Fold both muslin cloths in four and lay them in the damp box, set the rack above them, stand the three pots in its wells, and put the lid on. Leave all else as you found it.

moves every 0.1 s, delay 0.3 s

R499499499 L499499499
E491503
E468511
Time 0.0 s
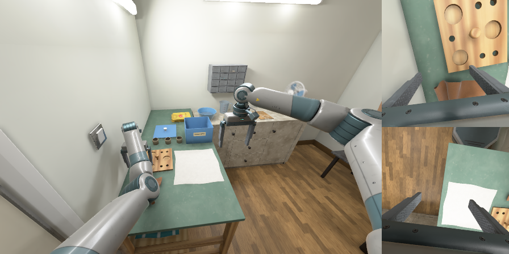C531 R557603379500600500401500489128e621546325 L423655393500600500599500511128e458606317 E494531

L499499498 E436523
E402535
E376544
E361549
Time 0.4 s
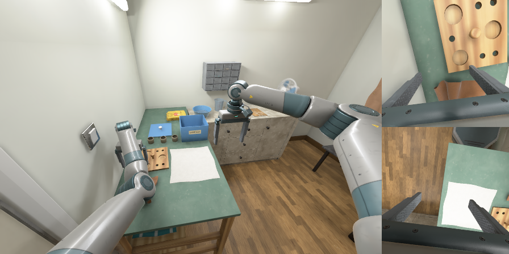C532 R546603383500600500402500482128e614545333 L412654387500600500598500518128e452606314 E490532

E360550
E373545
E398536
E433524
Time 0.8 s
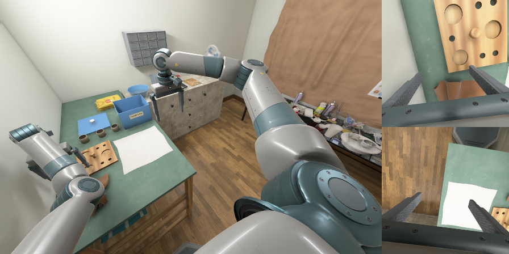C543 R463599386500600500424500436128e547541376 L344650323500600500576500564128e415602280 E460542

hold
hold
hold
hold
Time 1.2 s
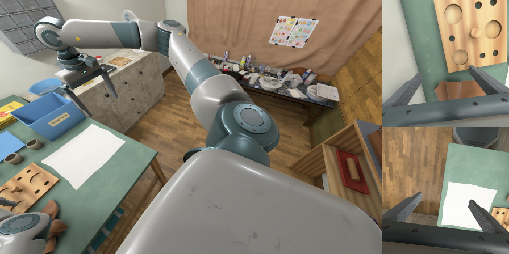C551 R402596359500600500457500410128e483538384 L319647252500600500543500590128e402599242 E436551

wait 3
B500498500
B500493500
B500485500
B500478500
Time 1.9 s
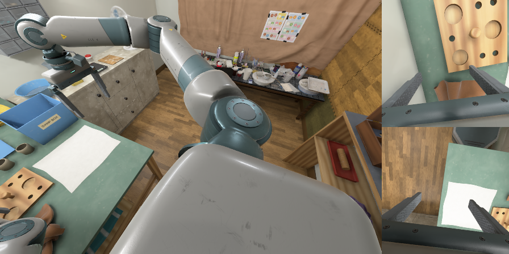C552 R398596356500600500459500409128e478538383 L319647247500600500541500591128e402598239 E434552

B501471500
B501465500
B501459500
L501499500 B500453500
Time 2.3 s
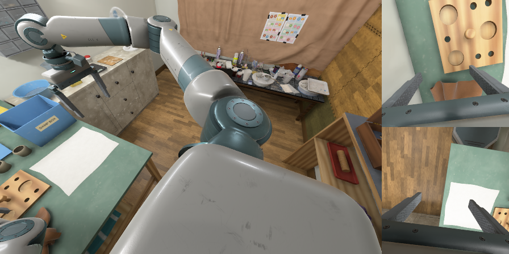C552 R398596356500600500459500409128e479538385 L319647248500600500541500591128e402598240 E434552

B500448500
B501444501
R502499500 B501440501
B501436500
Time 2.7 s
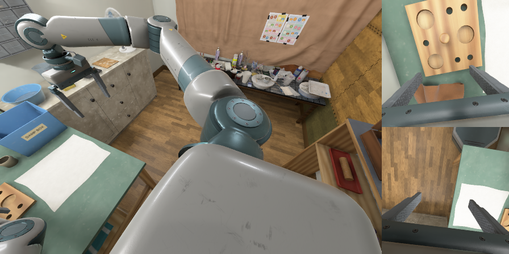C552 R398596356500600500459500409128e479538384 L319647247500600500541500591128e402598240 E434552

B501433500
B501431500
B501429500
B501429500
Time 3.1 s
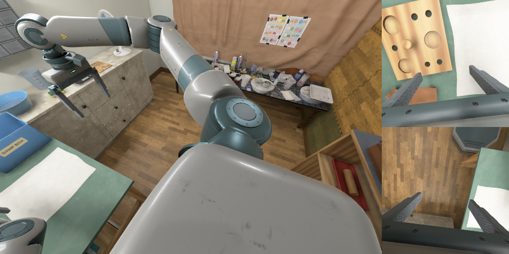C552 R398596356500600500459500409128e479538384 L319647247500600500541500591128e402598240 E434552

B501429500
B501429500
B501431500
B501433501
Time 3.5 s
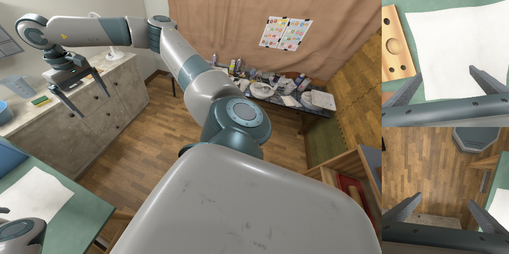C552 R398596356500600500459500409128e478538384 L319647247500600500541500591128e402598239 E434552

B501436500
B501439500
B501443500
B501447501
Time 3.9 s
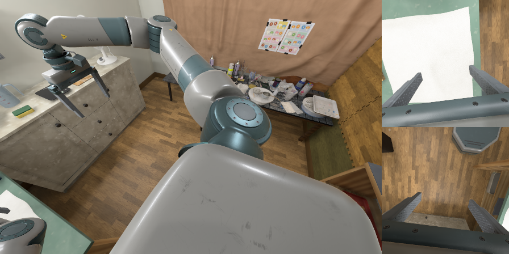C552 R398596356500600500459500409128e478538383 L319647247500600500541500591128e402598239 E434552

B500453500
B500459500
B500465500
B501471500
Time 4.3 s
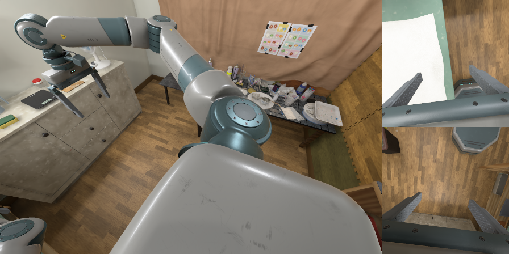C552 R398596355500600500459500409128e478538383 L319647247500600500541500591128e401598239 E434552

B501477500
B500484500
B500491500
hold
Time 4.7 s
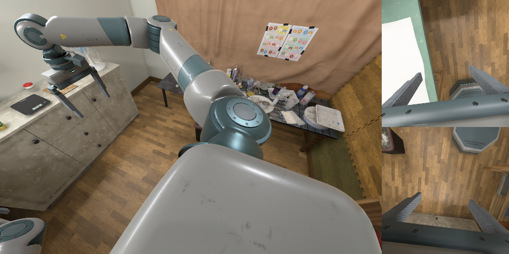C552 R398596355500600500459500409128e478538383 L319647247500600500541500591128e401598238 E434552

hold
hold
hold
hold
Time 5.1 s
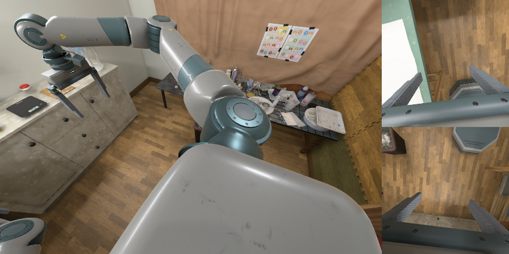C552 R398596355500600500459500409128e478538383 L319647247500600500541500591128e401598238 E434552

hold
hold
hold
hold
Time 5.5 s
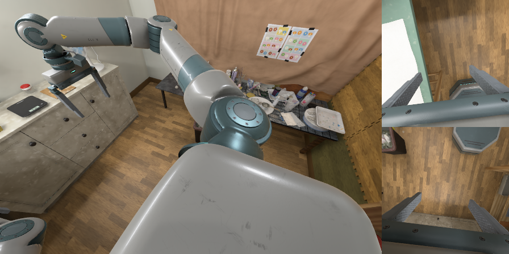C552 R398596356500600500459500409128e478538384 L319647247500600500541500591128e402598239 E434552

L500499499
R501499499 L497496499500500502500
L491491500499501504500
L483484501498502508500
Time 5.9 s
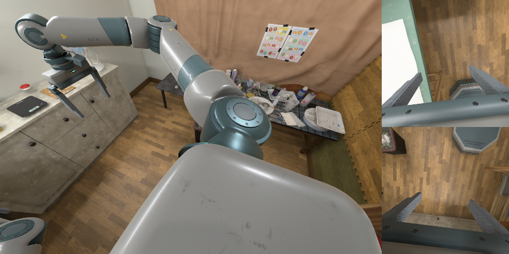C552 R398596356500600500459500409128e478538384 L319647247500600500541500591128e402598239 E434552

L474476502496503511500
L464468503495504515500
L456458505494505519500e488486495
L450448507493506523500
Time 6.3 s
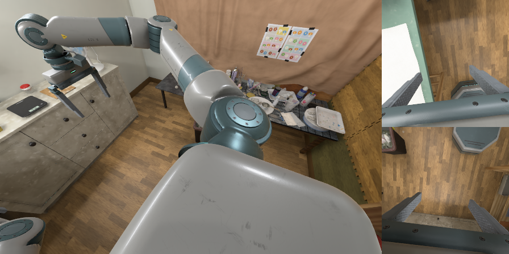C552 R398596356500600500459500409128e478538384 L316645248496600499542503591128e401597239 E434552

L445437510492507527500
L442425513491509529500e487479496
L441414517491510532500e485477496
L442403522490511534500e485475495
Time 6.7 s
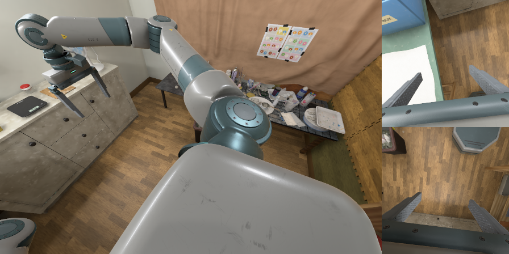C552 R398596356500600500459500409128e478538384 L302632249476597492544518588128e398593239 E434552

L446395527489512536500e485474495
L451386533488513538500e485472495
L459380539487514539500e486471495
L469376545486516539500e487471494
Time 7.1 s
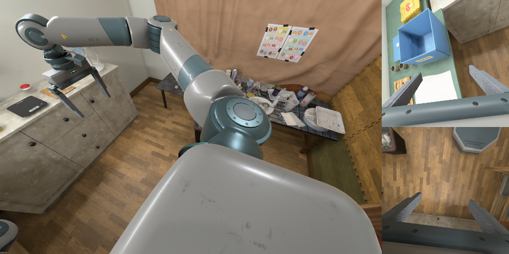C552 R398596356500600500459500409128e478538384 L282604255442581487543543579128e394586238 E434552

L480376550485517539500e487471494
L491378555484518539500e487471493
L501384559483518538500e489471493
L511392562482519536500e489470493
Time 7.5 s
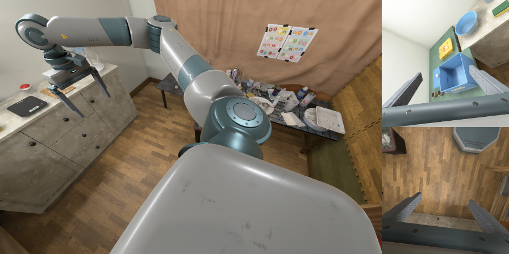C552 R398596356500600500459500409128e478538384 L266565268412546488528571564128e389576236 E434552

L519403563481519534500e490471492
L525415563480519532500e491472491
L530428562480518530500e492472491
L532441559480517528500e494474492
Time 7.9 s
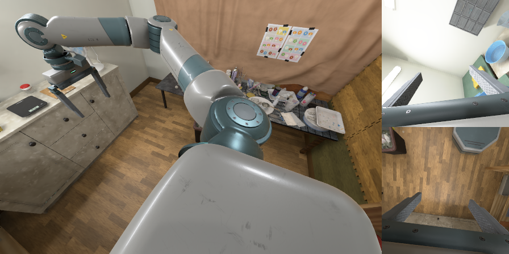C552 R398596356500600500459500409128e478538384 L265525288400503503503589544128e385566234 E434552

L533454555480517525500e494476491
L532466549480515522500e494476492
L530476544480514519500e495478492
L527483537481512517500e497480494
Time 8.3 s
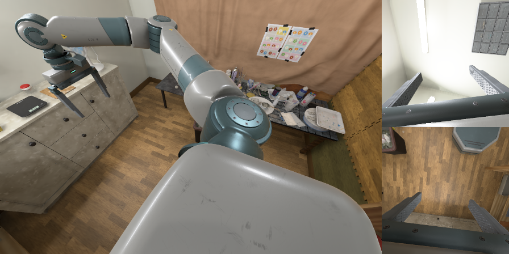C552 R398596356500600500459500409128e478538384 L273499310408471526477594524128e382556232 E434552

L523491531483511514500e497481494
L521495526485510512500e497483496
L517498520487508510500e499486496
L513501515489506508500
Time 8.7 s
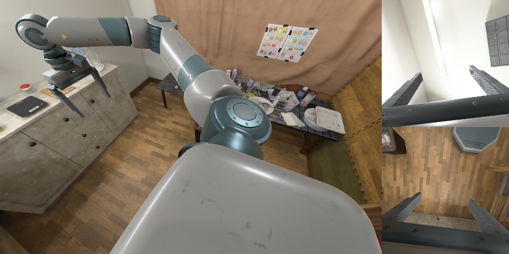C552 R398596356500600500459500409128e478538384 L283490327422459548457590508128e380549229 E434552

L511501510491505506500
L508500506494504504500
L505500501496502502500
hold
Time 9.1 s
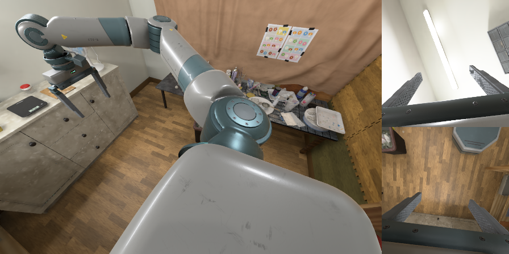C552 R398596356500600500459500409128e478538384 L289489335433458561446584498128e379545226 E434552

L503498497
L503498497
hold
hold
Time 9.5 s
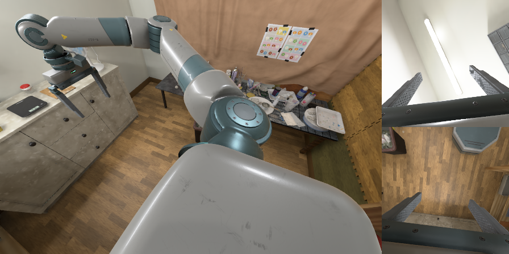C552 R398596356500600500459500409128e478538383 L290490338436460566443582495128e379543225 E434552

hold
hold
L503497495
L504496494
L505496494
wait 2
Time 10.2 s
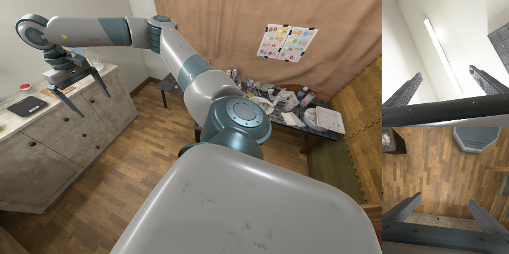C552 R398596356500600500459500409128e478538383 L290490338436460566443582495128e379543225 E434552

hold
L502498497
L503498497
L506495498499501502500
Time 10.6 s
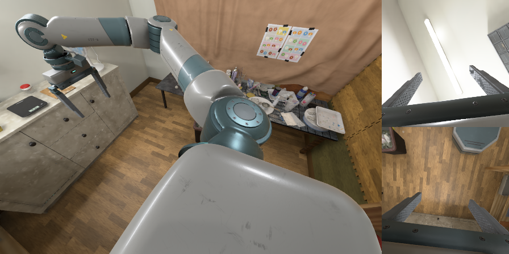C552 R398596356500600500459500409128e478538384 L291489337436460566443582495128e378542224 E434552

L513492500497503505500
L521488502495506508500
L531486505493508512500
L540485507490510515500
L550489509486512518500
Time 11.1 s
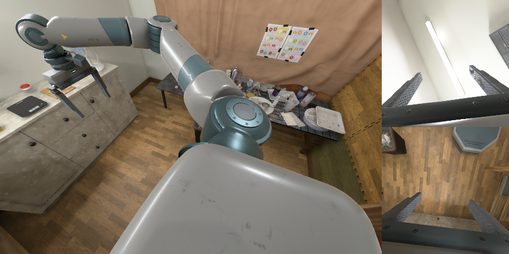C552 R398596356500600500459500409128e479538383 L293488338439460568440580494128e378542223 E434552

L558496508483514520500
L566507507479516523500
L571522504476517524500
L574538499472518525500e491489462
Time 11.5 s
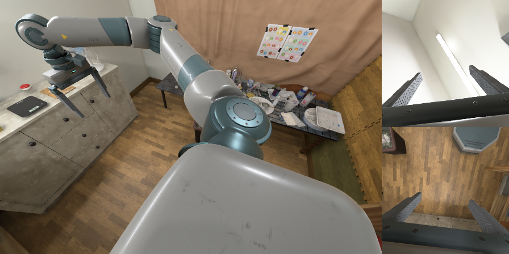C552 R398596356500600500459500409128e479538383 L306484341455460580426567492128e375540217 E434552

L574557492468519525500
L570576481465519525500
L565593468462518524500
L559606452460517523500e496491449
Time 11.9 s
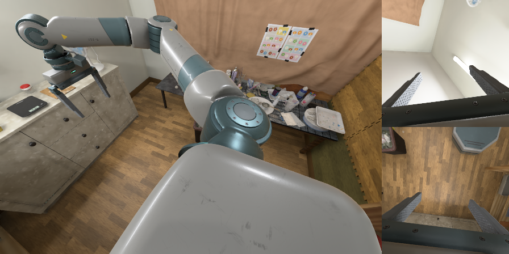C552 R398596356500600500459500409128e478538384 L330493343481476595409542493128e372534204 E434552

L553615436458517521500
L545621420457516519500
L538621406456515517500
L532618393456513516500
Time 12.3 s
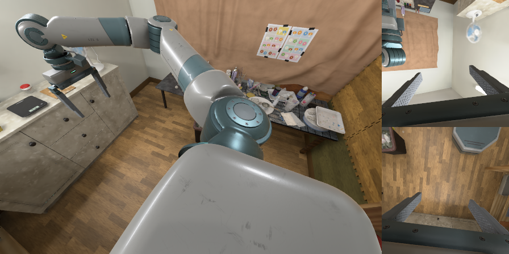C552 R398596356500600500459500409128e479538384 L351524332502517599401513500128e370528186 E434552

L528609383457512514500
L526599377459511512500e509497450
L524587376461510510500e510500453
L523574378463509508500
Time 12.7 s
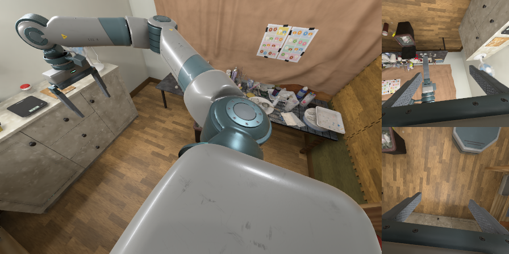C552 R398596356500600500459500409128e478538384 L364565301508563577401495514128e371525167 E434552

L523561384466509507500
L522549392469508506500
L521539402473507505500
L520530415477506504500
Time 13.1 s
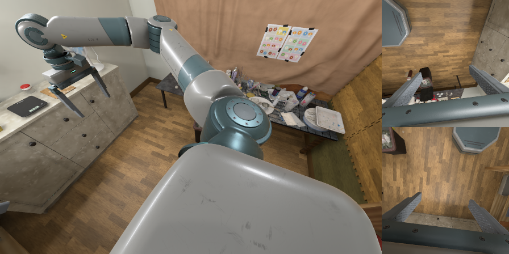C552 R398596356500600500459500409128e478538384 L371594260505590543404493528128e374524149 E434552

L518522428481505503500e509501479
L515516442484504502500e507499484
L511511457488503501500
L508506471492502501500
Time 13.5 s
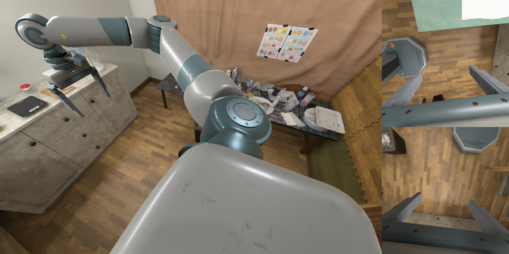C552 R398596356500600500459500409128e478538384 L378608228502599514407496537128e379525136 E434552

L505502484
hold
L502500498499500500500
hold
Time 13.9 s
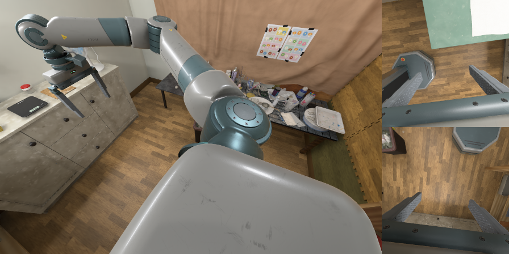C552 R398596356500600500459500409128e478538384 L382612214500600501409500540128e381525130 E434552

hold
hold
hold
hold
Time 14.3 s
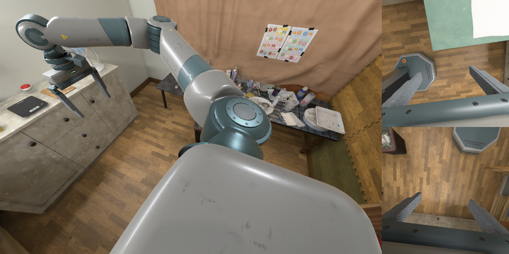C552 R398596356500600500459500409128e478538384 L382612213500600500409500541128e382525130 E434552

L500499501
L500500502
L500500502
hold
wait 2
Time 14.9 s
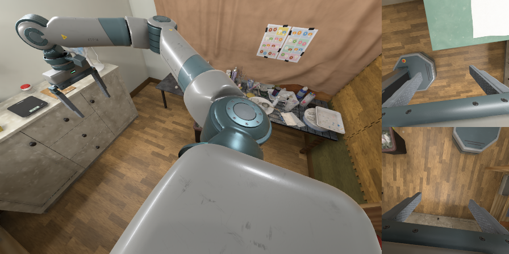C552 R398596356500600500459500409128e478538384 L382612213500600500409500541128e381525130 E434552

L501499500 E506498
E524494
E553487
E586480
E616473
E638467
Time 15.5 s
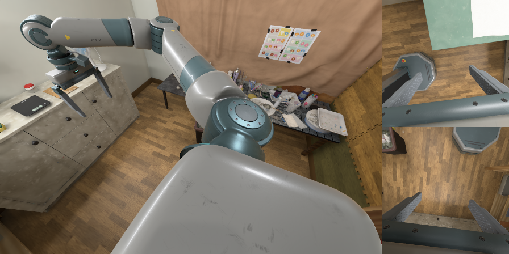C551 R402596359500600500457500410128e482538385 L381613217500600500410500543128e378525134 E436551

E650464
E651464
E641467
E620472
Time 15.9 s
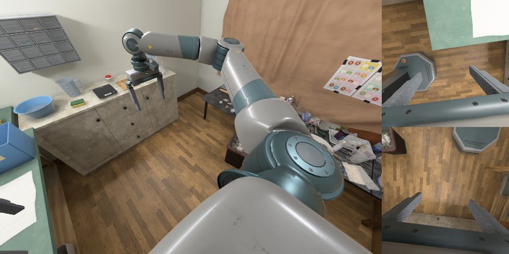C546 R465598388500600500423500436128e549540377 L386615268500600500436500577128e349527194 E460545

L500499499 E591479
E556487
hold
hold
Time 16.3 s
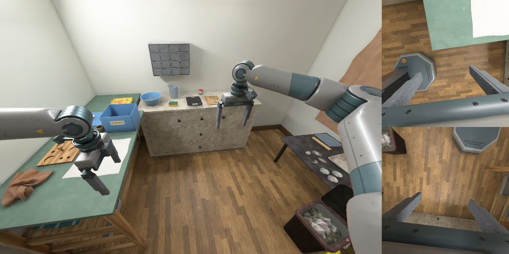C537 R563601378500600500400500493128e626543321 L430618326500600500493500600128e356530287 E496537

hold
hold
hold
hold
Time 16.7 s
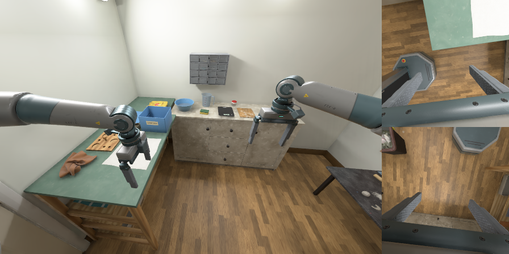C535 R591602364500600500401500512128e641544295 L450619337500600500512500599128e370531313 E507534

hold
B502499502
B505496505
B508492510
B512489514
B516486519
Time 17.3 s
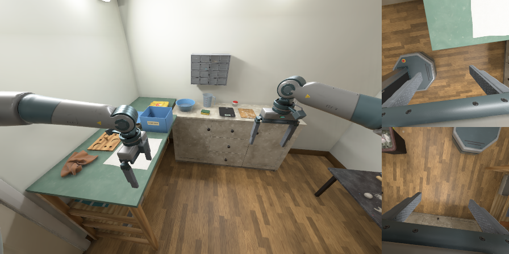C535 R591602363500600500401500512128e641545295 L450619338500600500512500599128e371531314 E507534

B519482523
B522479527
B526477530
B530474534
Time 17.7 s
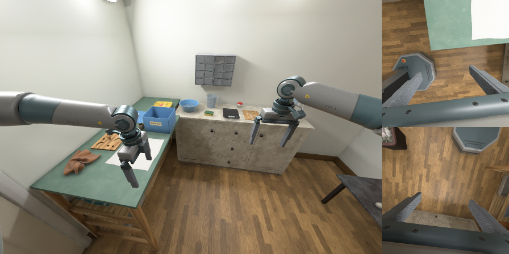C535 R591602364500600500401500512128e641545293 L450619338500600500512500599128e371531314 E507534

B533472538
B535469542
B538467545
B541464548
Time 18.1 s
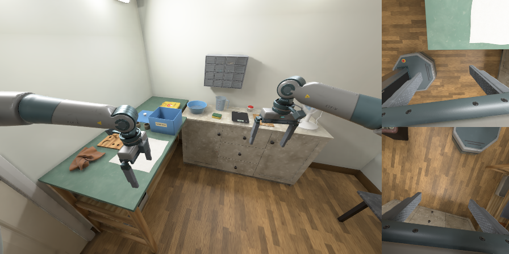C535 R591602364500600500401500512128e641545292 L450619338500600500512500599128e371531315 E507534

B544462551
B547461554
B549459557
B551457559
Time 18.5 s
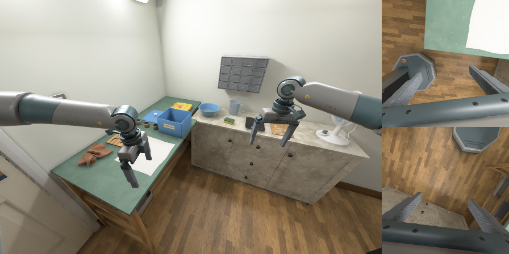C535 R591602364500600500401500512128e640545291 L450619338500600500512500599128e370531315 E507534

B553456561
B554455562
B555454564
B556453565
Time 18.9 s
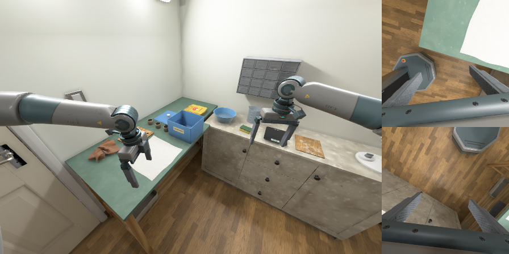C535 R591602364500600500401500512128e640545290 L450619338500600500512500599128e370531315 E507534

B558452566
B558452566
B558452567
B558452567
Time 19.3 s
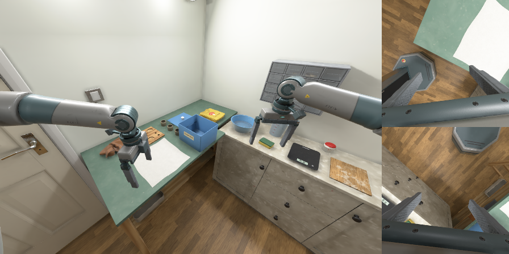C535 R591602364500600500401500512128e640545289 L450619338500600500512500599128e370531315 E507534

B559452567
B558452567
B557452566
B556453564
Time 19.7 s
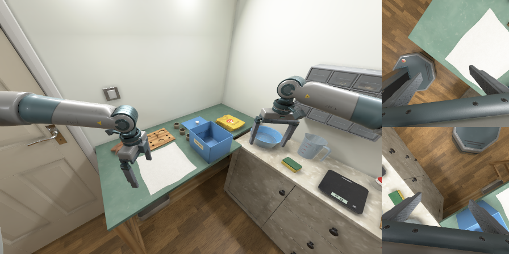C535 R591602364500600500401500512128e640545289 L450619338500600500512500599128e370531315 E507534

B555454563
B553456562
B551457560
B550458557
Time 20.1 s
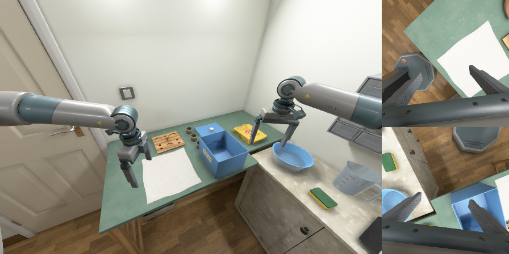C535 R591602363500600500401500512128e640545289 L450619338500600500512500599128e370531314 E507534

B548459555
B545462553
B543464550
B540466547
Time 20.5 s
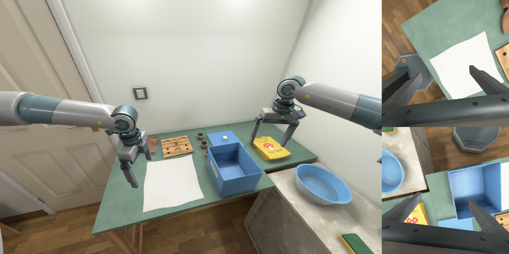C535 R591602363500600500401500512128e640544290 L450619338500600500512500599128e370531314 E507534

B537467544
B534470540
B531473536
B528476533
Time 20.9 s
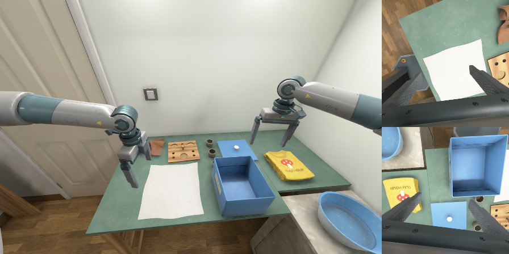C535 R591602363500600500401500512128e640544291 L450619337500600500512500599128e370531314 E507534

B524478529
B521481525
B517484521
B514487517
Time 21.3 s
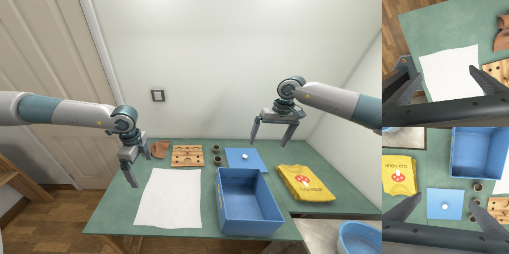C535 R591602363500600500401500512128e640544292 L450619337500600500512500599128e370531314 E507534

B510491512
B507494508
hold
hold
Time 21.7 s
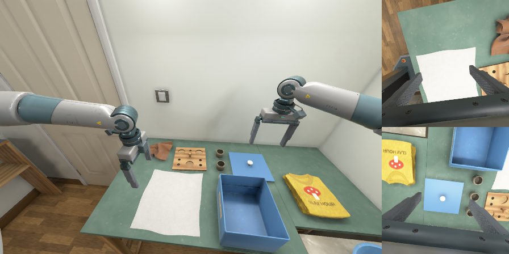C535 R591602363500600500401500512128e641544293 L450619337500600500512500599128e370531313 E507534

hold
hold
hold
hold
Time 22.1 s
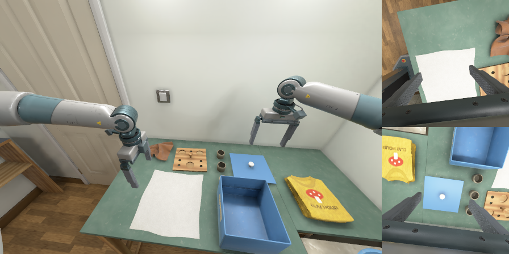C535 R591602363500600500401500512128e641544295 L450619337500600500512500599128e370531313 E507534

R500500499 L500500499
R500503498e498505502 L500504499e501505501
R500509498e498512502 L500510498e501511501
R500517499e498520502 L500517499e501519501
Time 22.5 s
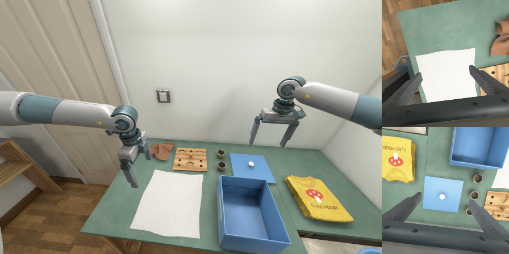C535 R591602363500600500401500512128e641544295 L450619338500600500512500599128e371531314 E507534

R500524499e498526502 L500524499e501526502
R500531499e499530502 L500530499e501530503
R500530499e499528502 L500529499e501529503
R500525499e499525502 L500525499e501525502
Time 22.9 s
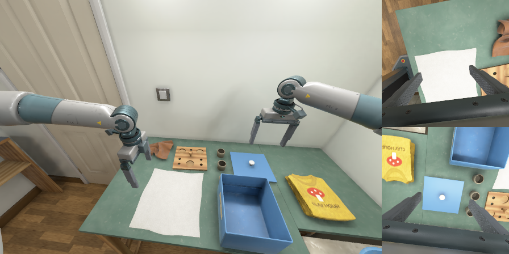C535 R591602363500600500401500512128e641543295 L450619338500600500512500599128e371530314 E507534

R500521499e498523502 L500522499e501523501
R500523499e498525502 L500524499e501525501
R500525499e498527502 L500526499e501527501
R499527499e498528502 L500527499e501528501
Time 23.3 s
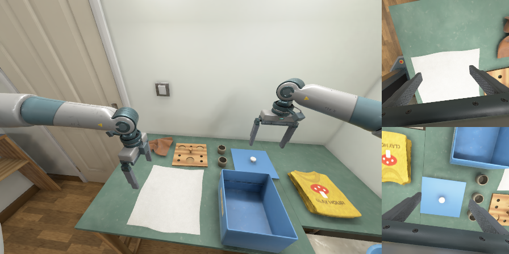C535 R591604363500600500401500512128e641545295 L450621337500600500512500599128e371531314 E507534

R499528499e498529502 L500527499e501529501
R500528498e499530502 L500528499e501530501
R500528498e499530502 L500528499e501530501
R500528499e499530502 L500528499e501530501
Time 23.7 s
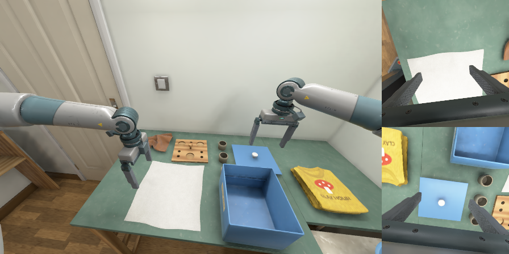C535 R591604363500600500401500512128e641544295 L450620338500600500512500599128e371531314 E507534

R500528499e498530502 L500528499e501529501
R500527499e498530502 L500527499e501529501
R500523499e498528502 L500524499e501527500
R500518499e498523502 L500518499e501523500
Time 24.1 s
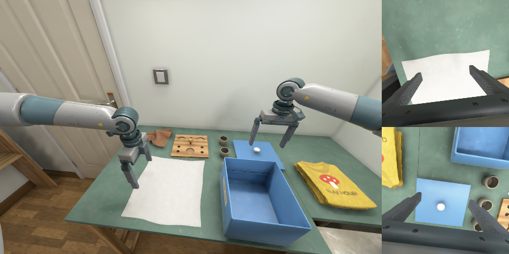C535 R591604363500600500401500512128e641544295 L450620338500600500512500599128e371531314 E507534

R500510499e498515502 L500510499
hold
hold
hold
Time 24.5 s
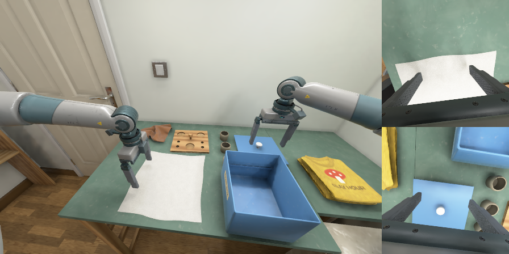C535 R591602363500600500401500512128e641544295 L450619338500600500512500599128e371530314 E507534

R498499498500501500500 L499500499500500500467
R490492495500506500500 L494495500
R479483491500511500488 L488490501500499500460
R468473487500517500500 L483490503500499500460
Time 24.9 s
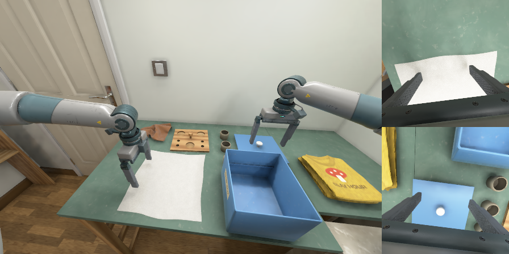C535 R591602363500600500401500512128e641544295 L450618338500600500512500599127e371531314 E507534

R461468484500521500494 L482495503500499500481
R458466482500523500500 L486499502
R457467482500524500493
R457471482500524500500
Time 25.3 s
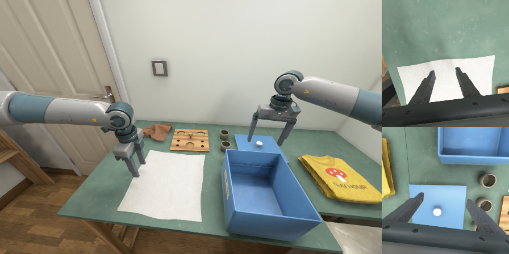C535 R584596361500600500403500526110e640542297 L446616339500600500511500599054e368531311 E507534

R457476482500524500493e479480514 L500499499
R458484482500524500500e480483513
R458491481500524501493e479484513
R458496481499524501500
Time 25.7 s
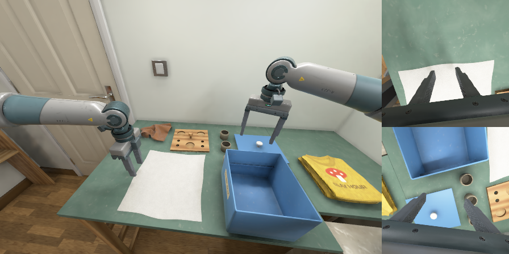C535 R569585355500600500415500552096e634535301 L444616339500600500511500599054e366532309 E507534

R458498482499524501493
R458499482500524501500
R457500482500523500493
R457499481500524500500
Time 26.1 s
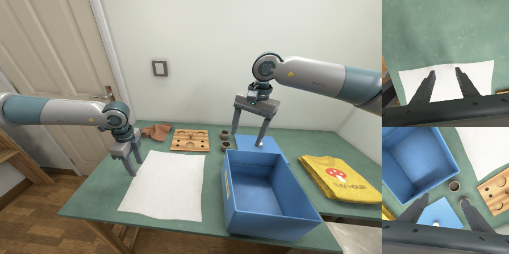C535 R555582349500600500433500574082e627529305 L444616339500600500511500599054e366532309 E507534

R457500481500524500494
R459501482500524501500e472488512
R461506483500523501500e472490512
R463516484500522501500
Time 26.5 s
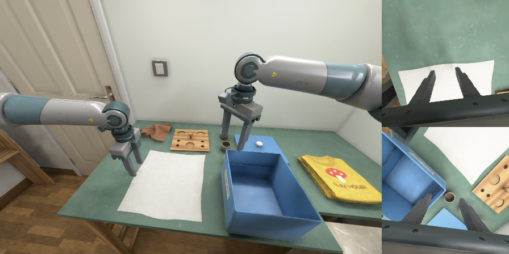C535 R540582343501600500456500590069e618525310 L444616339500600500511500599054e366532309 E507534

R465528484500519501491
R469543486500517501500
R472553487500515500500
R474559488500515500500
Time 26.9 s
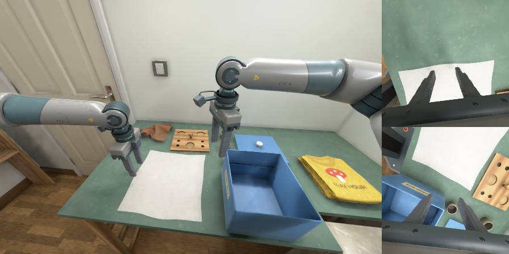C535 R526586338501600500482500598060e609521314 L444616339500600500511500599054e366532309 E507534

R475559488500514501494e476530517
R480549490500512501500e481525513
R486535492500508501500
R493519495
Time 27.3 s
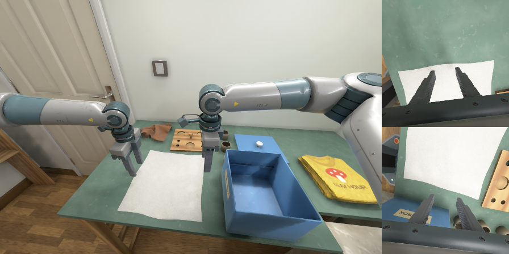C535 R516604334501600500501500600054e600528320 L444616339500600500511500599054e366532309 E507534

hold
R500501499501501500500
hold
hold
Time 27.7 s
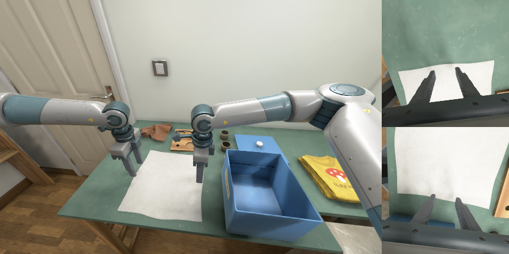C535 R511616331500600499510501599054e595535324 L444616339500600500511500599054e366532309 E507534

hold
R501509500 L501509499
R501518500500500501500 L501518499
R501523500 L501522499500500501500
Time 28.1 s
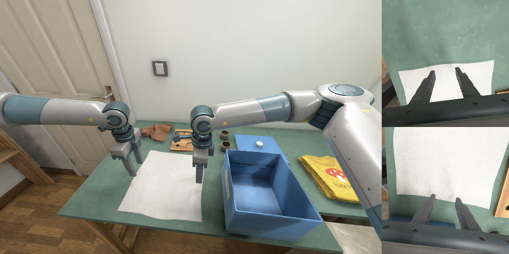C535 R511616331501600500511500599054e594535324 L444616339500600500511500599054e366532309 E507534

R501521499 L501520500
R501517499 L501516500
R501514498 L501513499501500500500e503504504
R501509499 L500508499
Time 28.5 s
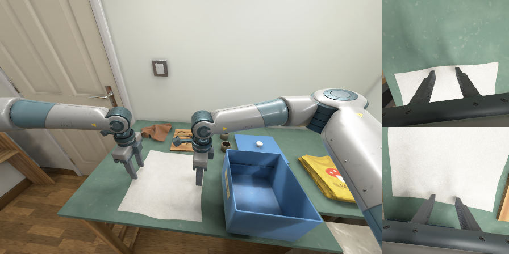C535 R511622332500600500511500599054e595538325 L444622339500600500511500599054e367534310 E507534

hold
hold
hold
R501504499500500500490 L500504499500500500490
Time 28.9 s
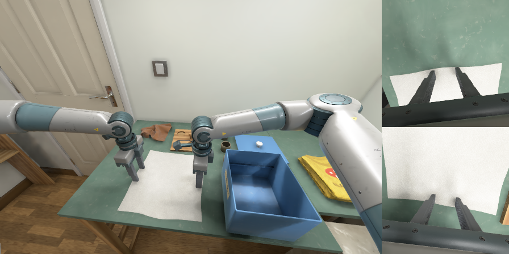C535 R511625332500600500511500599054e594541326 L444625340500600501511499599054e367536312 E507534

R501504499500500500490 L500504499500500500490
R501504499500500500490 L500504499500500500490
R501504499500500500490 L500504499500500500490
R501504499500500500490 L500504499500500500490
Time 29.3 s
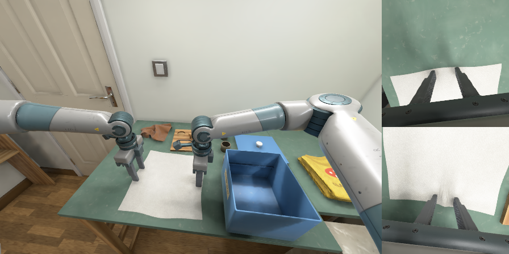C535 R511625332500600500511500599045e594542326 L444625340500600500511500599045e367536312 E507534

R501504499500500500490 L500504499500500500490
R501504499500500500490 L500504499500500500490
R501504500500500500490 L500504499500500500490
R501504500500500500492 L500504499500500500490
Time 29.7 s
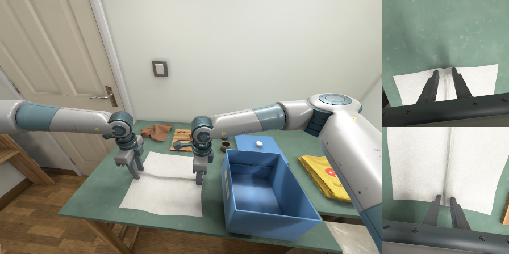C535 R511625332500600500511500599026e594542326 L444625340500600500511500599026e367536312 E507534

R501504500500500500492 L500504499500500500491
R501504499500500500495 L500504499500500500492
L500504499500500500495
hold
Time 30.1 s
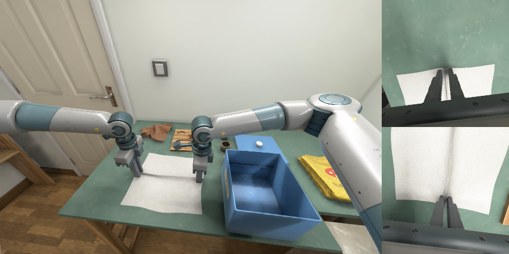C535 R511625332500600500511500599009e594542326 L444625340500600500511500599008e367536312 E507534

hold
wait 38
R500491495 L499491495
R498477490 L497476490
R495457483 L495457483
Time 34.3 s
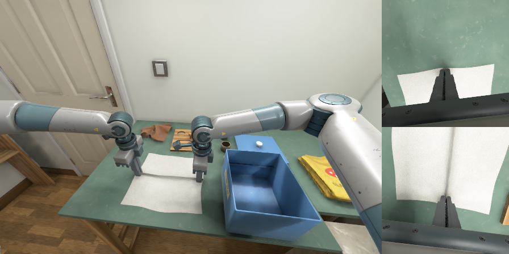C535 R511625332500600500511500599003e594542326 L444625340500600500511500599002e367536312 E507534

R493443476e495462494 L492443476e488478478
R490439469e492458493 L490439470e488477475
R488441465e488458492 L488441465e485478472
R486446460e485461492 L487446460e484483470
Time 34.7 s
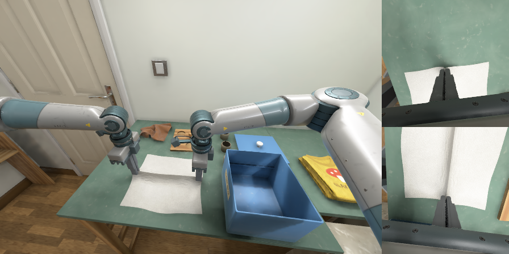C535 R510616328500600500511500599003e594537324 L443616335500600501511499599002e365533307 E507534

R485450456e482462491 L485450456e483487468
R484454453e480463491 L484453454e483491467
R484461458 L484461458499501501500
R491487485499501500500 L490486484
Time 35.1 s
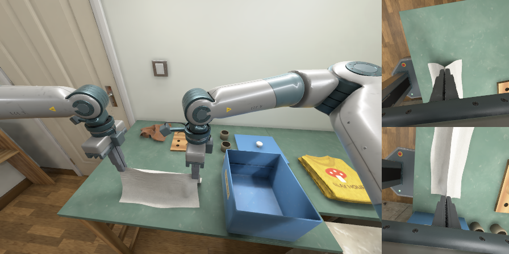C535 R505597317499600501511499599003e591522322 L438597324500600501511499599002e359526298 E507534

R498515516 L498514516
R505533543 L505532543
R508537556 L508537556e516508530
R508538557 L508537557e517508530
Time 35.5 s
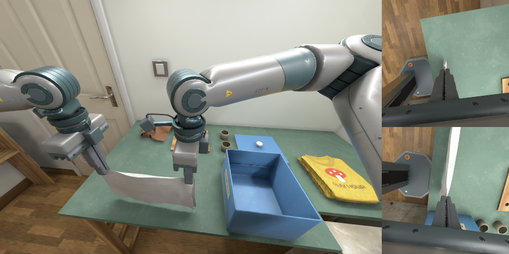C534 R501586307500600501511499599003e585511320 L434587315500600501512499599002e354524289 E507534

R507539553 L507539554e518509530
R507542551 L506542552e518513530
R507544551 L506544552e520515531
R507544550 L506544550e522516531
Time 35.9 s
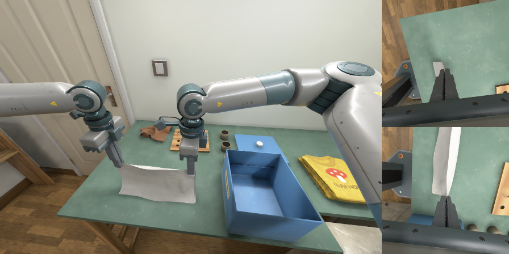C535 R503599324500600499512501599003e587523323 L436599332499600499512501599002e358527296 E507534

R507542547 L506541547e521517529
R506535538 L505535539e517514523
R504527529501500500523 L504527529502500500524
R502515517 L503516517
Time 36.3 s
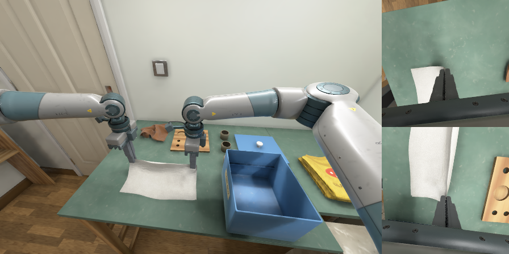C535 R505614342500600499512501599003e588534326 L438614349499600499512501599002e365531307 E507534

R501507507
R501501501
hold
hold
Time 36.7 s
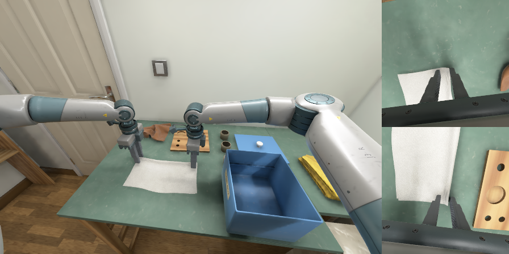C535 R506623351500600499512501599026e587542327 L439623359499600500512500599026e370535313 E507534

hold
hold
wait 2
R501498498
hold
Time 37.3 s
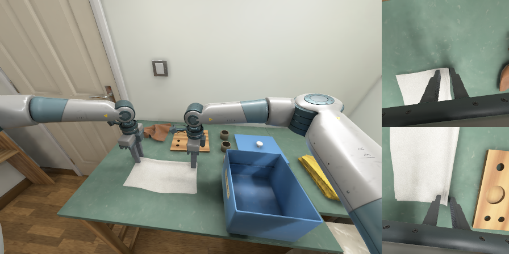C535 R506623351500600499512501599026e587542327 L439623359499600501512500599026e370535314 E507534

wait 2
R502489506 L502489506
R502479513 L502479512
R502469515500503500500 L503468507500503500500
R501466513500506500519 L502465495500506500521
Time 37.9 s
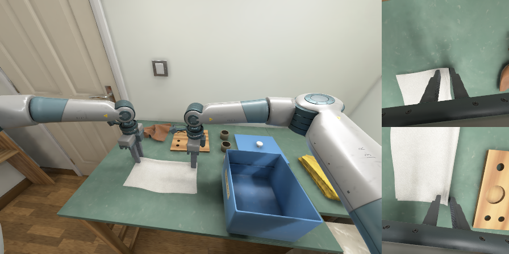C535 R506623351500600499512501599026e587542327 L439623359499600500512500599026e370535314 E507534

R501472513500513500500 L501471480501513500500
R500480514500518499528 L500480470501518501536e489493487
R499488516499522499500 L501488465501522501500e489495487
R498491516499523499505 L502491463501523501540e489496487
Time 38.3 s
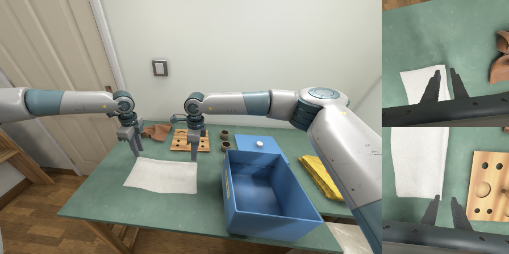C535 R506613356500600499516501599044e586538327 L439614360499600500516500599026e370532313 E507534

R495493516499523499500 L504493462501523501530
R492494515500523499500 L507493462501523501500
R489495513500523499500 L511494463500523501500
R486496512500523499500 L514495465500523501500
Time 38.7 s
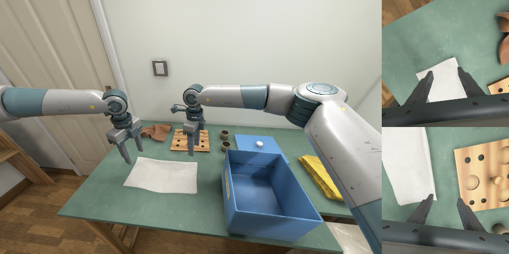C535 R506609362501600498540502591064e583535327 L439609349499600503541498591068e366530308 E507534

R484497510499523499500 L517497467500523501500
R481498508499523499500 L520498469501524501500e509493507
R478499504499524499500e471499502 L522500472501524501500
R476500501500524499500e472498501 L523501476501523501500
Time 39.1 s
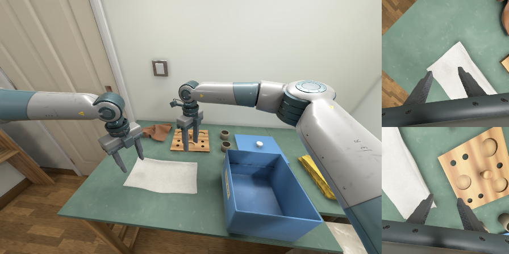C535 R502608367501600497564502577064e577534328 L443608337499600504564498577068e365529306 E507534

R474502497500523500500e473499501 L525502480500523501500
R474504494500523500500 L526504483500523501500
R473505490499523499500 L527505487501523501500
R473505486499523499500 L527506490501523501500
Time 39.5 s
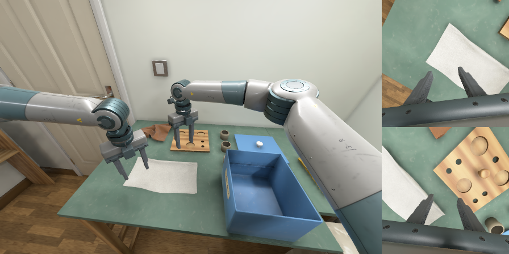C535 R494608369502600495583502556064e567533329 L450608328499600506583498556068e368527309 E507534

R474506482499523499500 L526506494501523501500
R475507479499523500500 L525508497501524501500
R477509475499523500500 L524509501501524500500e521503517
R478510474499523499500 L523509504501523500500
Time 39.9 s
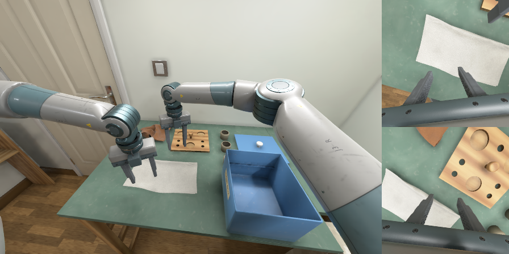C535 R484610366501600493595501531064e559533329 L459610324499600507595499531068e376525316 E507534

R480515475499521499500 L520508505501520500500
R483520478499517499500 L516507504501517500500
R490525485500511500500 L511504502501511500500
R496526493
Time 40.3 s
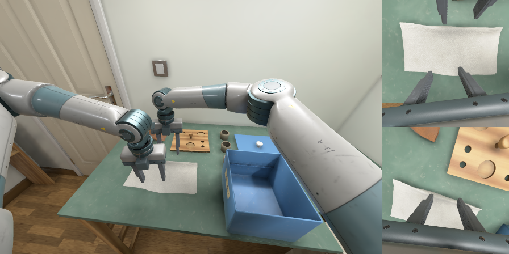C535 R476613358500600492600500504064e554533328 L467613325500600508600499504068e384526322 E507534

R500523497
R501518498
R501511499
hold
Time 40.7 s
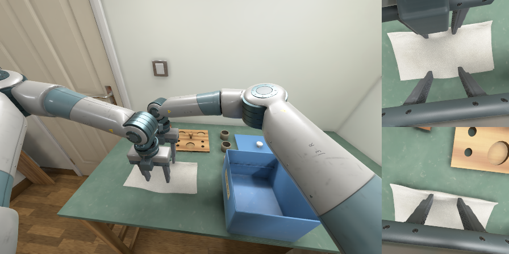C535 R473622353499600492600500491064e551536329 L470615326501600509600499491068e388527325 E507534

R501502499500500500490
R501502499500500500490
R501502499500500500490
R501502499500500500490
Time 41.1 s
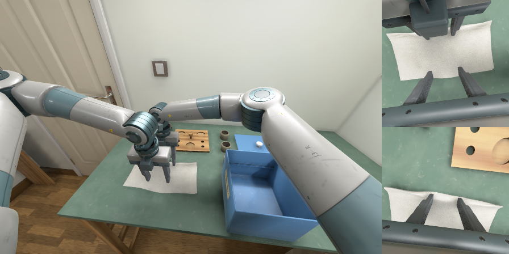C535 R473625353499600492600500491064e551539329 L470615326501600509600499491068e388527326 E507534

R501502499500500500490
R501502499500500500490
R501502499499500500490
R501502499499499500490
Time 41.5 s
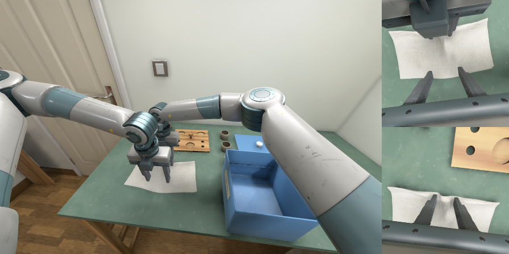C535 R472625353499600492600500491045e551539329 L470615326501600509600499491068e388527326 E507534

R501502499500499500490
R501502499500500500490
R502502499500500500490
R502502499500500499492
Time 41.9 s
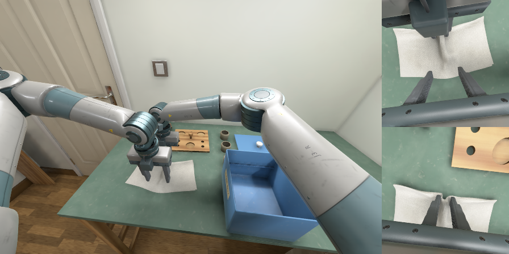C535 R472625354499600491600500491026e551539329 L470615326501600509600499491068e388527326 E507534

R502502499500500499492
hold
R502502499500500500495
hold
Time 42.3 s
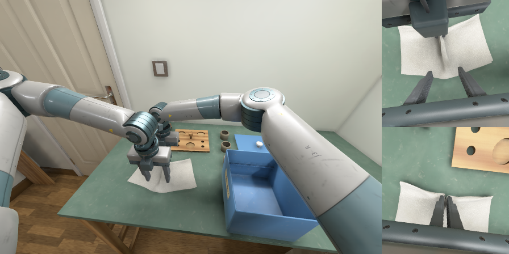C535 R472625354499600492600500491008e551539329 L470615326501600509600499491068e388527326 E507534

R502501501 L501499501
R503495509 L502499509
R503489518 L502499519
R503484525 L503499525
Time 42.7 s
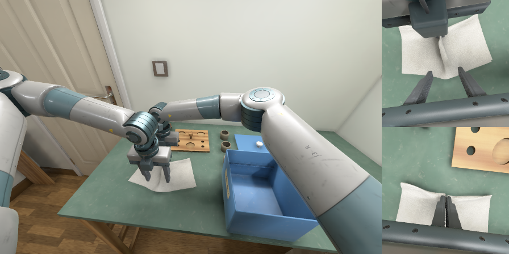C535 R472625354499600492600500491004e551539329 L470615326501600509600499491068e388527326 E507534

R503483524 L503499524
R503487516 L502499516
hold
hold
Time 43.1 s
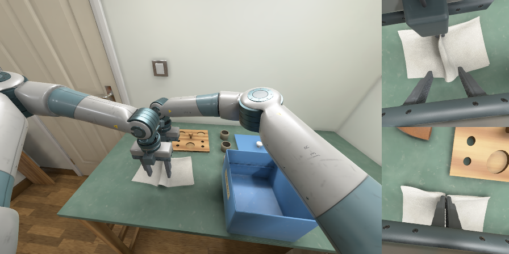C535 R473622359499600491600500491004e550539329 L471615332501600509600499491068e388528325 E507534

hold
hold
hold
L503507499e505502503
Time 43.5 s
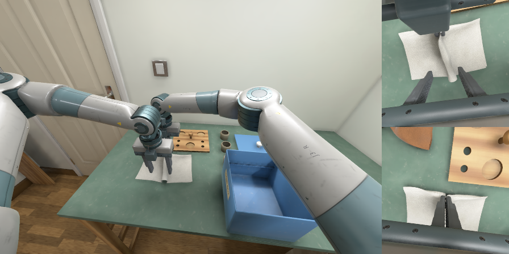C535 R473620363499600492600500491004e548538329 L471615335501600509600499491068e388529326 E507534

L505515500
L506520500500500501500
L506520501
L504516500
L503513499
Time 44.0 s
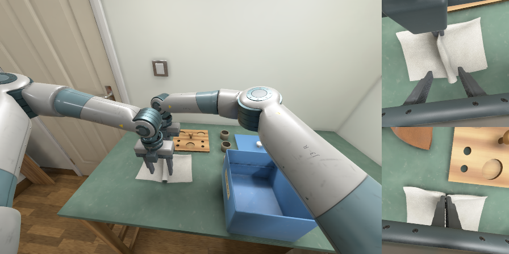C535 R473620363499600492600500491004e548538329 L472618335501600509600499491068e389529327 E507534

hold
L501503499
hold
L501500499500500500460
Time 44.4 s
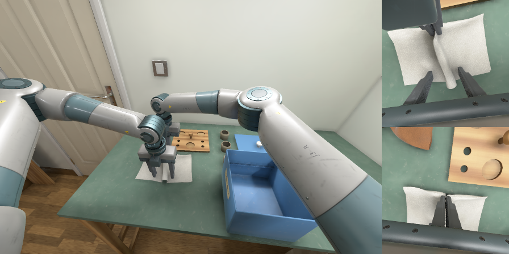C535 R473620363499600492600500491004e548538329 L473624336501600509600500491068e391533329 E507534

L501499499500500500460
L501499499500500500460
L500499499500500500490
L500499499500500500492
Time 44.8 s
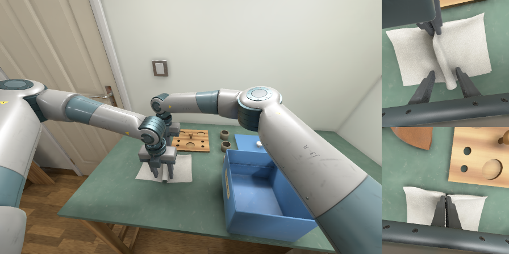C535 R473620363499600492600500491004e548538329 L473624336501600509600500491041e391533329 E507534

L500499499500500500491
L501499498500500500483
hold
hold
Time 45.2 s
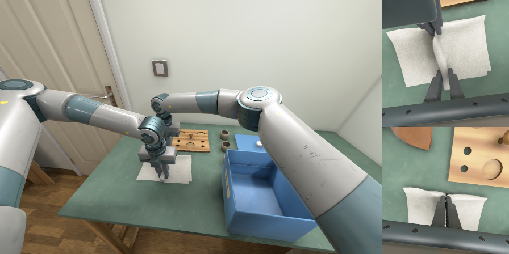C535 R473620363499600492600500491004e548538329 L473624336501600509600500491011e391533329 E507534

hold
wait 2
L501500499500500500524
hold
hold
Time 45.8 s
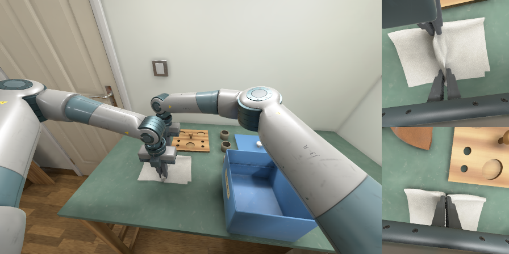C535 R473620363499600492600500491004e548538329 L473624336501600509600500491008e391533329 E507534

hold
L500498499500500500518
L497496499
L496497499
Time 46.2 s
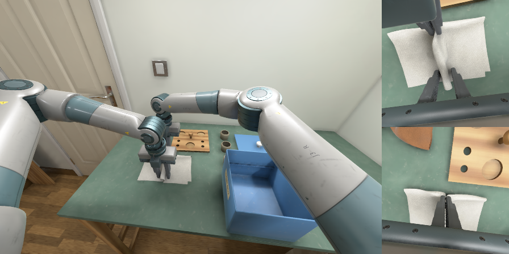C535 R473620363499600492600500491004e548538329 L473624336501600509600500491032e391533329 E507534

L497499499
L499502499
hold
hold
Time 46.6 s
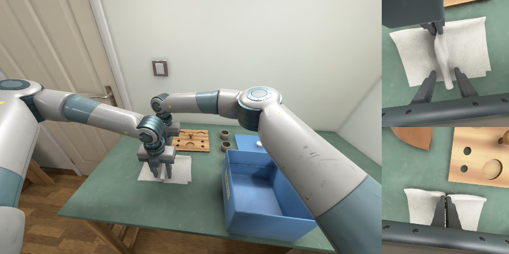C535 R473620363499600492600500491004e548538329 L472624336501600509600500491050e390533329 E507534

L501499499
L501499499500500500460
L501499499500500500460
L501499499500500500460
hold
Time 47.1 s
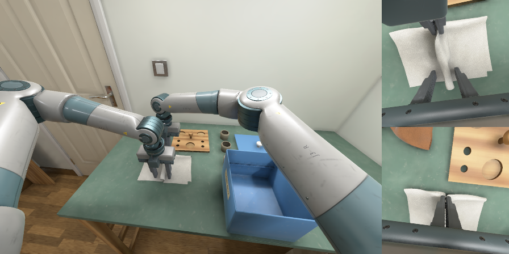C535 R473620363499600492600500491004e548538329 L471624336501600509600500491050e390534329 E507534

hold
hold
hold
hold
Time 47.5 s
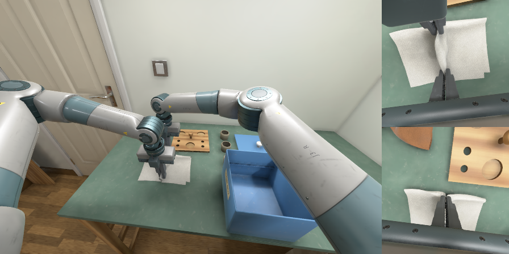C535 R473620363499600492600500491004e548538329 L472624336501600509600500491004e390534329 E507534

R501487499 L501487499
R501474499 L501473499e497482494
R501457499 L501455499
R501447498 L501444498
R504440497 L504438497
R509438495 L509437496e505465489
R519441491 L519439492e517463494
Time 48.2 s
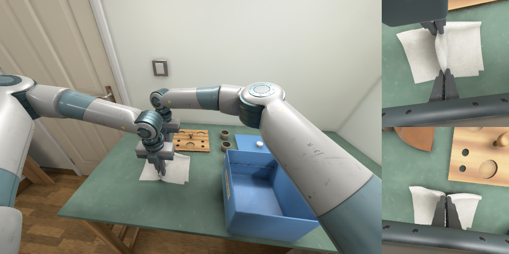C535 R473613363499600492600500491004e549534328 L472617336501600509600500491004e389529327 E507534

R530444487 L529442488e526462498
R539448483 L538447483e535463501
R543451482 L543450481e540464502
R545453480 L545452480e542466501
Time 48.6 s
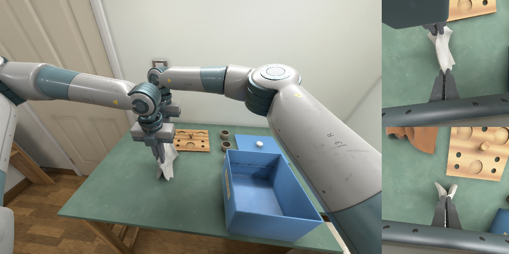C535 R476592362499600492600500491004e552523325 L474596335501600509600500491004e391516323 E507534

R545454480 L545452480e543467499
R546454479 L545452480e543468496
R546455480 L545452479e544469494
R549457479 L548456479e547471494
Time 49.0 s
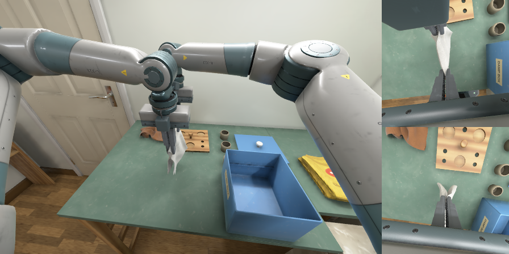C535 R489575356499600492600501491004e565512322 L487579329501600509600500491004e403503323 E507534

R551462478 L550460478e550473493
R555468476 L554467477500501500500e554476493
R558476475 L557474475e557480493
R560484474499501500500 L559483474e560484493
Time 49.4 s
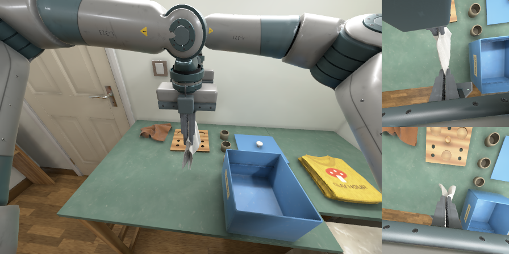C535 R505560350499600492600500491004e581503316 L503562323501600509600500491004e418492321 E507534

R561491473 L561490473500501500500e561489493
R562496473 L561495473e562492491
R562499473499501499500 L561497473500501499500e562495489
R562500473 L561498473501501499500
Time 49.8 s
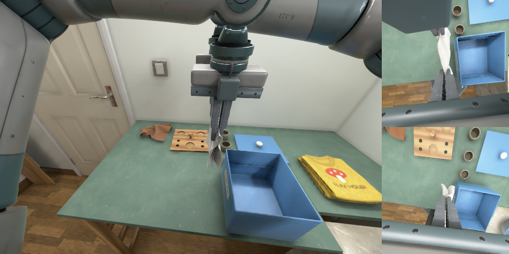C535 R524551342499600492600501491004e599499308 L521553315500600508600501491004e437483318 E507534

R561500473500501499500 L560499473
R559500474e549512465 L558499474500501499500
R555500475500501500500e544512465 L554498475500501499500
R543500480 L543498481
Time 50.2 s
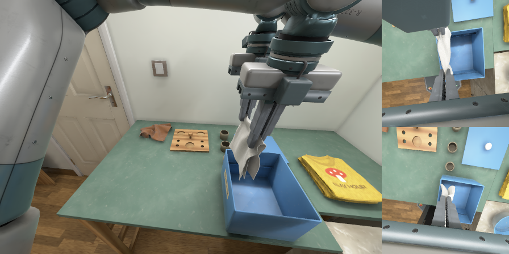C535 R545550333499600492599500490004e618502298 L542552306500600508599501489004e459481314 E507534

R529500486 L529498486
R514499492 L514499492500501499500
hold
L500499499
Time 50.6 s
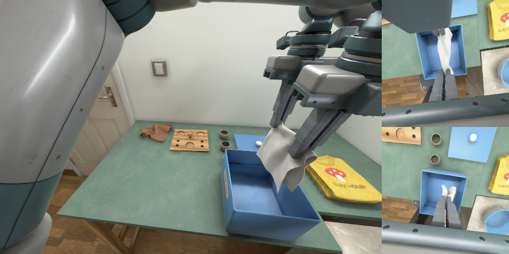C535 R564551325498600492599501489004e633506286 L561551298500600509599501489004e477481308 E507534

R499499499
hold
hold
hold
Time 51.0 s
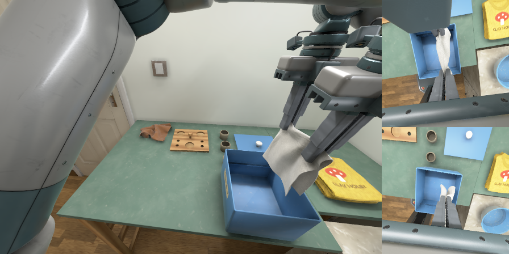C535 R568551323499600492599501489004e637507283 L565551296501600509599500488004e481482307 E507534

hold
R496499500 L496499499
hold
hold
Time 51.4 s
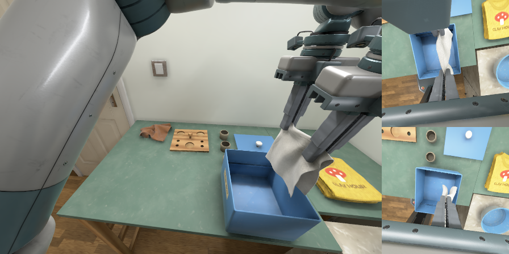C535 R569551323498600492599501489004e637507283 L565551296501600509599500488004e481482307 E507534

R498499499
hold
hold
hold
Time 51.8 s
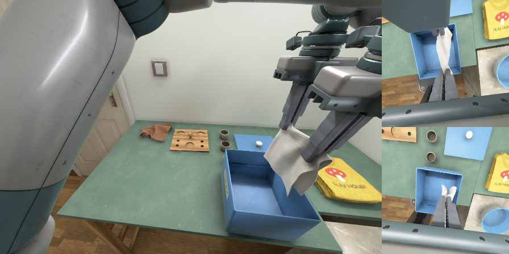C535 R568551323499600492599500489004e636507283 L565551296501600509599500488004e481482307 E507534

hold
hold
hold
hold
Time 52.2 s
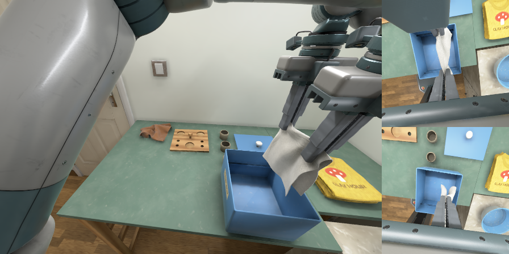C535 R568551323498600492599501489004e636507283 L565551296501600509599500488004e481482307 E507534

hold
hold
hold
R499501499 L499501499
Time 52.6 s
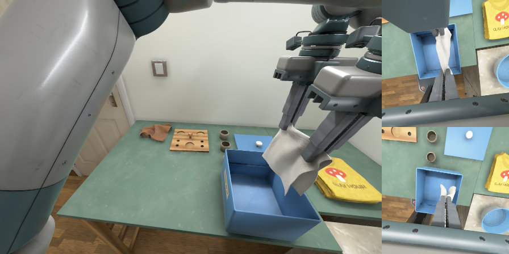C535 R568551323498600492599501489004e636507283 L565551296501600509599500488004e481482307 E507534

R502512499 L502512499e505504502
R506527500 L505526500e509509504
R510544500 L510544500e516516508
R514556501500501500500 L513556501e520523511
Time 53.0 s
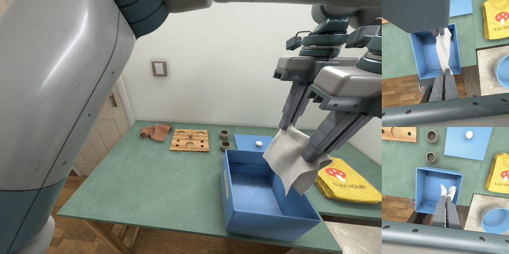C535 R568551323498600492599501489004e636507283 L565551296501600509599500488004e481482307 E507534

R515563501 L515563500e524527512
R514566500 L514565500e524529511
R510566499 L510566499
R503564499 L503564499
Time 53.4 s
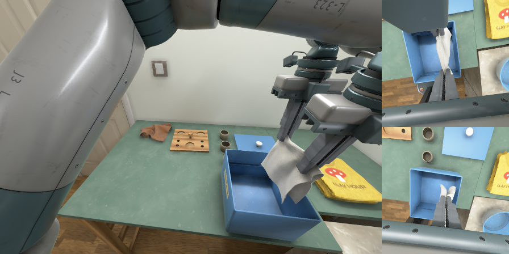C535 R571564324499600492599500488004e641514283 L568564297501600508599501488004e485486309 E507534

R484555501 L483556501
R464546503 L464546503
R452541505e472511539 L452541505e475505519
R450541505e470512539 L450540505
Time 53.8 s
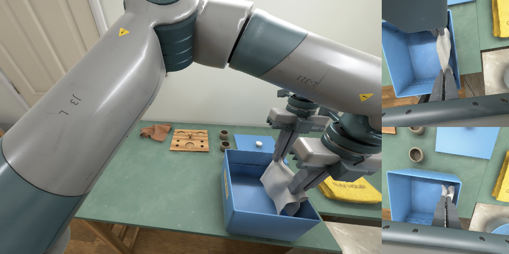C535 R575587324499600491599500488004e646526283 L572587297500600509599501488004e493496313 E507534

R454543504e469515537 L454543504
R459543503 L459543503
R466537503 L466537502
R473528502500500500526 L473527502500500500526
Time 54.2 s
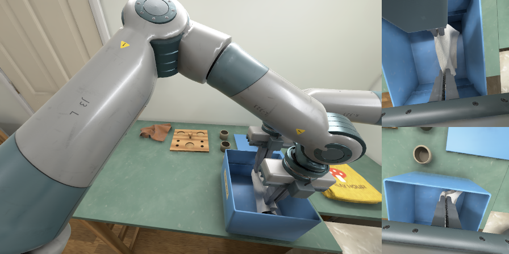C535 R562603325499600491599499488004e639531294 L559603299501600509599500488004e487499318 E507534

R483516501 L483515500
L491507500
L497501499
R499499499
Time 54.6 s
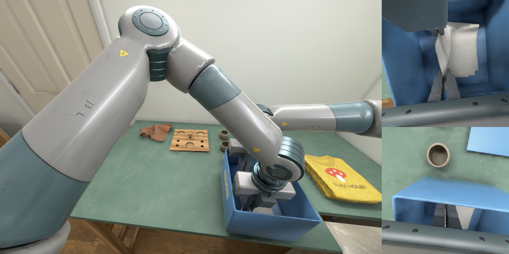C535 R550616327499600491599500488007e629536305 L547616300501600509599500488022e482502323 E507534

R497497499 L496497499
R494495500 L494495500
R492491500 L492492501
R494488500500500500514 L494489500500500500514
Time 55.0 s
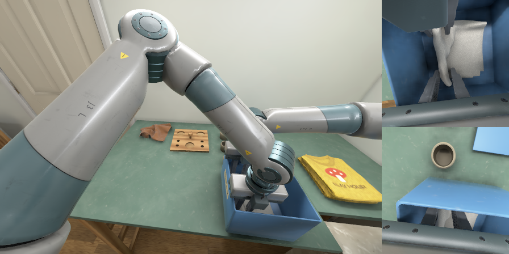C535 R548618327499600491599500488030e628537306 L545618300501600509599500488030e481503324 E507534

R499483499 L499483499
R505476499 L505476498
R507462498 L508461498
R507448498 L506448498e487477489
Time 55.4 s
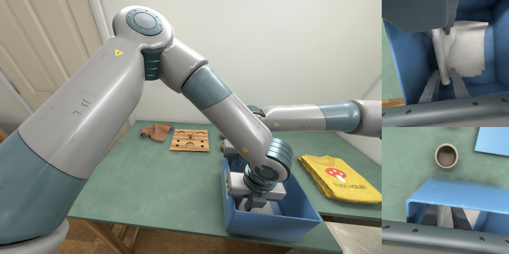C535 R547616327499600491599500488042e627536307 L543616300501600509599500488039e479501324 E507534

R503438498 L503438499
R500435498e499465488 L500436499
R499440499e497468490 L499441499
R499449499e497473491 L499449499
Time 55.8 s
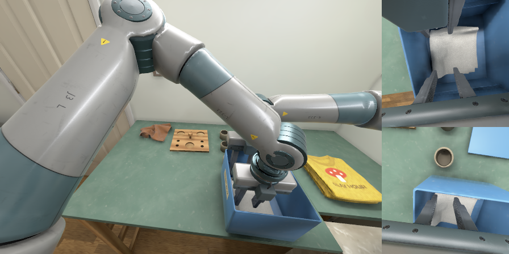C535 R549605327499600491599500488044e628530304 L545605300501600509599500488044e476496322 E507534

R499467499500500500500 L499467499
hold
L499495499
hold
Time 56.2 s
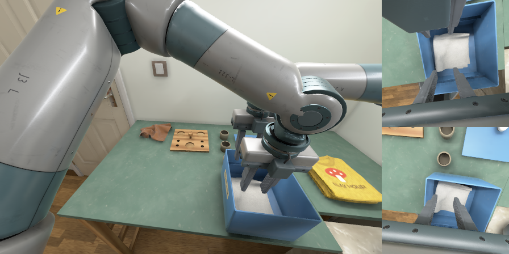C535 R549584327499600491599500488044e628519300 L546585300501600509599500488044e469488318 E507534

hold
R499499499 L499499499
L493499500
L481499502
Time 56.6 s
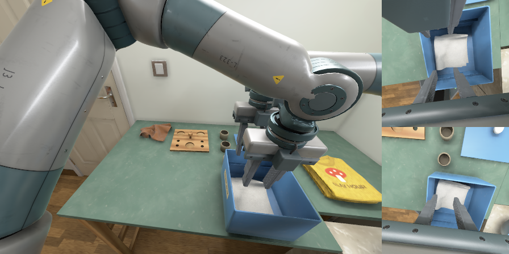C535 R549580327499600492599500488044e627517299 L546581300501600508599500488044e468486317 E507534

L464499504
L448500505e453496507
L438499506e443496506
L434499506e437498504
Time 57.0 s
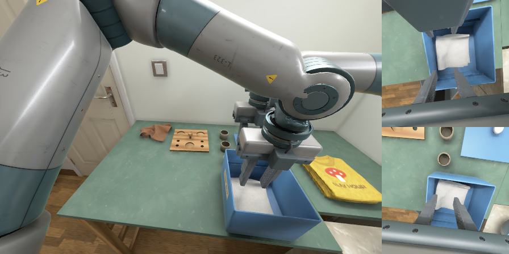C535 R549580327499600492599500488044e627517299 L543581301501600509599500488044e466486317 E507534

L433500507e434503504
L433501509e432507503
L436502515500497501500e432511502
L440505522499492500500e433516501
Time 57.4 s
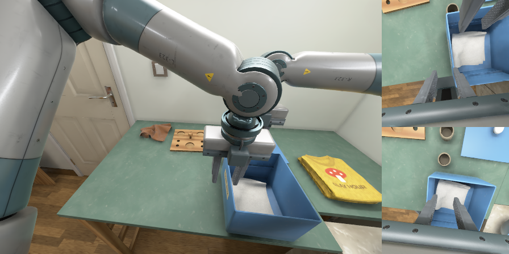C535 R549580327499600492599500488044e628517299 L523581303502600509599499488044e448485319 E507534

R493499504501497500500 L446508531498486499500e437521500
R483499513502493501500 L452511539497481499500e442525501
R471499523504487503500 L456513545497479499500e448527501
R461499532506483504500 L458514548497477498500e452527499
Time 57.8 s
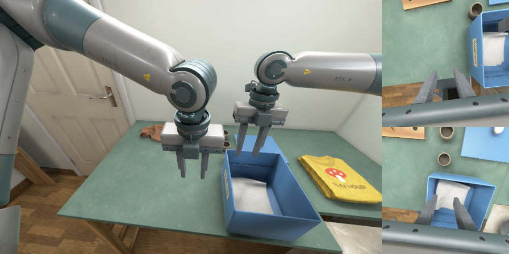C535 R549580327499600492599500488044e628517299 L501582309502600508600499493044e424487320 E507534

R454499537507480505500 L459514549497477498500e456527498
R451500539507478505500 L460514548497477498500e460526497
R450503539508478505500 L460513549498477498500e464526496
R451507539508478505500 L460514549498477498500e468525496
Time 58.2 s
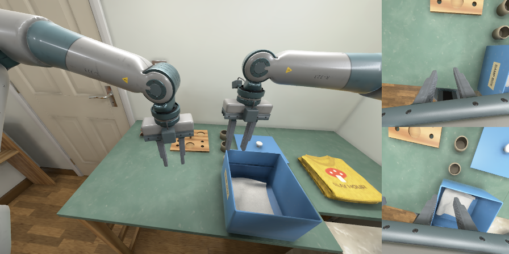C535 R540580335496600496600504503044e622517304 L486586324503600504598497518044e405496319 E507534

R451512539508478505500 L461514549498477498500e472524496
R451516539508478505500 L461513549497478498500e476522497
R450519540508478506500 L461514550497478498500
R450520539508478506500 L461514550498477498500
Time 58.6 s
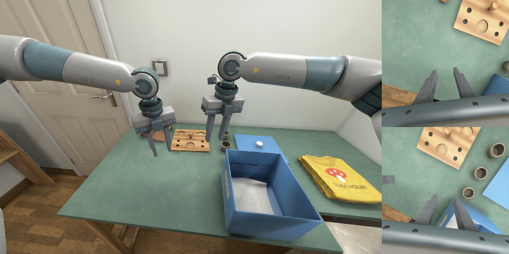C535 R523582349491600502595508530044e609520314 L473591342505600501590495544044e391505318 E507534

R451521539508478506500 L461514549498477498500
R451521539508478506500 L462513549498477498500
R451520539508478506500 L462513549498477498500e495517504
R451520539508478506500 L462513550498477498500e499515506
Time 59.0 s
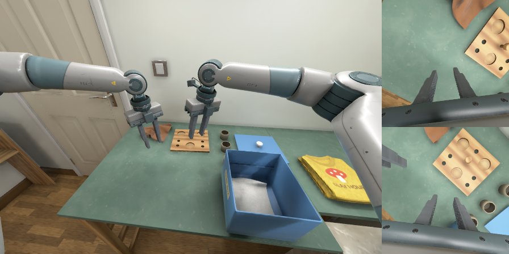C535 R506588363484598507583510554044e595527322 L460597359508600499574495567044e383513316 E507534

R451520538508478505500 L462513550498477498500e503515509
R451520539509478505500 L462513550498478498500
R451520538509478506500 L462513550498478498500
R451520538509478506500 L462513550497477498500
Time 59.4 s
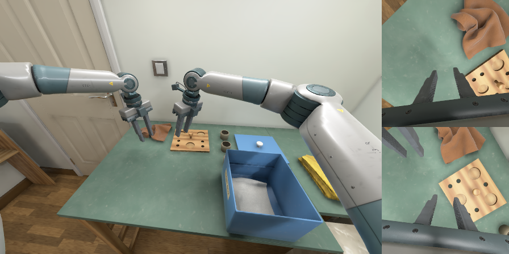C535 R489596376476597509566510575044e581536327 L446601376511599497553496584044e380519317 E507534

R453519537508479506500 L465512546498479498500
R456518535507481505500 L470510539498482499500
R463515530507484504504 L478508530499486499497
R473511521506488503500 L486504520500490499497
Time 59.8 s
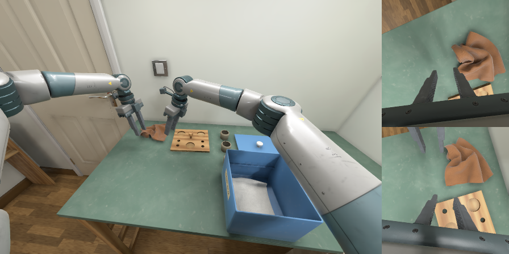C535 R472603390467594510543505590044e564545330 L433606394515599497529499596044e382525321 E507534

R484505512504493502500 L492502511
hold
R499499501501499501500
hold
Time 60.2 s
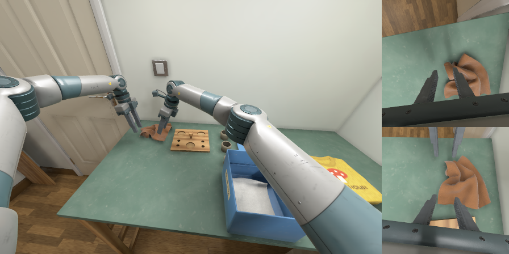C535 R459608399461592509525501597048e543551329 L425610404517598497513501599041e386530325 E507534

hold
R501499498
hold
L501498499
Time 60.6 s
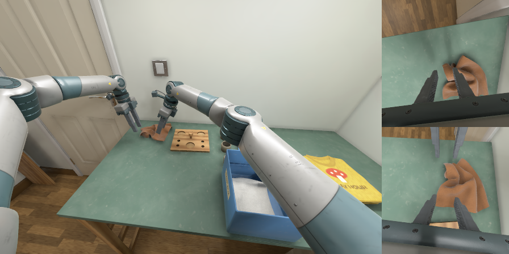C535 R458608401460591509523500597048e539552328 L424610405517598498512500599041e386531325 E507534

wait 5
R502499497
R504498497 L503498498
R504498497
hold
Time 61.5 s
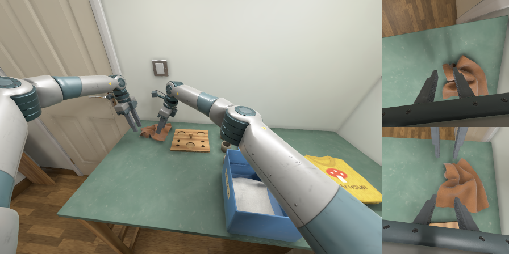C535 R458609401460591509524500597048e539552328 L424610405517598498512500599041e386531325 E507534

hold
R501499497 L501499499
hold
hold
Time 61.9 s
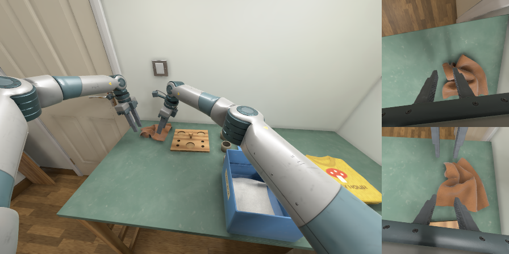C535 R459608400460591509524500597048e541552328 L425609405517598498512500599041e386531325 E507534

R502508498 L501511497500499500500
R501518498 L501523496e502511505
R501528499 L501533495e502513505
R501531499 L501533497e503515506
R501528499501500500500 L502527497
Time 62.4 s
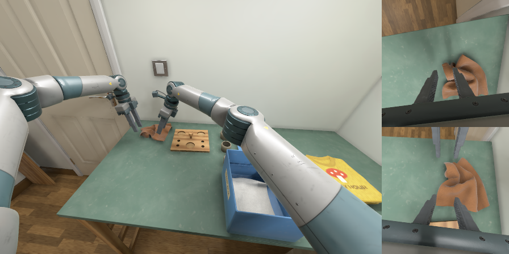C535 R459609400460591509524500597048e541552328 L425610405517598498512500599041e386531326 E507534

R502521498 L501520497
R501516498 L501510498
R501512498 L500504498
R501508498
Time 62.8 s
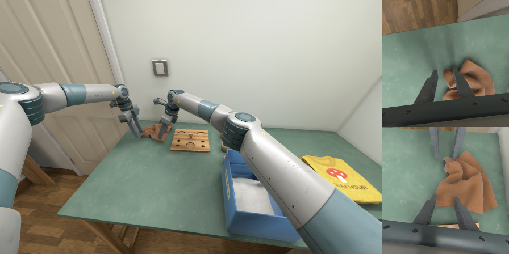C535 R459619400460591509524500597048e541558328 L425622404517598498512500599041e386535326 E507534

hold
hold
R501502498500500500490 L501500499499500501460
R501502498500500500490
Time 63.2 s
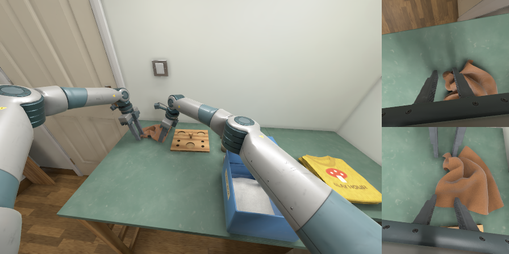C535 R459624400460591510524500597048e541561329 L425624404518598498511500599041e386536327 E507534

R501502498500500500490 L501500499
R502502499500500500490
R502502499500500499490
R502502499500500499490
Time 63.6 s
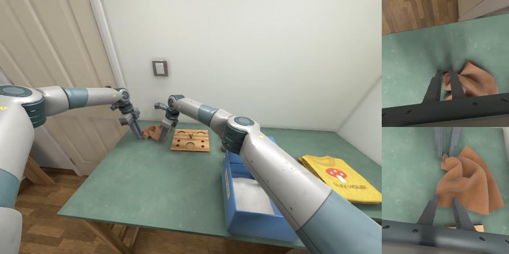C535 R459624400460591510524500597038e541561329 L425625404517599498511500599005e386537327 E507534

R502502499501500499490
R502502499501500500490
R502502499501500500491
R502502499500501500492
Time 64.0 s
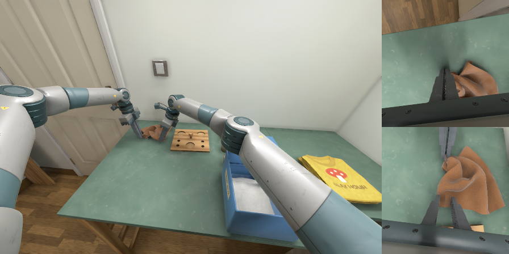C535 R459624400460591509523500597019e541561329 L425625404517599497511501599003e387537327 E507534

R501503499500501500495
hold
hold
hold
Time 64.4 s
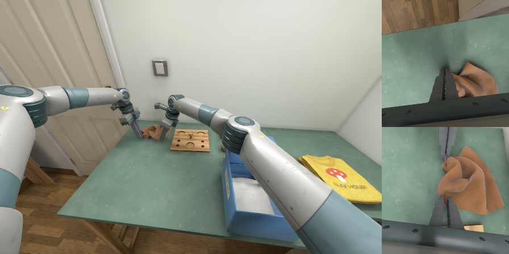C535 R459624400460591510523500597009e541561329 L425625404517599497511501599003e387537327 E507534

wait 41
L500500500
hold
hold
hold
R502489496 L499486497
R504474493 L498471495
R506453490 L496451491
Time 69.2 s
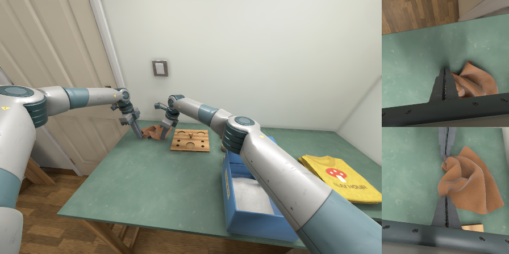C535 R459624401460591510524500597004e541561329 L425625404517599497512501599003e387537327 E507534

R508439486 L495438488
R508432482500499498500 L495432485e493470485
R507432480499499496500 L495432482e494470485
R506433478498497493500 L495434480e494470484
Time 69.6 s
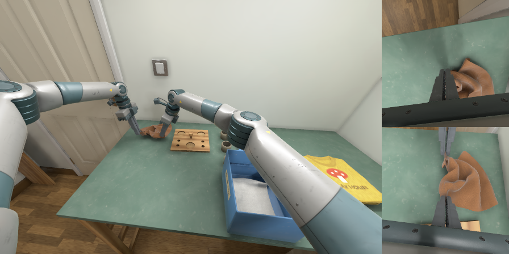C535 R460614398460591510524500597004e545557329 L424615402517599498511501599003e385533324 E507534

R505434476498495491500 L496434477e494472483
R505435474498494489500 L496435476500500501500e495473484
R504436472498494489500 L496435474e496474484
R505437472498495489500 L497436474e498474484
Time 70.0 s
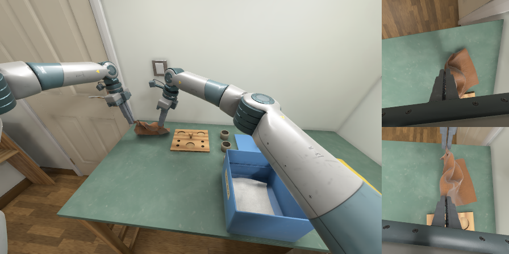C535 R462592392465593509522499597004e548543329 L422592397517599498511500599003e381522319 E507534

R505440473498495489500 L497439475
R505451477498496491500 L498451479499500501500
R503464483498497493500 L499465485
R503480490499498496500 L500480492
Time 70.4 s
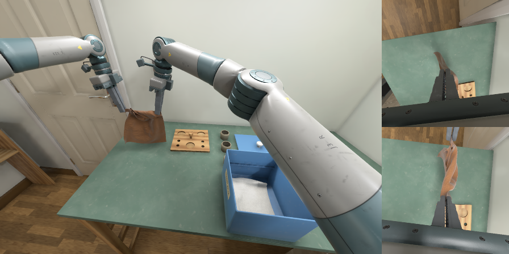C535 R463570384477597505516499599004e541527325 L420570389516599499511500599003e378512311 E507534

hold
L501497498
hold
hold
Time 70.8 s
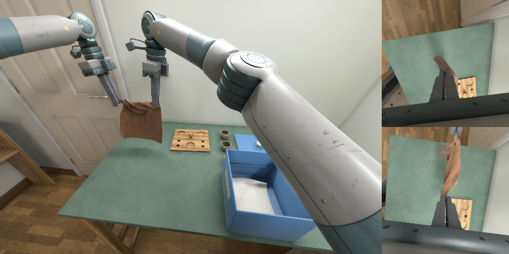C535 R464558379484599502512500599004e532518319 L420558384515599498511501599003e378507308 E507534

hold
hold
hold
hold
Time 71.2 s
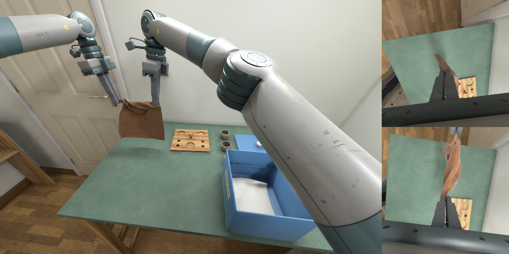C535 R464558379484599502512500599004e532517319 L420558384515599498511501599003e378507308 E507534

R501500498
R501500498
hold
hold
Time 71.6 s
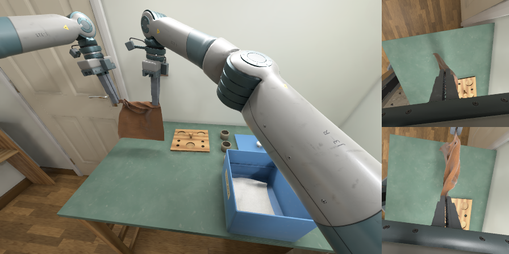C535 R464558379484599502512500599004e532517319 L420558384515599498511501599003e378507308 E507534

hold
hold
hold
hold
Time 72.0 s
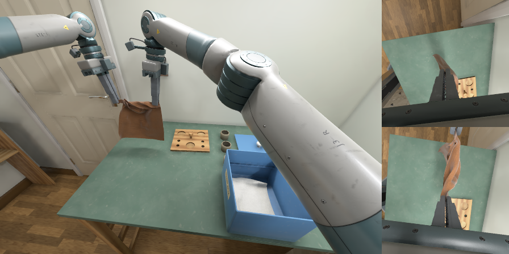C535 R464558379484599502512500599004e531517319 L420558384515599498511501599003e378507308 E507534

R501512493 L500511494
R501526488 L500525489
R500542480 L499541481e478518490
R498549473 L498549473e472521484
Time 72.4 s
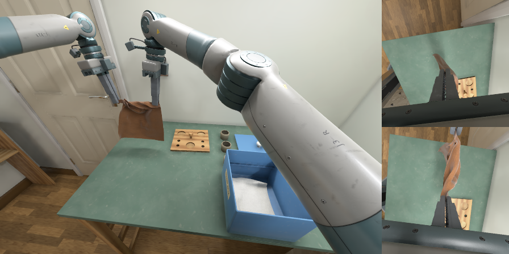C535 R464558379484599502512500599004e531517319 L420558384515599498511501599003e378507308 E507534

R497547460 L496547461e465528478
R496541450 L495540451e461534473
R495537445 L495537446e462534471
R495539446 L495539446e466532470
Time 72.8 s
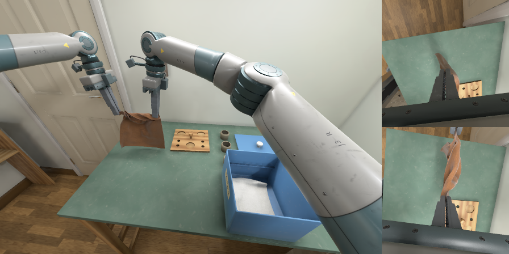C535 R463573372485599503512499599004e541523323 L419573377515599498511501599003e371511304 E507534

R496544450 L496544450e471530472
R496548454 L496547454e475530474
R497550456 L496549456e476536475
R496550456 L496549456e478540476
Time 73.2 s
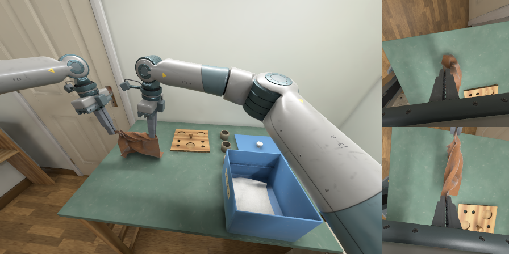C535 R461587355485599503512499599004e552529327 L417587360515599498511500599003e358522294 E507534

R496550455 L496550456e479540474
R496549456 L496549456e482534473
R496545458 L496545459e485529474
R497539461 L497538462e487527475
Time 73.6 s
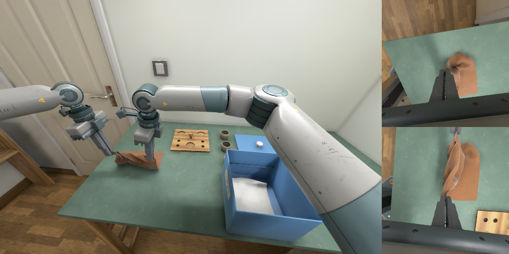C535 R460604340484599503512499599004e555537329 L415604345515599498511500599003e349534285 E507534

R497530466 L497529467
R498522472500500500519 L498522472500500500519
R499514480 L499514480
R500509486499500500529 L499509486500500500523
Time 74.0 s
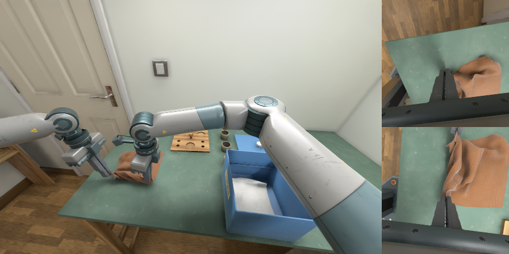C535 R458620327484599503512499599004e554545330 L414620332515599498511500599003e344546275 E507534

R500505488 L499505487
R499503486500500500522 L499503485500500500523
R498501481 L499500482
R498500481500500500500 L499499480
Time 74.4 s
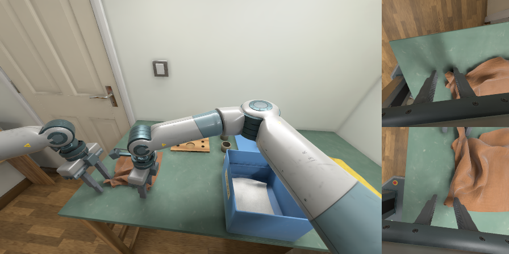C535 R457625320484599502512500599044e552548330 L413625326515599498511500599044e341551269 E507534

R499499481 L499497483
R500496486 L499494486
R500486491 L499484492
R500474496 L500474496
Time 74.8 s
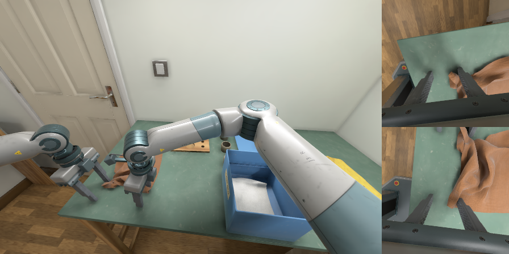C535 R457625315485599503512499599067e550548330 L412625320515599498511500599066e340553265 E507534

R501462498 L501463498
R501458499e502474497 L501458499
R501468499e501479497 L501468499
hold
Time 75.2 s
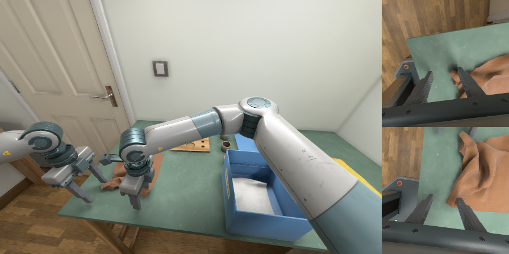C535 R456620312484599502512500599066e549546330 L412620317515599498511500599067e339554261 E507534

hold
hold
hold
hold
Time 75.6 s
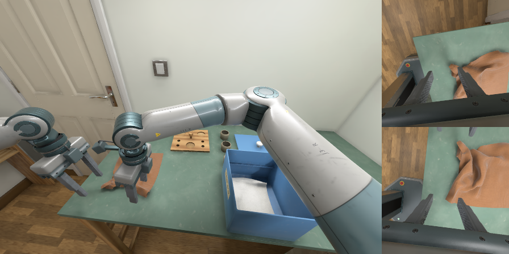C535 R456610312484599502512500599066e550538329 L412610317515599498511500599067e339553262 E507534

hold
hold
R500499499
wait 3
R502499510500499500500 L503499512500499500500
R504500522500498500492 L504500526500498500490
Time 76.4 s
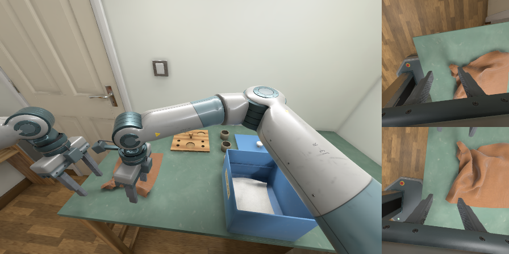C535 R456610312484599502512500599066e550538329 L412610317515599498511500599067e339552262 E507534

R506501539500497500500 L507502544500496500500e511478535
R507503550500496500500 L508503556500495500492
R508503557500496500500 L509503563500495500500
R509503560500496500490 L509503565501495500500
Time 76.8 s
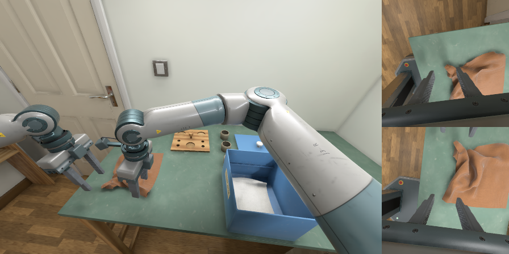C535 R457610317485599502510500599058e551538330 L413610323516599498510500600057e340551266 E507534

R509502560501496501500 L509503564501495500500e525479548
R508502560501496501500 L508502561501495501492
R508502558501496500500 L506501550501496501500
R508501554501496500494 L505500536502497500500
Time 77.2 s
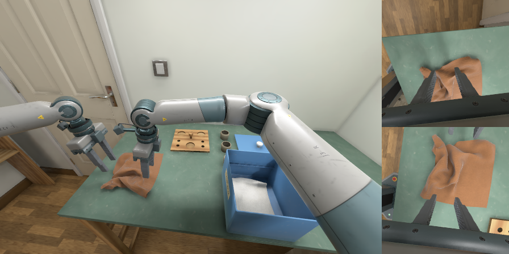C535 R459611336485599500506501600048e554542330 L415612344516599498504502600050e346543281 E507534

R506501542 L503500520502498500500
R504500529501498500500
R502500515
hold
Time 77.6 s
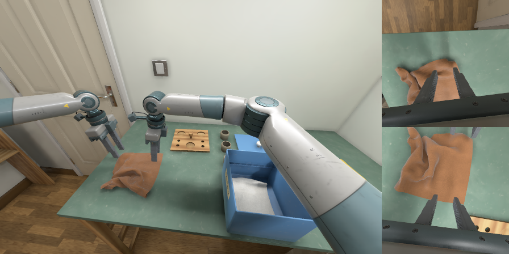C535 R462612356484599499501501600042e554545330 L417613360515599499500501600042e354537294 E507534

hold
R501499500
hold
hold
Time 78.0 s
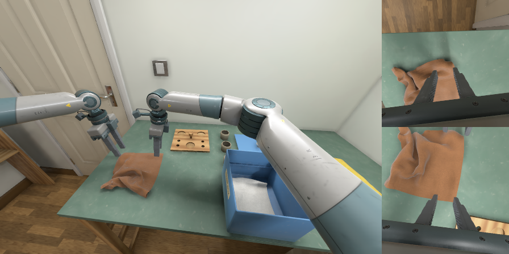C535 R462613362485599499499500600042e552546330 L417613362515599500499500600042e355537295 E507534

R501510499 L501510498
R500521499501500501500 L502521498
R500527499 L502528498
R500525500 L502526499
R500521500 L502521499
R501516499 L502516498
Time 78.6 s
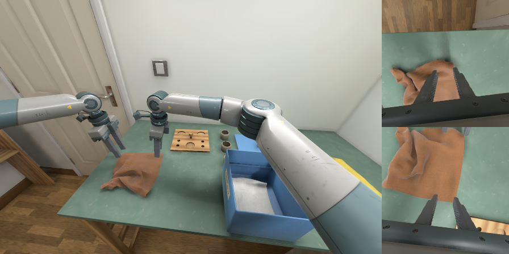C535 R462616362484599500499500600042e552548330 L418616362515599500499500600042e355538295 E507534

R501510498 L501509498
hold
hold
R500501499500500500490 L501502499500500499490
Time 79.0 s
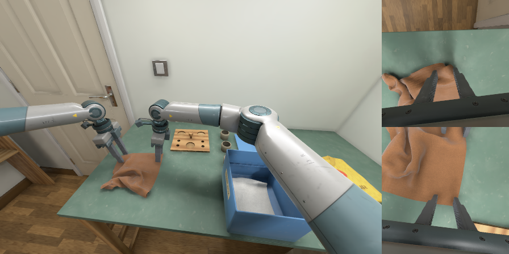C535 R462624362484599500499500600042e552553330 L418624361515599500499500600042e355541296 E507534

R500501499500500500490 L501502499499500499490
R500501499500500500490 L500502499499500500490
R501501500500500500490 L500502499499500500490
R501501500500500500490 L500502498500500500490
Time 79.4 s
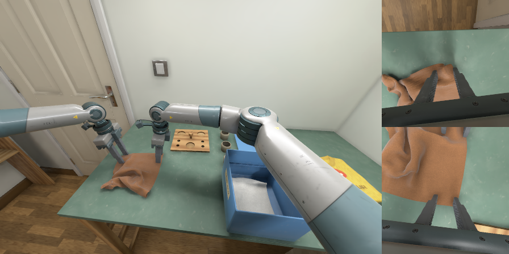C535 R462625362484599500499499600040e552554331 L418625362515599500499500600040e355542297 E507534

R501501500501500500490 L500502498500500500490
R501501499501500500490 L500502498500500500490
R501501499500500500493 L500502498499500500493
R501501499500500500494 L501502498499500500494
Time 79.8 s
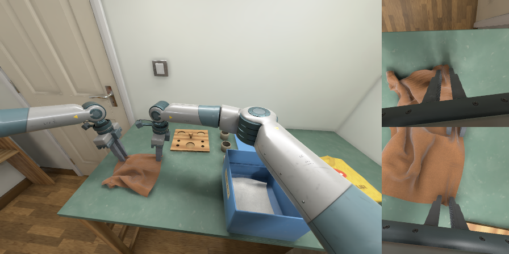C535 R462625362484599500499500600021e552554331 L418625362516599500499500600021e355542297 E507534

hold
hold
hold
hold
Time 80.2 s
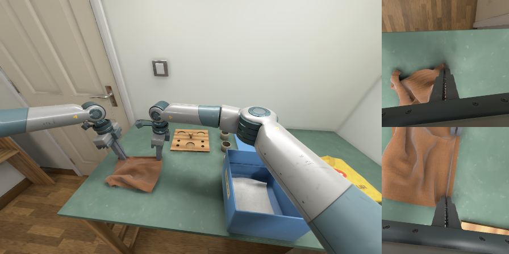C535 R462625362484599500499500600003e552554331 L418624362516599501499500600003e355542297 E507534

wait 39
R501490501 L501490499e503494503
R502476502500501500500 L501477502499501500500
R502458504500502500495 L501459506500502500500
R503445504500503500500 L502446508500503500500
R503439505500503500500 L502438510500503500500
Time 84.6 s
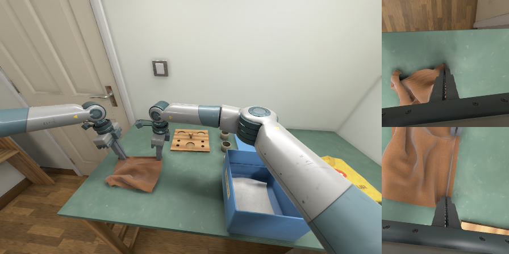C535 R462624362484599500499500600003e552553331 L418624362516599500499500600003e355541297 E507534

R503437506500503500500 L502437512500503500500e511474507
R503438509500503500500 L502438514500503500500
R503439511500503500500 L503438517500503501500
R504439513500503500500 L504439518500503501500
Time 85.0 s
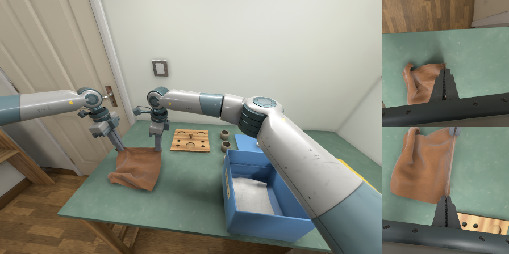C535 R462608364484599501502500600003e552544330 L418609365516599500502500600003e356536297 E507534

R504440515500503499500 L504439520500503501500
R505440516501503499500 L504440521500503500500
R504441516501503500500 L504440521500503500500e527472517
R504442515501503500500 L504442520500503500500
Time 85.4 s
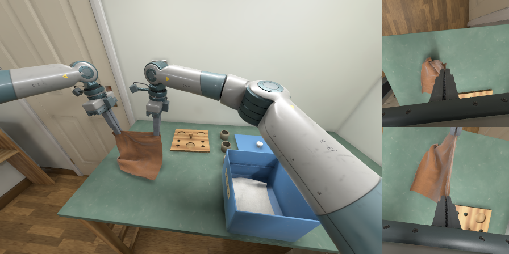C535 R463587368484599501506500600003e549532328 L419588370516599499506500600003e361527300 E507534

R505445514500503500500 L504445519501503501500
R504456511 L503456515
R503469507501502500500 L502468510
R502483503 L501483505
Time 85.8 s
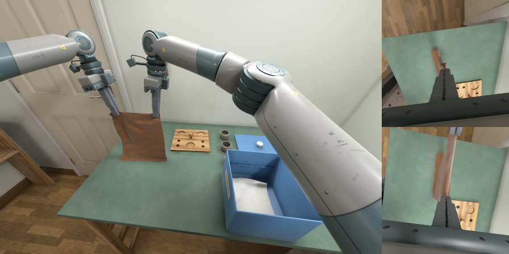C535 R464567374484599502509500600003e542522323 L420567378516599498509501600003e369518306 E507534

hold
R502497499
L501498499
hold
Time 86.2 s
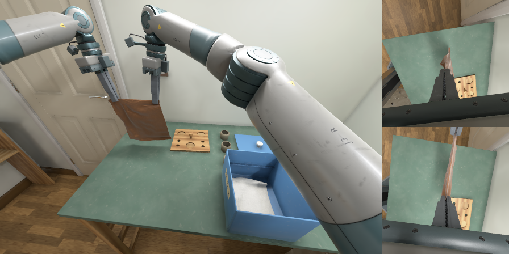C535 R465555377484599502511499599003e534515319 L421555382516599498511500599003e376512309 E507534

hold
hold
hold
hold
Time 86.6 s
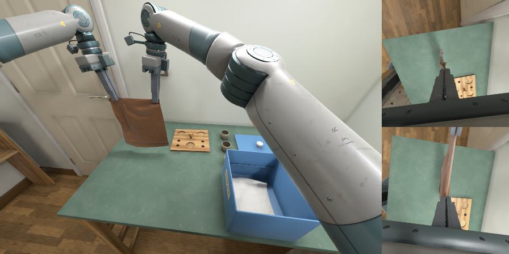C535 R465554378484599503511499599003e534515319 L421554383516599498511500599003e376512309 E507534

hold
hold
hold
hold
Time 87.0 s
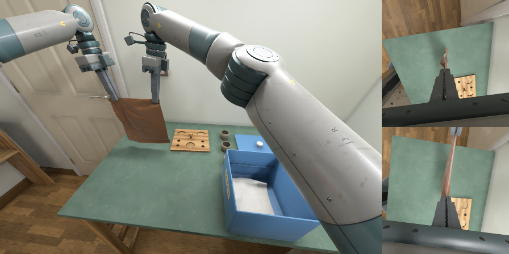C535 R465554378484599503511499599003e534515319 L421554383516599498511500599003e376512309 E507534

hold
hold
hold
hold
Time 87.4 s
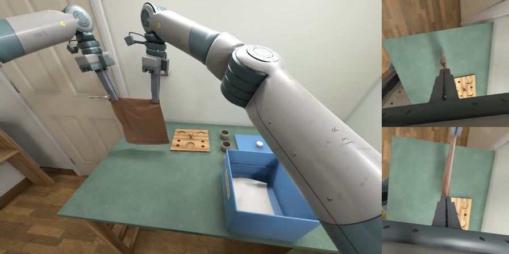C535 R465554378484599503511499599003e534515319 L421554383516599498511500599003e376512309 E507534

hold
hold
hold
hold
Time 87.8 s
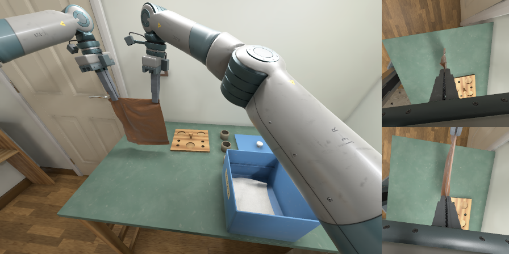C535 R465554378484599503511499599003e534515319 L421554383516599498511500599003e376512309 E507534

hold
hold
hold
hold
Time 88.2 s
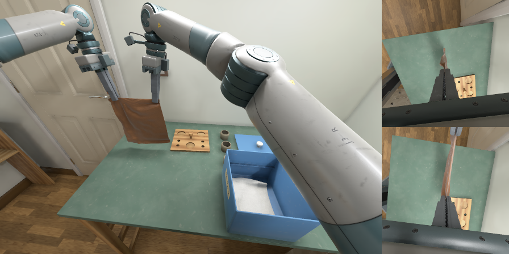C535 R465554378484599503511499599003e534515319 L421554383516599498511500599003e376512309 E507534

hold
hold
hold
hold
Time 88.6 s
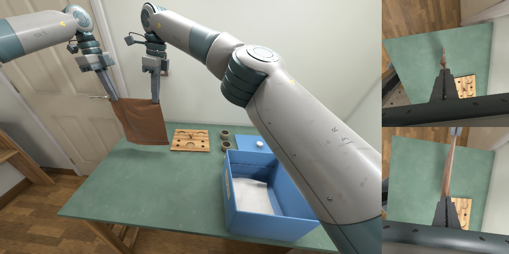C535 R465554378484599503511499599003e534515319 L421554383516599498511500599003e376512309 E507534

hold
hold
hold
hold
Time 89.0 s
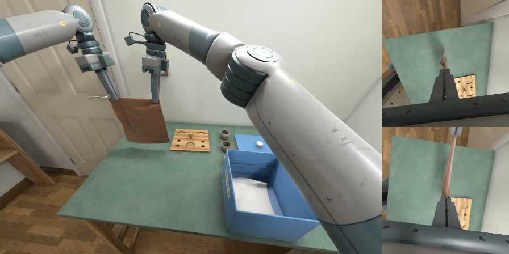C535 R465554378484599503511499599003e534515319 L421554383516599498511500599003e376512309 E507534

hold
hold
hold
hold
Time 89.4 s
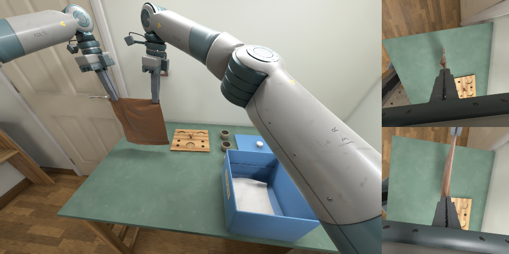C535 R465554378484599503511499599003e534515319 L421554383516599498511500599003e376512309 E507534

hold
hold
hold
hold
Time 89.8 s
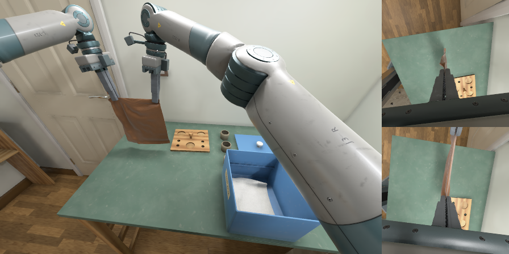C535 R465554378484599503511499599003e534515319 L421554383516599498511500599003e376512309 E507534

R500507488 L499507488
R499516477 L498516476
R498525461 L496524461e470515478
R497529450499500500500 L495528452e465518471
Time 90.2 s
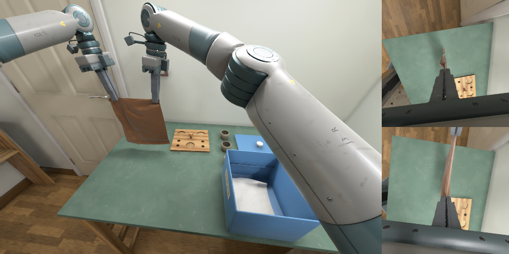C535 R465554378484599503511499599003e534515319 L421554383516599498511500599003e376512309 E507534

R496533445 L495532446e463522468
R496536445 L495536445e465526468
R496541448 L495540448e468529470
R496544451 L495544452e471530471
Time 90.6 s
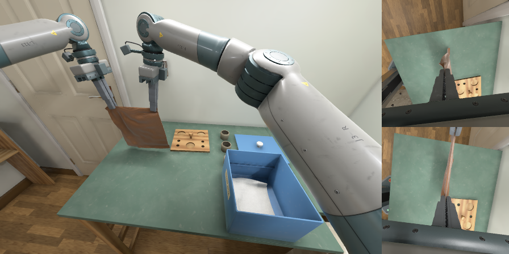C535 R464562368484599504512498599003e545517322 L420562372515599499511500599003e367516302 E507534

R496546453 L495546454e474531472
R496547454 L496547455e476531472
R497548454 L496547455e478532472
R497548455 L496547455e480531471
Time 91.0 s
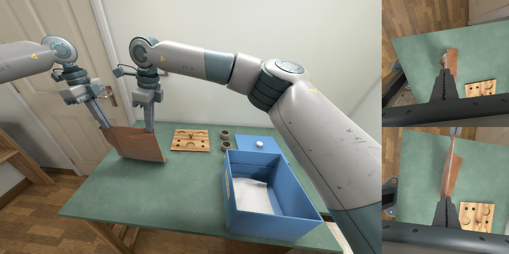C535 R462575351484599503512499599003e554523326 L418575355515599499511499599003e355525291 E507534

R497548455 L496548455
R496548456 L495548455499501500500
R496548455 L495548456
R496547456 L495547456
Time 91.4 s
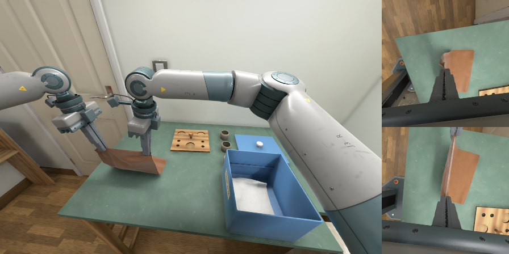C535 R460592335484599503512499599003e556529328 L416592341515599499511499599003e347536281 E507534

R497545457 L496545458
R497542460 L496542460
R498534466 L497534466
R499526474500500500538 L498526474500500500537
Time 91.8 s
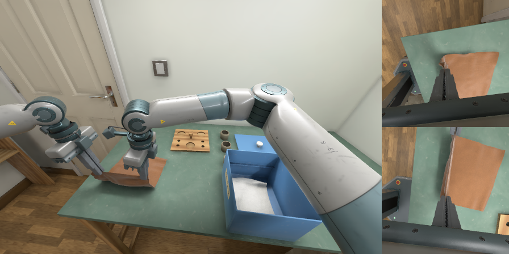C535 R458608321484599503512499599003e553537329 L414609326515599498512500599003e342547270 E507534

R500515484 L499514485
L500506492
L501501497
hold
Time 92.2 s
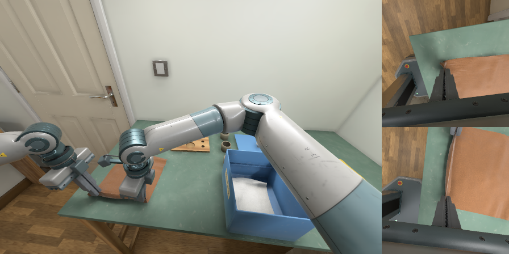C535 R457621309484599503511499599011e549543330 L413621314516599498512500599005e339555260 E507534

hold
hold
hold
R500487497e499491499 L500485497
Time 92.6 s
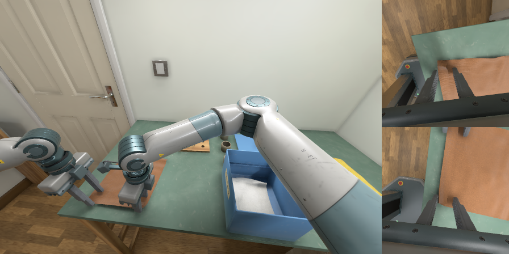C535 R457623307484599503512499599041e548545330 L413623312516599498512500599040e338556258 E507534

R501476497e500484498 L500473497
R504469508500501499500e504480498 L501468512500501501500
R509472522499503497500e507482498 L501473532500503503500
R513482540499505496500e511491500 L502484551500505505500
R516493549499506495514e512498501 L502494559501505505514
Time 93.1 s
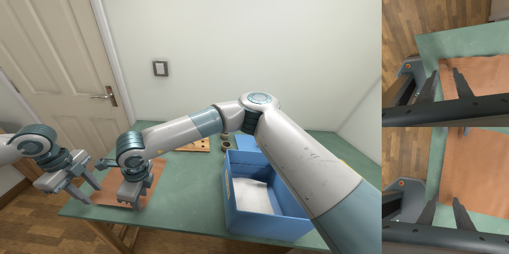C535 R457619307484599503512499599041e548542329 L413618312516599498512500599040e338556258 E507534

R514500544500505496500 L502500552501505504500e517473544
R511501533500504497500 L501501539501504503500
R506500518 L500500522
L500499509
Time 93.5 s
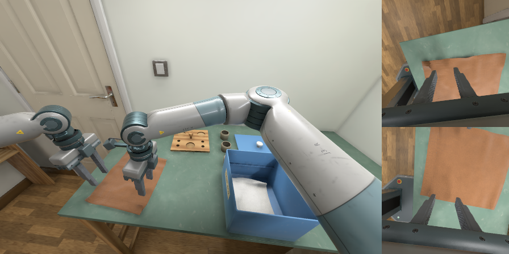C535 R461613320489599502517500599055e552538329 L413613329511599497517501599054e342548271 E507534

hold
L501499500
hold
hold
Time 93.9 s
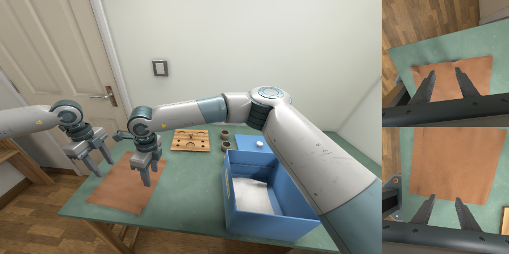C535 R463614327491600502520500598055e554538329 L413614337509600497519501598054e346542280 E507534

hold
R501499499
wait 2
R500510499 L501509499
R499520499 L500519500501501499500
R499526499500501501500 L500525500
R499524499 L500524500
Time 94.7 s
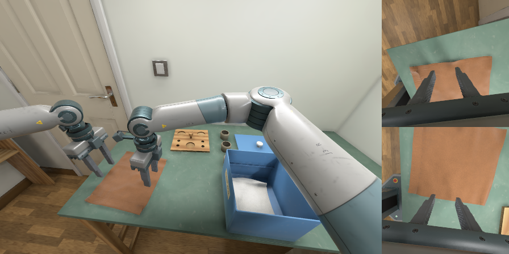C535 R463614327491600502520500598055e554538329 L413614337509600498519501598054e346542280 E507534

R500519499 L501519499
R501515498 L501514499
R501509498 L501509499
hold
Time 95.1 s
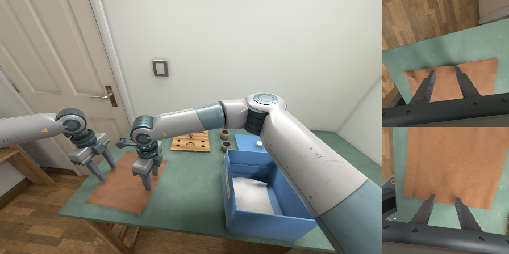C535 R463622327490600502520500598055e553543330 L413622337510600498520500598054e346545280 E507534

hold
R500502499500500500490 L501501499500500499490
R500502499500500500490 L501501499500500499490
R500502499500500500490 L501501499500500500490
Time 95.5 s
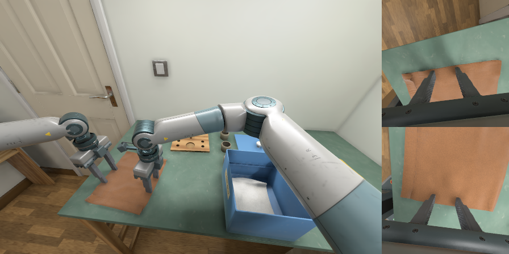C535 R462625327490599503520500598054e553545331 L413625337510600498520500598054e345546281 E507534

R501502500500500500490 L501501499500500500490
R501502500500500500490 L501501499500500500490
R501502500500500500490 L501501499500500500490
R501502499500500500490 L500501499500500500490
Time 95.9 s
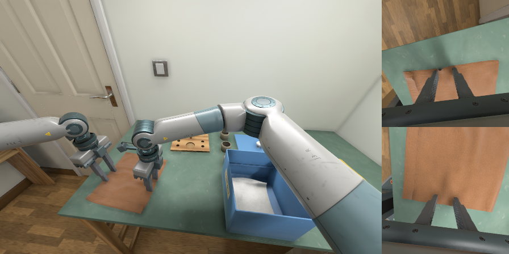C535 R462625327490599502520500598035e553545331 L413625337510600498520500598034e345546281 E507534

R501502499500500500490 L500501499500500500490
R501502499500500500490 L500501499500500500490
R501502499500500500492 L501501499500500500492
R501502499500500500493 L501501499500500500495
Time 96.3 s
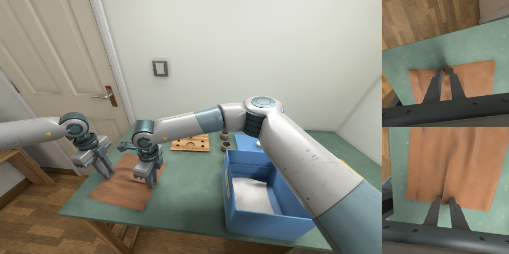C535 R462625327490600502520500598016e553545331 L413625337510600498520500598015e345546281 E507534

hold
hold
hold
hold
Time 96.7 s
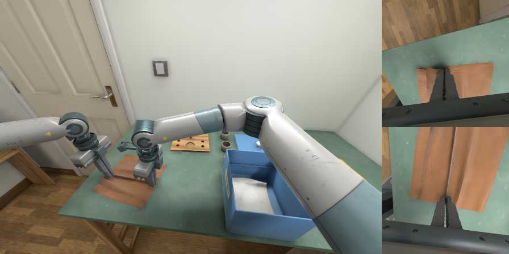C535 R462625327490600502520500598005e553545331 L413625337509600498520500598003e345546281 E507534

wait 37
R504490496 L504489496
R507477492 L507476492
R512459487500500501495 L512459487
R516448482 L516448482e500485497
R521444478500499500500 L520444477500499500500e501481498
R524445476500498500500 L523445472500498500500
R527449474500497499500 L525449468499497500500
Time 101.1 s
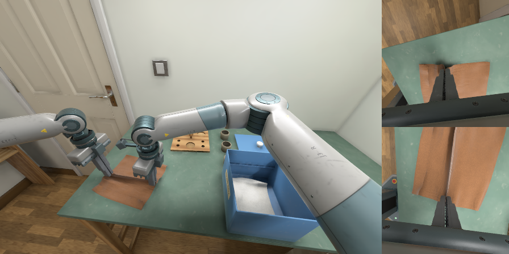C535 R464619325490599502520500598003e555541330 L415618335510600498520500598003e345544279 E507534

R529453472500496499500 L527453464499496500500
R531456471499495499500 L529456462499495500500
R530459471499495500500 L529459463499495500500
R525467476499496500500 L524466469499496500500e507477504
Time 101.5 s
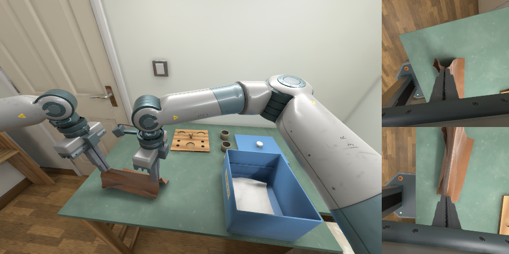C535 R471600318489599503519499598003e563529328 L422600327510600499518499598003e346538279 E507534

R519476482500497500500 L518475477e506481503
R511486489 L510486487
R505493495500499499500
L502498498500499500500
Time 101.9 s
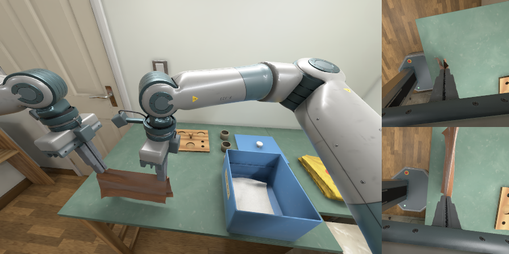C535 R481586309489599502513500599003e571520325 L431586315510600499513499599003e348531281 E507534

hold
hold
L501499498500500500500
hold
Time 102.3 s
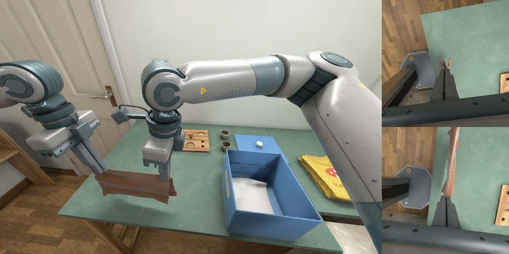C535 R484583306490599501512500599003e573518324 L433583312510600499512500599003e349528281 E507534

hold
L501499499
hold
hold
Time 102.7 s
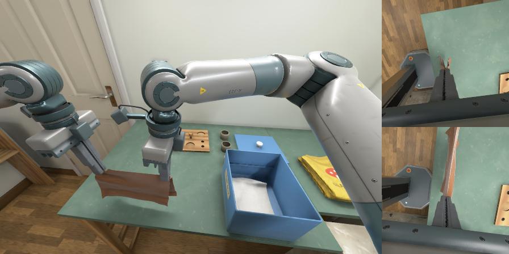C535 R484583306490599502512500599003e573518324 L433583312510600499511500599003e349528281 E507534

hold
hold
hold
hold
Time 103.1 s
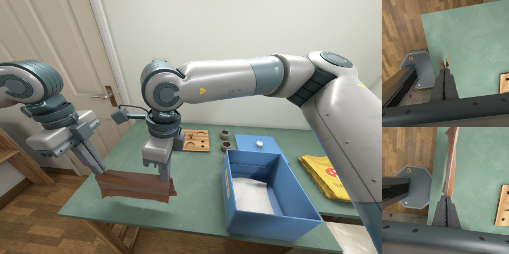C535 R484583306490599502512500599003e573518324 L433583312510599499511500599003e349528281 E507534

hold
hold
hold
hold
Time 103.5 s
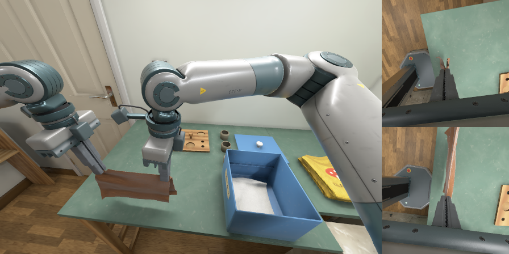C535 R484583306490599502512500599003e573518324 L433583312510599499511500599003e349528281 E507534

hold
hold
hold
hold
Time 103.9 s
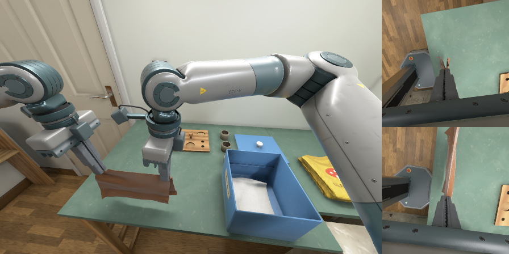C535 R484583306490599502512500599003e573518324 L433583312510599499511500599003e349528281 E507534

hold
hold
hold
hold
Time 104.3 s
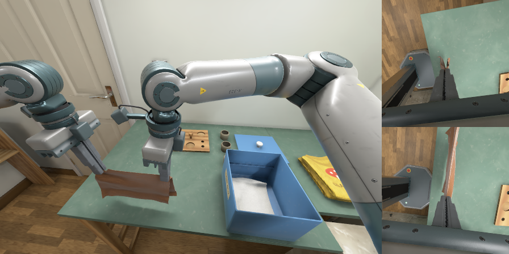C535 R484583306490599502512500599003e573518324 L433583312510599499511500599003e349528281 E507534

R502510506 L502510506
R503521514 L503521514
R505530529e508524507 L504529529
R506532541e511527507 L505531541
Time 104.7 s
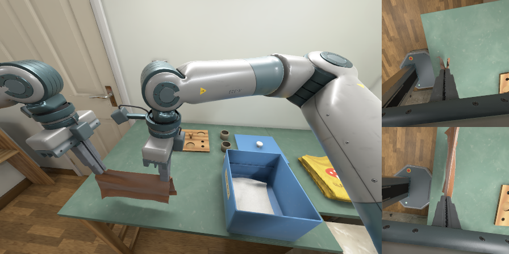C535 R484583306490599502512500599003e573518324 L433583312510599499511500599003e349528281 E507534

R507532550e512529507 L506531550
R507532552e510531507 L507532552
R507534551e508530506 L507534551
R507537549e506529505 L506537549
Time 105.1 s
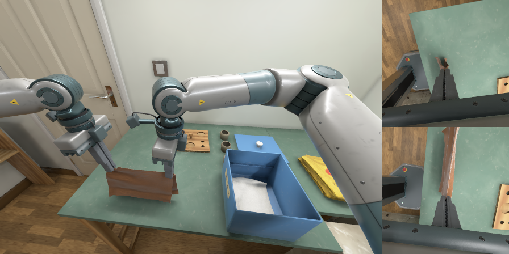C535 R485593317490600501512500599003e575525326 L434592322510599498511500599003e351529286 E507534

R506539548 L506539548
R506540547 L506540547e520508531
R507539544 L506539545e520510530
R506536541 L506536542e520509528
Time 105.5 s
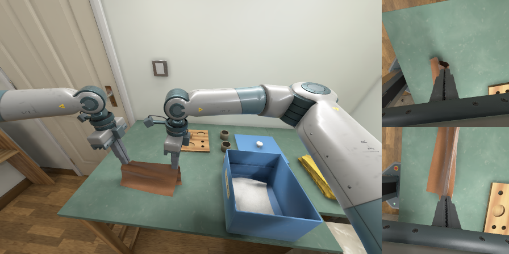C535 R487605334490600501512501599003e578535328 L436605340510599498512501599003e357530296 E507534

R505530533 L505530534
R504523525501500500524 L504523526501500500523
R502514514 L502513514
L501505506
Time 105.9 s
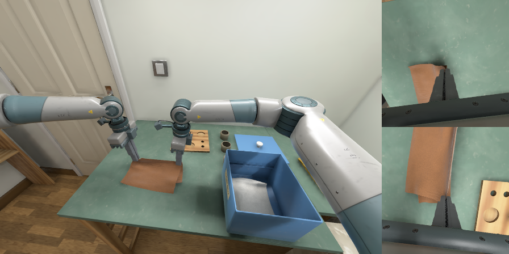C535 R489619349490600501512500599003e578545329 L438618355510599498512501599003e363534306 E507534

hold
hold
hold
hold
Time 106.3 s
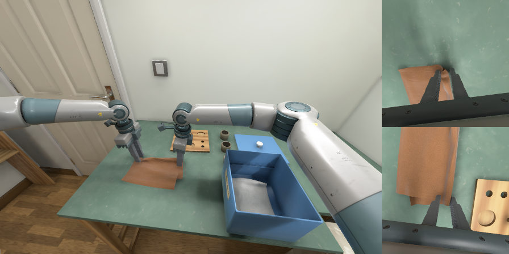C535 R489624355490600501512500599027e577549330 L439623360510599498512501599026e367536310 E507534

hold
L501499499
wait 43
R493498499
R486498499
R485502499
R490506499
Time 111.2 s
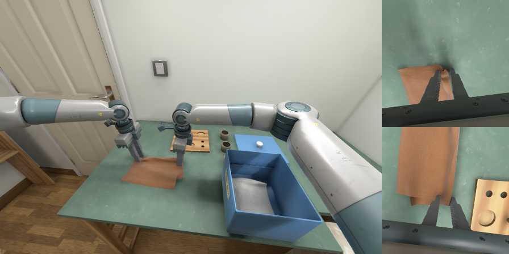C535 R489624355490600501512500599027e577549330 L439623360510599499512500599026e367536311 E507534

R496506503
R501503509 L501498500
R503501514500500501497 L502495505
R504501516500500500509 L502490510
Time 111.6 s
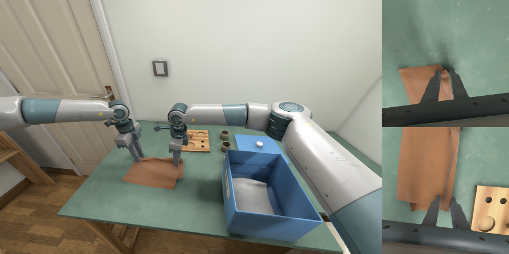C535 R485624355490600501512500599027e573550330 L439623360510599499512500599026e367536311 E507534

R505501516 L502482511
R505499515501500500500 L502476508
R504488510 L501474505
R502475505 L501477502
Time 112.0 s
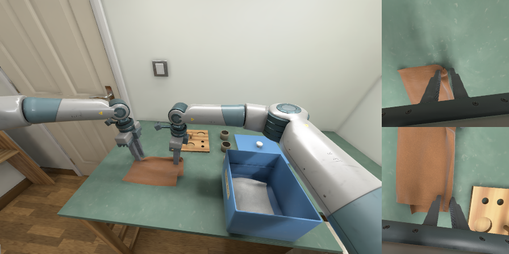C535 R485625358490599500512501599026e572551331 L439622362510599499512500599026e367536311 E507534

R501466501 L501485500
R501467499
R501477499
hold
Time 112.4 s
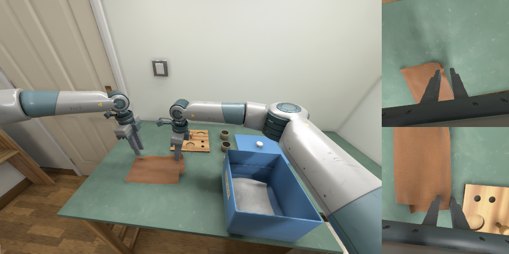C535 R486622362490599501512500599026e572549330 L439615364510599499512500599026e368533311 E507534

L501499499
hold
hold
hold
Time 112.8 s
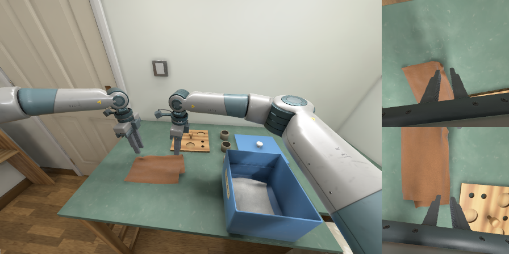C535 R486613363490599501512500599026e572544330 L439613365510599499512500599026e368532311 E507534

hold
R503510497500496500511
R504520495500492499516
R505526494500490499500
R504524495500491499500
R503519496
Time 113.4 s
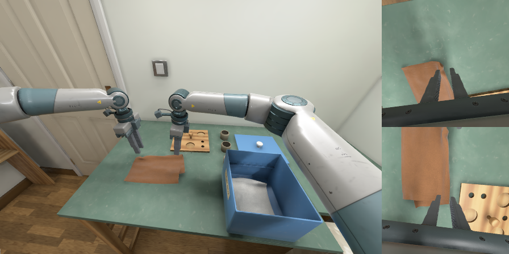C535 R486614362490599501511500599026e572545330 L439613365510599499512500599026e368532311 E507534

R502516498500498500497
R501510501
R501504505500500500488
R501500507
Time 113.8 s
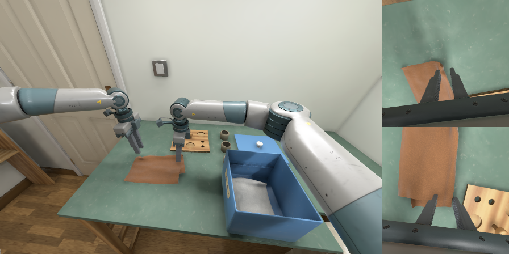C535 R487622361491600500500500600042e572550330 L439613365510599499512500599026e368532311 E507534

R501501509500500500490
R501500509501500500500
R500500508501500500494
R500500506501500500494
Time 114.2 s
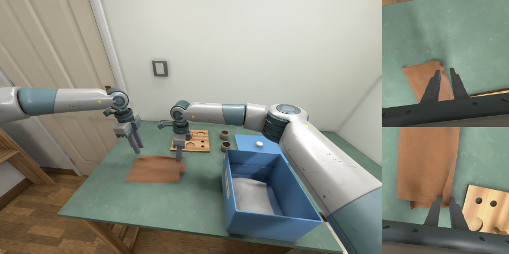C535 R487625362491600500500500600022e572551331 L439613365510599499512500599026e368532311 E507534

R500501504
hold
hold
hold
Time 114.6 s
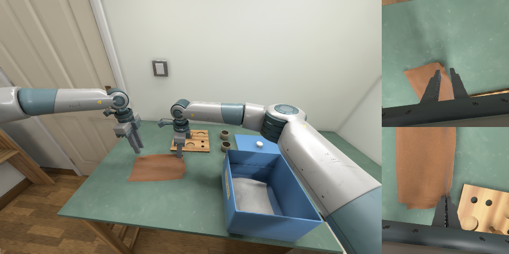C535 R487625365491600500500500600003e571552331 L439613365510599499512500599026e368532311 E507534

R501498502
R501496504500500500517
R501495504
R500496502
hold
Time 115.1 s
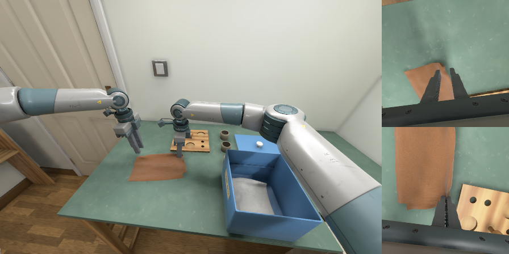C535 R487625366492600500500500600003e570552331 L439613365510599499512500599026e368532311 E507534

R501497500
R501495503
R501491506
R501485505
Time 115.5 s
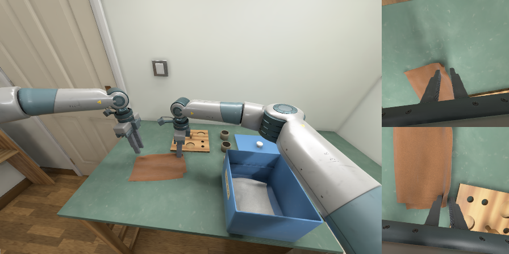C535 R487624367492600500500500600020e570551330 L439613365510599499512500599026e368532311 E507534

R501479503
R501476498
R501476496
R501483496
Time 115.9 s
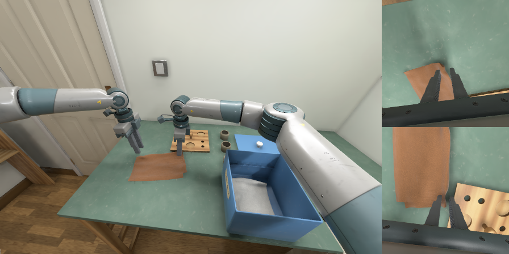C535 R487622369492600500500500600020e569550330 L439613365510599499512500599026e368532311 E507534

R501491497
hold
hold
hold
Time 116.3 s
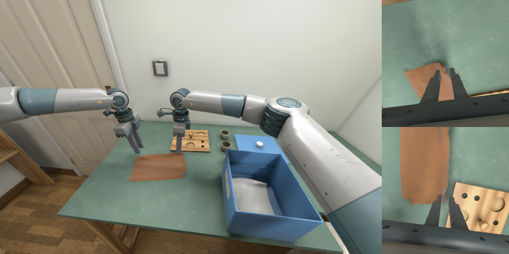C535 R487614369491600500500500600020e569546330 L439613365510599499512500599026e368532311 E507534

R502496503500507499514 L500496490501506501514e498497497
R504493509499514499531 L499494480502513501530e494496492
R505491513498520498500 L499492472503518502500
R505490515498522498513 L499491468503521503540
R503491515498523497500 L501491468503522503540
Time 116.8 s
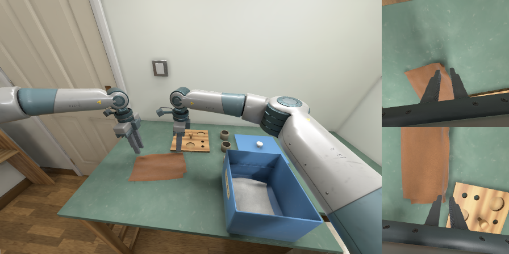C535 R487613369492600500501500600032e569545330 L439613364510600499513500599026e368532311 E507534

R501491515498524497500 L503492468503522503540
R497492514497524497500 L507493469503522503515
R493493512497524497500 L510494470503521503500
R490495511498524497500 L514496472502521503500
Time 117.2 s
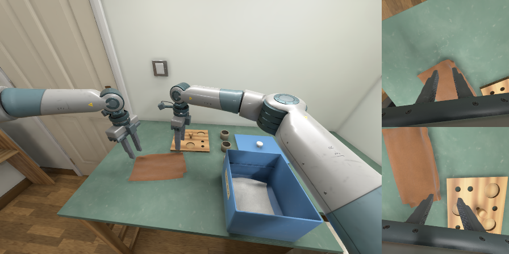C535 R489610374494600499526503597064e566543330 L439610354507600501536497593053e365530306 E507534

R487497509498524497500 L516497474502522503500e508492506
R485498506498523497500 L519498477502522503500
R483499502498523497500 L521499480503522503500
R481501498498523497500 L524500484503522503500
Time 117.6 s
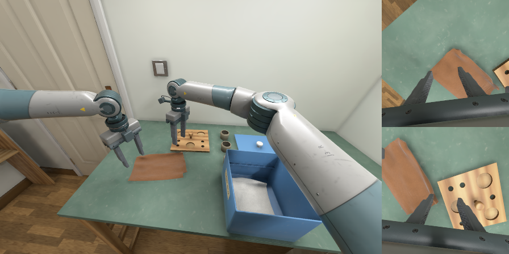C535 R487608379497600496553505585064e557542330 L441608344504600503558495581068e364530305 E507534

R479502494498524497500 L525502487503522503500
R478504490498524497500 L526503492503522503500
R478505487498524497500 L526505495502522502500
R480506483498524497500 L525506500503522502500e523496519
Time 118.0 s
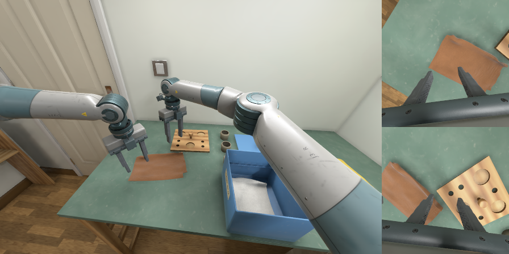C535 R481608380500600494574505567064e546542329 L448608338501600506578495563068e368527308 E507534

R481507479498523497500 L524507503503522502500
R482508475498523497500 L522508507503522503500
R484509473498523498500 L521508509503521503500
R486513473498522498500 L518508510503519503500
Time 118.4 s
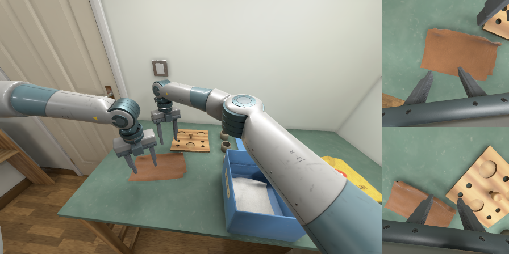C535 R473610377501600491590503543064e537543327 L457610336500600509591496540068e375525315 E507534

R488518477498519498500 L516507510503516502500
R492523484498512499500 L511504506502511501500
R496526491
R500525496 L502500500
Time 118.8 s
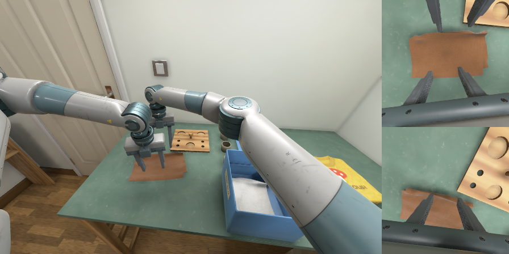C535 R467614368501599488599501517064e536545327 L464613339499599513599499516068e383525321 E507534

R501520498
R502512499
R502509498500500499500
hold
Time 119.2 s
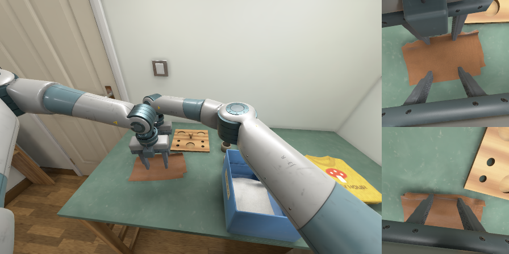C535 R464622365501599486600500506064e535549327 L466615341500599514600500506068e385526323 E507534

R501503499500500500490
R501503499500500500490
R501503499500500501490
R500503498500500501490
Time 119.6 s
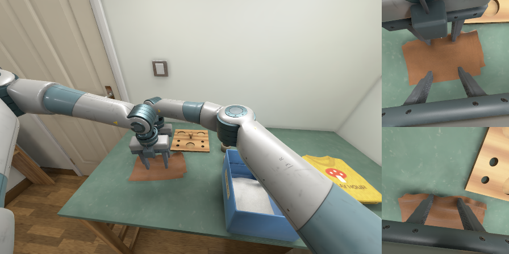C535 R465625365501599486600499506064e535551327 L466615341500599514600499506068e385526324 E507534

R500503498500500501490
R500503498499499501490
R499503498499499501490
R499503498499499501490
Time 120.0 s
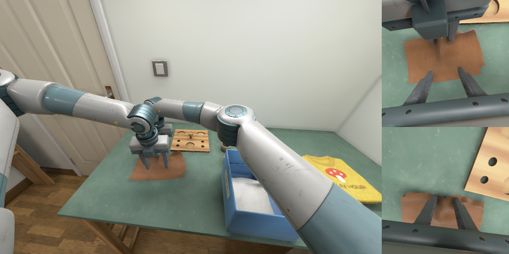C535 R465625365501599487600499505045e535551328 L466615341500599514600499506068e385526324 E507534

R499503498500500501490
R499503498500500501490
R499503498500500501491
R499503498500499501492
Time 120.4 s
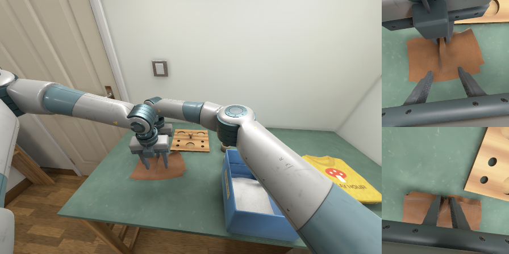C535 R465625365502599486600499506026e535551327 L466615341500599514600499506068e385526324 E507534

R500503498500499501495
R500503498499500501495
hold
hold
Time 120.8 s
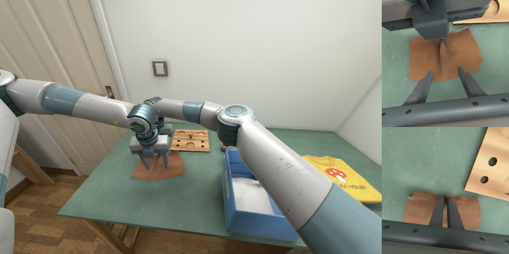C535 R465625365502599487600499505010e535551328 L466615341500599514600499506068e385526324 E507534

R500503498500499500500
hold
hold
hold
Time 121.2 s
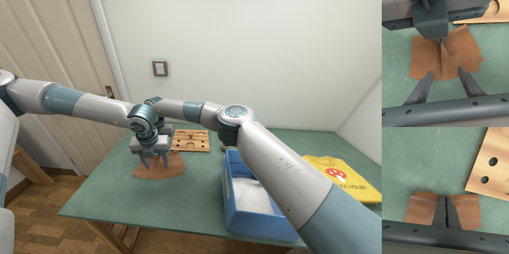C535 R465625365501599486600500505003e535551328 L466615341500599514600499506068e385526323 E507534

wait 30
R500502500 L500499500
R500496506 L500499507
R499490513 L500499514
R499485518 L500499518
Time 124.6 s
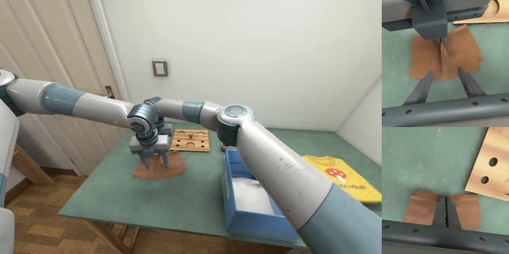C535 R465625365502599486600499506003e535551327 L466615341500599514600499506068e385526323 E507534

R500483517 L500499517
R501487511 L500499511
hold
hold
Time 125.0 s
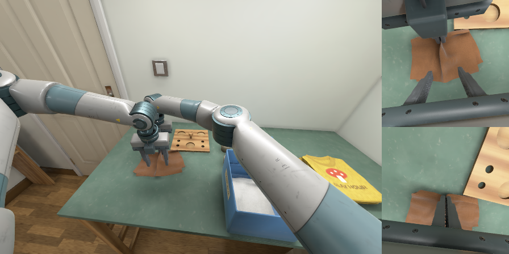C535 R464622369501599486600499506003e531550326 L466615345500599514600499506068e385526323 E507534

hold
hold
L499507498e501502501
L498516498500500501496
L498521497
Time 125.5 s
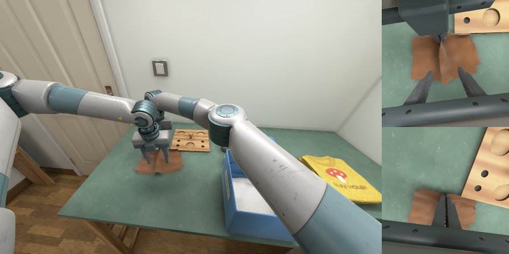C535 R464620372501599486600500506003e528549325 L466615348500599514600499506068e385527324 E507534

L499521498
L499517498
L500513498
L500508498
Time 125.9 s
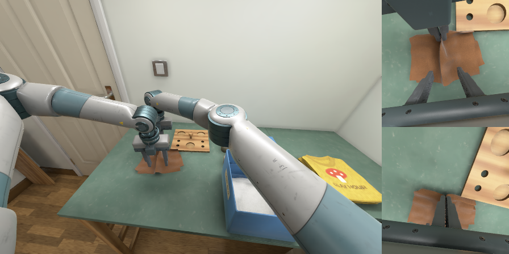C535 R464620372501599486600499506003e528549325 L465620347499599514600500506064e386528324 E507534

hold
hold
L501499499500500500490
L501499499500500500490
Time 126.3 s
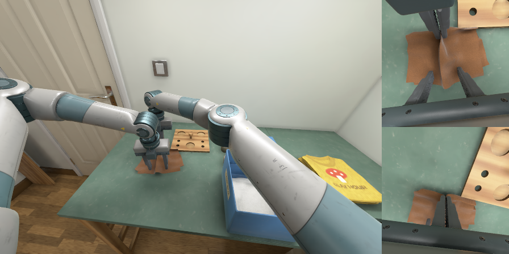C535 R464620372501599486600499506003e528549325 L465624347499599514600500506064e386532325 E507534

L501499499500500500490
L501499499500500500490
L501499499500500500490
L501499499500500500490
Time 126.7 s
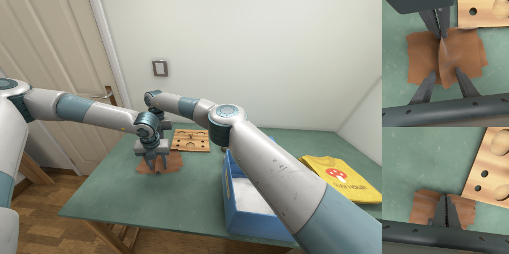C535 R464620372501599486600499506003e528549325 L465624347499599514600500506054e386532325 E507534

L501499499500500500490
L501499499500500500490
L501500499500500500490
L501500499500500500490
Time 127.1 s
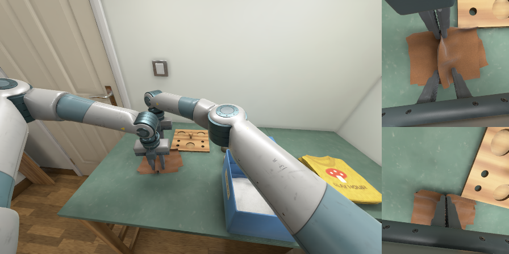C535 R464620372501599486600499506003e528549325 L465624347499599514600500506032e386532325 E507534

L501499499500500500490
L500499499500500500493
L500499499500500500494
hold
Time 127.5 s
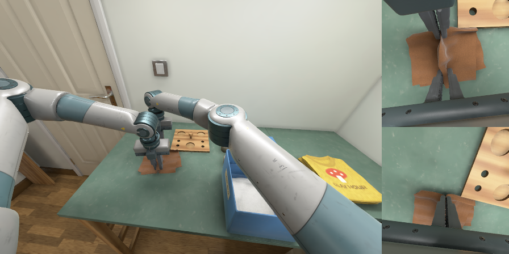C535 R464620372501599486600499506003e528549325 L465624347499599514600500506013e386532325 E507534

L501500499
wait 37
R501487498 L501487499
R501473498 L501473499
R502456498 L502455498e499476491
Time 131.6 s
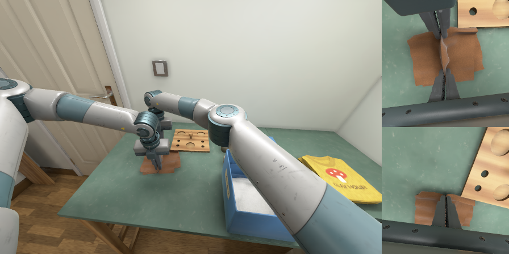C535 R464620372501599486600499506003e528549325 L465624347499599514600500506005e386532325 E507534

R505446496 L505444496e500468489
R513442492500501500500 L512439492501501500500e507465491
R522442487500502500500 L521440488500502501500e514465495
R533446482500503500500 L531443483500503501500e522464499
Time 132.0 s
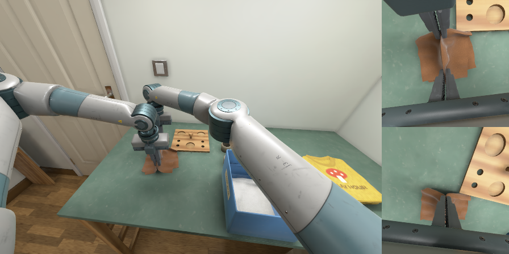C535 R464611371501599486600499506003e528545324 L465615347499599514600500506005e385528324 E507534

R540449478499503500500 L538447479500503501500e530465502
R543451476499503501500 L541449477500503500500e533465502
R544452475499503500500 L541450475500504500500e534466500
R544452475499504500500 L542450475e536467499
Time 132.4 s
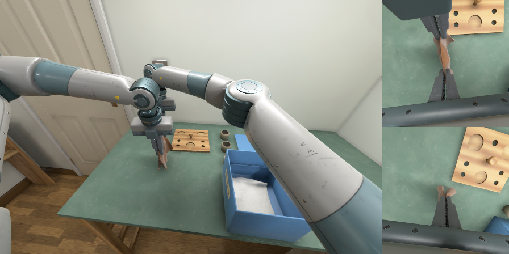C535 R472591368501599487600499504003e537533325 L472595343499599514600500504005e389515321 E507534

R544453475499504500500 L542451475500504500500e538468497
R546455474499504500500e550472490 L544454474e541469497
R550460472 L547458473499504500500e544470497
R553467470500503500500e555472483 L551465471e548473497
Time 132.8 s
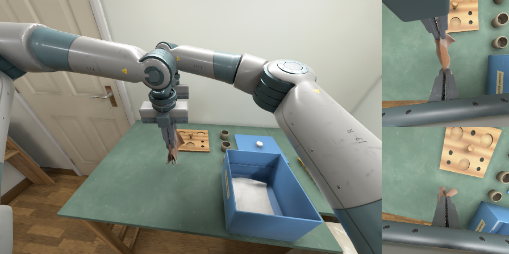C535 R486575360500599487600500500003e556522325 L486578335500599514600500500005e401502321 E507534

R556474469499503500500e559473479 L554472470500503500500e552476497
R559483468499503500500 L556482468500503500500e556480498
R560490467499503500500 L558488467500503500500e558483498
R561497466499503500500 L558495467500503499500e560487497
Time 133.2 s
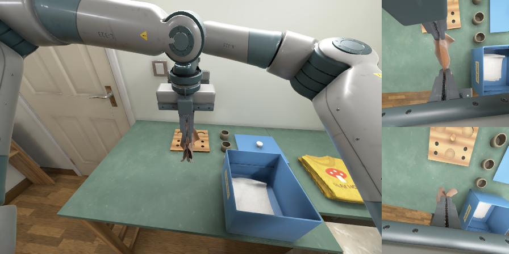C535 R503562351500599487600500496003e574512321 L502564326500599514600501496005e415491320 E507534

R561500466499503500500 L558497467500503499500e560490495
R561501466499503500500 L558498467500503499500e560492493
R560500466 L558498467500503499500e561494490
R559500467499502499500 L556499467500503500500e559496489
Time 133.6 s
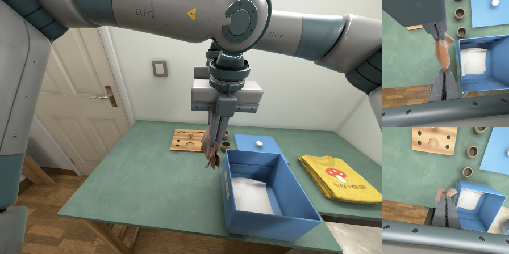C535 R523559340499599487600500492003e596506313 L521560316500599514600501493005e435484318 E507534

R555501469499502499500 L552499469e555498488
R543501475499502499500 L541499475500502499500e543500489
R529501482 L528498483
R514500491 L513498491500501499500
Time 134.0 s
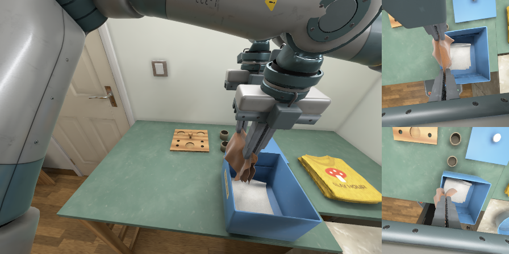C535 R543559329498599487599500490003e617508303 L541560305500599514599501490005e456481315 E507534

L504498496
R500499499
hold
R500499498500501500500
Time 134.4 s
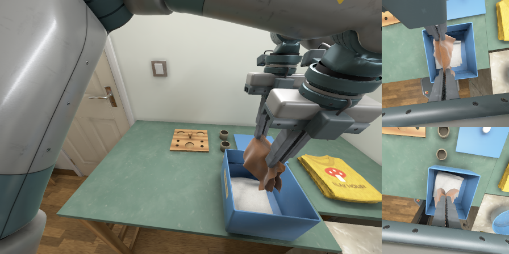C535 R553559324498599486599500488003e627510296 L550560300501599514599501488005e468480311 E507534

hold
R499499499
hold
hold
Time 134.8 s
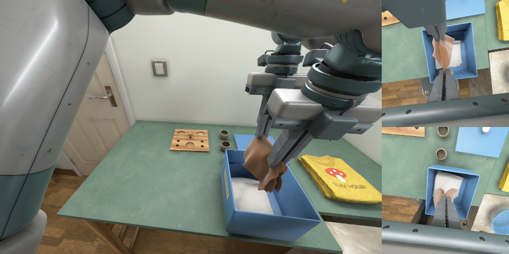C535 R554559323499599486599500488003e628510295 L551559299501599514599501488005e469480311 E507534

R497499500 L497499500
L496499499
R497499500
hold
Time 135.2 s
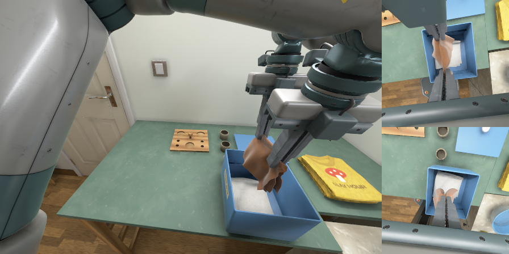C535 R554559324498599486599500488003e628510295 L551559299501599514599501488005e469480311 E507534

hold
hold
hold
R495511500 L496511501
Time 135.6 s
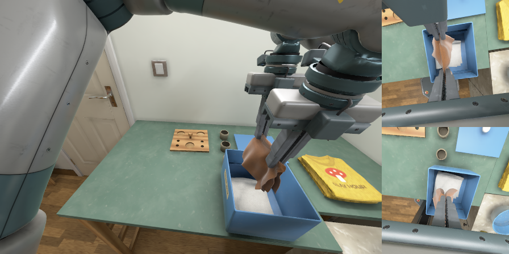C535 R553559324498599486599500488003e628510295 L550559299501599514599501488005e468480311 E507534

R492523501 L492523502
R487539504 L488539504
R485549506 L485549506e496516517
R483556506 L483556506e498519518
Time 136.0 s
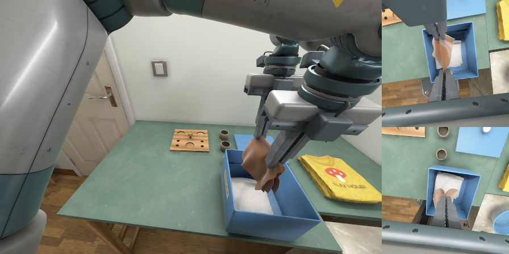C535 R553561324498599486599500488003e627510296 L550561300501599514599501488005e468481312 E507534

R483558505 L483558505e500520518
R485559503 L484559503e503523518
R489558502 L489557501e509524516
R506550499 L506550498e523525511
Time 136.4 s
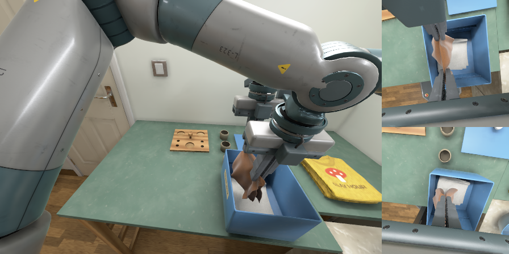C535 R548578326499599485599499488003e626517301 L545578302501599514599501488005e467486316 E507534

R526541496 L525541495e537525505
R542533494 L542533494e548525499
R550531492 L550531492e551527496
R548533493501500500500 L548533493e550529494
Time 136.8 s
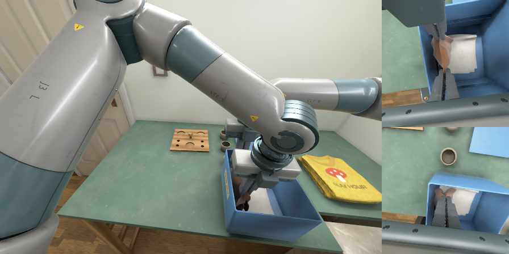C535 R547597327499599485599499488003e626527306 L544597302501599514599501488005e471493321 E507534

R542534494 L542535494
R533531495 L532531496
R524525496500500499527 L524524496500500499525
R513515497 L514514497
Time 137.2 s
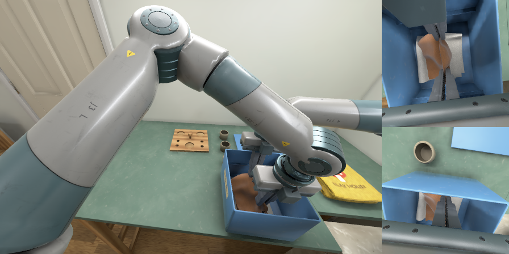C535 R562609325498599486599500488003e637536297 L559609300500599514599501488005e487502320 E507534

L506506498
hold
R500498500
R502497499 L501497499
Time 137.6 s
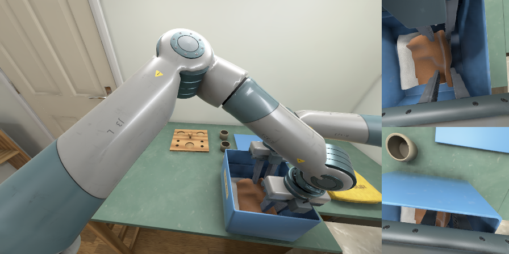C535 R570617324499599486599500488030e644542291 L567617299500599514599501488030e497510319 E507534

R505495499 L504495499
R505492499 L506492498
R504488499500500500514e503493495 L504489498500500500514e499504503
R499483499e500489498 L499483499
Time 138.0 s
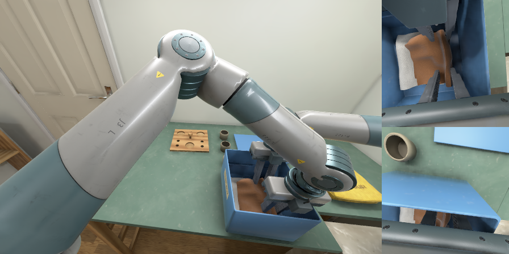C535 R571617324499599486599499488030e645543290 L568617299501599514599501488030e498510318 E507534

R493476500 L493476501
R491462500 L491462501
R491448500 L491449500
R494439499 L494439499
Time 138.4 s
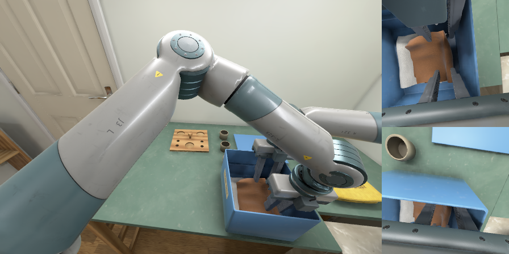C535 R572613324498599486599500488044e645541289 L569613299501599513599501488030e498510319 E507534

R497437499 L497437499
R499442499e495472495 L499442499
R499451499e495474495 L499451499
R499467499e496483497 L499468499
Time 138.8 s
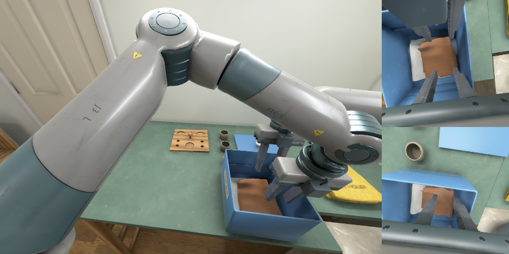C535 R570596324499599486599500488044e643533289 L567596300501599514599500488044e492503318 E507534

hold
hold
L499498500
L499499499
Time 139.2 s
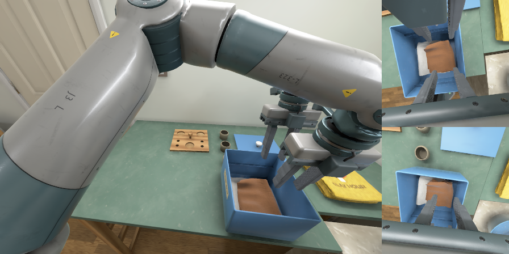C535 R570581324499599486599500488044e642524288 L567581300501599514599501488044e488496316 E507534

hold
hold
hold
hold
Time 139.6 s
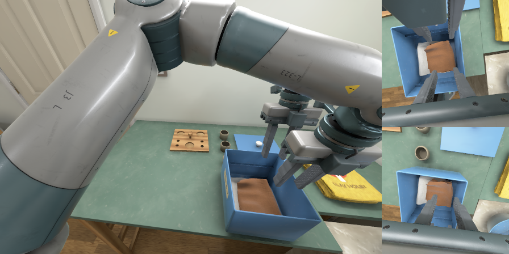C535 R570580324499599486599500488044e641523287 L567580300501599513599501488044e487495315 E507534

R499499498
hold
hold
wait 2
R508498507501500500500 L486499500e489496503
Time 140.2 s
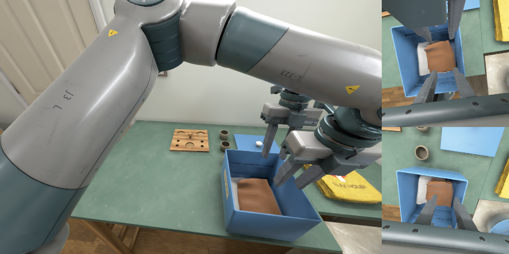C535 R570580324499599486599500488044e642523287 L567581300501599514599501488044e487495315 E507534

R519496516503500500514 L472499502e476493507
R532494527504500500500 L455499507e461491513
R541492535505500499510 L447499513
R548491540506500499500 L449499520500494499500
R550492541506500499500 L457499526499488499500
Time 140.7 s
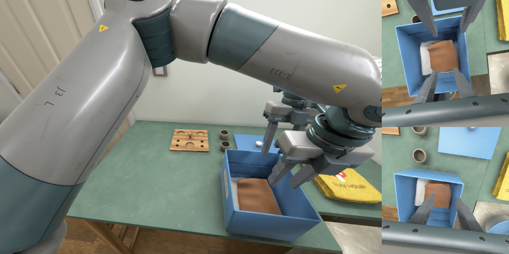C535 R574580327498599488599500488058e642523287 L562580300501599514599501488044e484494316 E507534

R551492540506500498500 L467499533499483499500
R548492538506500498513 L472499539498480500500
R538493531506500498500 L475500543498478499500e472504509
R527494523 L475499545498477499500
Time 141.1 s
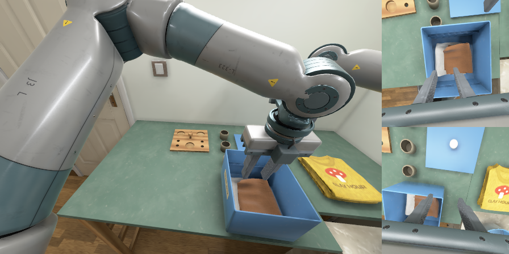C535 R591577341499600494599501488068e646526283 L546581307502599513600499496044e468492321 E507534

R514496512 L476499545499477499500
R506497505 L477499544499477499500
L476501545499478499500
L476502546499478499507
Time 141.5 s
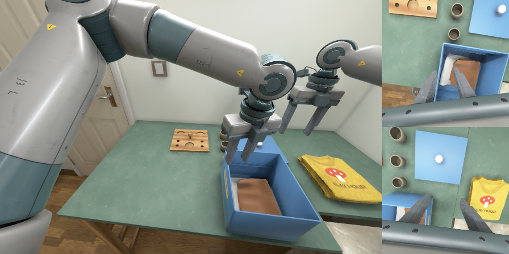C535 R603576351500600499599500488081e647528282 L538581322499599511598498522044e457493325 E507534

L476505547499478499500
L477509545499478499500e484512508
L477514545499478499500e487514509
L477517545499478499500e488515509
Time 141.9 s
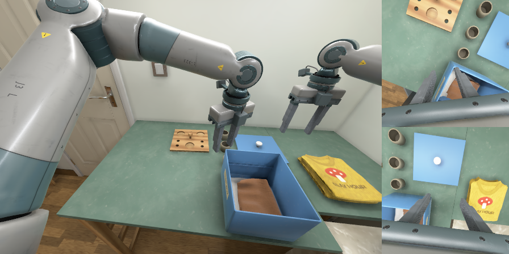C535 R604575352500600499599500488081e647528282 L530581338498600508588498547051e449496328 E507534

L477518546499478498500
L476519546500478498500
L476519547500477499500
L476520547499477499500
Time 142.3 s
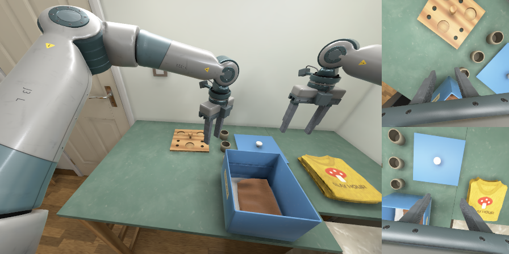C535 R604575352500600500599500488081e648528282 L523586354497600506573498569051e444500330 E507534

L477519546499477499500
L477519546499478498500
L477519546499478498500e501522510
L476520546499477499500
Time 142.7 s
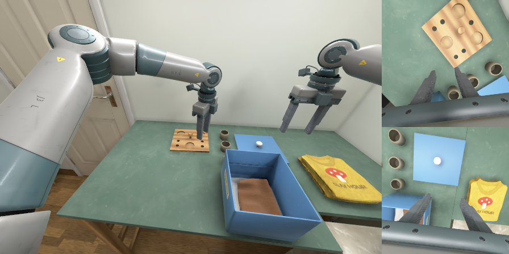C535 R604575352500600500599500488081e648528281 L515593371497600503551499586051e440507334 E507534

L477519545500477499500
L479518543500478499507
L482516536500483499500
L486514527500488499500
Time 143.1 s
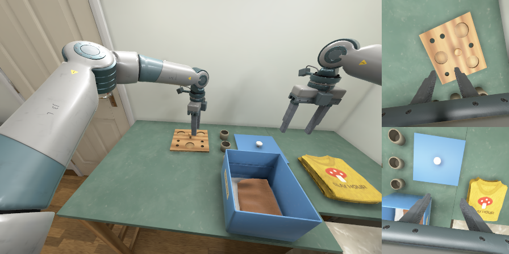C535 R604575351500600500599500488081e648528281 L507600387499600500527500596051e439514337 E507534

L491509515500493500500
hold
L498500501501499500500
L499499499
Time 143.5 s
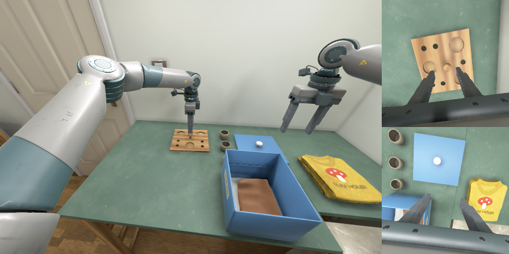C535 R604575351500600499599500488081e648527281 L502606399500600499507501600058e441522340 E507534

hold
hold
hold
hold
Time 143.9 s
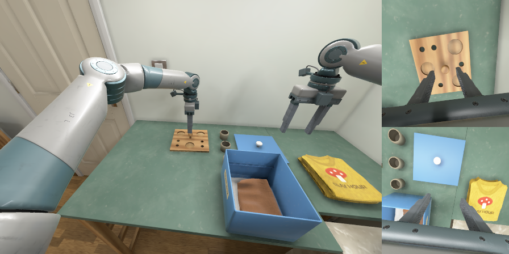C535 R604575351500600500599500488081e648528281 L501606400500600500505500600058e441523341 E507534

L499508499
L500517499500500500488
L500527499
L500530499
L499528498
L499522499
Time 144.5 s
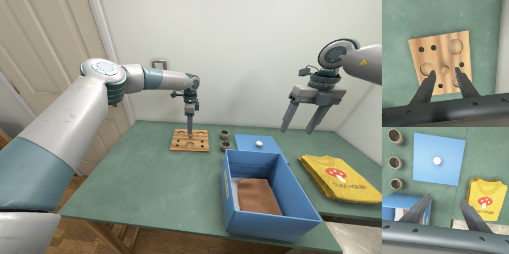C535 R604575351500600500599500488081e648528281 L501609400500600500505500600046e441524341 E507534

L499513499
L499506499500500499500
hold
L499499499500500499460
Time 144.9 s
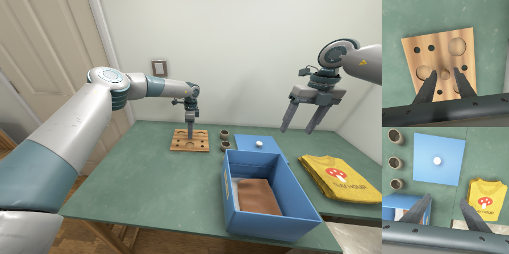C535 R604575351500600499599500488081e648527281 L501619400500600500505500600046e441530342 E507534

L499499499500500500460
L499499499500500500475
hold
hold
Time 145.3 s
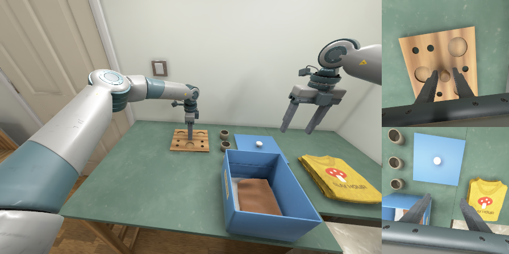C535 R604575351500600499599500488081e648528281 L501620400500600499505501600025e441531343 E507534

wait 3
L500485497
L502471494501499500500e503483496
L508458485501494500500e503471492
L514453473500488500500
L521452464500482500500
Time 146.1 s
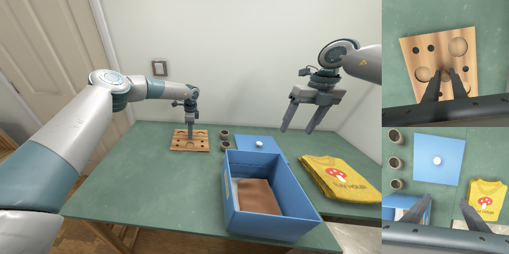C535 R604575351500600499599500488081e648528281 L501620399500600499505501600025e441530343 E507534

L524452459499480500500
L525453457499479500500
L525454456499480499500
L525454456500480499500
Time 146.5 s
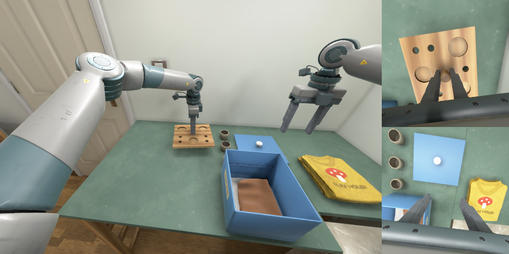C535 R604575351500600499599500488081e648527281 L506605392500600500493500600025e441518339 E507534

L525455456500480500500e514463479
L526460455500479500500e518465479
L527469453499478500500e520468479
L527480453499478500500
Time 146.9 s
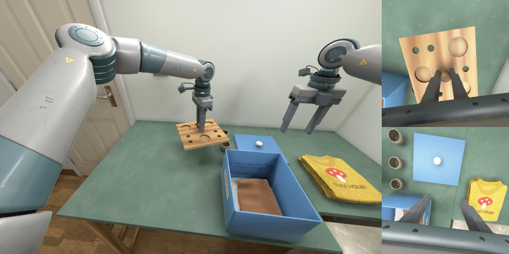C535 R604575351500600499599500488081e648528281 L515590378501600500469500595025e443505333 E507534

L527489452499477500500
L527495452500477500500
L528498451500477499500
L528499451500477499500
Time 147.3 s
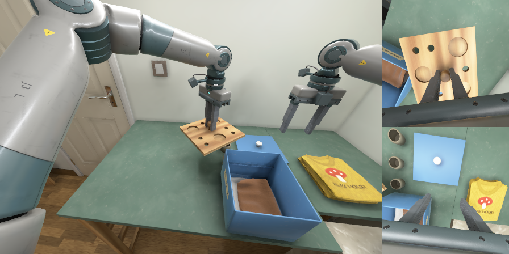C535 R604575352500600499599500488081e648528281 L524579363500600500446500584025e449493325 E507534

L528499451499477499500
L528498451500477500500e533481474
L529498451500477500500e534482472
L529498451500477500500e535483470
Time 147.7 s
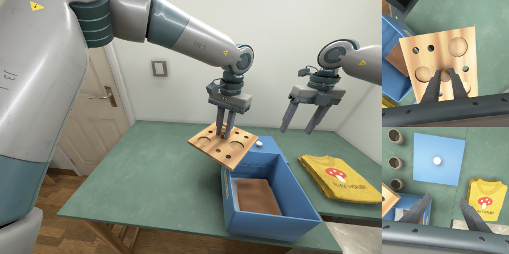C535 R604575352500600499599500488081e647528281 L534578346501600500425500566025e457485318 E507534

L528499451499477500500e534485470
L527499453499477499500e533487470
L525499456500478499500e531489470
L520502463500482499500
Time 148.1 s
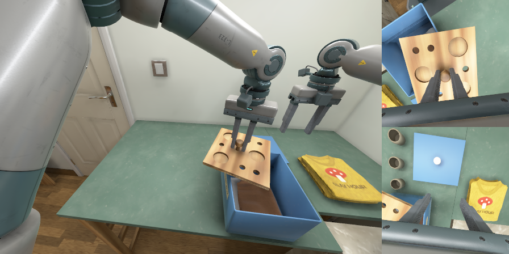C535 R604575352500600499599500488081e647528282 L545578330500600501410500543025e468478308 E507534

L515504471500487500500
L509503483
hold
L500499498
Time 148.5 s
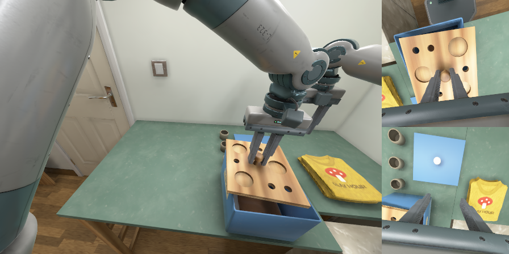C535 R604575352500600499599500488081e647527282 L554578315501600501402500518025e478473297 E507534

hold
hold
hold
L498503499
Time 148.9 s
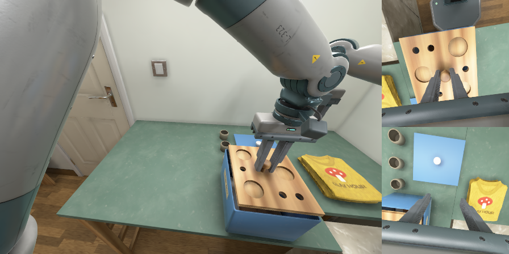C535 R604575352500600499599500488081e647527282 L556579311500600500401500512025e481473295 E507534

L498507499500500499500
L498511499
L498511499e502508510
L498511499e502510513
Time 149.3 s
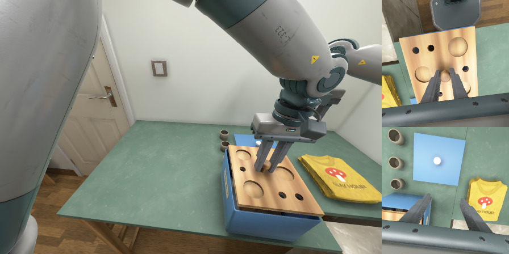C535 R604575352500600500599500488081e647527282 L556580311500600500401500512025e481473295 E507534

L499513499e502511514
L499520499e507513513
L499528499e511515512
L499531499e510518515
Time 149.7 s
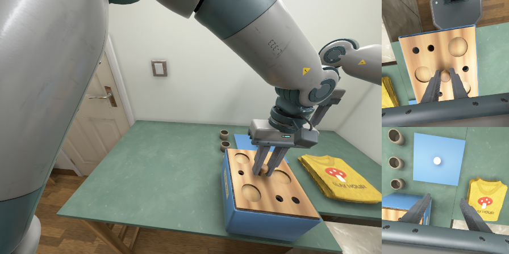C535 R604575352500600500599500488081e647528282 L556585311501600500401501512025e482475297 E507534

L499530499e508520519
L499524499e505520519
L498518499e503516516
L498511498e502511511
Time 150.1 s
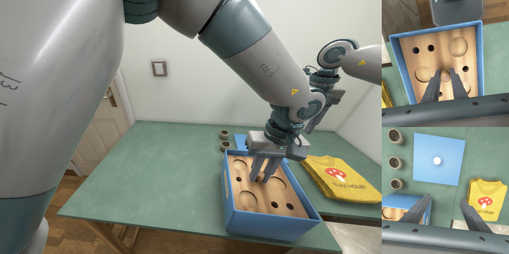C535 R604575352500600500599500488081e647527282 L556594311501600500401501512025e484479301 E507534

Le502507506
hold
hold
hold
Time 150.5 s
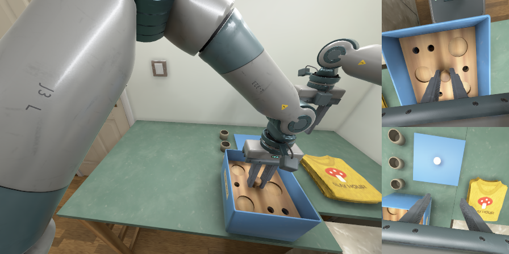C535 R604575352500600499599500488081e647528282 L556601311501600500401501512025e485484306 E507534

L499500499500500500516
hold
hold
hold
L499497499
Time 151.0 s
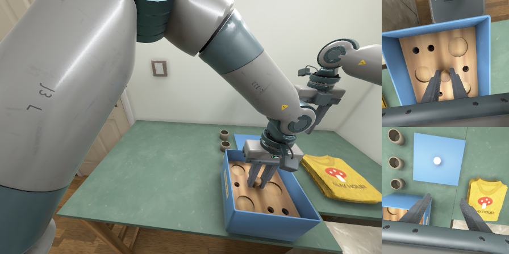C535 R604575352500600499599500488081e647527282 L556600311501600500401501512030e485484306 E507534

L499485499
L498470500
L490456502
R497499499 L479450505
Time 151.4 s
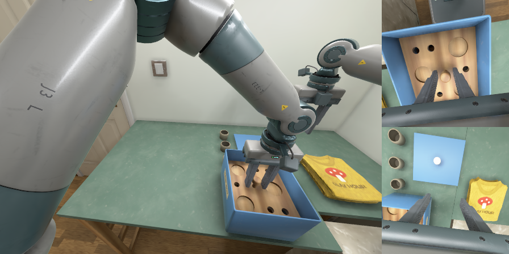C535 R604575352500600499599500488081e647527282 L556600311501600500401501512041e485484306 E507534

R489504499 L462457510
R478510500e495500507 L447471515
R464518500 L438485518
R453524501 L434493519
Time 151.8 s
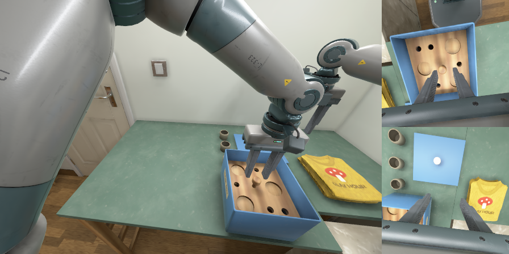C535 R604575352500600500599500488081e647527282 L552586312501600500401501512041e478479305 E507534

R447528501 L433497518
R444530501 L434498518
R444530500 L434498518
R443530500 L434498518
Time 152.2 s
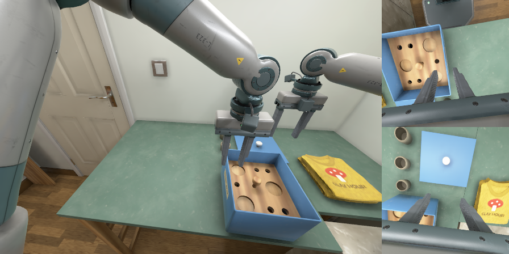C535 R592582352501600500599499488081e644528286 L532581319502600500401502512041e459474306 E507534

R443530500e473507531 L433499518e442504499
R442530501 L433499518
R443530501 L433499518500500501500e438514500
R445530500 L434499518e433523502
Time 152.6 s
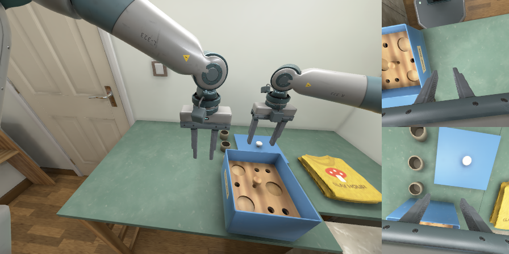C535 R573593353501600499599499488081e637530296 L509580325502600500401502512041e437474308 E507534

R452525500501499501500 L433499519e430532504
R463520500 L434499519e431536501
R478511500 L437499517e435539500
R490505499 L444499515e444538498
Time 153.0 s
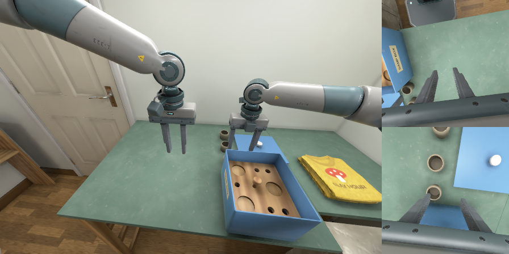C535 R554603353501600499599499488081e627533306 L487580332502600500401501512041e415477307 E507534

L458499511e460529497
R500500499 L472499507
L486499503
hold
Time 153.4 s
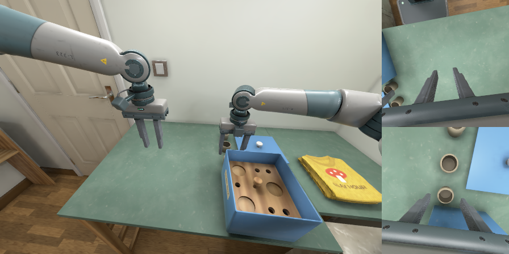C535 R547608354500600500599500488081e621535311 L466581338502600500401502512041e392490306 E507534

hold
L501499499500500501500
hold
hold
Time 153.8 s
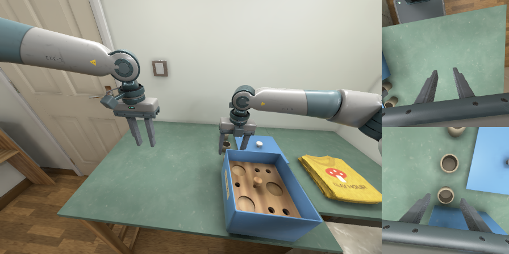C535 R547608354500600500599500488081e621536311 L461580339501600500401501512041e385494305 E507534

hold
R501499499
R502499499 L502498499
hold
hold
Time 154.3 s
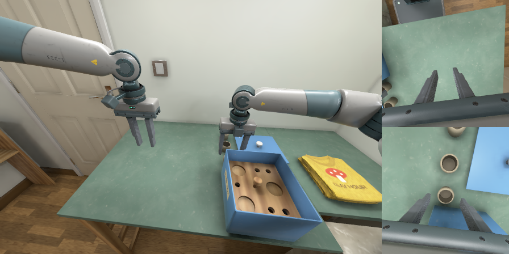C535 R547608354500600500599500488081e621536311 L461580339500600500401500512041e385494305 E507534

hold
hold
R500512499500500500497
R500525499
R500533499
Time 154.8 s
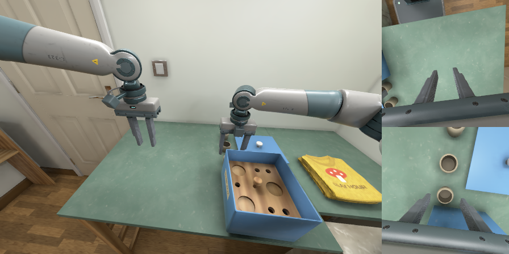C535 R547608354500600500599500488081e621536311 L461580339500600500401500512041e386494305 E507534

R500531500500500500497
R500521499
R500510499500500500497 L500499499
hold
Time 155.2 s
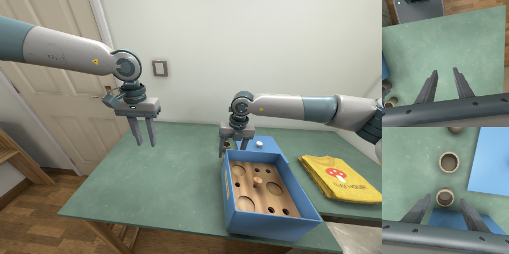C535 R547614354500600500599500488078e621539312 L462580340500600500401500512041e386494305 E507534

R500499499500500500497
hold
R500499499500500500497
hold
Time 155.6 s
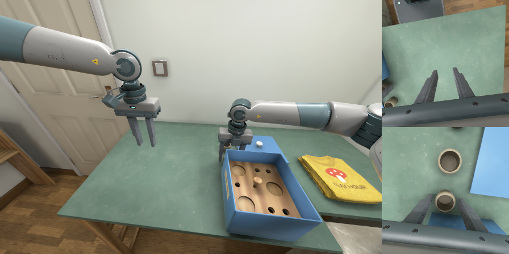C535 R547620354500600500599500488072e621543313 L461580340500600500401500512041e386494305 E507534

R500499499500500500497
hold
R501499499500500500497
hold
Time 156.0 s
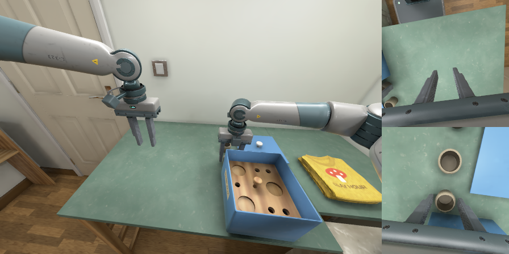C535 R547620354500600499599500488066e621543313 L461580340500600500401500512041e386494305 E507534

R501499499500500500497
R500499499
R500499499500500500497
hold
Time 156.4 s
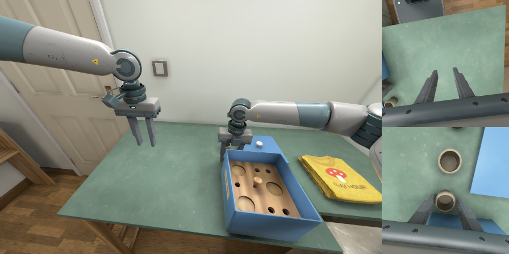C535 R547620354500600499599500488060e621543313 L461580340500600500401500512041e386494305 E507534

R500499499501500500497
hold
hold
hold
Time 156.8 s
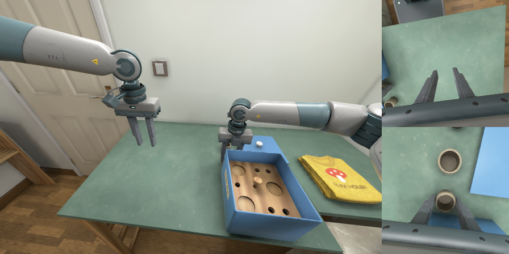C535 R547620354500600499599500488054e621543313 L461580340500600500401500512041e386494305 E507534

R500487499
R500473499
R500455498500502500500e499474496
R500444496500503500500
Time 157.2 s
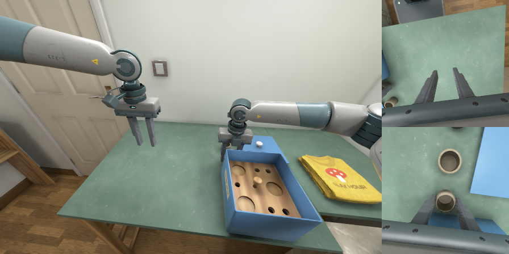C535 R547620354500600500599500488053e621543313 L461580340500600500401500512041e386494305 E507534

R500437494500504500500
R501436492500505500500
R501437490500506500500
R501440487499508500500
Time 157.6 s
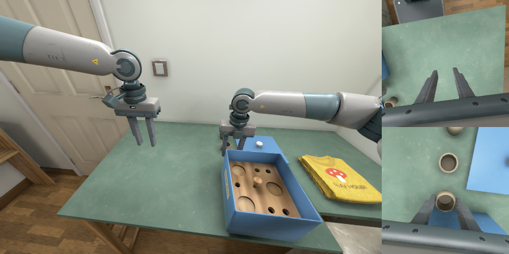C535 R547608353500600500599500487053e621535311 L461580340500600500401500512041e386494305 E507534

R500453484499511500500
R501468481500514500500
R501482479500517500500
R501489478500520500500e505486490
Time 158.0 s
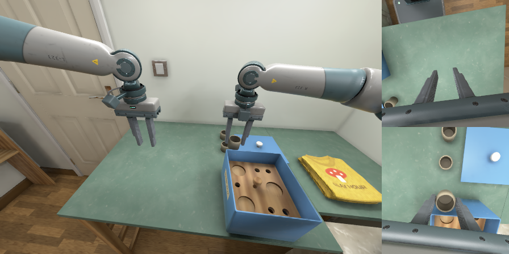C535 R548586351500600500598500480053e621524308 L461580340500600500401500512041e386494305 E507534

R501494477500522500500
R501497475500522500500
R501499474500522500500
R501499474499522500500
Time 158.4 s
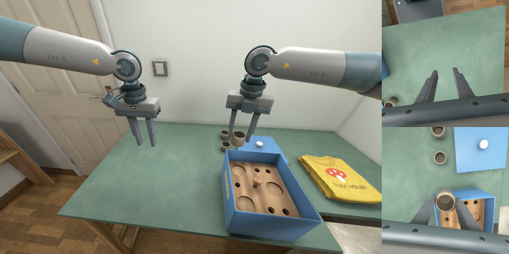C535 R548578344500600500592500462053e622518304 L461580340500600500401500512041e386494305 E507534

R501499476499522500500
R500499478499521500500
R500500480500517500500
R500501481500513500500
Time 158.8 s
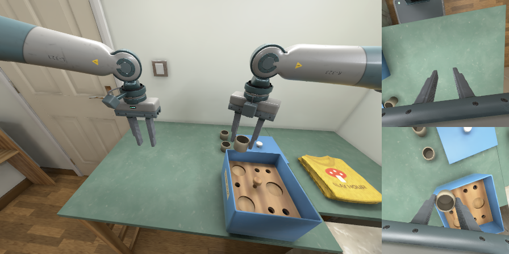C535 R548577336500600500579500439053e625514300 L461580340500600500401500512041e386494305 E507534

R501501486
hold
hold
hold
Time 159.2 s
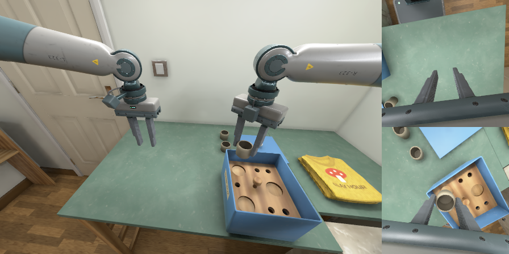C535 R548578329500600500564500423053e627512298 L461580340500600500401500512041e386494305 E507534

R500513500
R499526500
R500539500
R500542500e501520509
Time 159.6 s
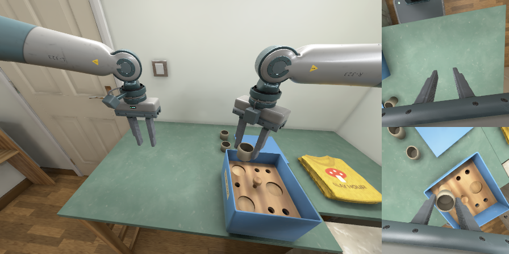C535 R548578327500600500562500421053e627512297 L461580340500600500401500512041e386494305 E507534

R500537499
R500528498
R500520498
R500515499
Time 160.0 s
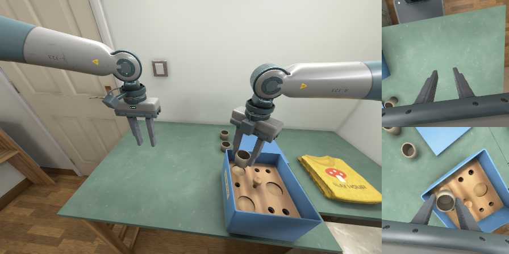C535 R548589328500600500562500421053e628517300 L461580340500600500401500512041e386494305 E507534

R500510499
hold
hold
hold
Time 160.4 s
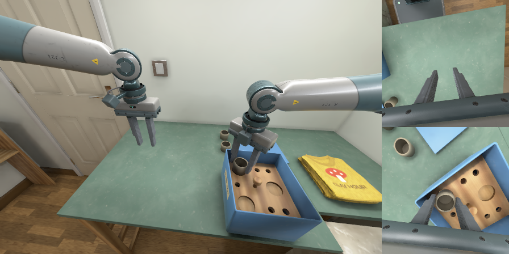C535 R548598328500600500562500422053e628521301 L461580340500600500401500512041e386494305 E507534

R500500499500500500507
hold
hold
hold
R500492498
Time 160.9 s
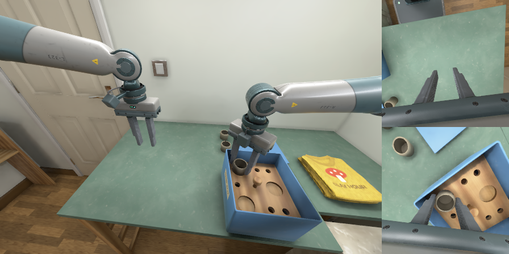C535 R548599328500600500562500422055e628522302 L461580340500600500401500512041e386494305 E507534

R501479498
R502464498
R504451498
R504454510
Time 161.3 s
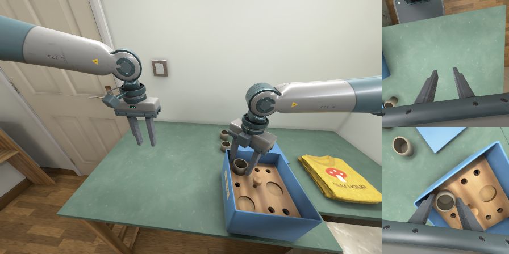C535 R548598327500600499562500422060e628522301 L461580340500600500401500512041e386494305 E507534

R502468531
R501485550500500500510e483499514
R500497561e479505520
R500506562
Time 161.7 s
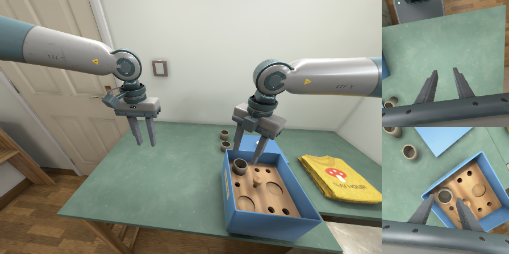C535 R549583330500600500562500421060e628515298 L461580340500600500401500512041e386494305 E507534

R500517559
R500528554501500500506
R501538550
R501545546
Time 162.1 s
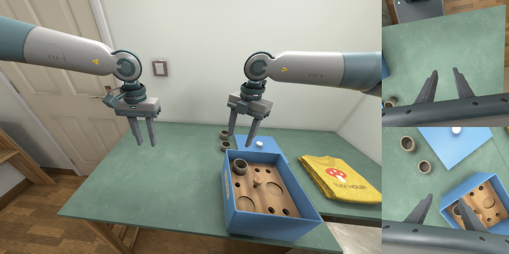C535 R549582349500600499562499422070e622516303 L461580340500600500401500512041e386494305 E507534

R501548544
R500545539501500500505
R500538532
R500526522
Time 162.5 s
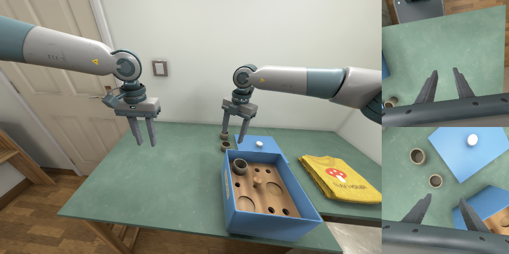C535 R549595367499600498562499421075e615524312 L461580340500600500401500512041e386494305 E507534

R501514511
hold
hold
hold
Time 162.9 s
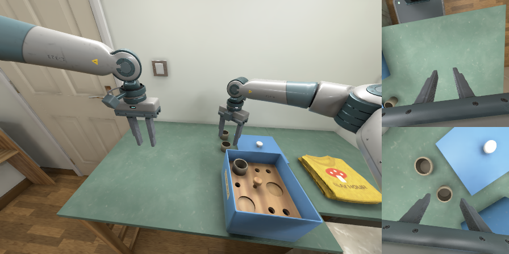C535 R549607377499600498562499421080e610533317 L461580339500600500401500512041e386494305 E507534

hold
R500512499501500499497
R500524499501500499496
R500533498
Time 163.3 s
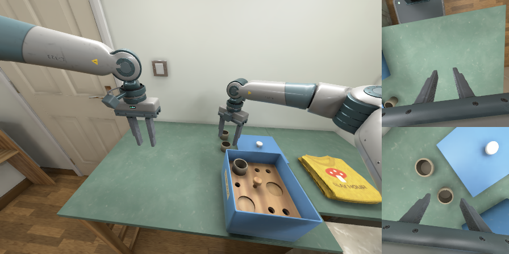C535 R549608378500600499562500421080e609534318 L461580339500600500401500512041e386494305 E507534

R500531499501500500497
R500521499
R500510498501500500497
R500502499
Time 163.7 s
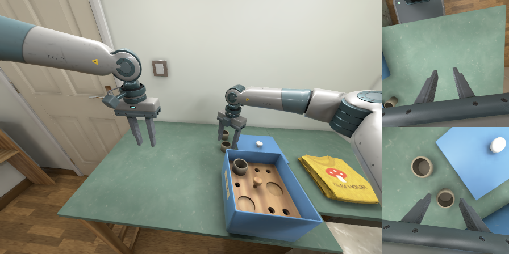C535 R549616378500600500562500422073e609537318 L461580340500600500401500512041e386494305 E507534

R500499499500500500497
hold
R500499499500500500497
hold
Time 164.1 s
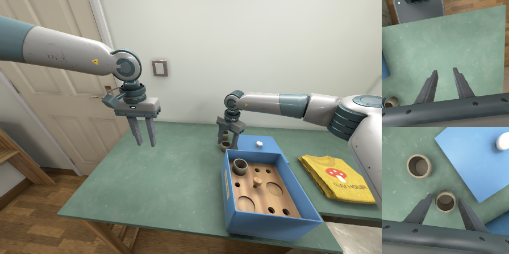C535 R549620378501600501562500422067e610540319 L461580339500600500401500512041e386494305 E507534

R501499499500500500497
hold
R501499499500500500497
hold
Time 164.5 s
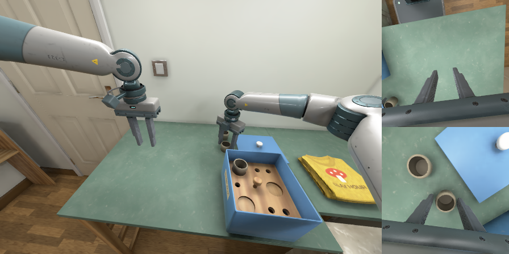C535 R549620378501600501562500422061e610540319 L461580340500600500401500512041e386494305 E507534

R500499499500500500497
hold
R500499499500500500497
hold
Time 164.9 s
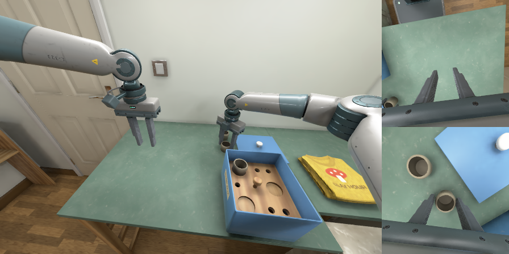C535 R549620378501600500562500422055e610540319 L461580340500600500401500512041e386494305 E507534

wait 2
R500485498e498490499
R500469497
R500451490
R499442481
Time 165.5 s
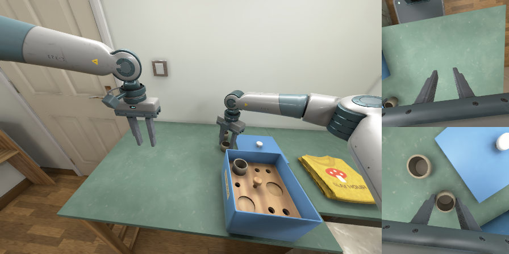C535 R549620378501600500562500422054e609540319 L461580340500600500401500512041e386494305 E507534

R499439472
R499439467
R498441464
R498443461
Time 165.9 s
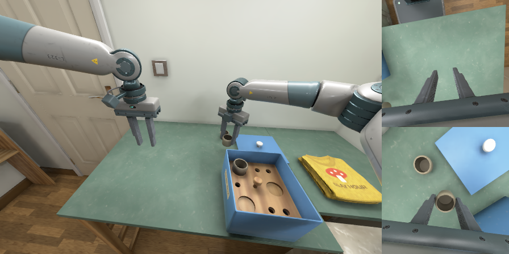C535 R549604374501600501562500421054e611532316 L461580339500600500401500512041e386494305 E507534

R498453453
R497464444
R497479437e519481478
R497490433e520485478
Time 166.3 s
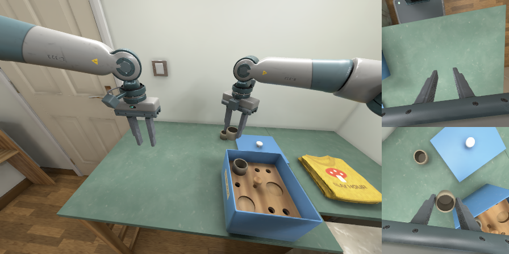C535 R548584362501600501562501421054e615520310 L461580340500600500401500512041e386494305 E507534

R497497430e519488479
R496500429e517490481
R496500429
R496500430
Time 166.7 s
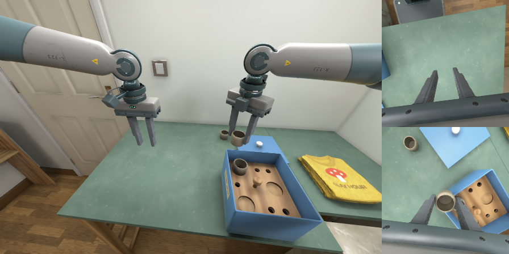C535 R547577341501600501562501422054e621513303 L461580340500600500401500512041e386494305 E507534

R496500430
R496500431
R496501440
R497502453
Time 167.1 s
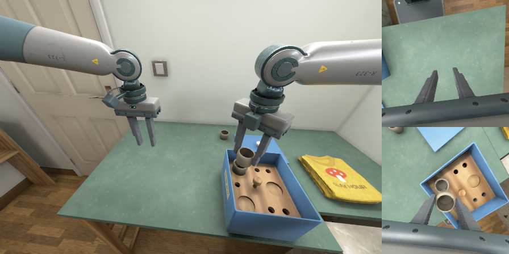C535 R545577318501600502562501422054e626508296 L461580340500600500401500512041e386494305 E507534

R498502471
R499501486
hold
hold
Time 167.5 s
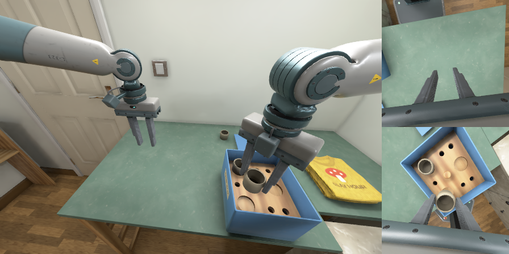C535 R544578299501600501562501422054e628504292 L461580340500600500401500512041e386494305 E507534

hold
R500512498e500505504
R500526499e500511509
R500539499
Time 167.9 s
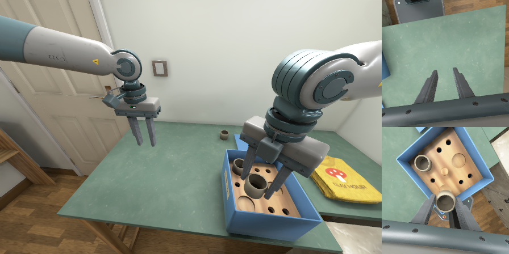C535 R544578297501600500562500422054e628504291 L461580340500600500401500512041e386494305 E507534

R500543499
R500537499
R500527498
R500519498
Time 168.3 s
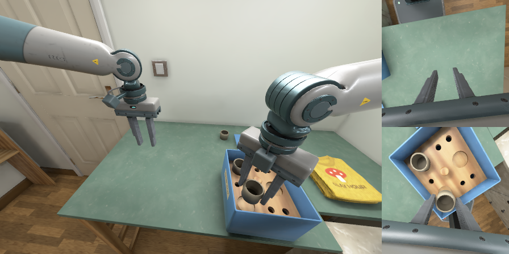C535 R544587297501600500562500421054e627507294 L461580340500600500401500512041e386494305 E507534

R500515498
R500510499
hold
hold
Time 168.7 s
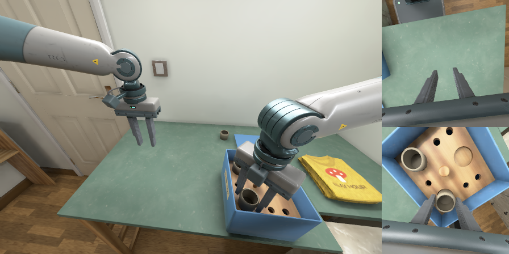C535 R544597297501600500562500422054e627513298 L461580340500600500401500512041e386494305 E507534

hold
R500500499501500500507
hold
hold
hold
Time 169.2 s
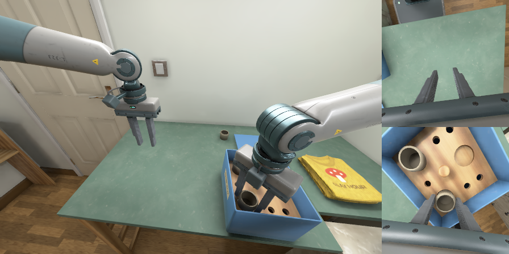C535 R544599297501600500562500422054e626514299 L461580340500600500401500512041e386494305 E507534

hold
hold
R501492499
R502478500
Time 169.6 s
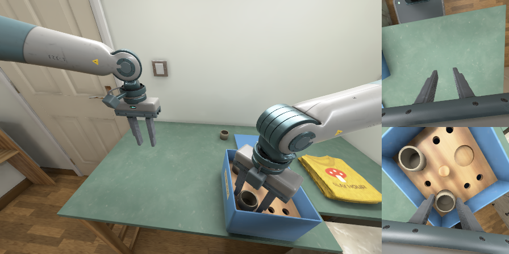C535 R544599297501600501562500421061e626514299 L461580340500600500401500512041e386494305 E507534

R503462504
R505450509e509478478
R506454522500501500500e508484482
R506469540499504500500e504496494
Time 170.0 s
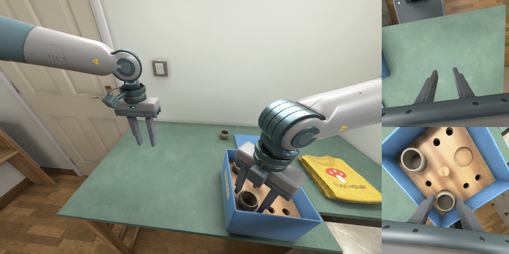C535 R544595297501600501562500422061e627513298 L461580340500600500401500512041e386494305 E507534

R505485556499507500500e499507506
R505495564500508500500e495512513
R505499567501507500507e491512516
R505500566501507500500e489511517
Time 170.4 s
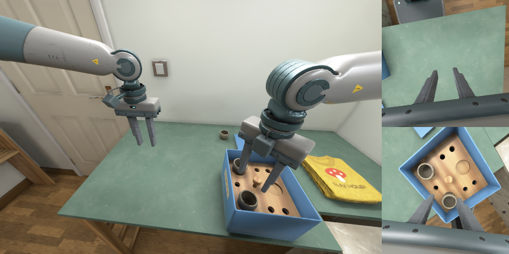C535 R546581307500600500560500420061e629507293 L461580340500600500401500512041e386494306 E507534

R505500566501507500500
R505500566501507500500
R504503567501507500500
R504507566501507499500
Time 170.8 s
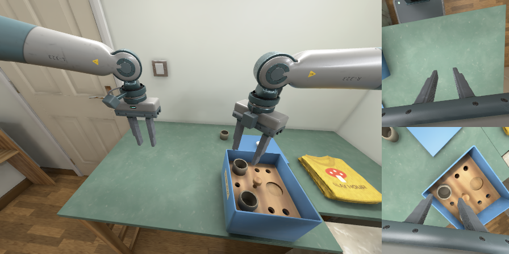C535 R548581329500600499553499415068e627511297 L461580340500600500401500512041e386494305 E507534

R504514564501507499500
R504520562502507499500
R504527561502507500508
R504530559502507500500
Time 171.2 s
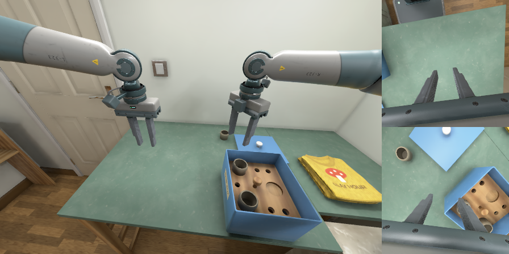C535 R549582352500600499545499411068e621515304 L461580340500600500401500512041e386494305 E507534

R504532559502507500500
R504533559502506500500
R504533558501506500500
R504533558501506500500
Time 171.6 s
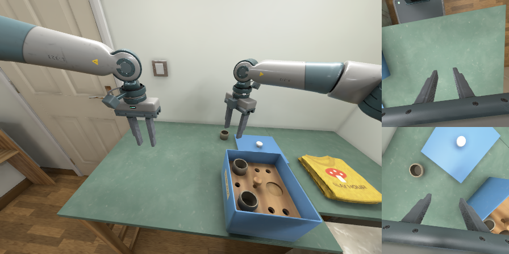C535 R551591373500600499538499407076e613522312 L461580340500600500401500512041e386494305 E507534

R503530553501506499504
R502526544502505499500
R501518530
R501510516
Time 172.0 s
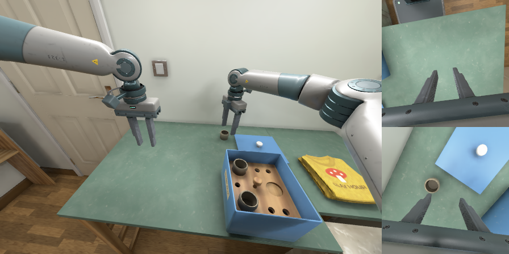C535 R552602393499600499531499405079e601531321 L461580339500600500401500512041e386494305 E507534

hold
hold
hold
hold
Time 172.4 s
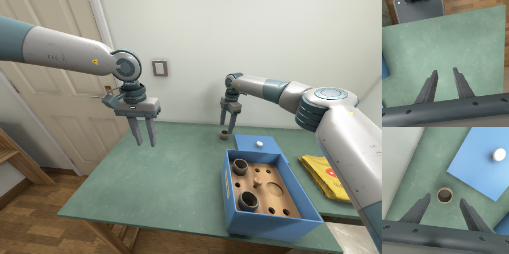C535 R553608403500600499528499404080e590538325 L461580339500600500401500512041e386494305 E507534

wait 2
R501511499500501500497
R501524499
R501533499500500500497
R501531499
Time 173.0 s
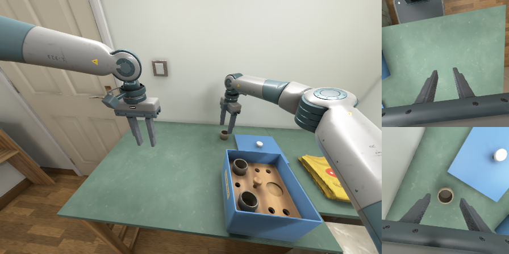C535 R553608403500600500528500404080e590538326 L461580339500600500401500512041e386494305 E507534

R501521498500500500497
hold
R501502498500500500497
hold
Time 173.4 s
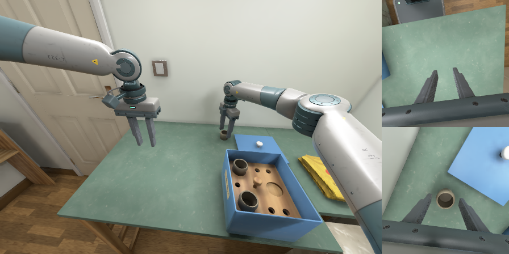C535 R553617403500600500528500404074e590543326 L461580339500600500401500512041e386494305 E507534

R501499499500500500497
R500499499
R500499499500500500497
hold
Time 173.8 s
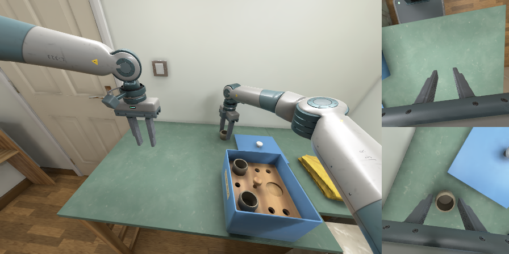C535 R553620403500600500527500404068e591544326 L461580339500600500401500512041e386494305 E507534

R500499498501500500497
hold
R501499499500500500497
R501499499
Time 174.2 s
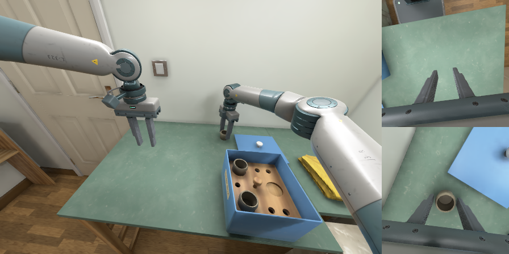C535 R553620403500600500527500404062e590545327 L461580339500600500401500512041e386494305 E507534

R500499499500500501497
hold
R501499498500500500497
R501499498500500500500
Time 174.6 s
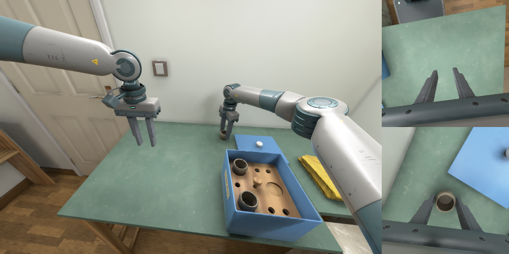C535 R553620403500600500527500404056e590545327 L461580339500600500401500512041e386494305 E507534

hold
hold
hold
R501485499
R501471496
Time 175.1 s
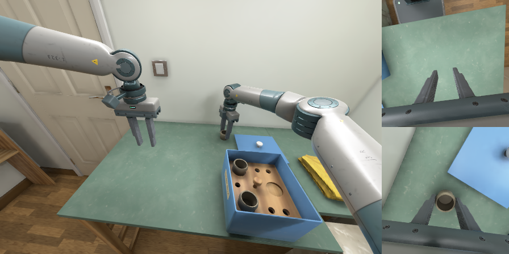C535 R553620403500600500527500404052e591544326 L461580339500600500401500512041e386494305 E507534

R503457486e510471492
R506453472e524467487
R509454458
R511459449
R512462444
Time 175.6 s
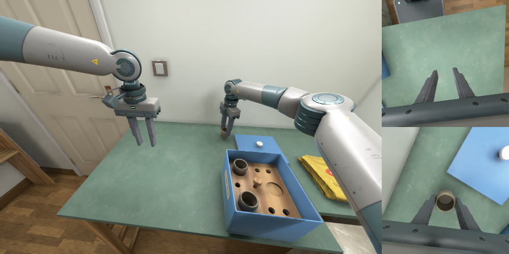C535 R553613402500600500527500404052e592540325 L461580339500600500401500512041e386494305 E507534

R512464443
R512464443
R512464443
R512464443
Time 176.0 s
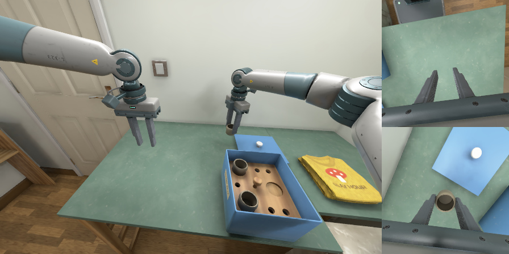C535 R556598387500600501527501404052e607528317 L461580339500600500401500512041e386494305 E507534

R512465442
R512470440
R513477438e530485466
R513486436
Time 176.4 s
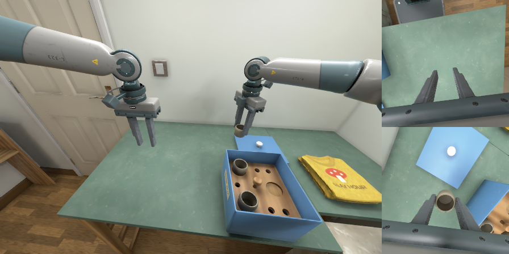C535 R560586368500600501527501404052e620520307 L461580340500600500401500512041e386494305 E507534

R513493434
R513497433
R514499433
R514499433
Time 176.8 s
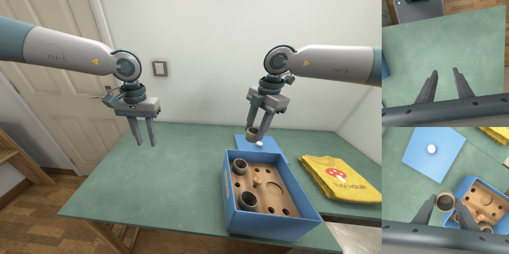C535 R564578348500600501527501404052e631514294 L461580340500600500401500512041e386494305 E507534

R513500436499501500500
R511500444e521501469
R508501457
R505501473
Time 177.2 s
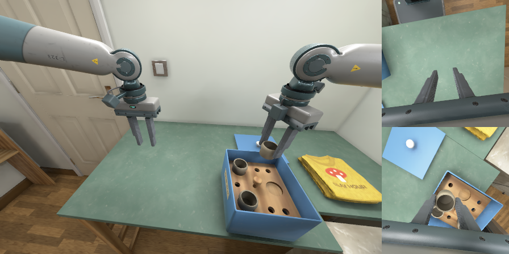C535 R569577326500600501527501404052e642514282 L461580340500600500401500512041e385494305 E507534

hold
hold
hold
hold
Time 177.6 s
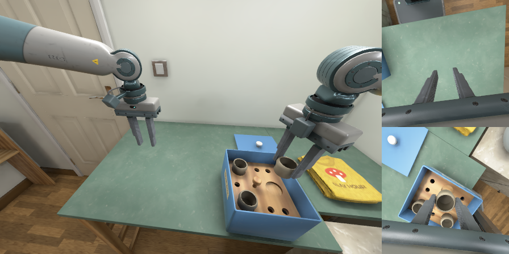C535 R572578310500600501526501404052e648514273 L461580340500600500401500512041e386494306 E507534

hold
hold
R499513499
R498527499
R499539498
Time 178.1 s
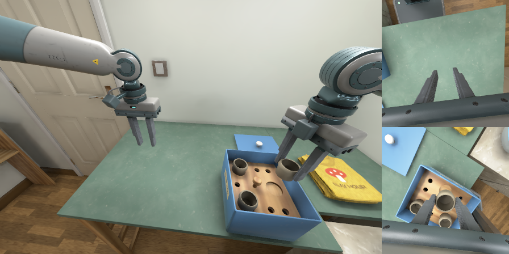C535 R572578309500600500526500404052e649515272 L461580340500600500401500512041e386494305 E507534

R499542499
R500536498
R499528499
R499520499e501508504
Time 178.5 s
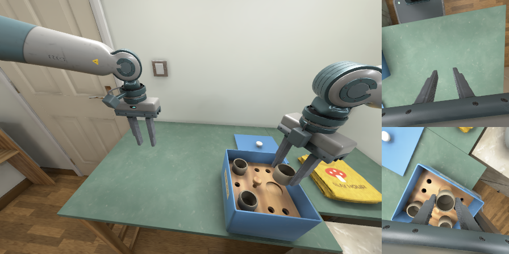C535 R572585309500600500527500404052e649518274 L461580340500600500401500512041e386494305 E507534

R499516499
hold
R500504498
hold
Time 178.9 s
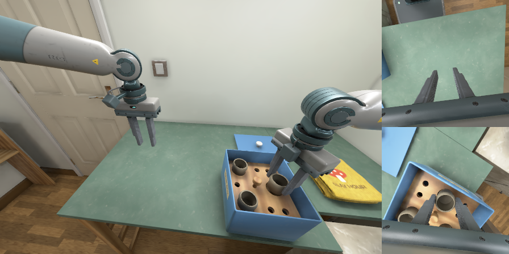C535 R572596309500600500526500404052e650523276 L461580340500600500401500512041e385494305 E507534

hold
R500500499
hold
R500500499500500500507
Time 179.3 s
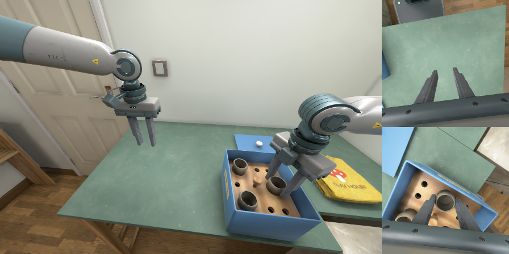C535 R572599309500600500526500404052e650524277 L461580340500600500401500512041e386494305 E507534

hold
hold
hold
R499492499
R498479500
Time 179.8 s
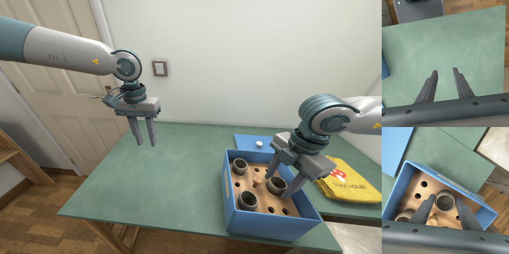C535 R572599309500600500526500404059e650524277 L461580340500600500401500512041e386494305 E507534

R497464504
R497452510
R500455522500501500500
R508468538500502500500e491488507
R516483551e491497512
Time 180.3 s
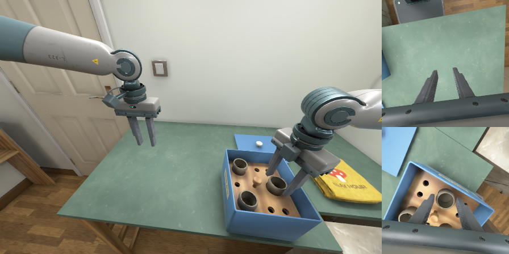C535 R572594309500600500527500404059e650522276 L461580340500600500401500512041e385494305 E507534

R521493558500503500500e491502515
R522498560500503499500
R522500561501503499500
R522503560501503499500
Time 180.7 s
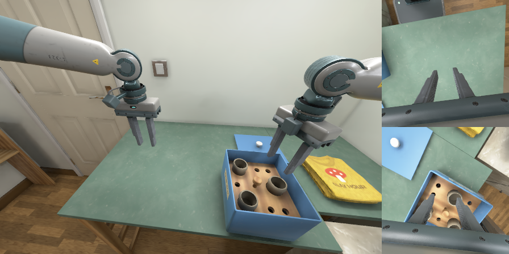C535 R574581321499600500525500403059e647517277 L462580340500600500401500512041e386494306 E507534

R522508560501503499500
R521517557501503500500
R519527554501503500500
R518536550501503499500e485517525
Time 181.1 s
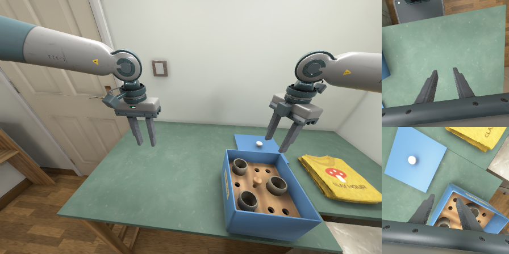C535 R581581341500600499522499402059e643519284 L461580340500600500401500512041e386494305 E507534

R517540548502503499500
R517541546
R516541544502502499500
R514537538501502499500
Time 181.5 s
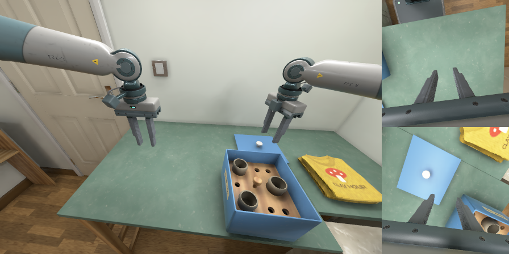C535 R588589360499600498518499402059e638524292 L461580340500600500401500512041e386494305 E507534

R511529530
R507519519
hold
hold
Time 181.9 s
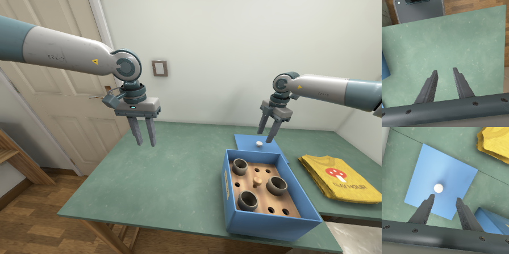C535 R593602376500600499516499401059e633531300 L461580340500600500401500512041e385494305 E507534

R500500500
hold
hold
hold
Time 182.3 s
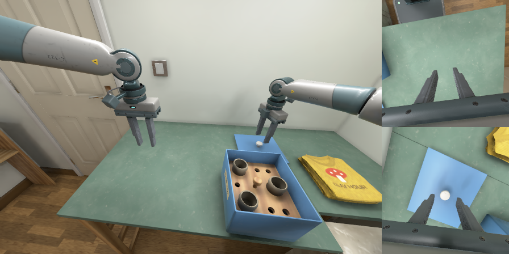C535 R595607381500600499515499401059e631534303 L461580339500600500401500512041e385494305 E507534

hold
R500507499
R500516499500500501491
R500526499
R500530499
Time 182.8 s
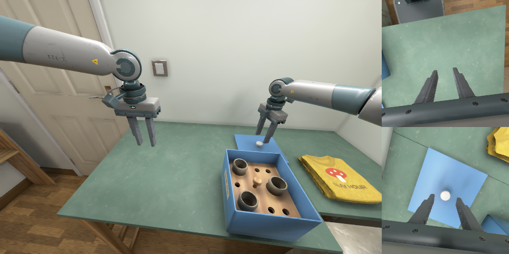C535 R595608381500600500515500401059e631534303 L461580340500600500401500512041e385494305 E507534

R500527499501500500500
R500522499
R500512499
hold
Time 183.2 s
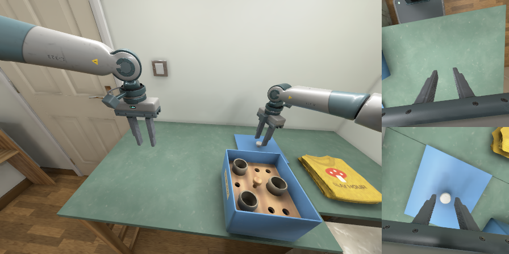C535 R595615381500600499515500401050e631538304 L461580340500600500401500512041e385494305 E507534

R500501499
R500500499500500500460
R500499499500500500460
R500499499500500500468
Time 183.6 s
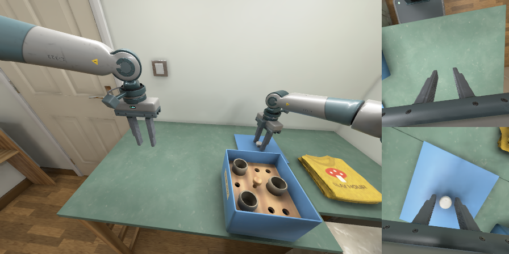C535 R595621381500600500515500401050e632541304 L461580340500600500401500512041e385494305 E507534

hold
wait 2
R500486499
R500472499
R499453499
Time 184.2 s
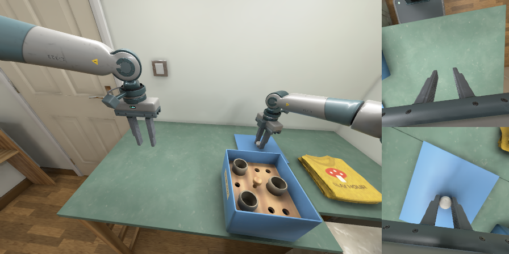C535 R596621381500600500515500401031e632541304 L461580340500600500401500512041e386494305 E507534

R499441499
R499434499e492468498
R499432498
R498434496
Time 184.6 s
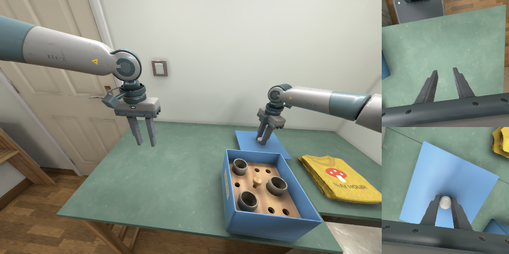C535 R595611381500600500515500401031e631538303 L461580339500600500401500512041e385494305 E507534

R496440491500499500500
R493454485500493500500
R489470478500486500500
R486485472500481500500
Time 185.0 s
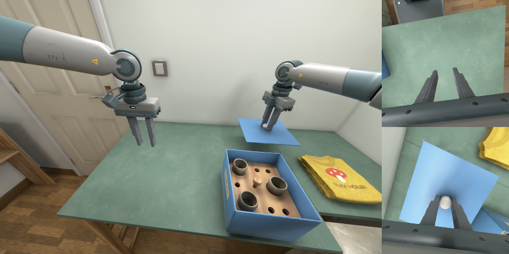C535 R595589380500600500515500401031e630527302 L461580339500600500401500512041e386494305 E507534

R483493468500478500500
R482497465500477500500
R481498463499477500500
R481498462499477501500
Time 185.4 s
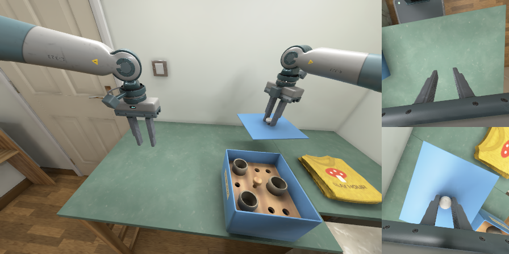C535 R591579373500600501531501405031e631521298 L461580340500600500401500512041e386494305 E507534

R481499462499477501500e510499489
R481499463499477501500
R481499463500478500500
R480499463500478500500
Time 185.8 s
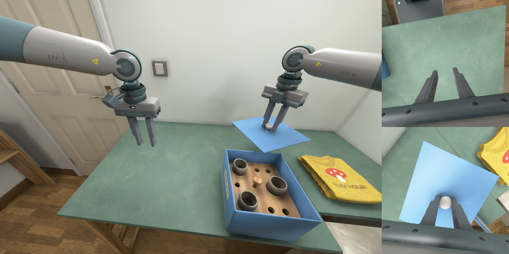C535 R585579361500600500556501417031e636521294 L461580340500600500401500512041e385494305 E507534

R480499463500477500500
R481498463499477500500
R481498463499477500500
R481498463499477501500
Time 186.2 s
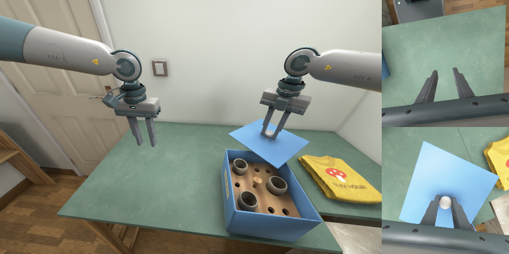C535 R578580349500600501576501435031e639521290 L461580340500600500401500512041e385494305 E507534

R481499463500477501500
R481499463500477501500e502498496
R481499462499478500500
R481498463499478500500
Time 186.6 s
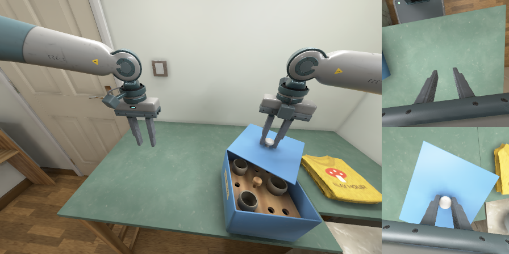C535 R572579337500600500591500458031e641521288 L461580340500600500401500512041e386494305 E507534

R481498463499477500500
R482499465500477500500
R483500467500478500500
R485500471500482500500
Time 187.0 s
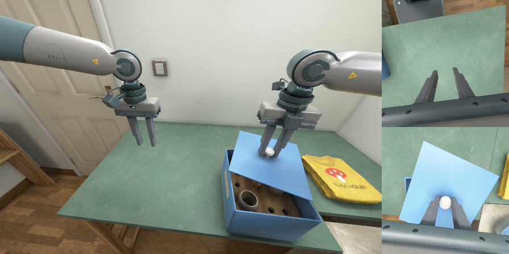C535 R565579324499600500599501484031e641520286 L461580340500600500401500512041e386494305 E507534

R488500476499486500500
R492500484
hold
hold
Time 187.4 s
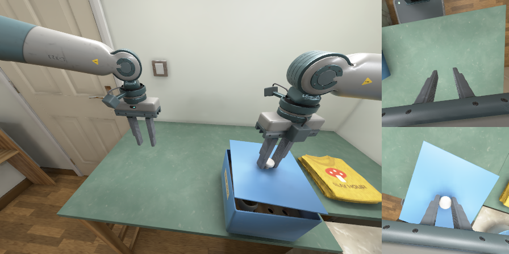C535 R560580313500600500600500509031e641519287 L461580340500600500401500512041e386494305 E507534

hold
hold
R499503499
R499508500501499500500e500503502
R499511500e500504502
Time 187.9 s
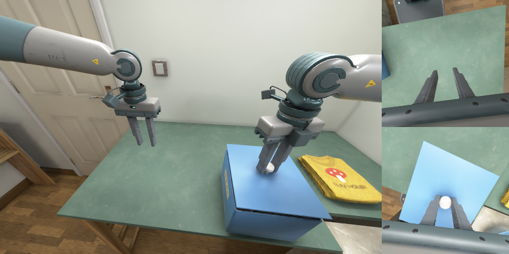C535 R558580311500600499599500514031e640519288 L461580340500600500401500512041e386494305 E507534

R499511499
R500511499
R500510498 L500499499
R500506499
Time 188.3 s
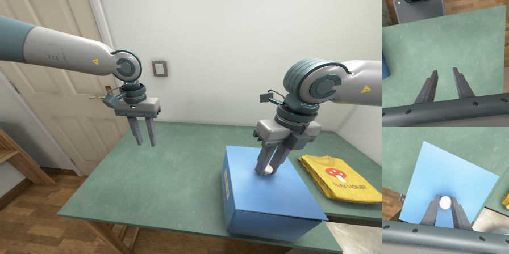C535 R558583311500600500599500514031e640519288 L461580340500600500401500512041e386494305 E507534

hold
R500502499
hold
hold
R500502499500500500516
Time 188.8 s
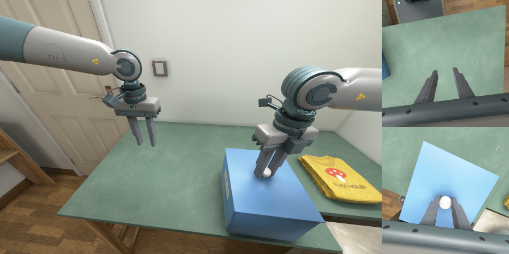C535 R558586311500600500599500515031e640521289 L461580340500600500401500512041e386494305 E507534

hold
hold
hold
R500491499
R500478499
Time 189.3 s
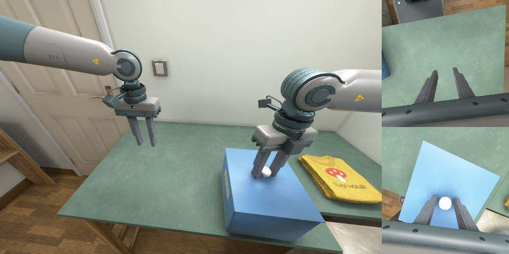C535 R558586311500600500599500515047e640521289 L461580340500600500401500512041e386494305 E507534

R503462502
R508450506
R513448509e501480487
R515456510
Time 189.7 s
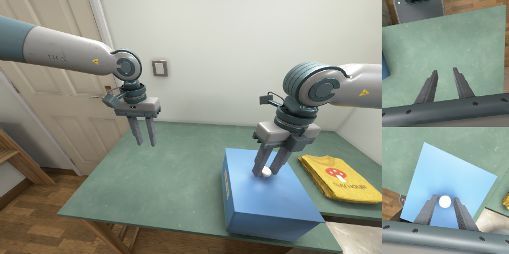C535 R558582311500600500599500515047e640520289 L461580340500600500401500512041e386494305 E507534

R513470508
R508484505
R503494502
hold
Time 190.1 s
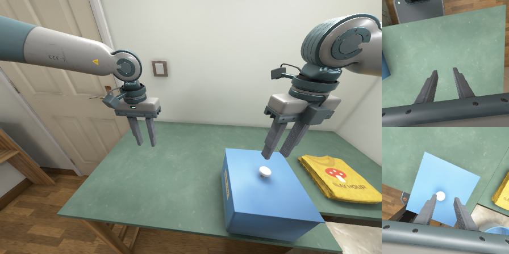C535 R562566314499600500599501515047e640514284 L462580340500600500401500512041e386494305 E507534

hold
hold
hold
hold
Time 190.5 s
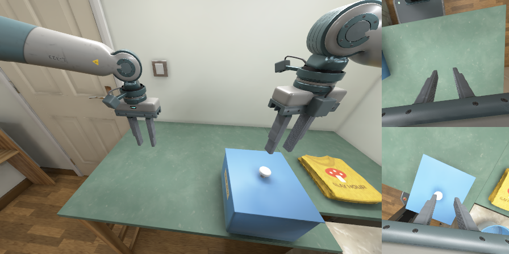C535 R564564315500600500599501515047e641513283 L461580340500600500401500512041e386494305 E507534

hold
hold
hold
hold
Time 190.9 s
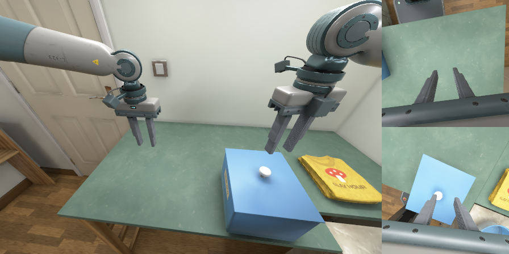C535 R564564315500600500599500515047e641513283 L461580340500600500401500512041e386494305 E507534

hold
hold
hold
hold
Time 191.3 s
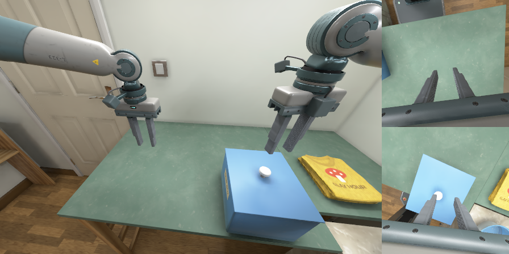C535 R564564315500600500599500515047e641513283 L461580340500600500401500512041e386494305 E507534

done
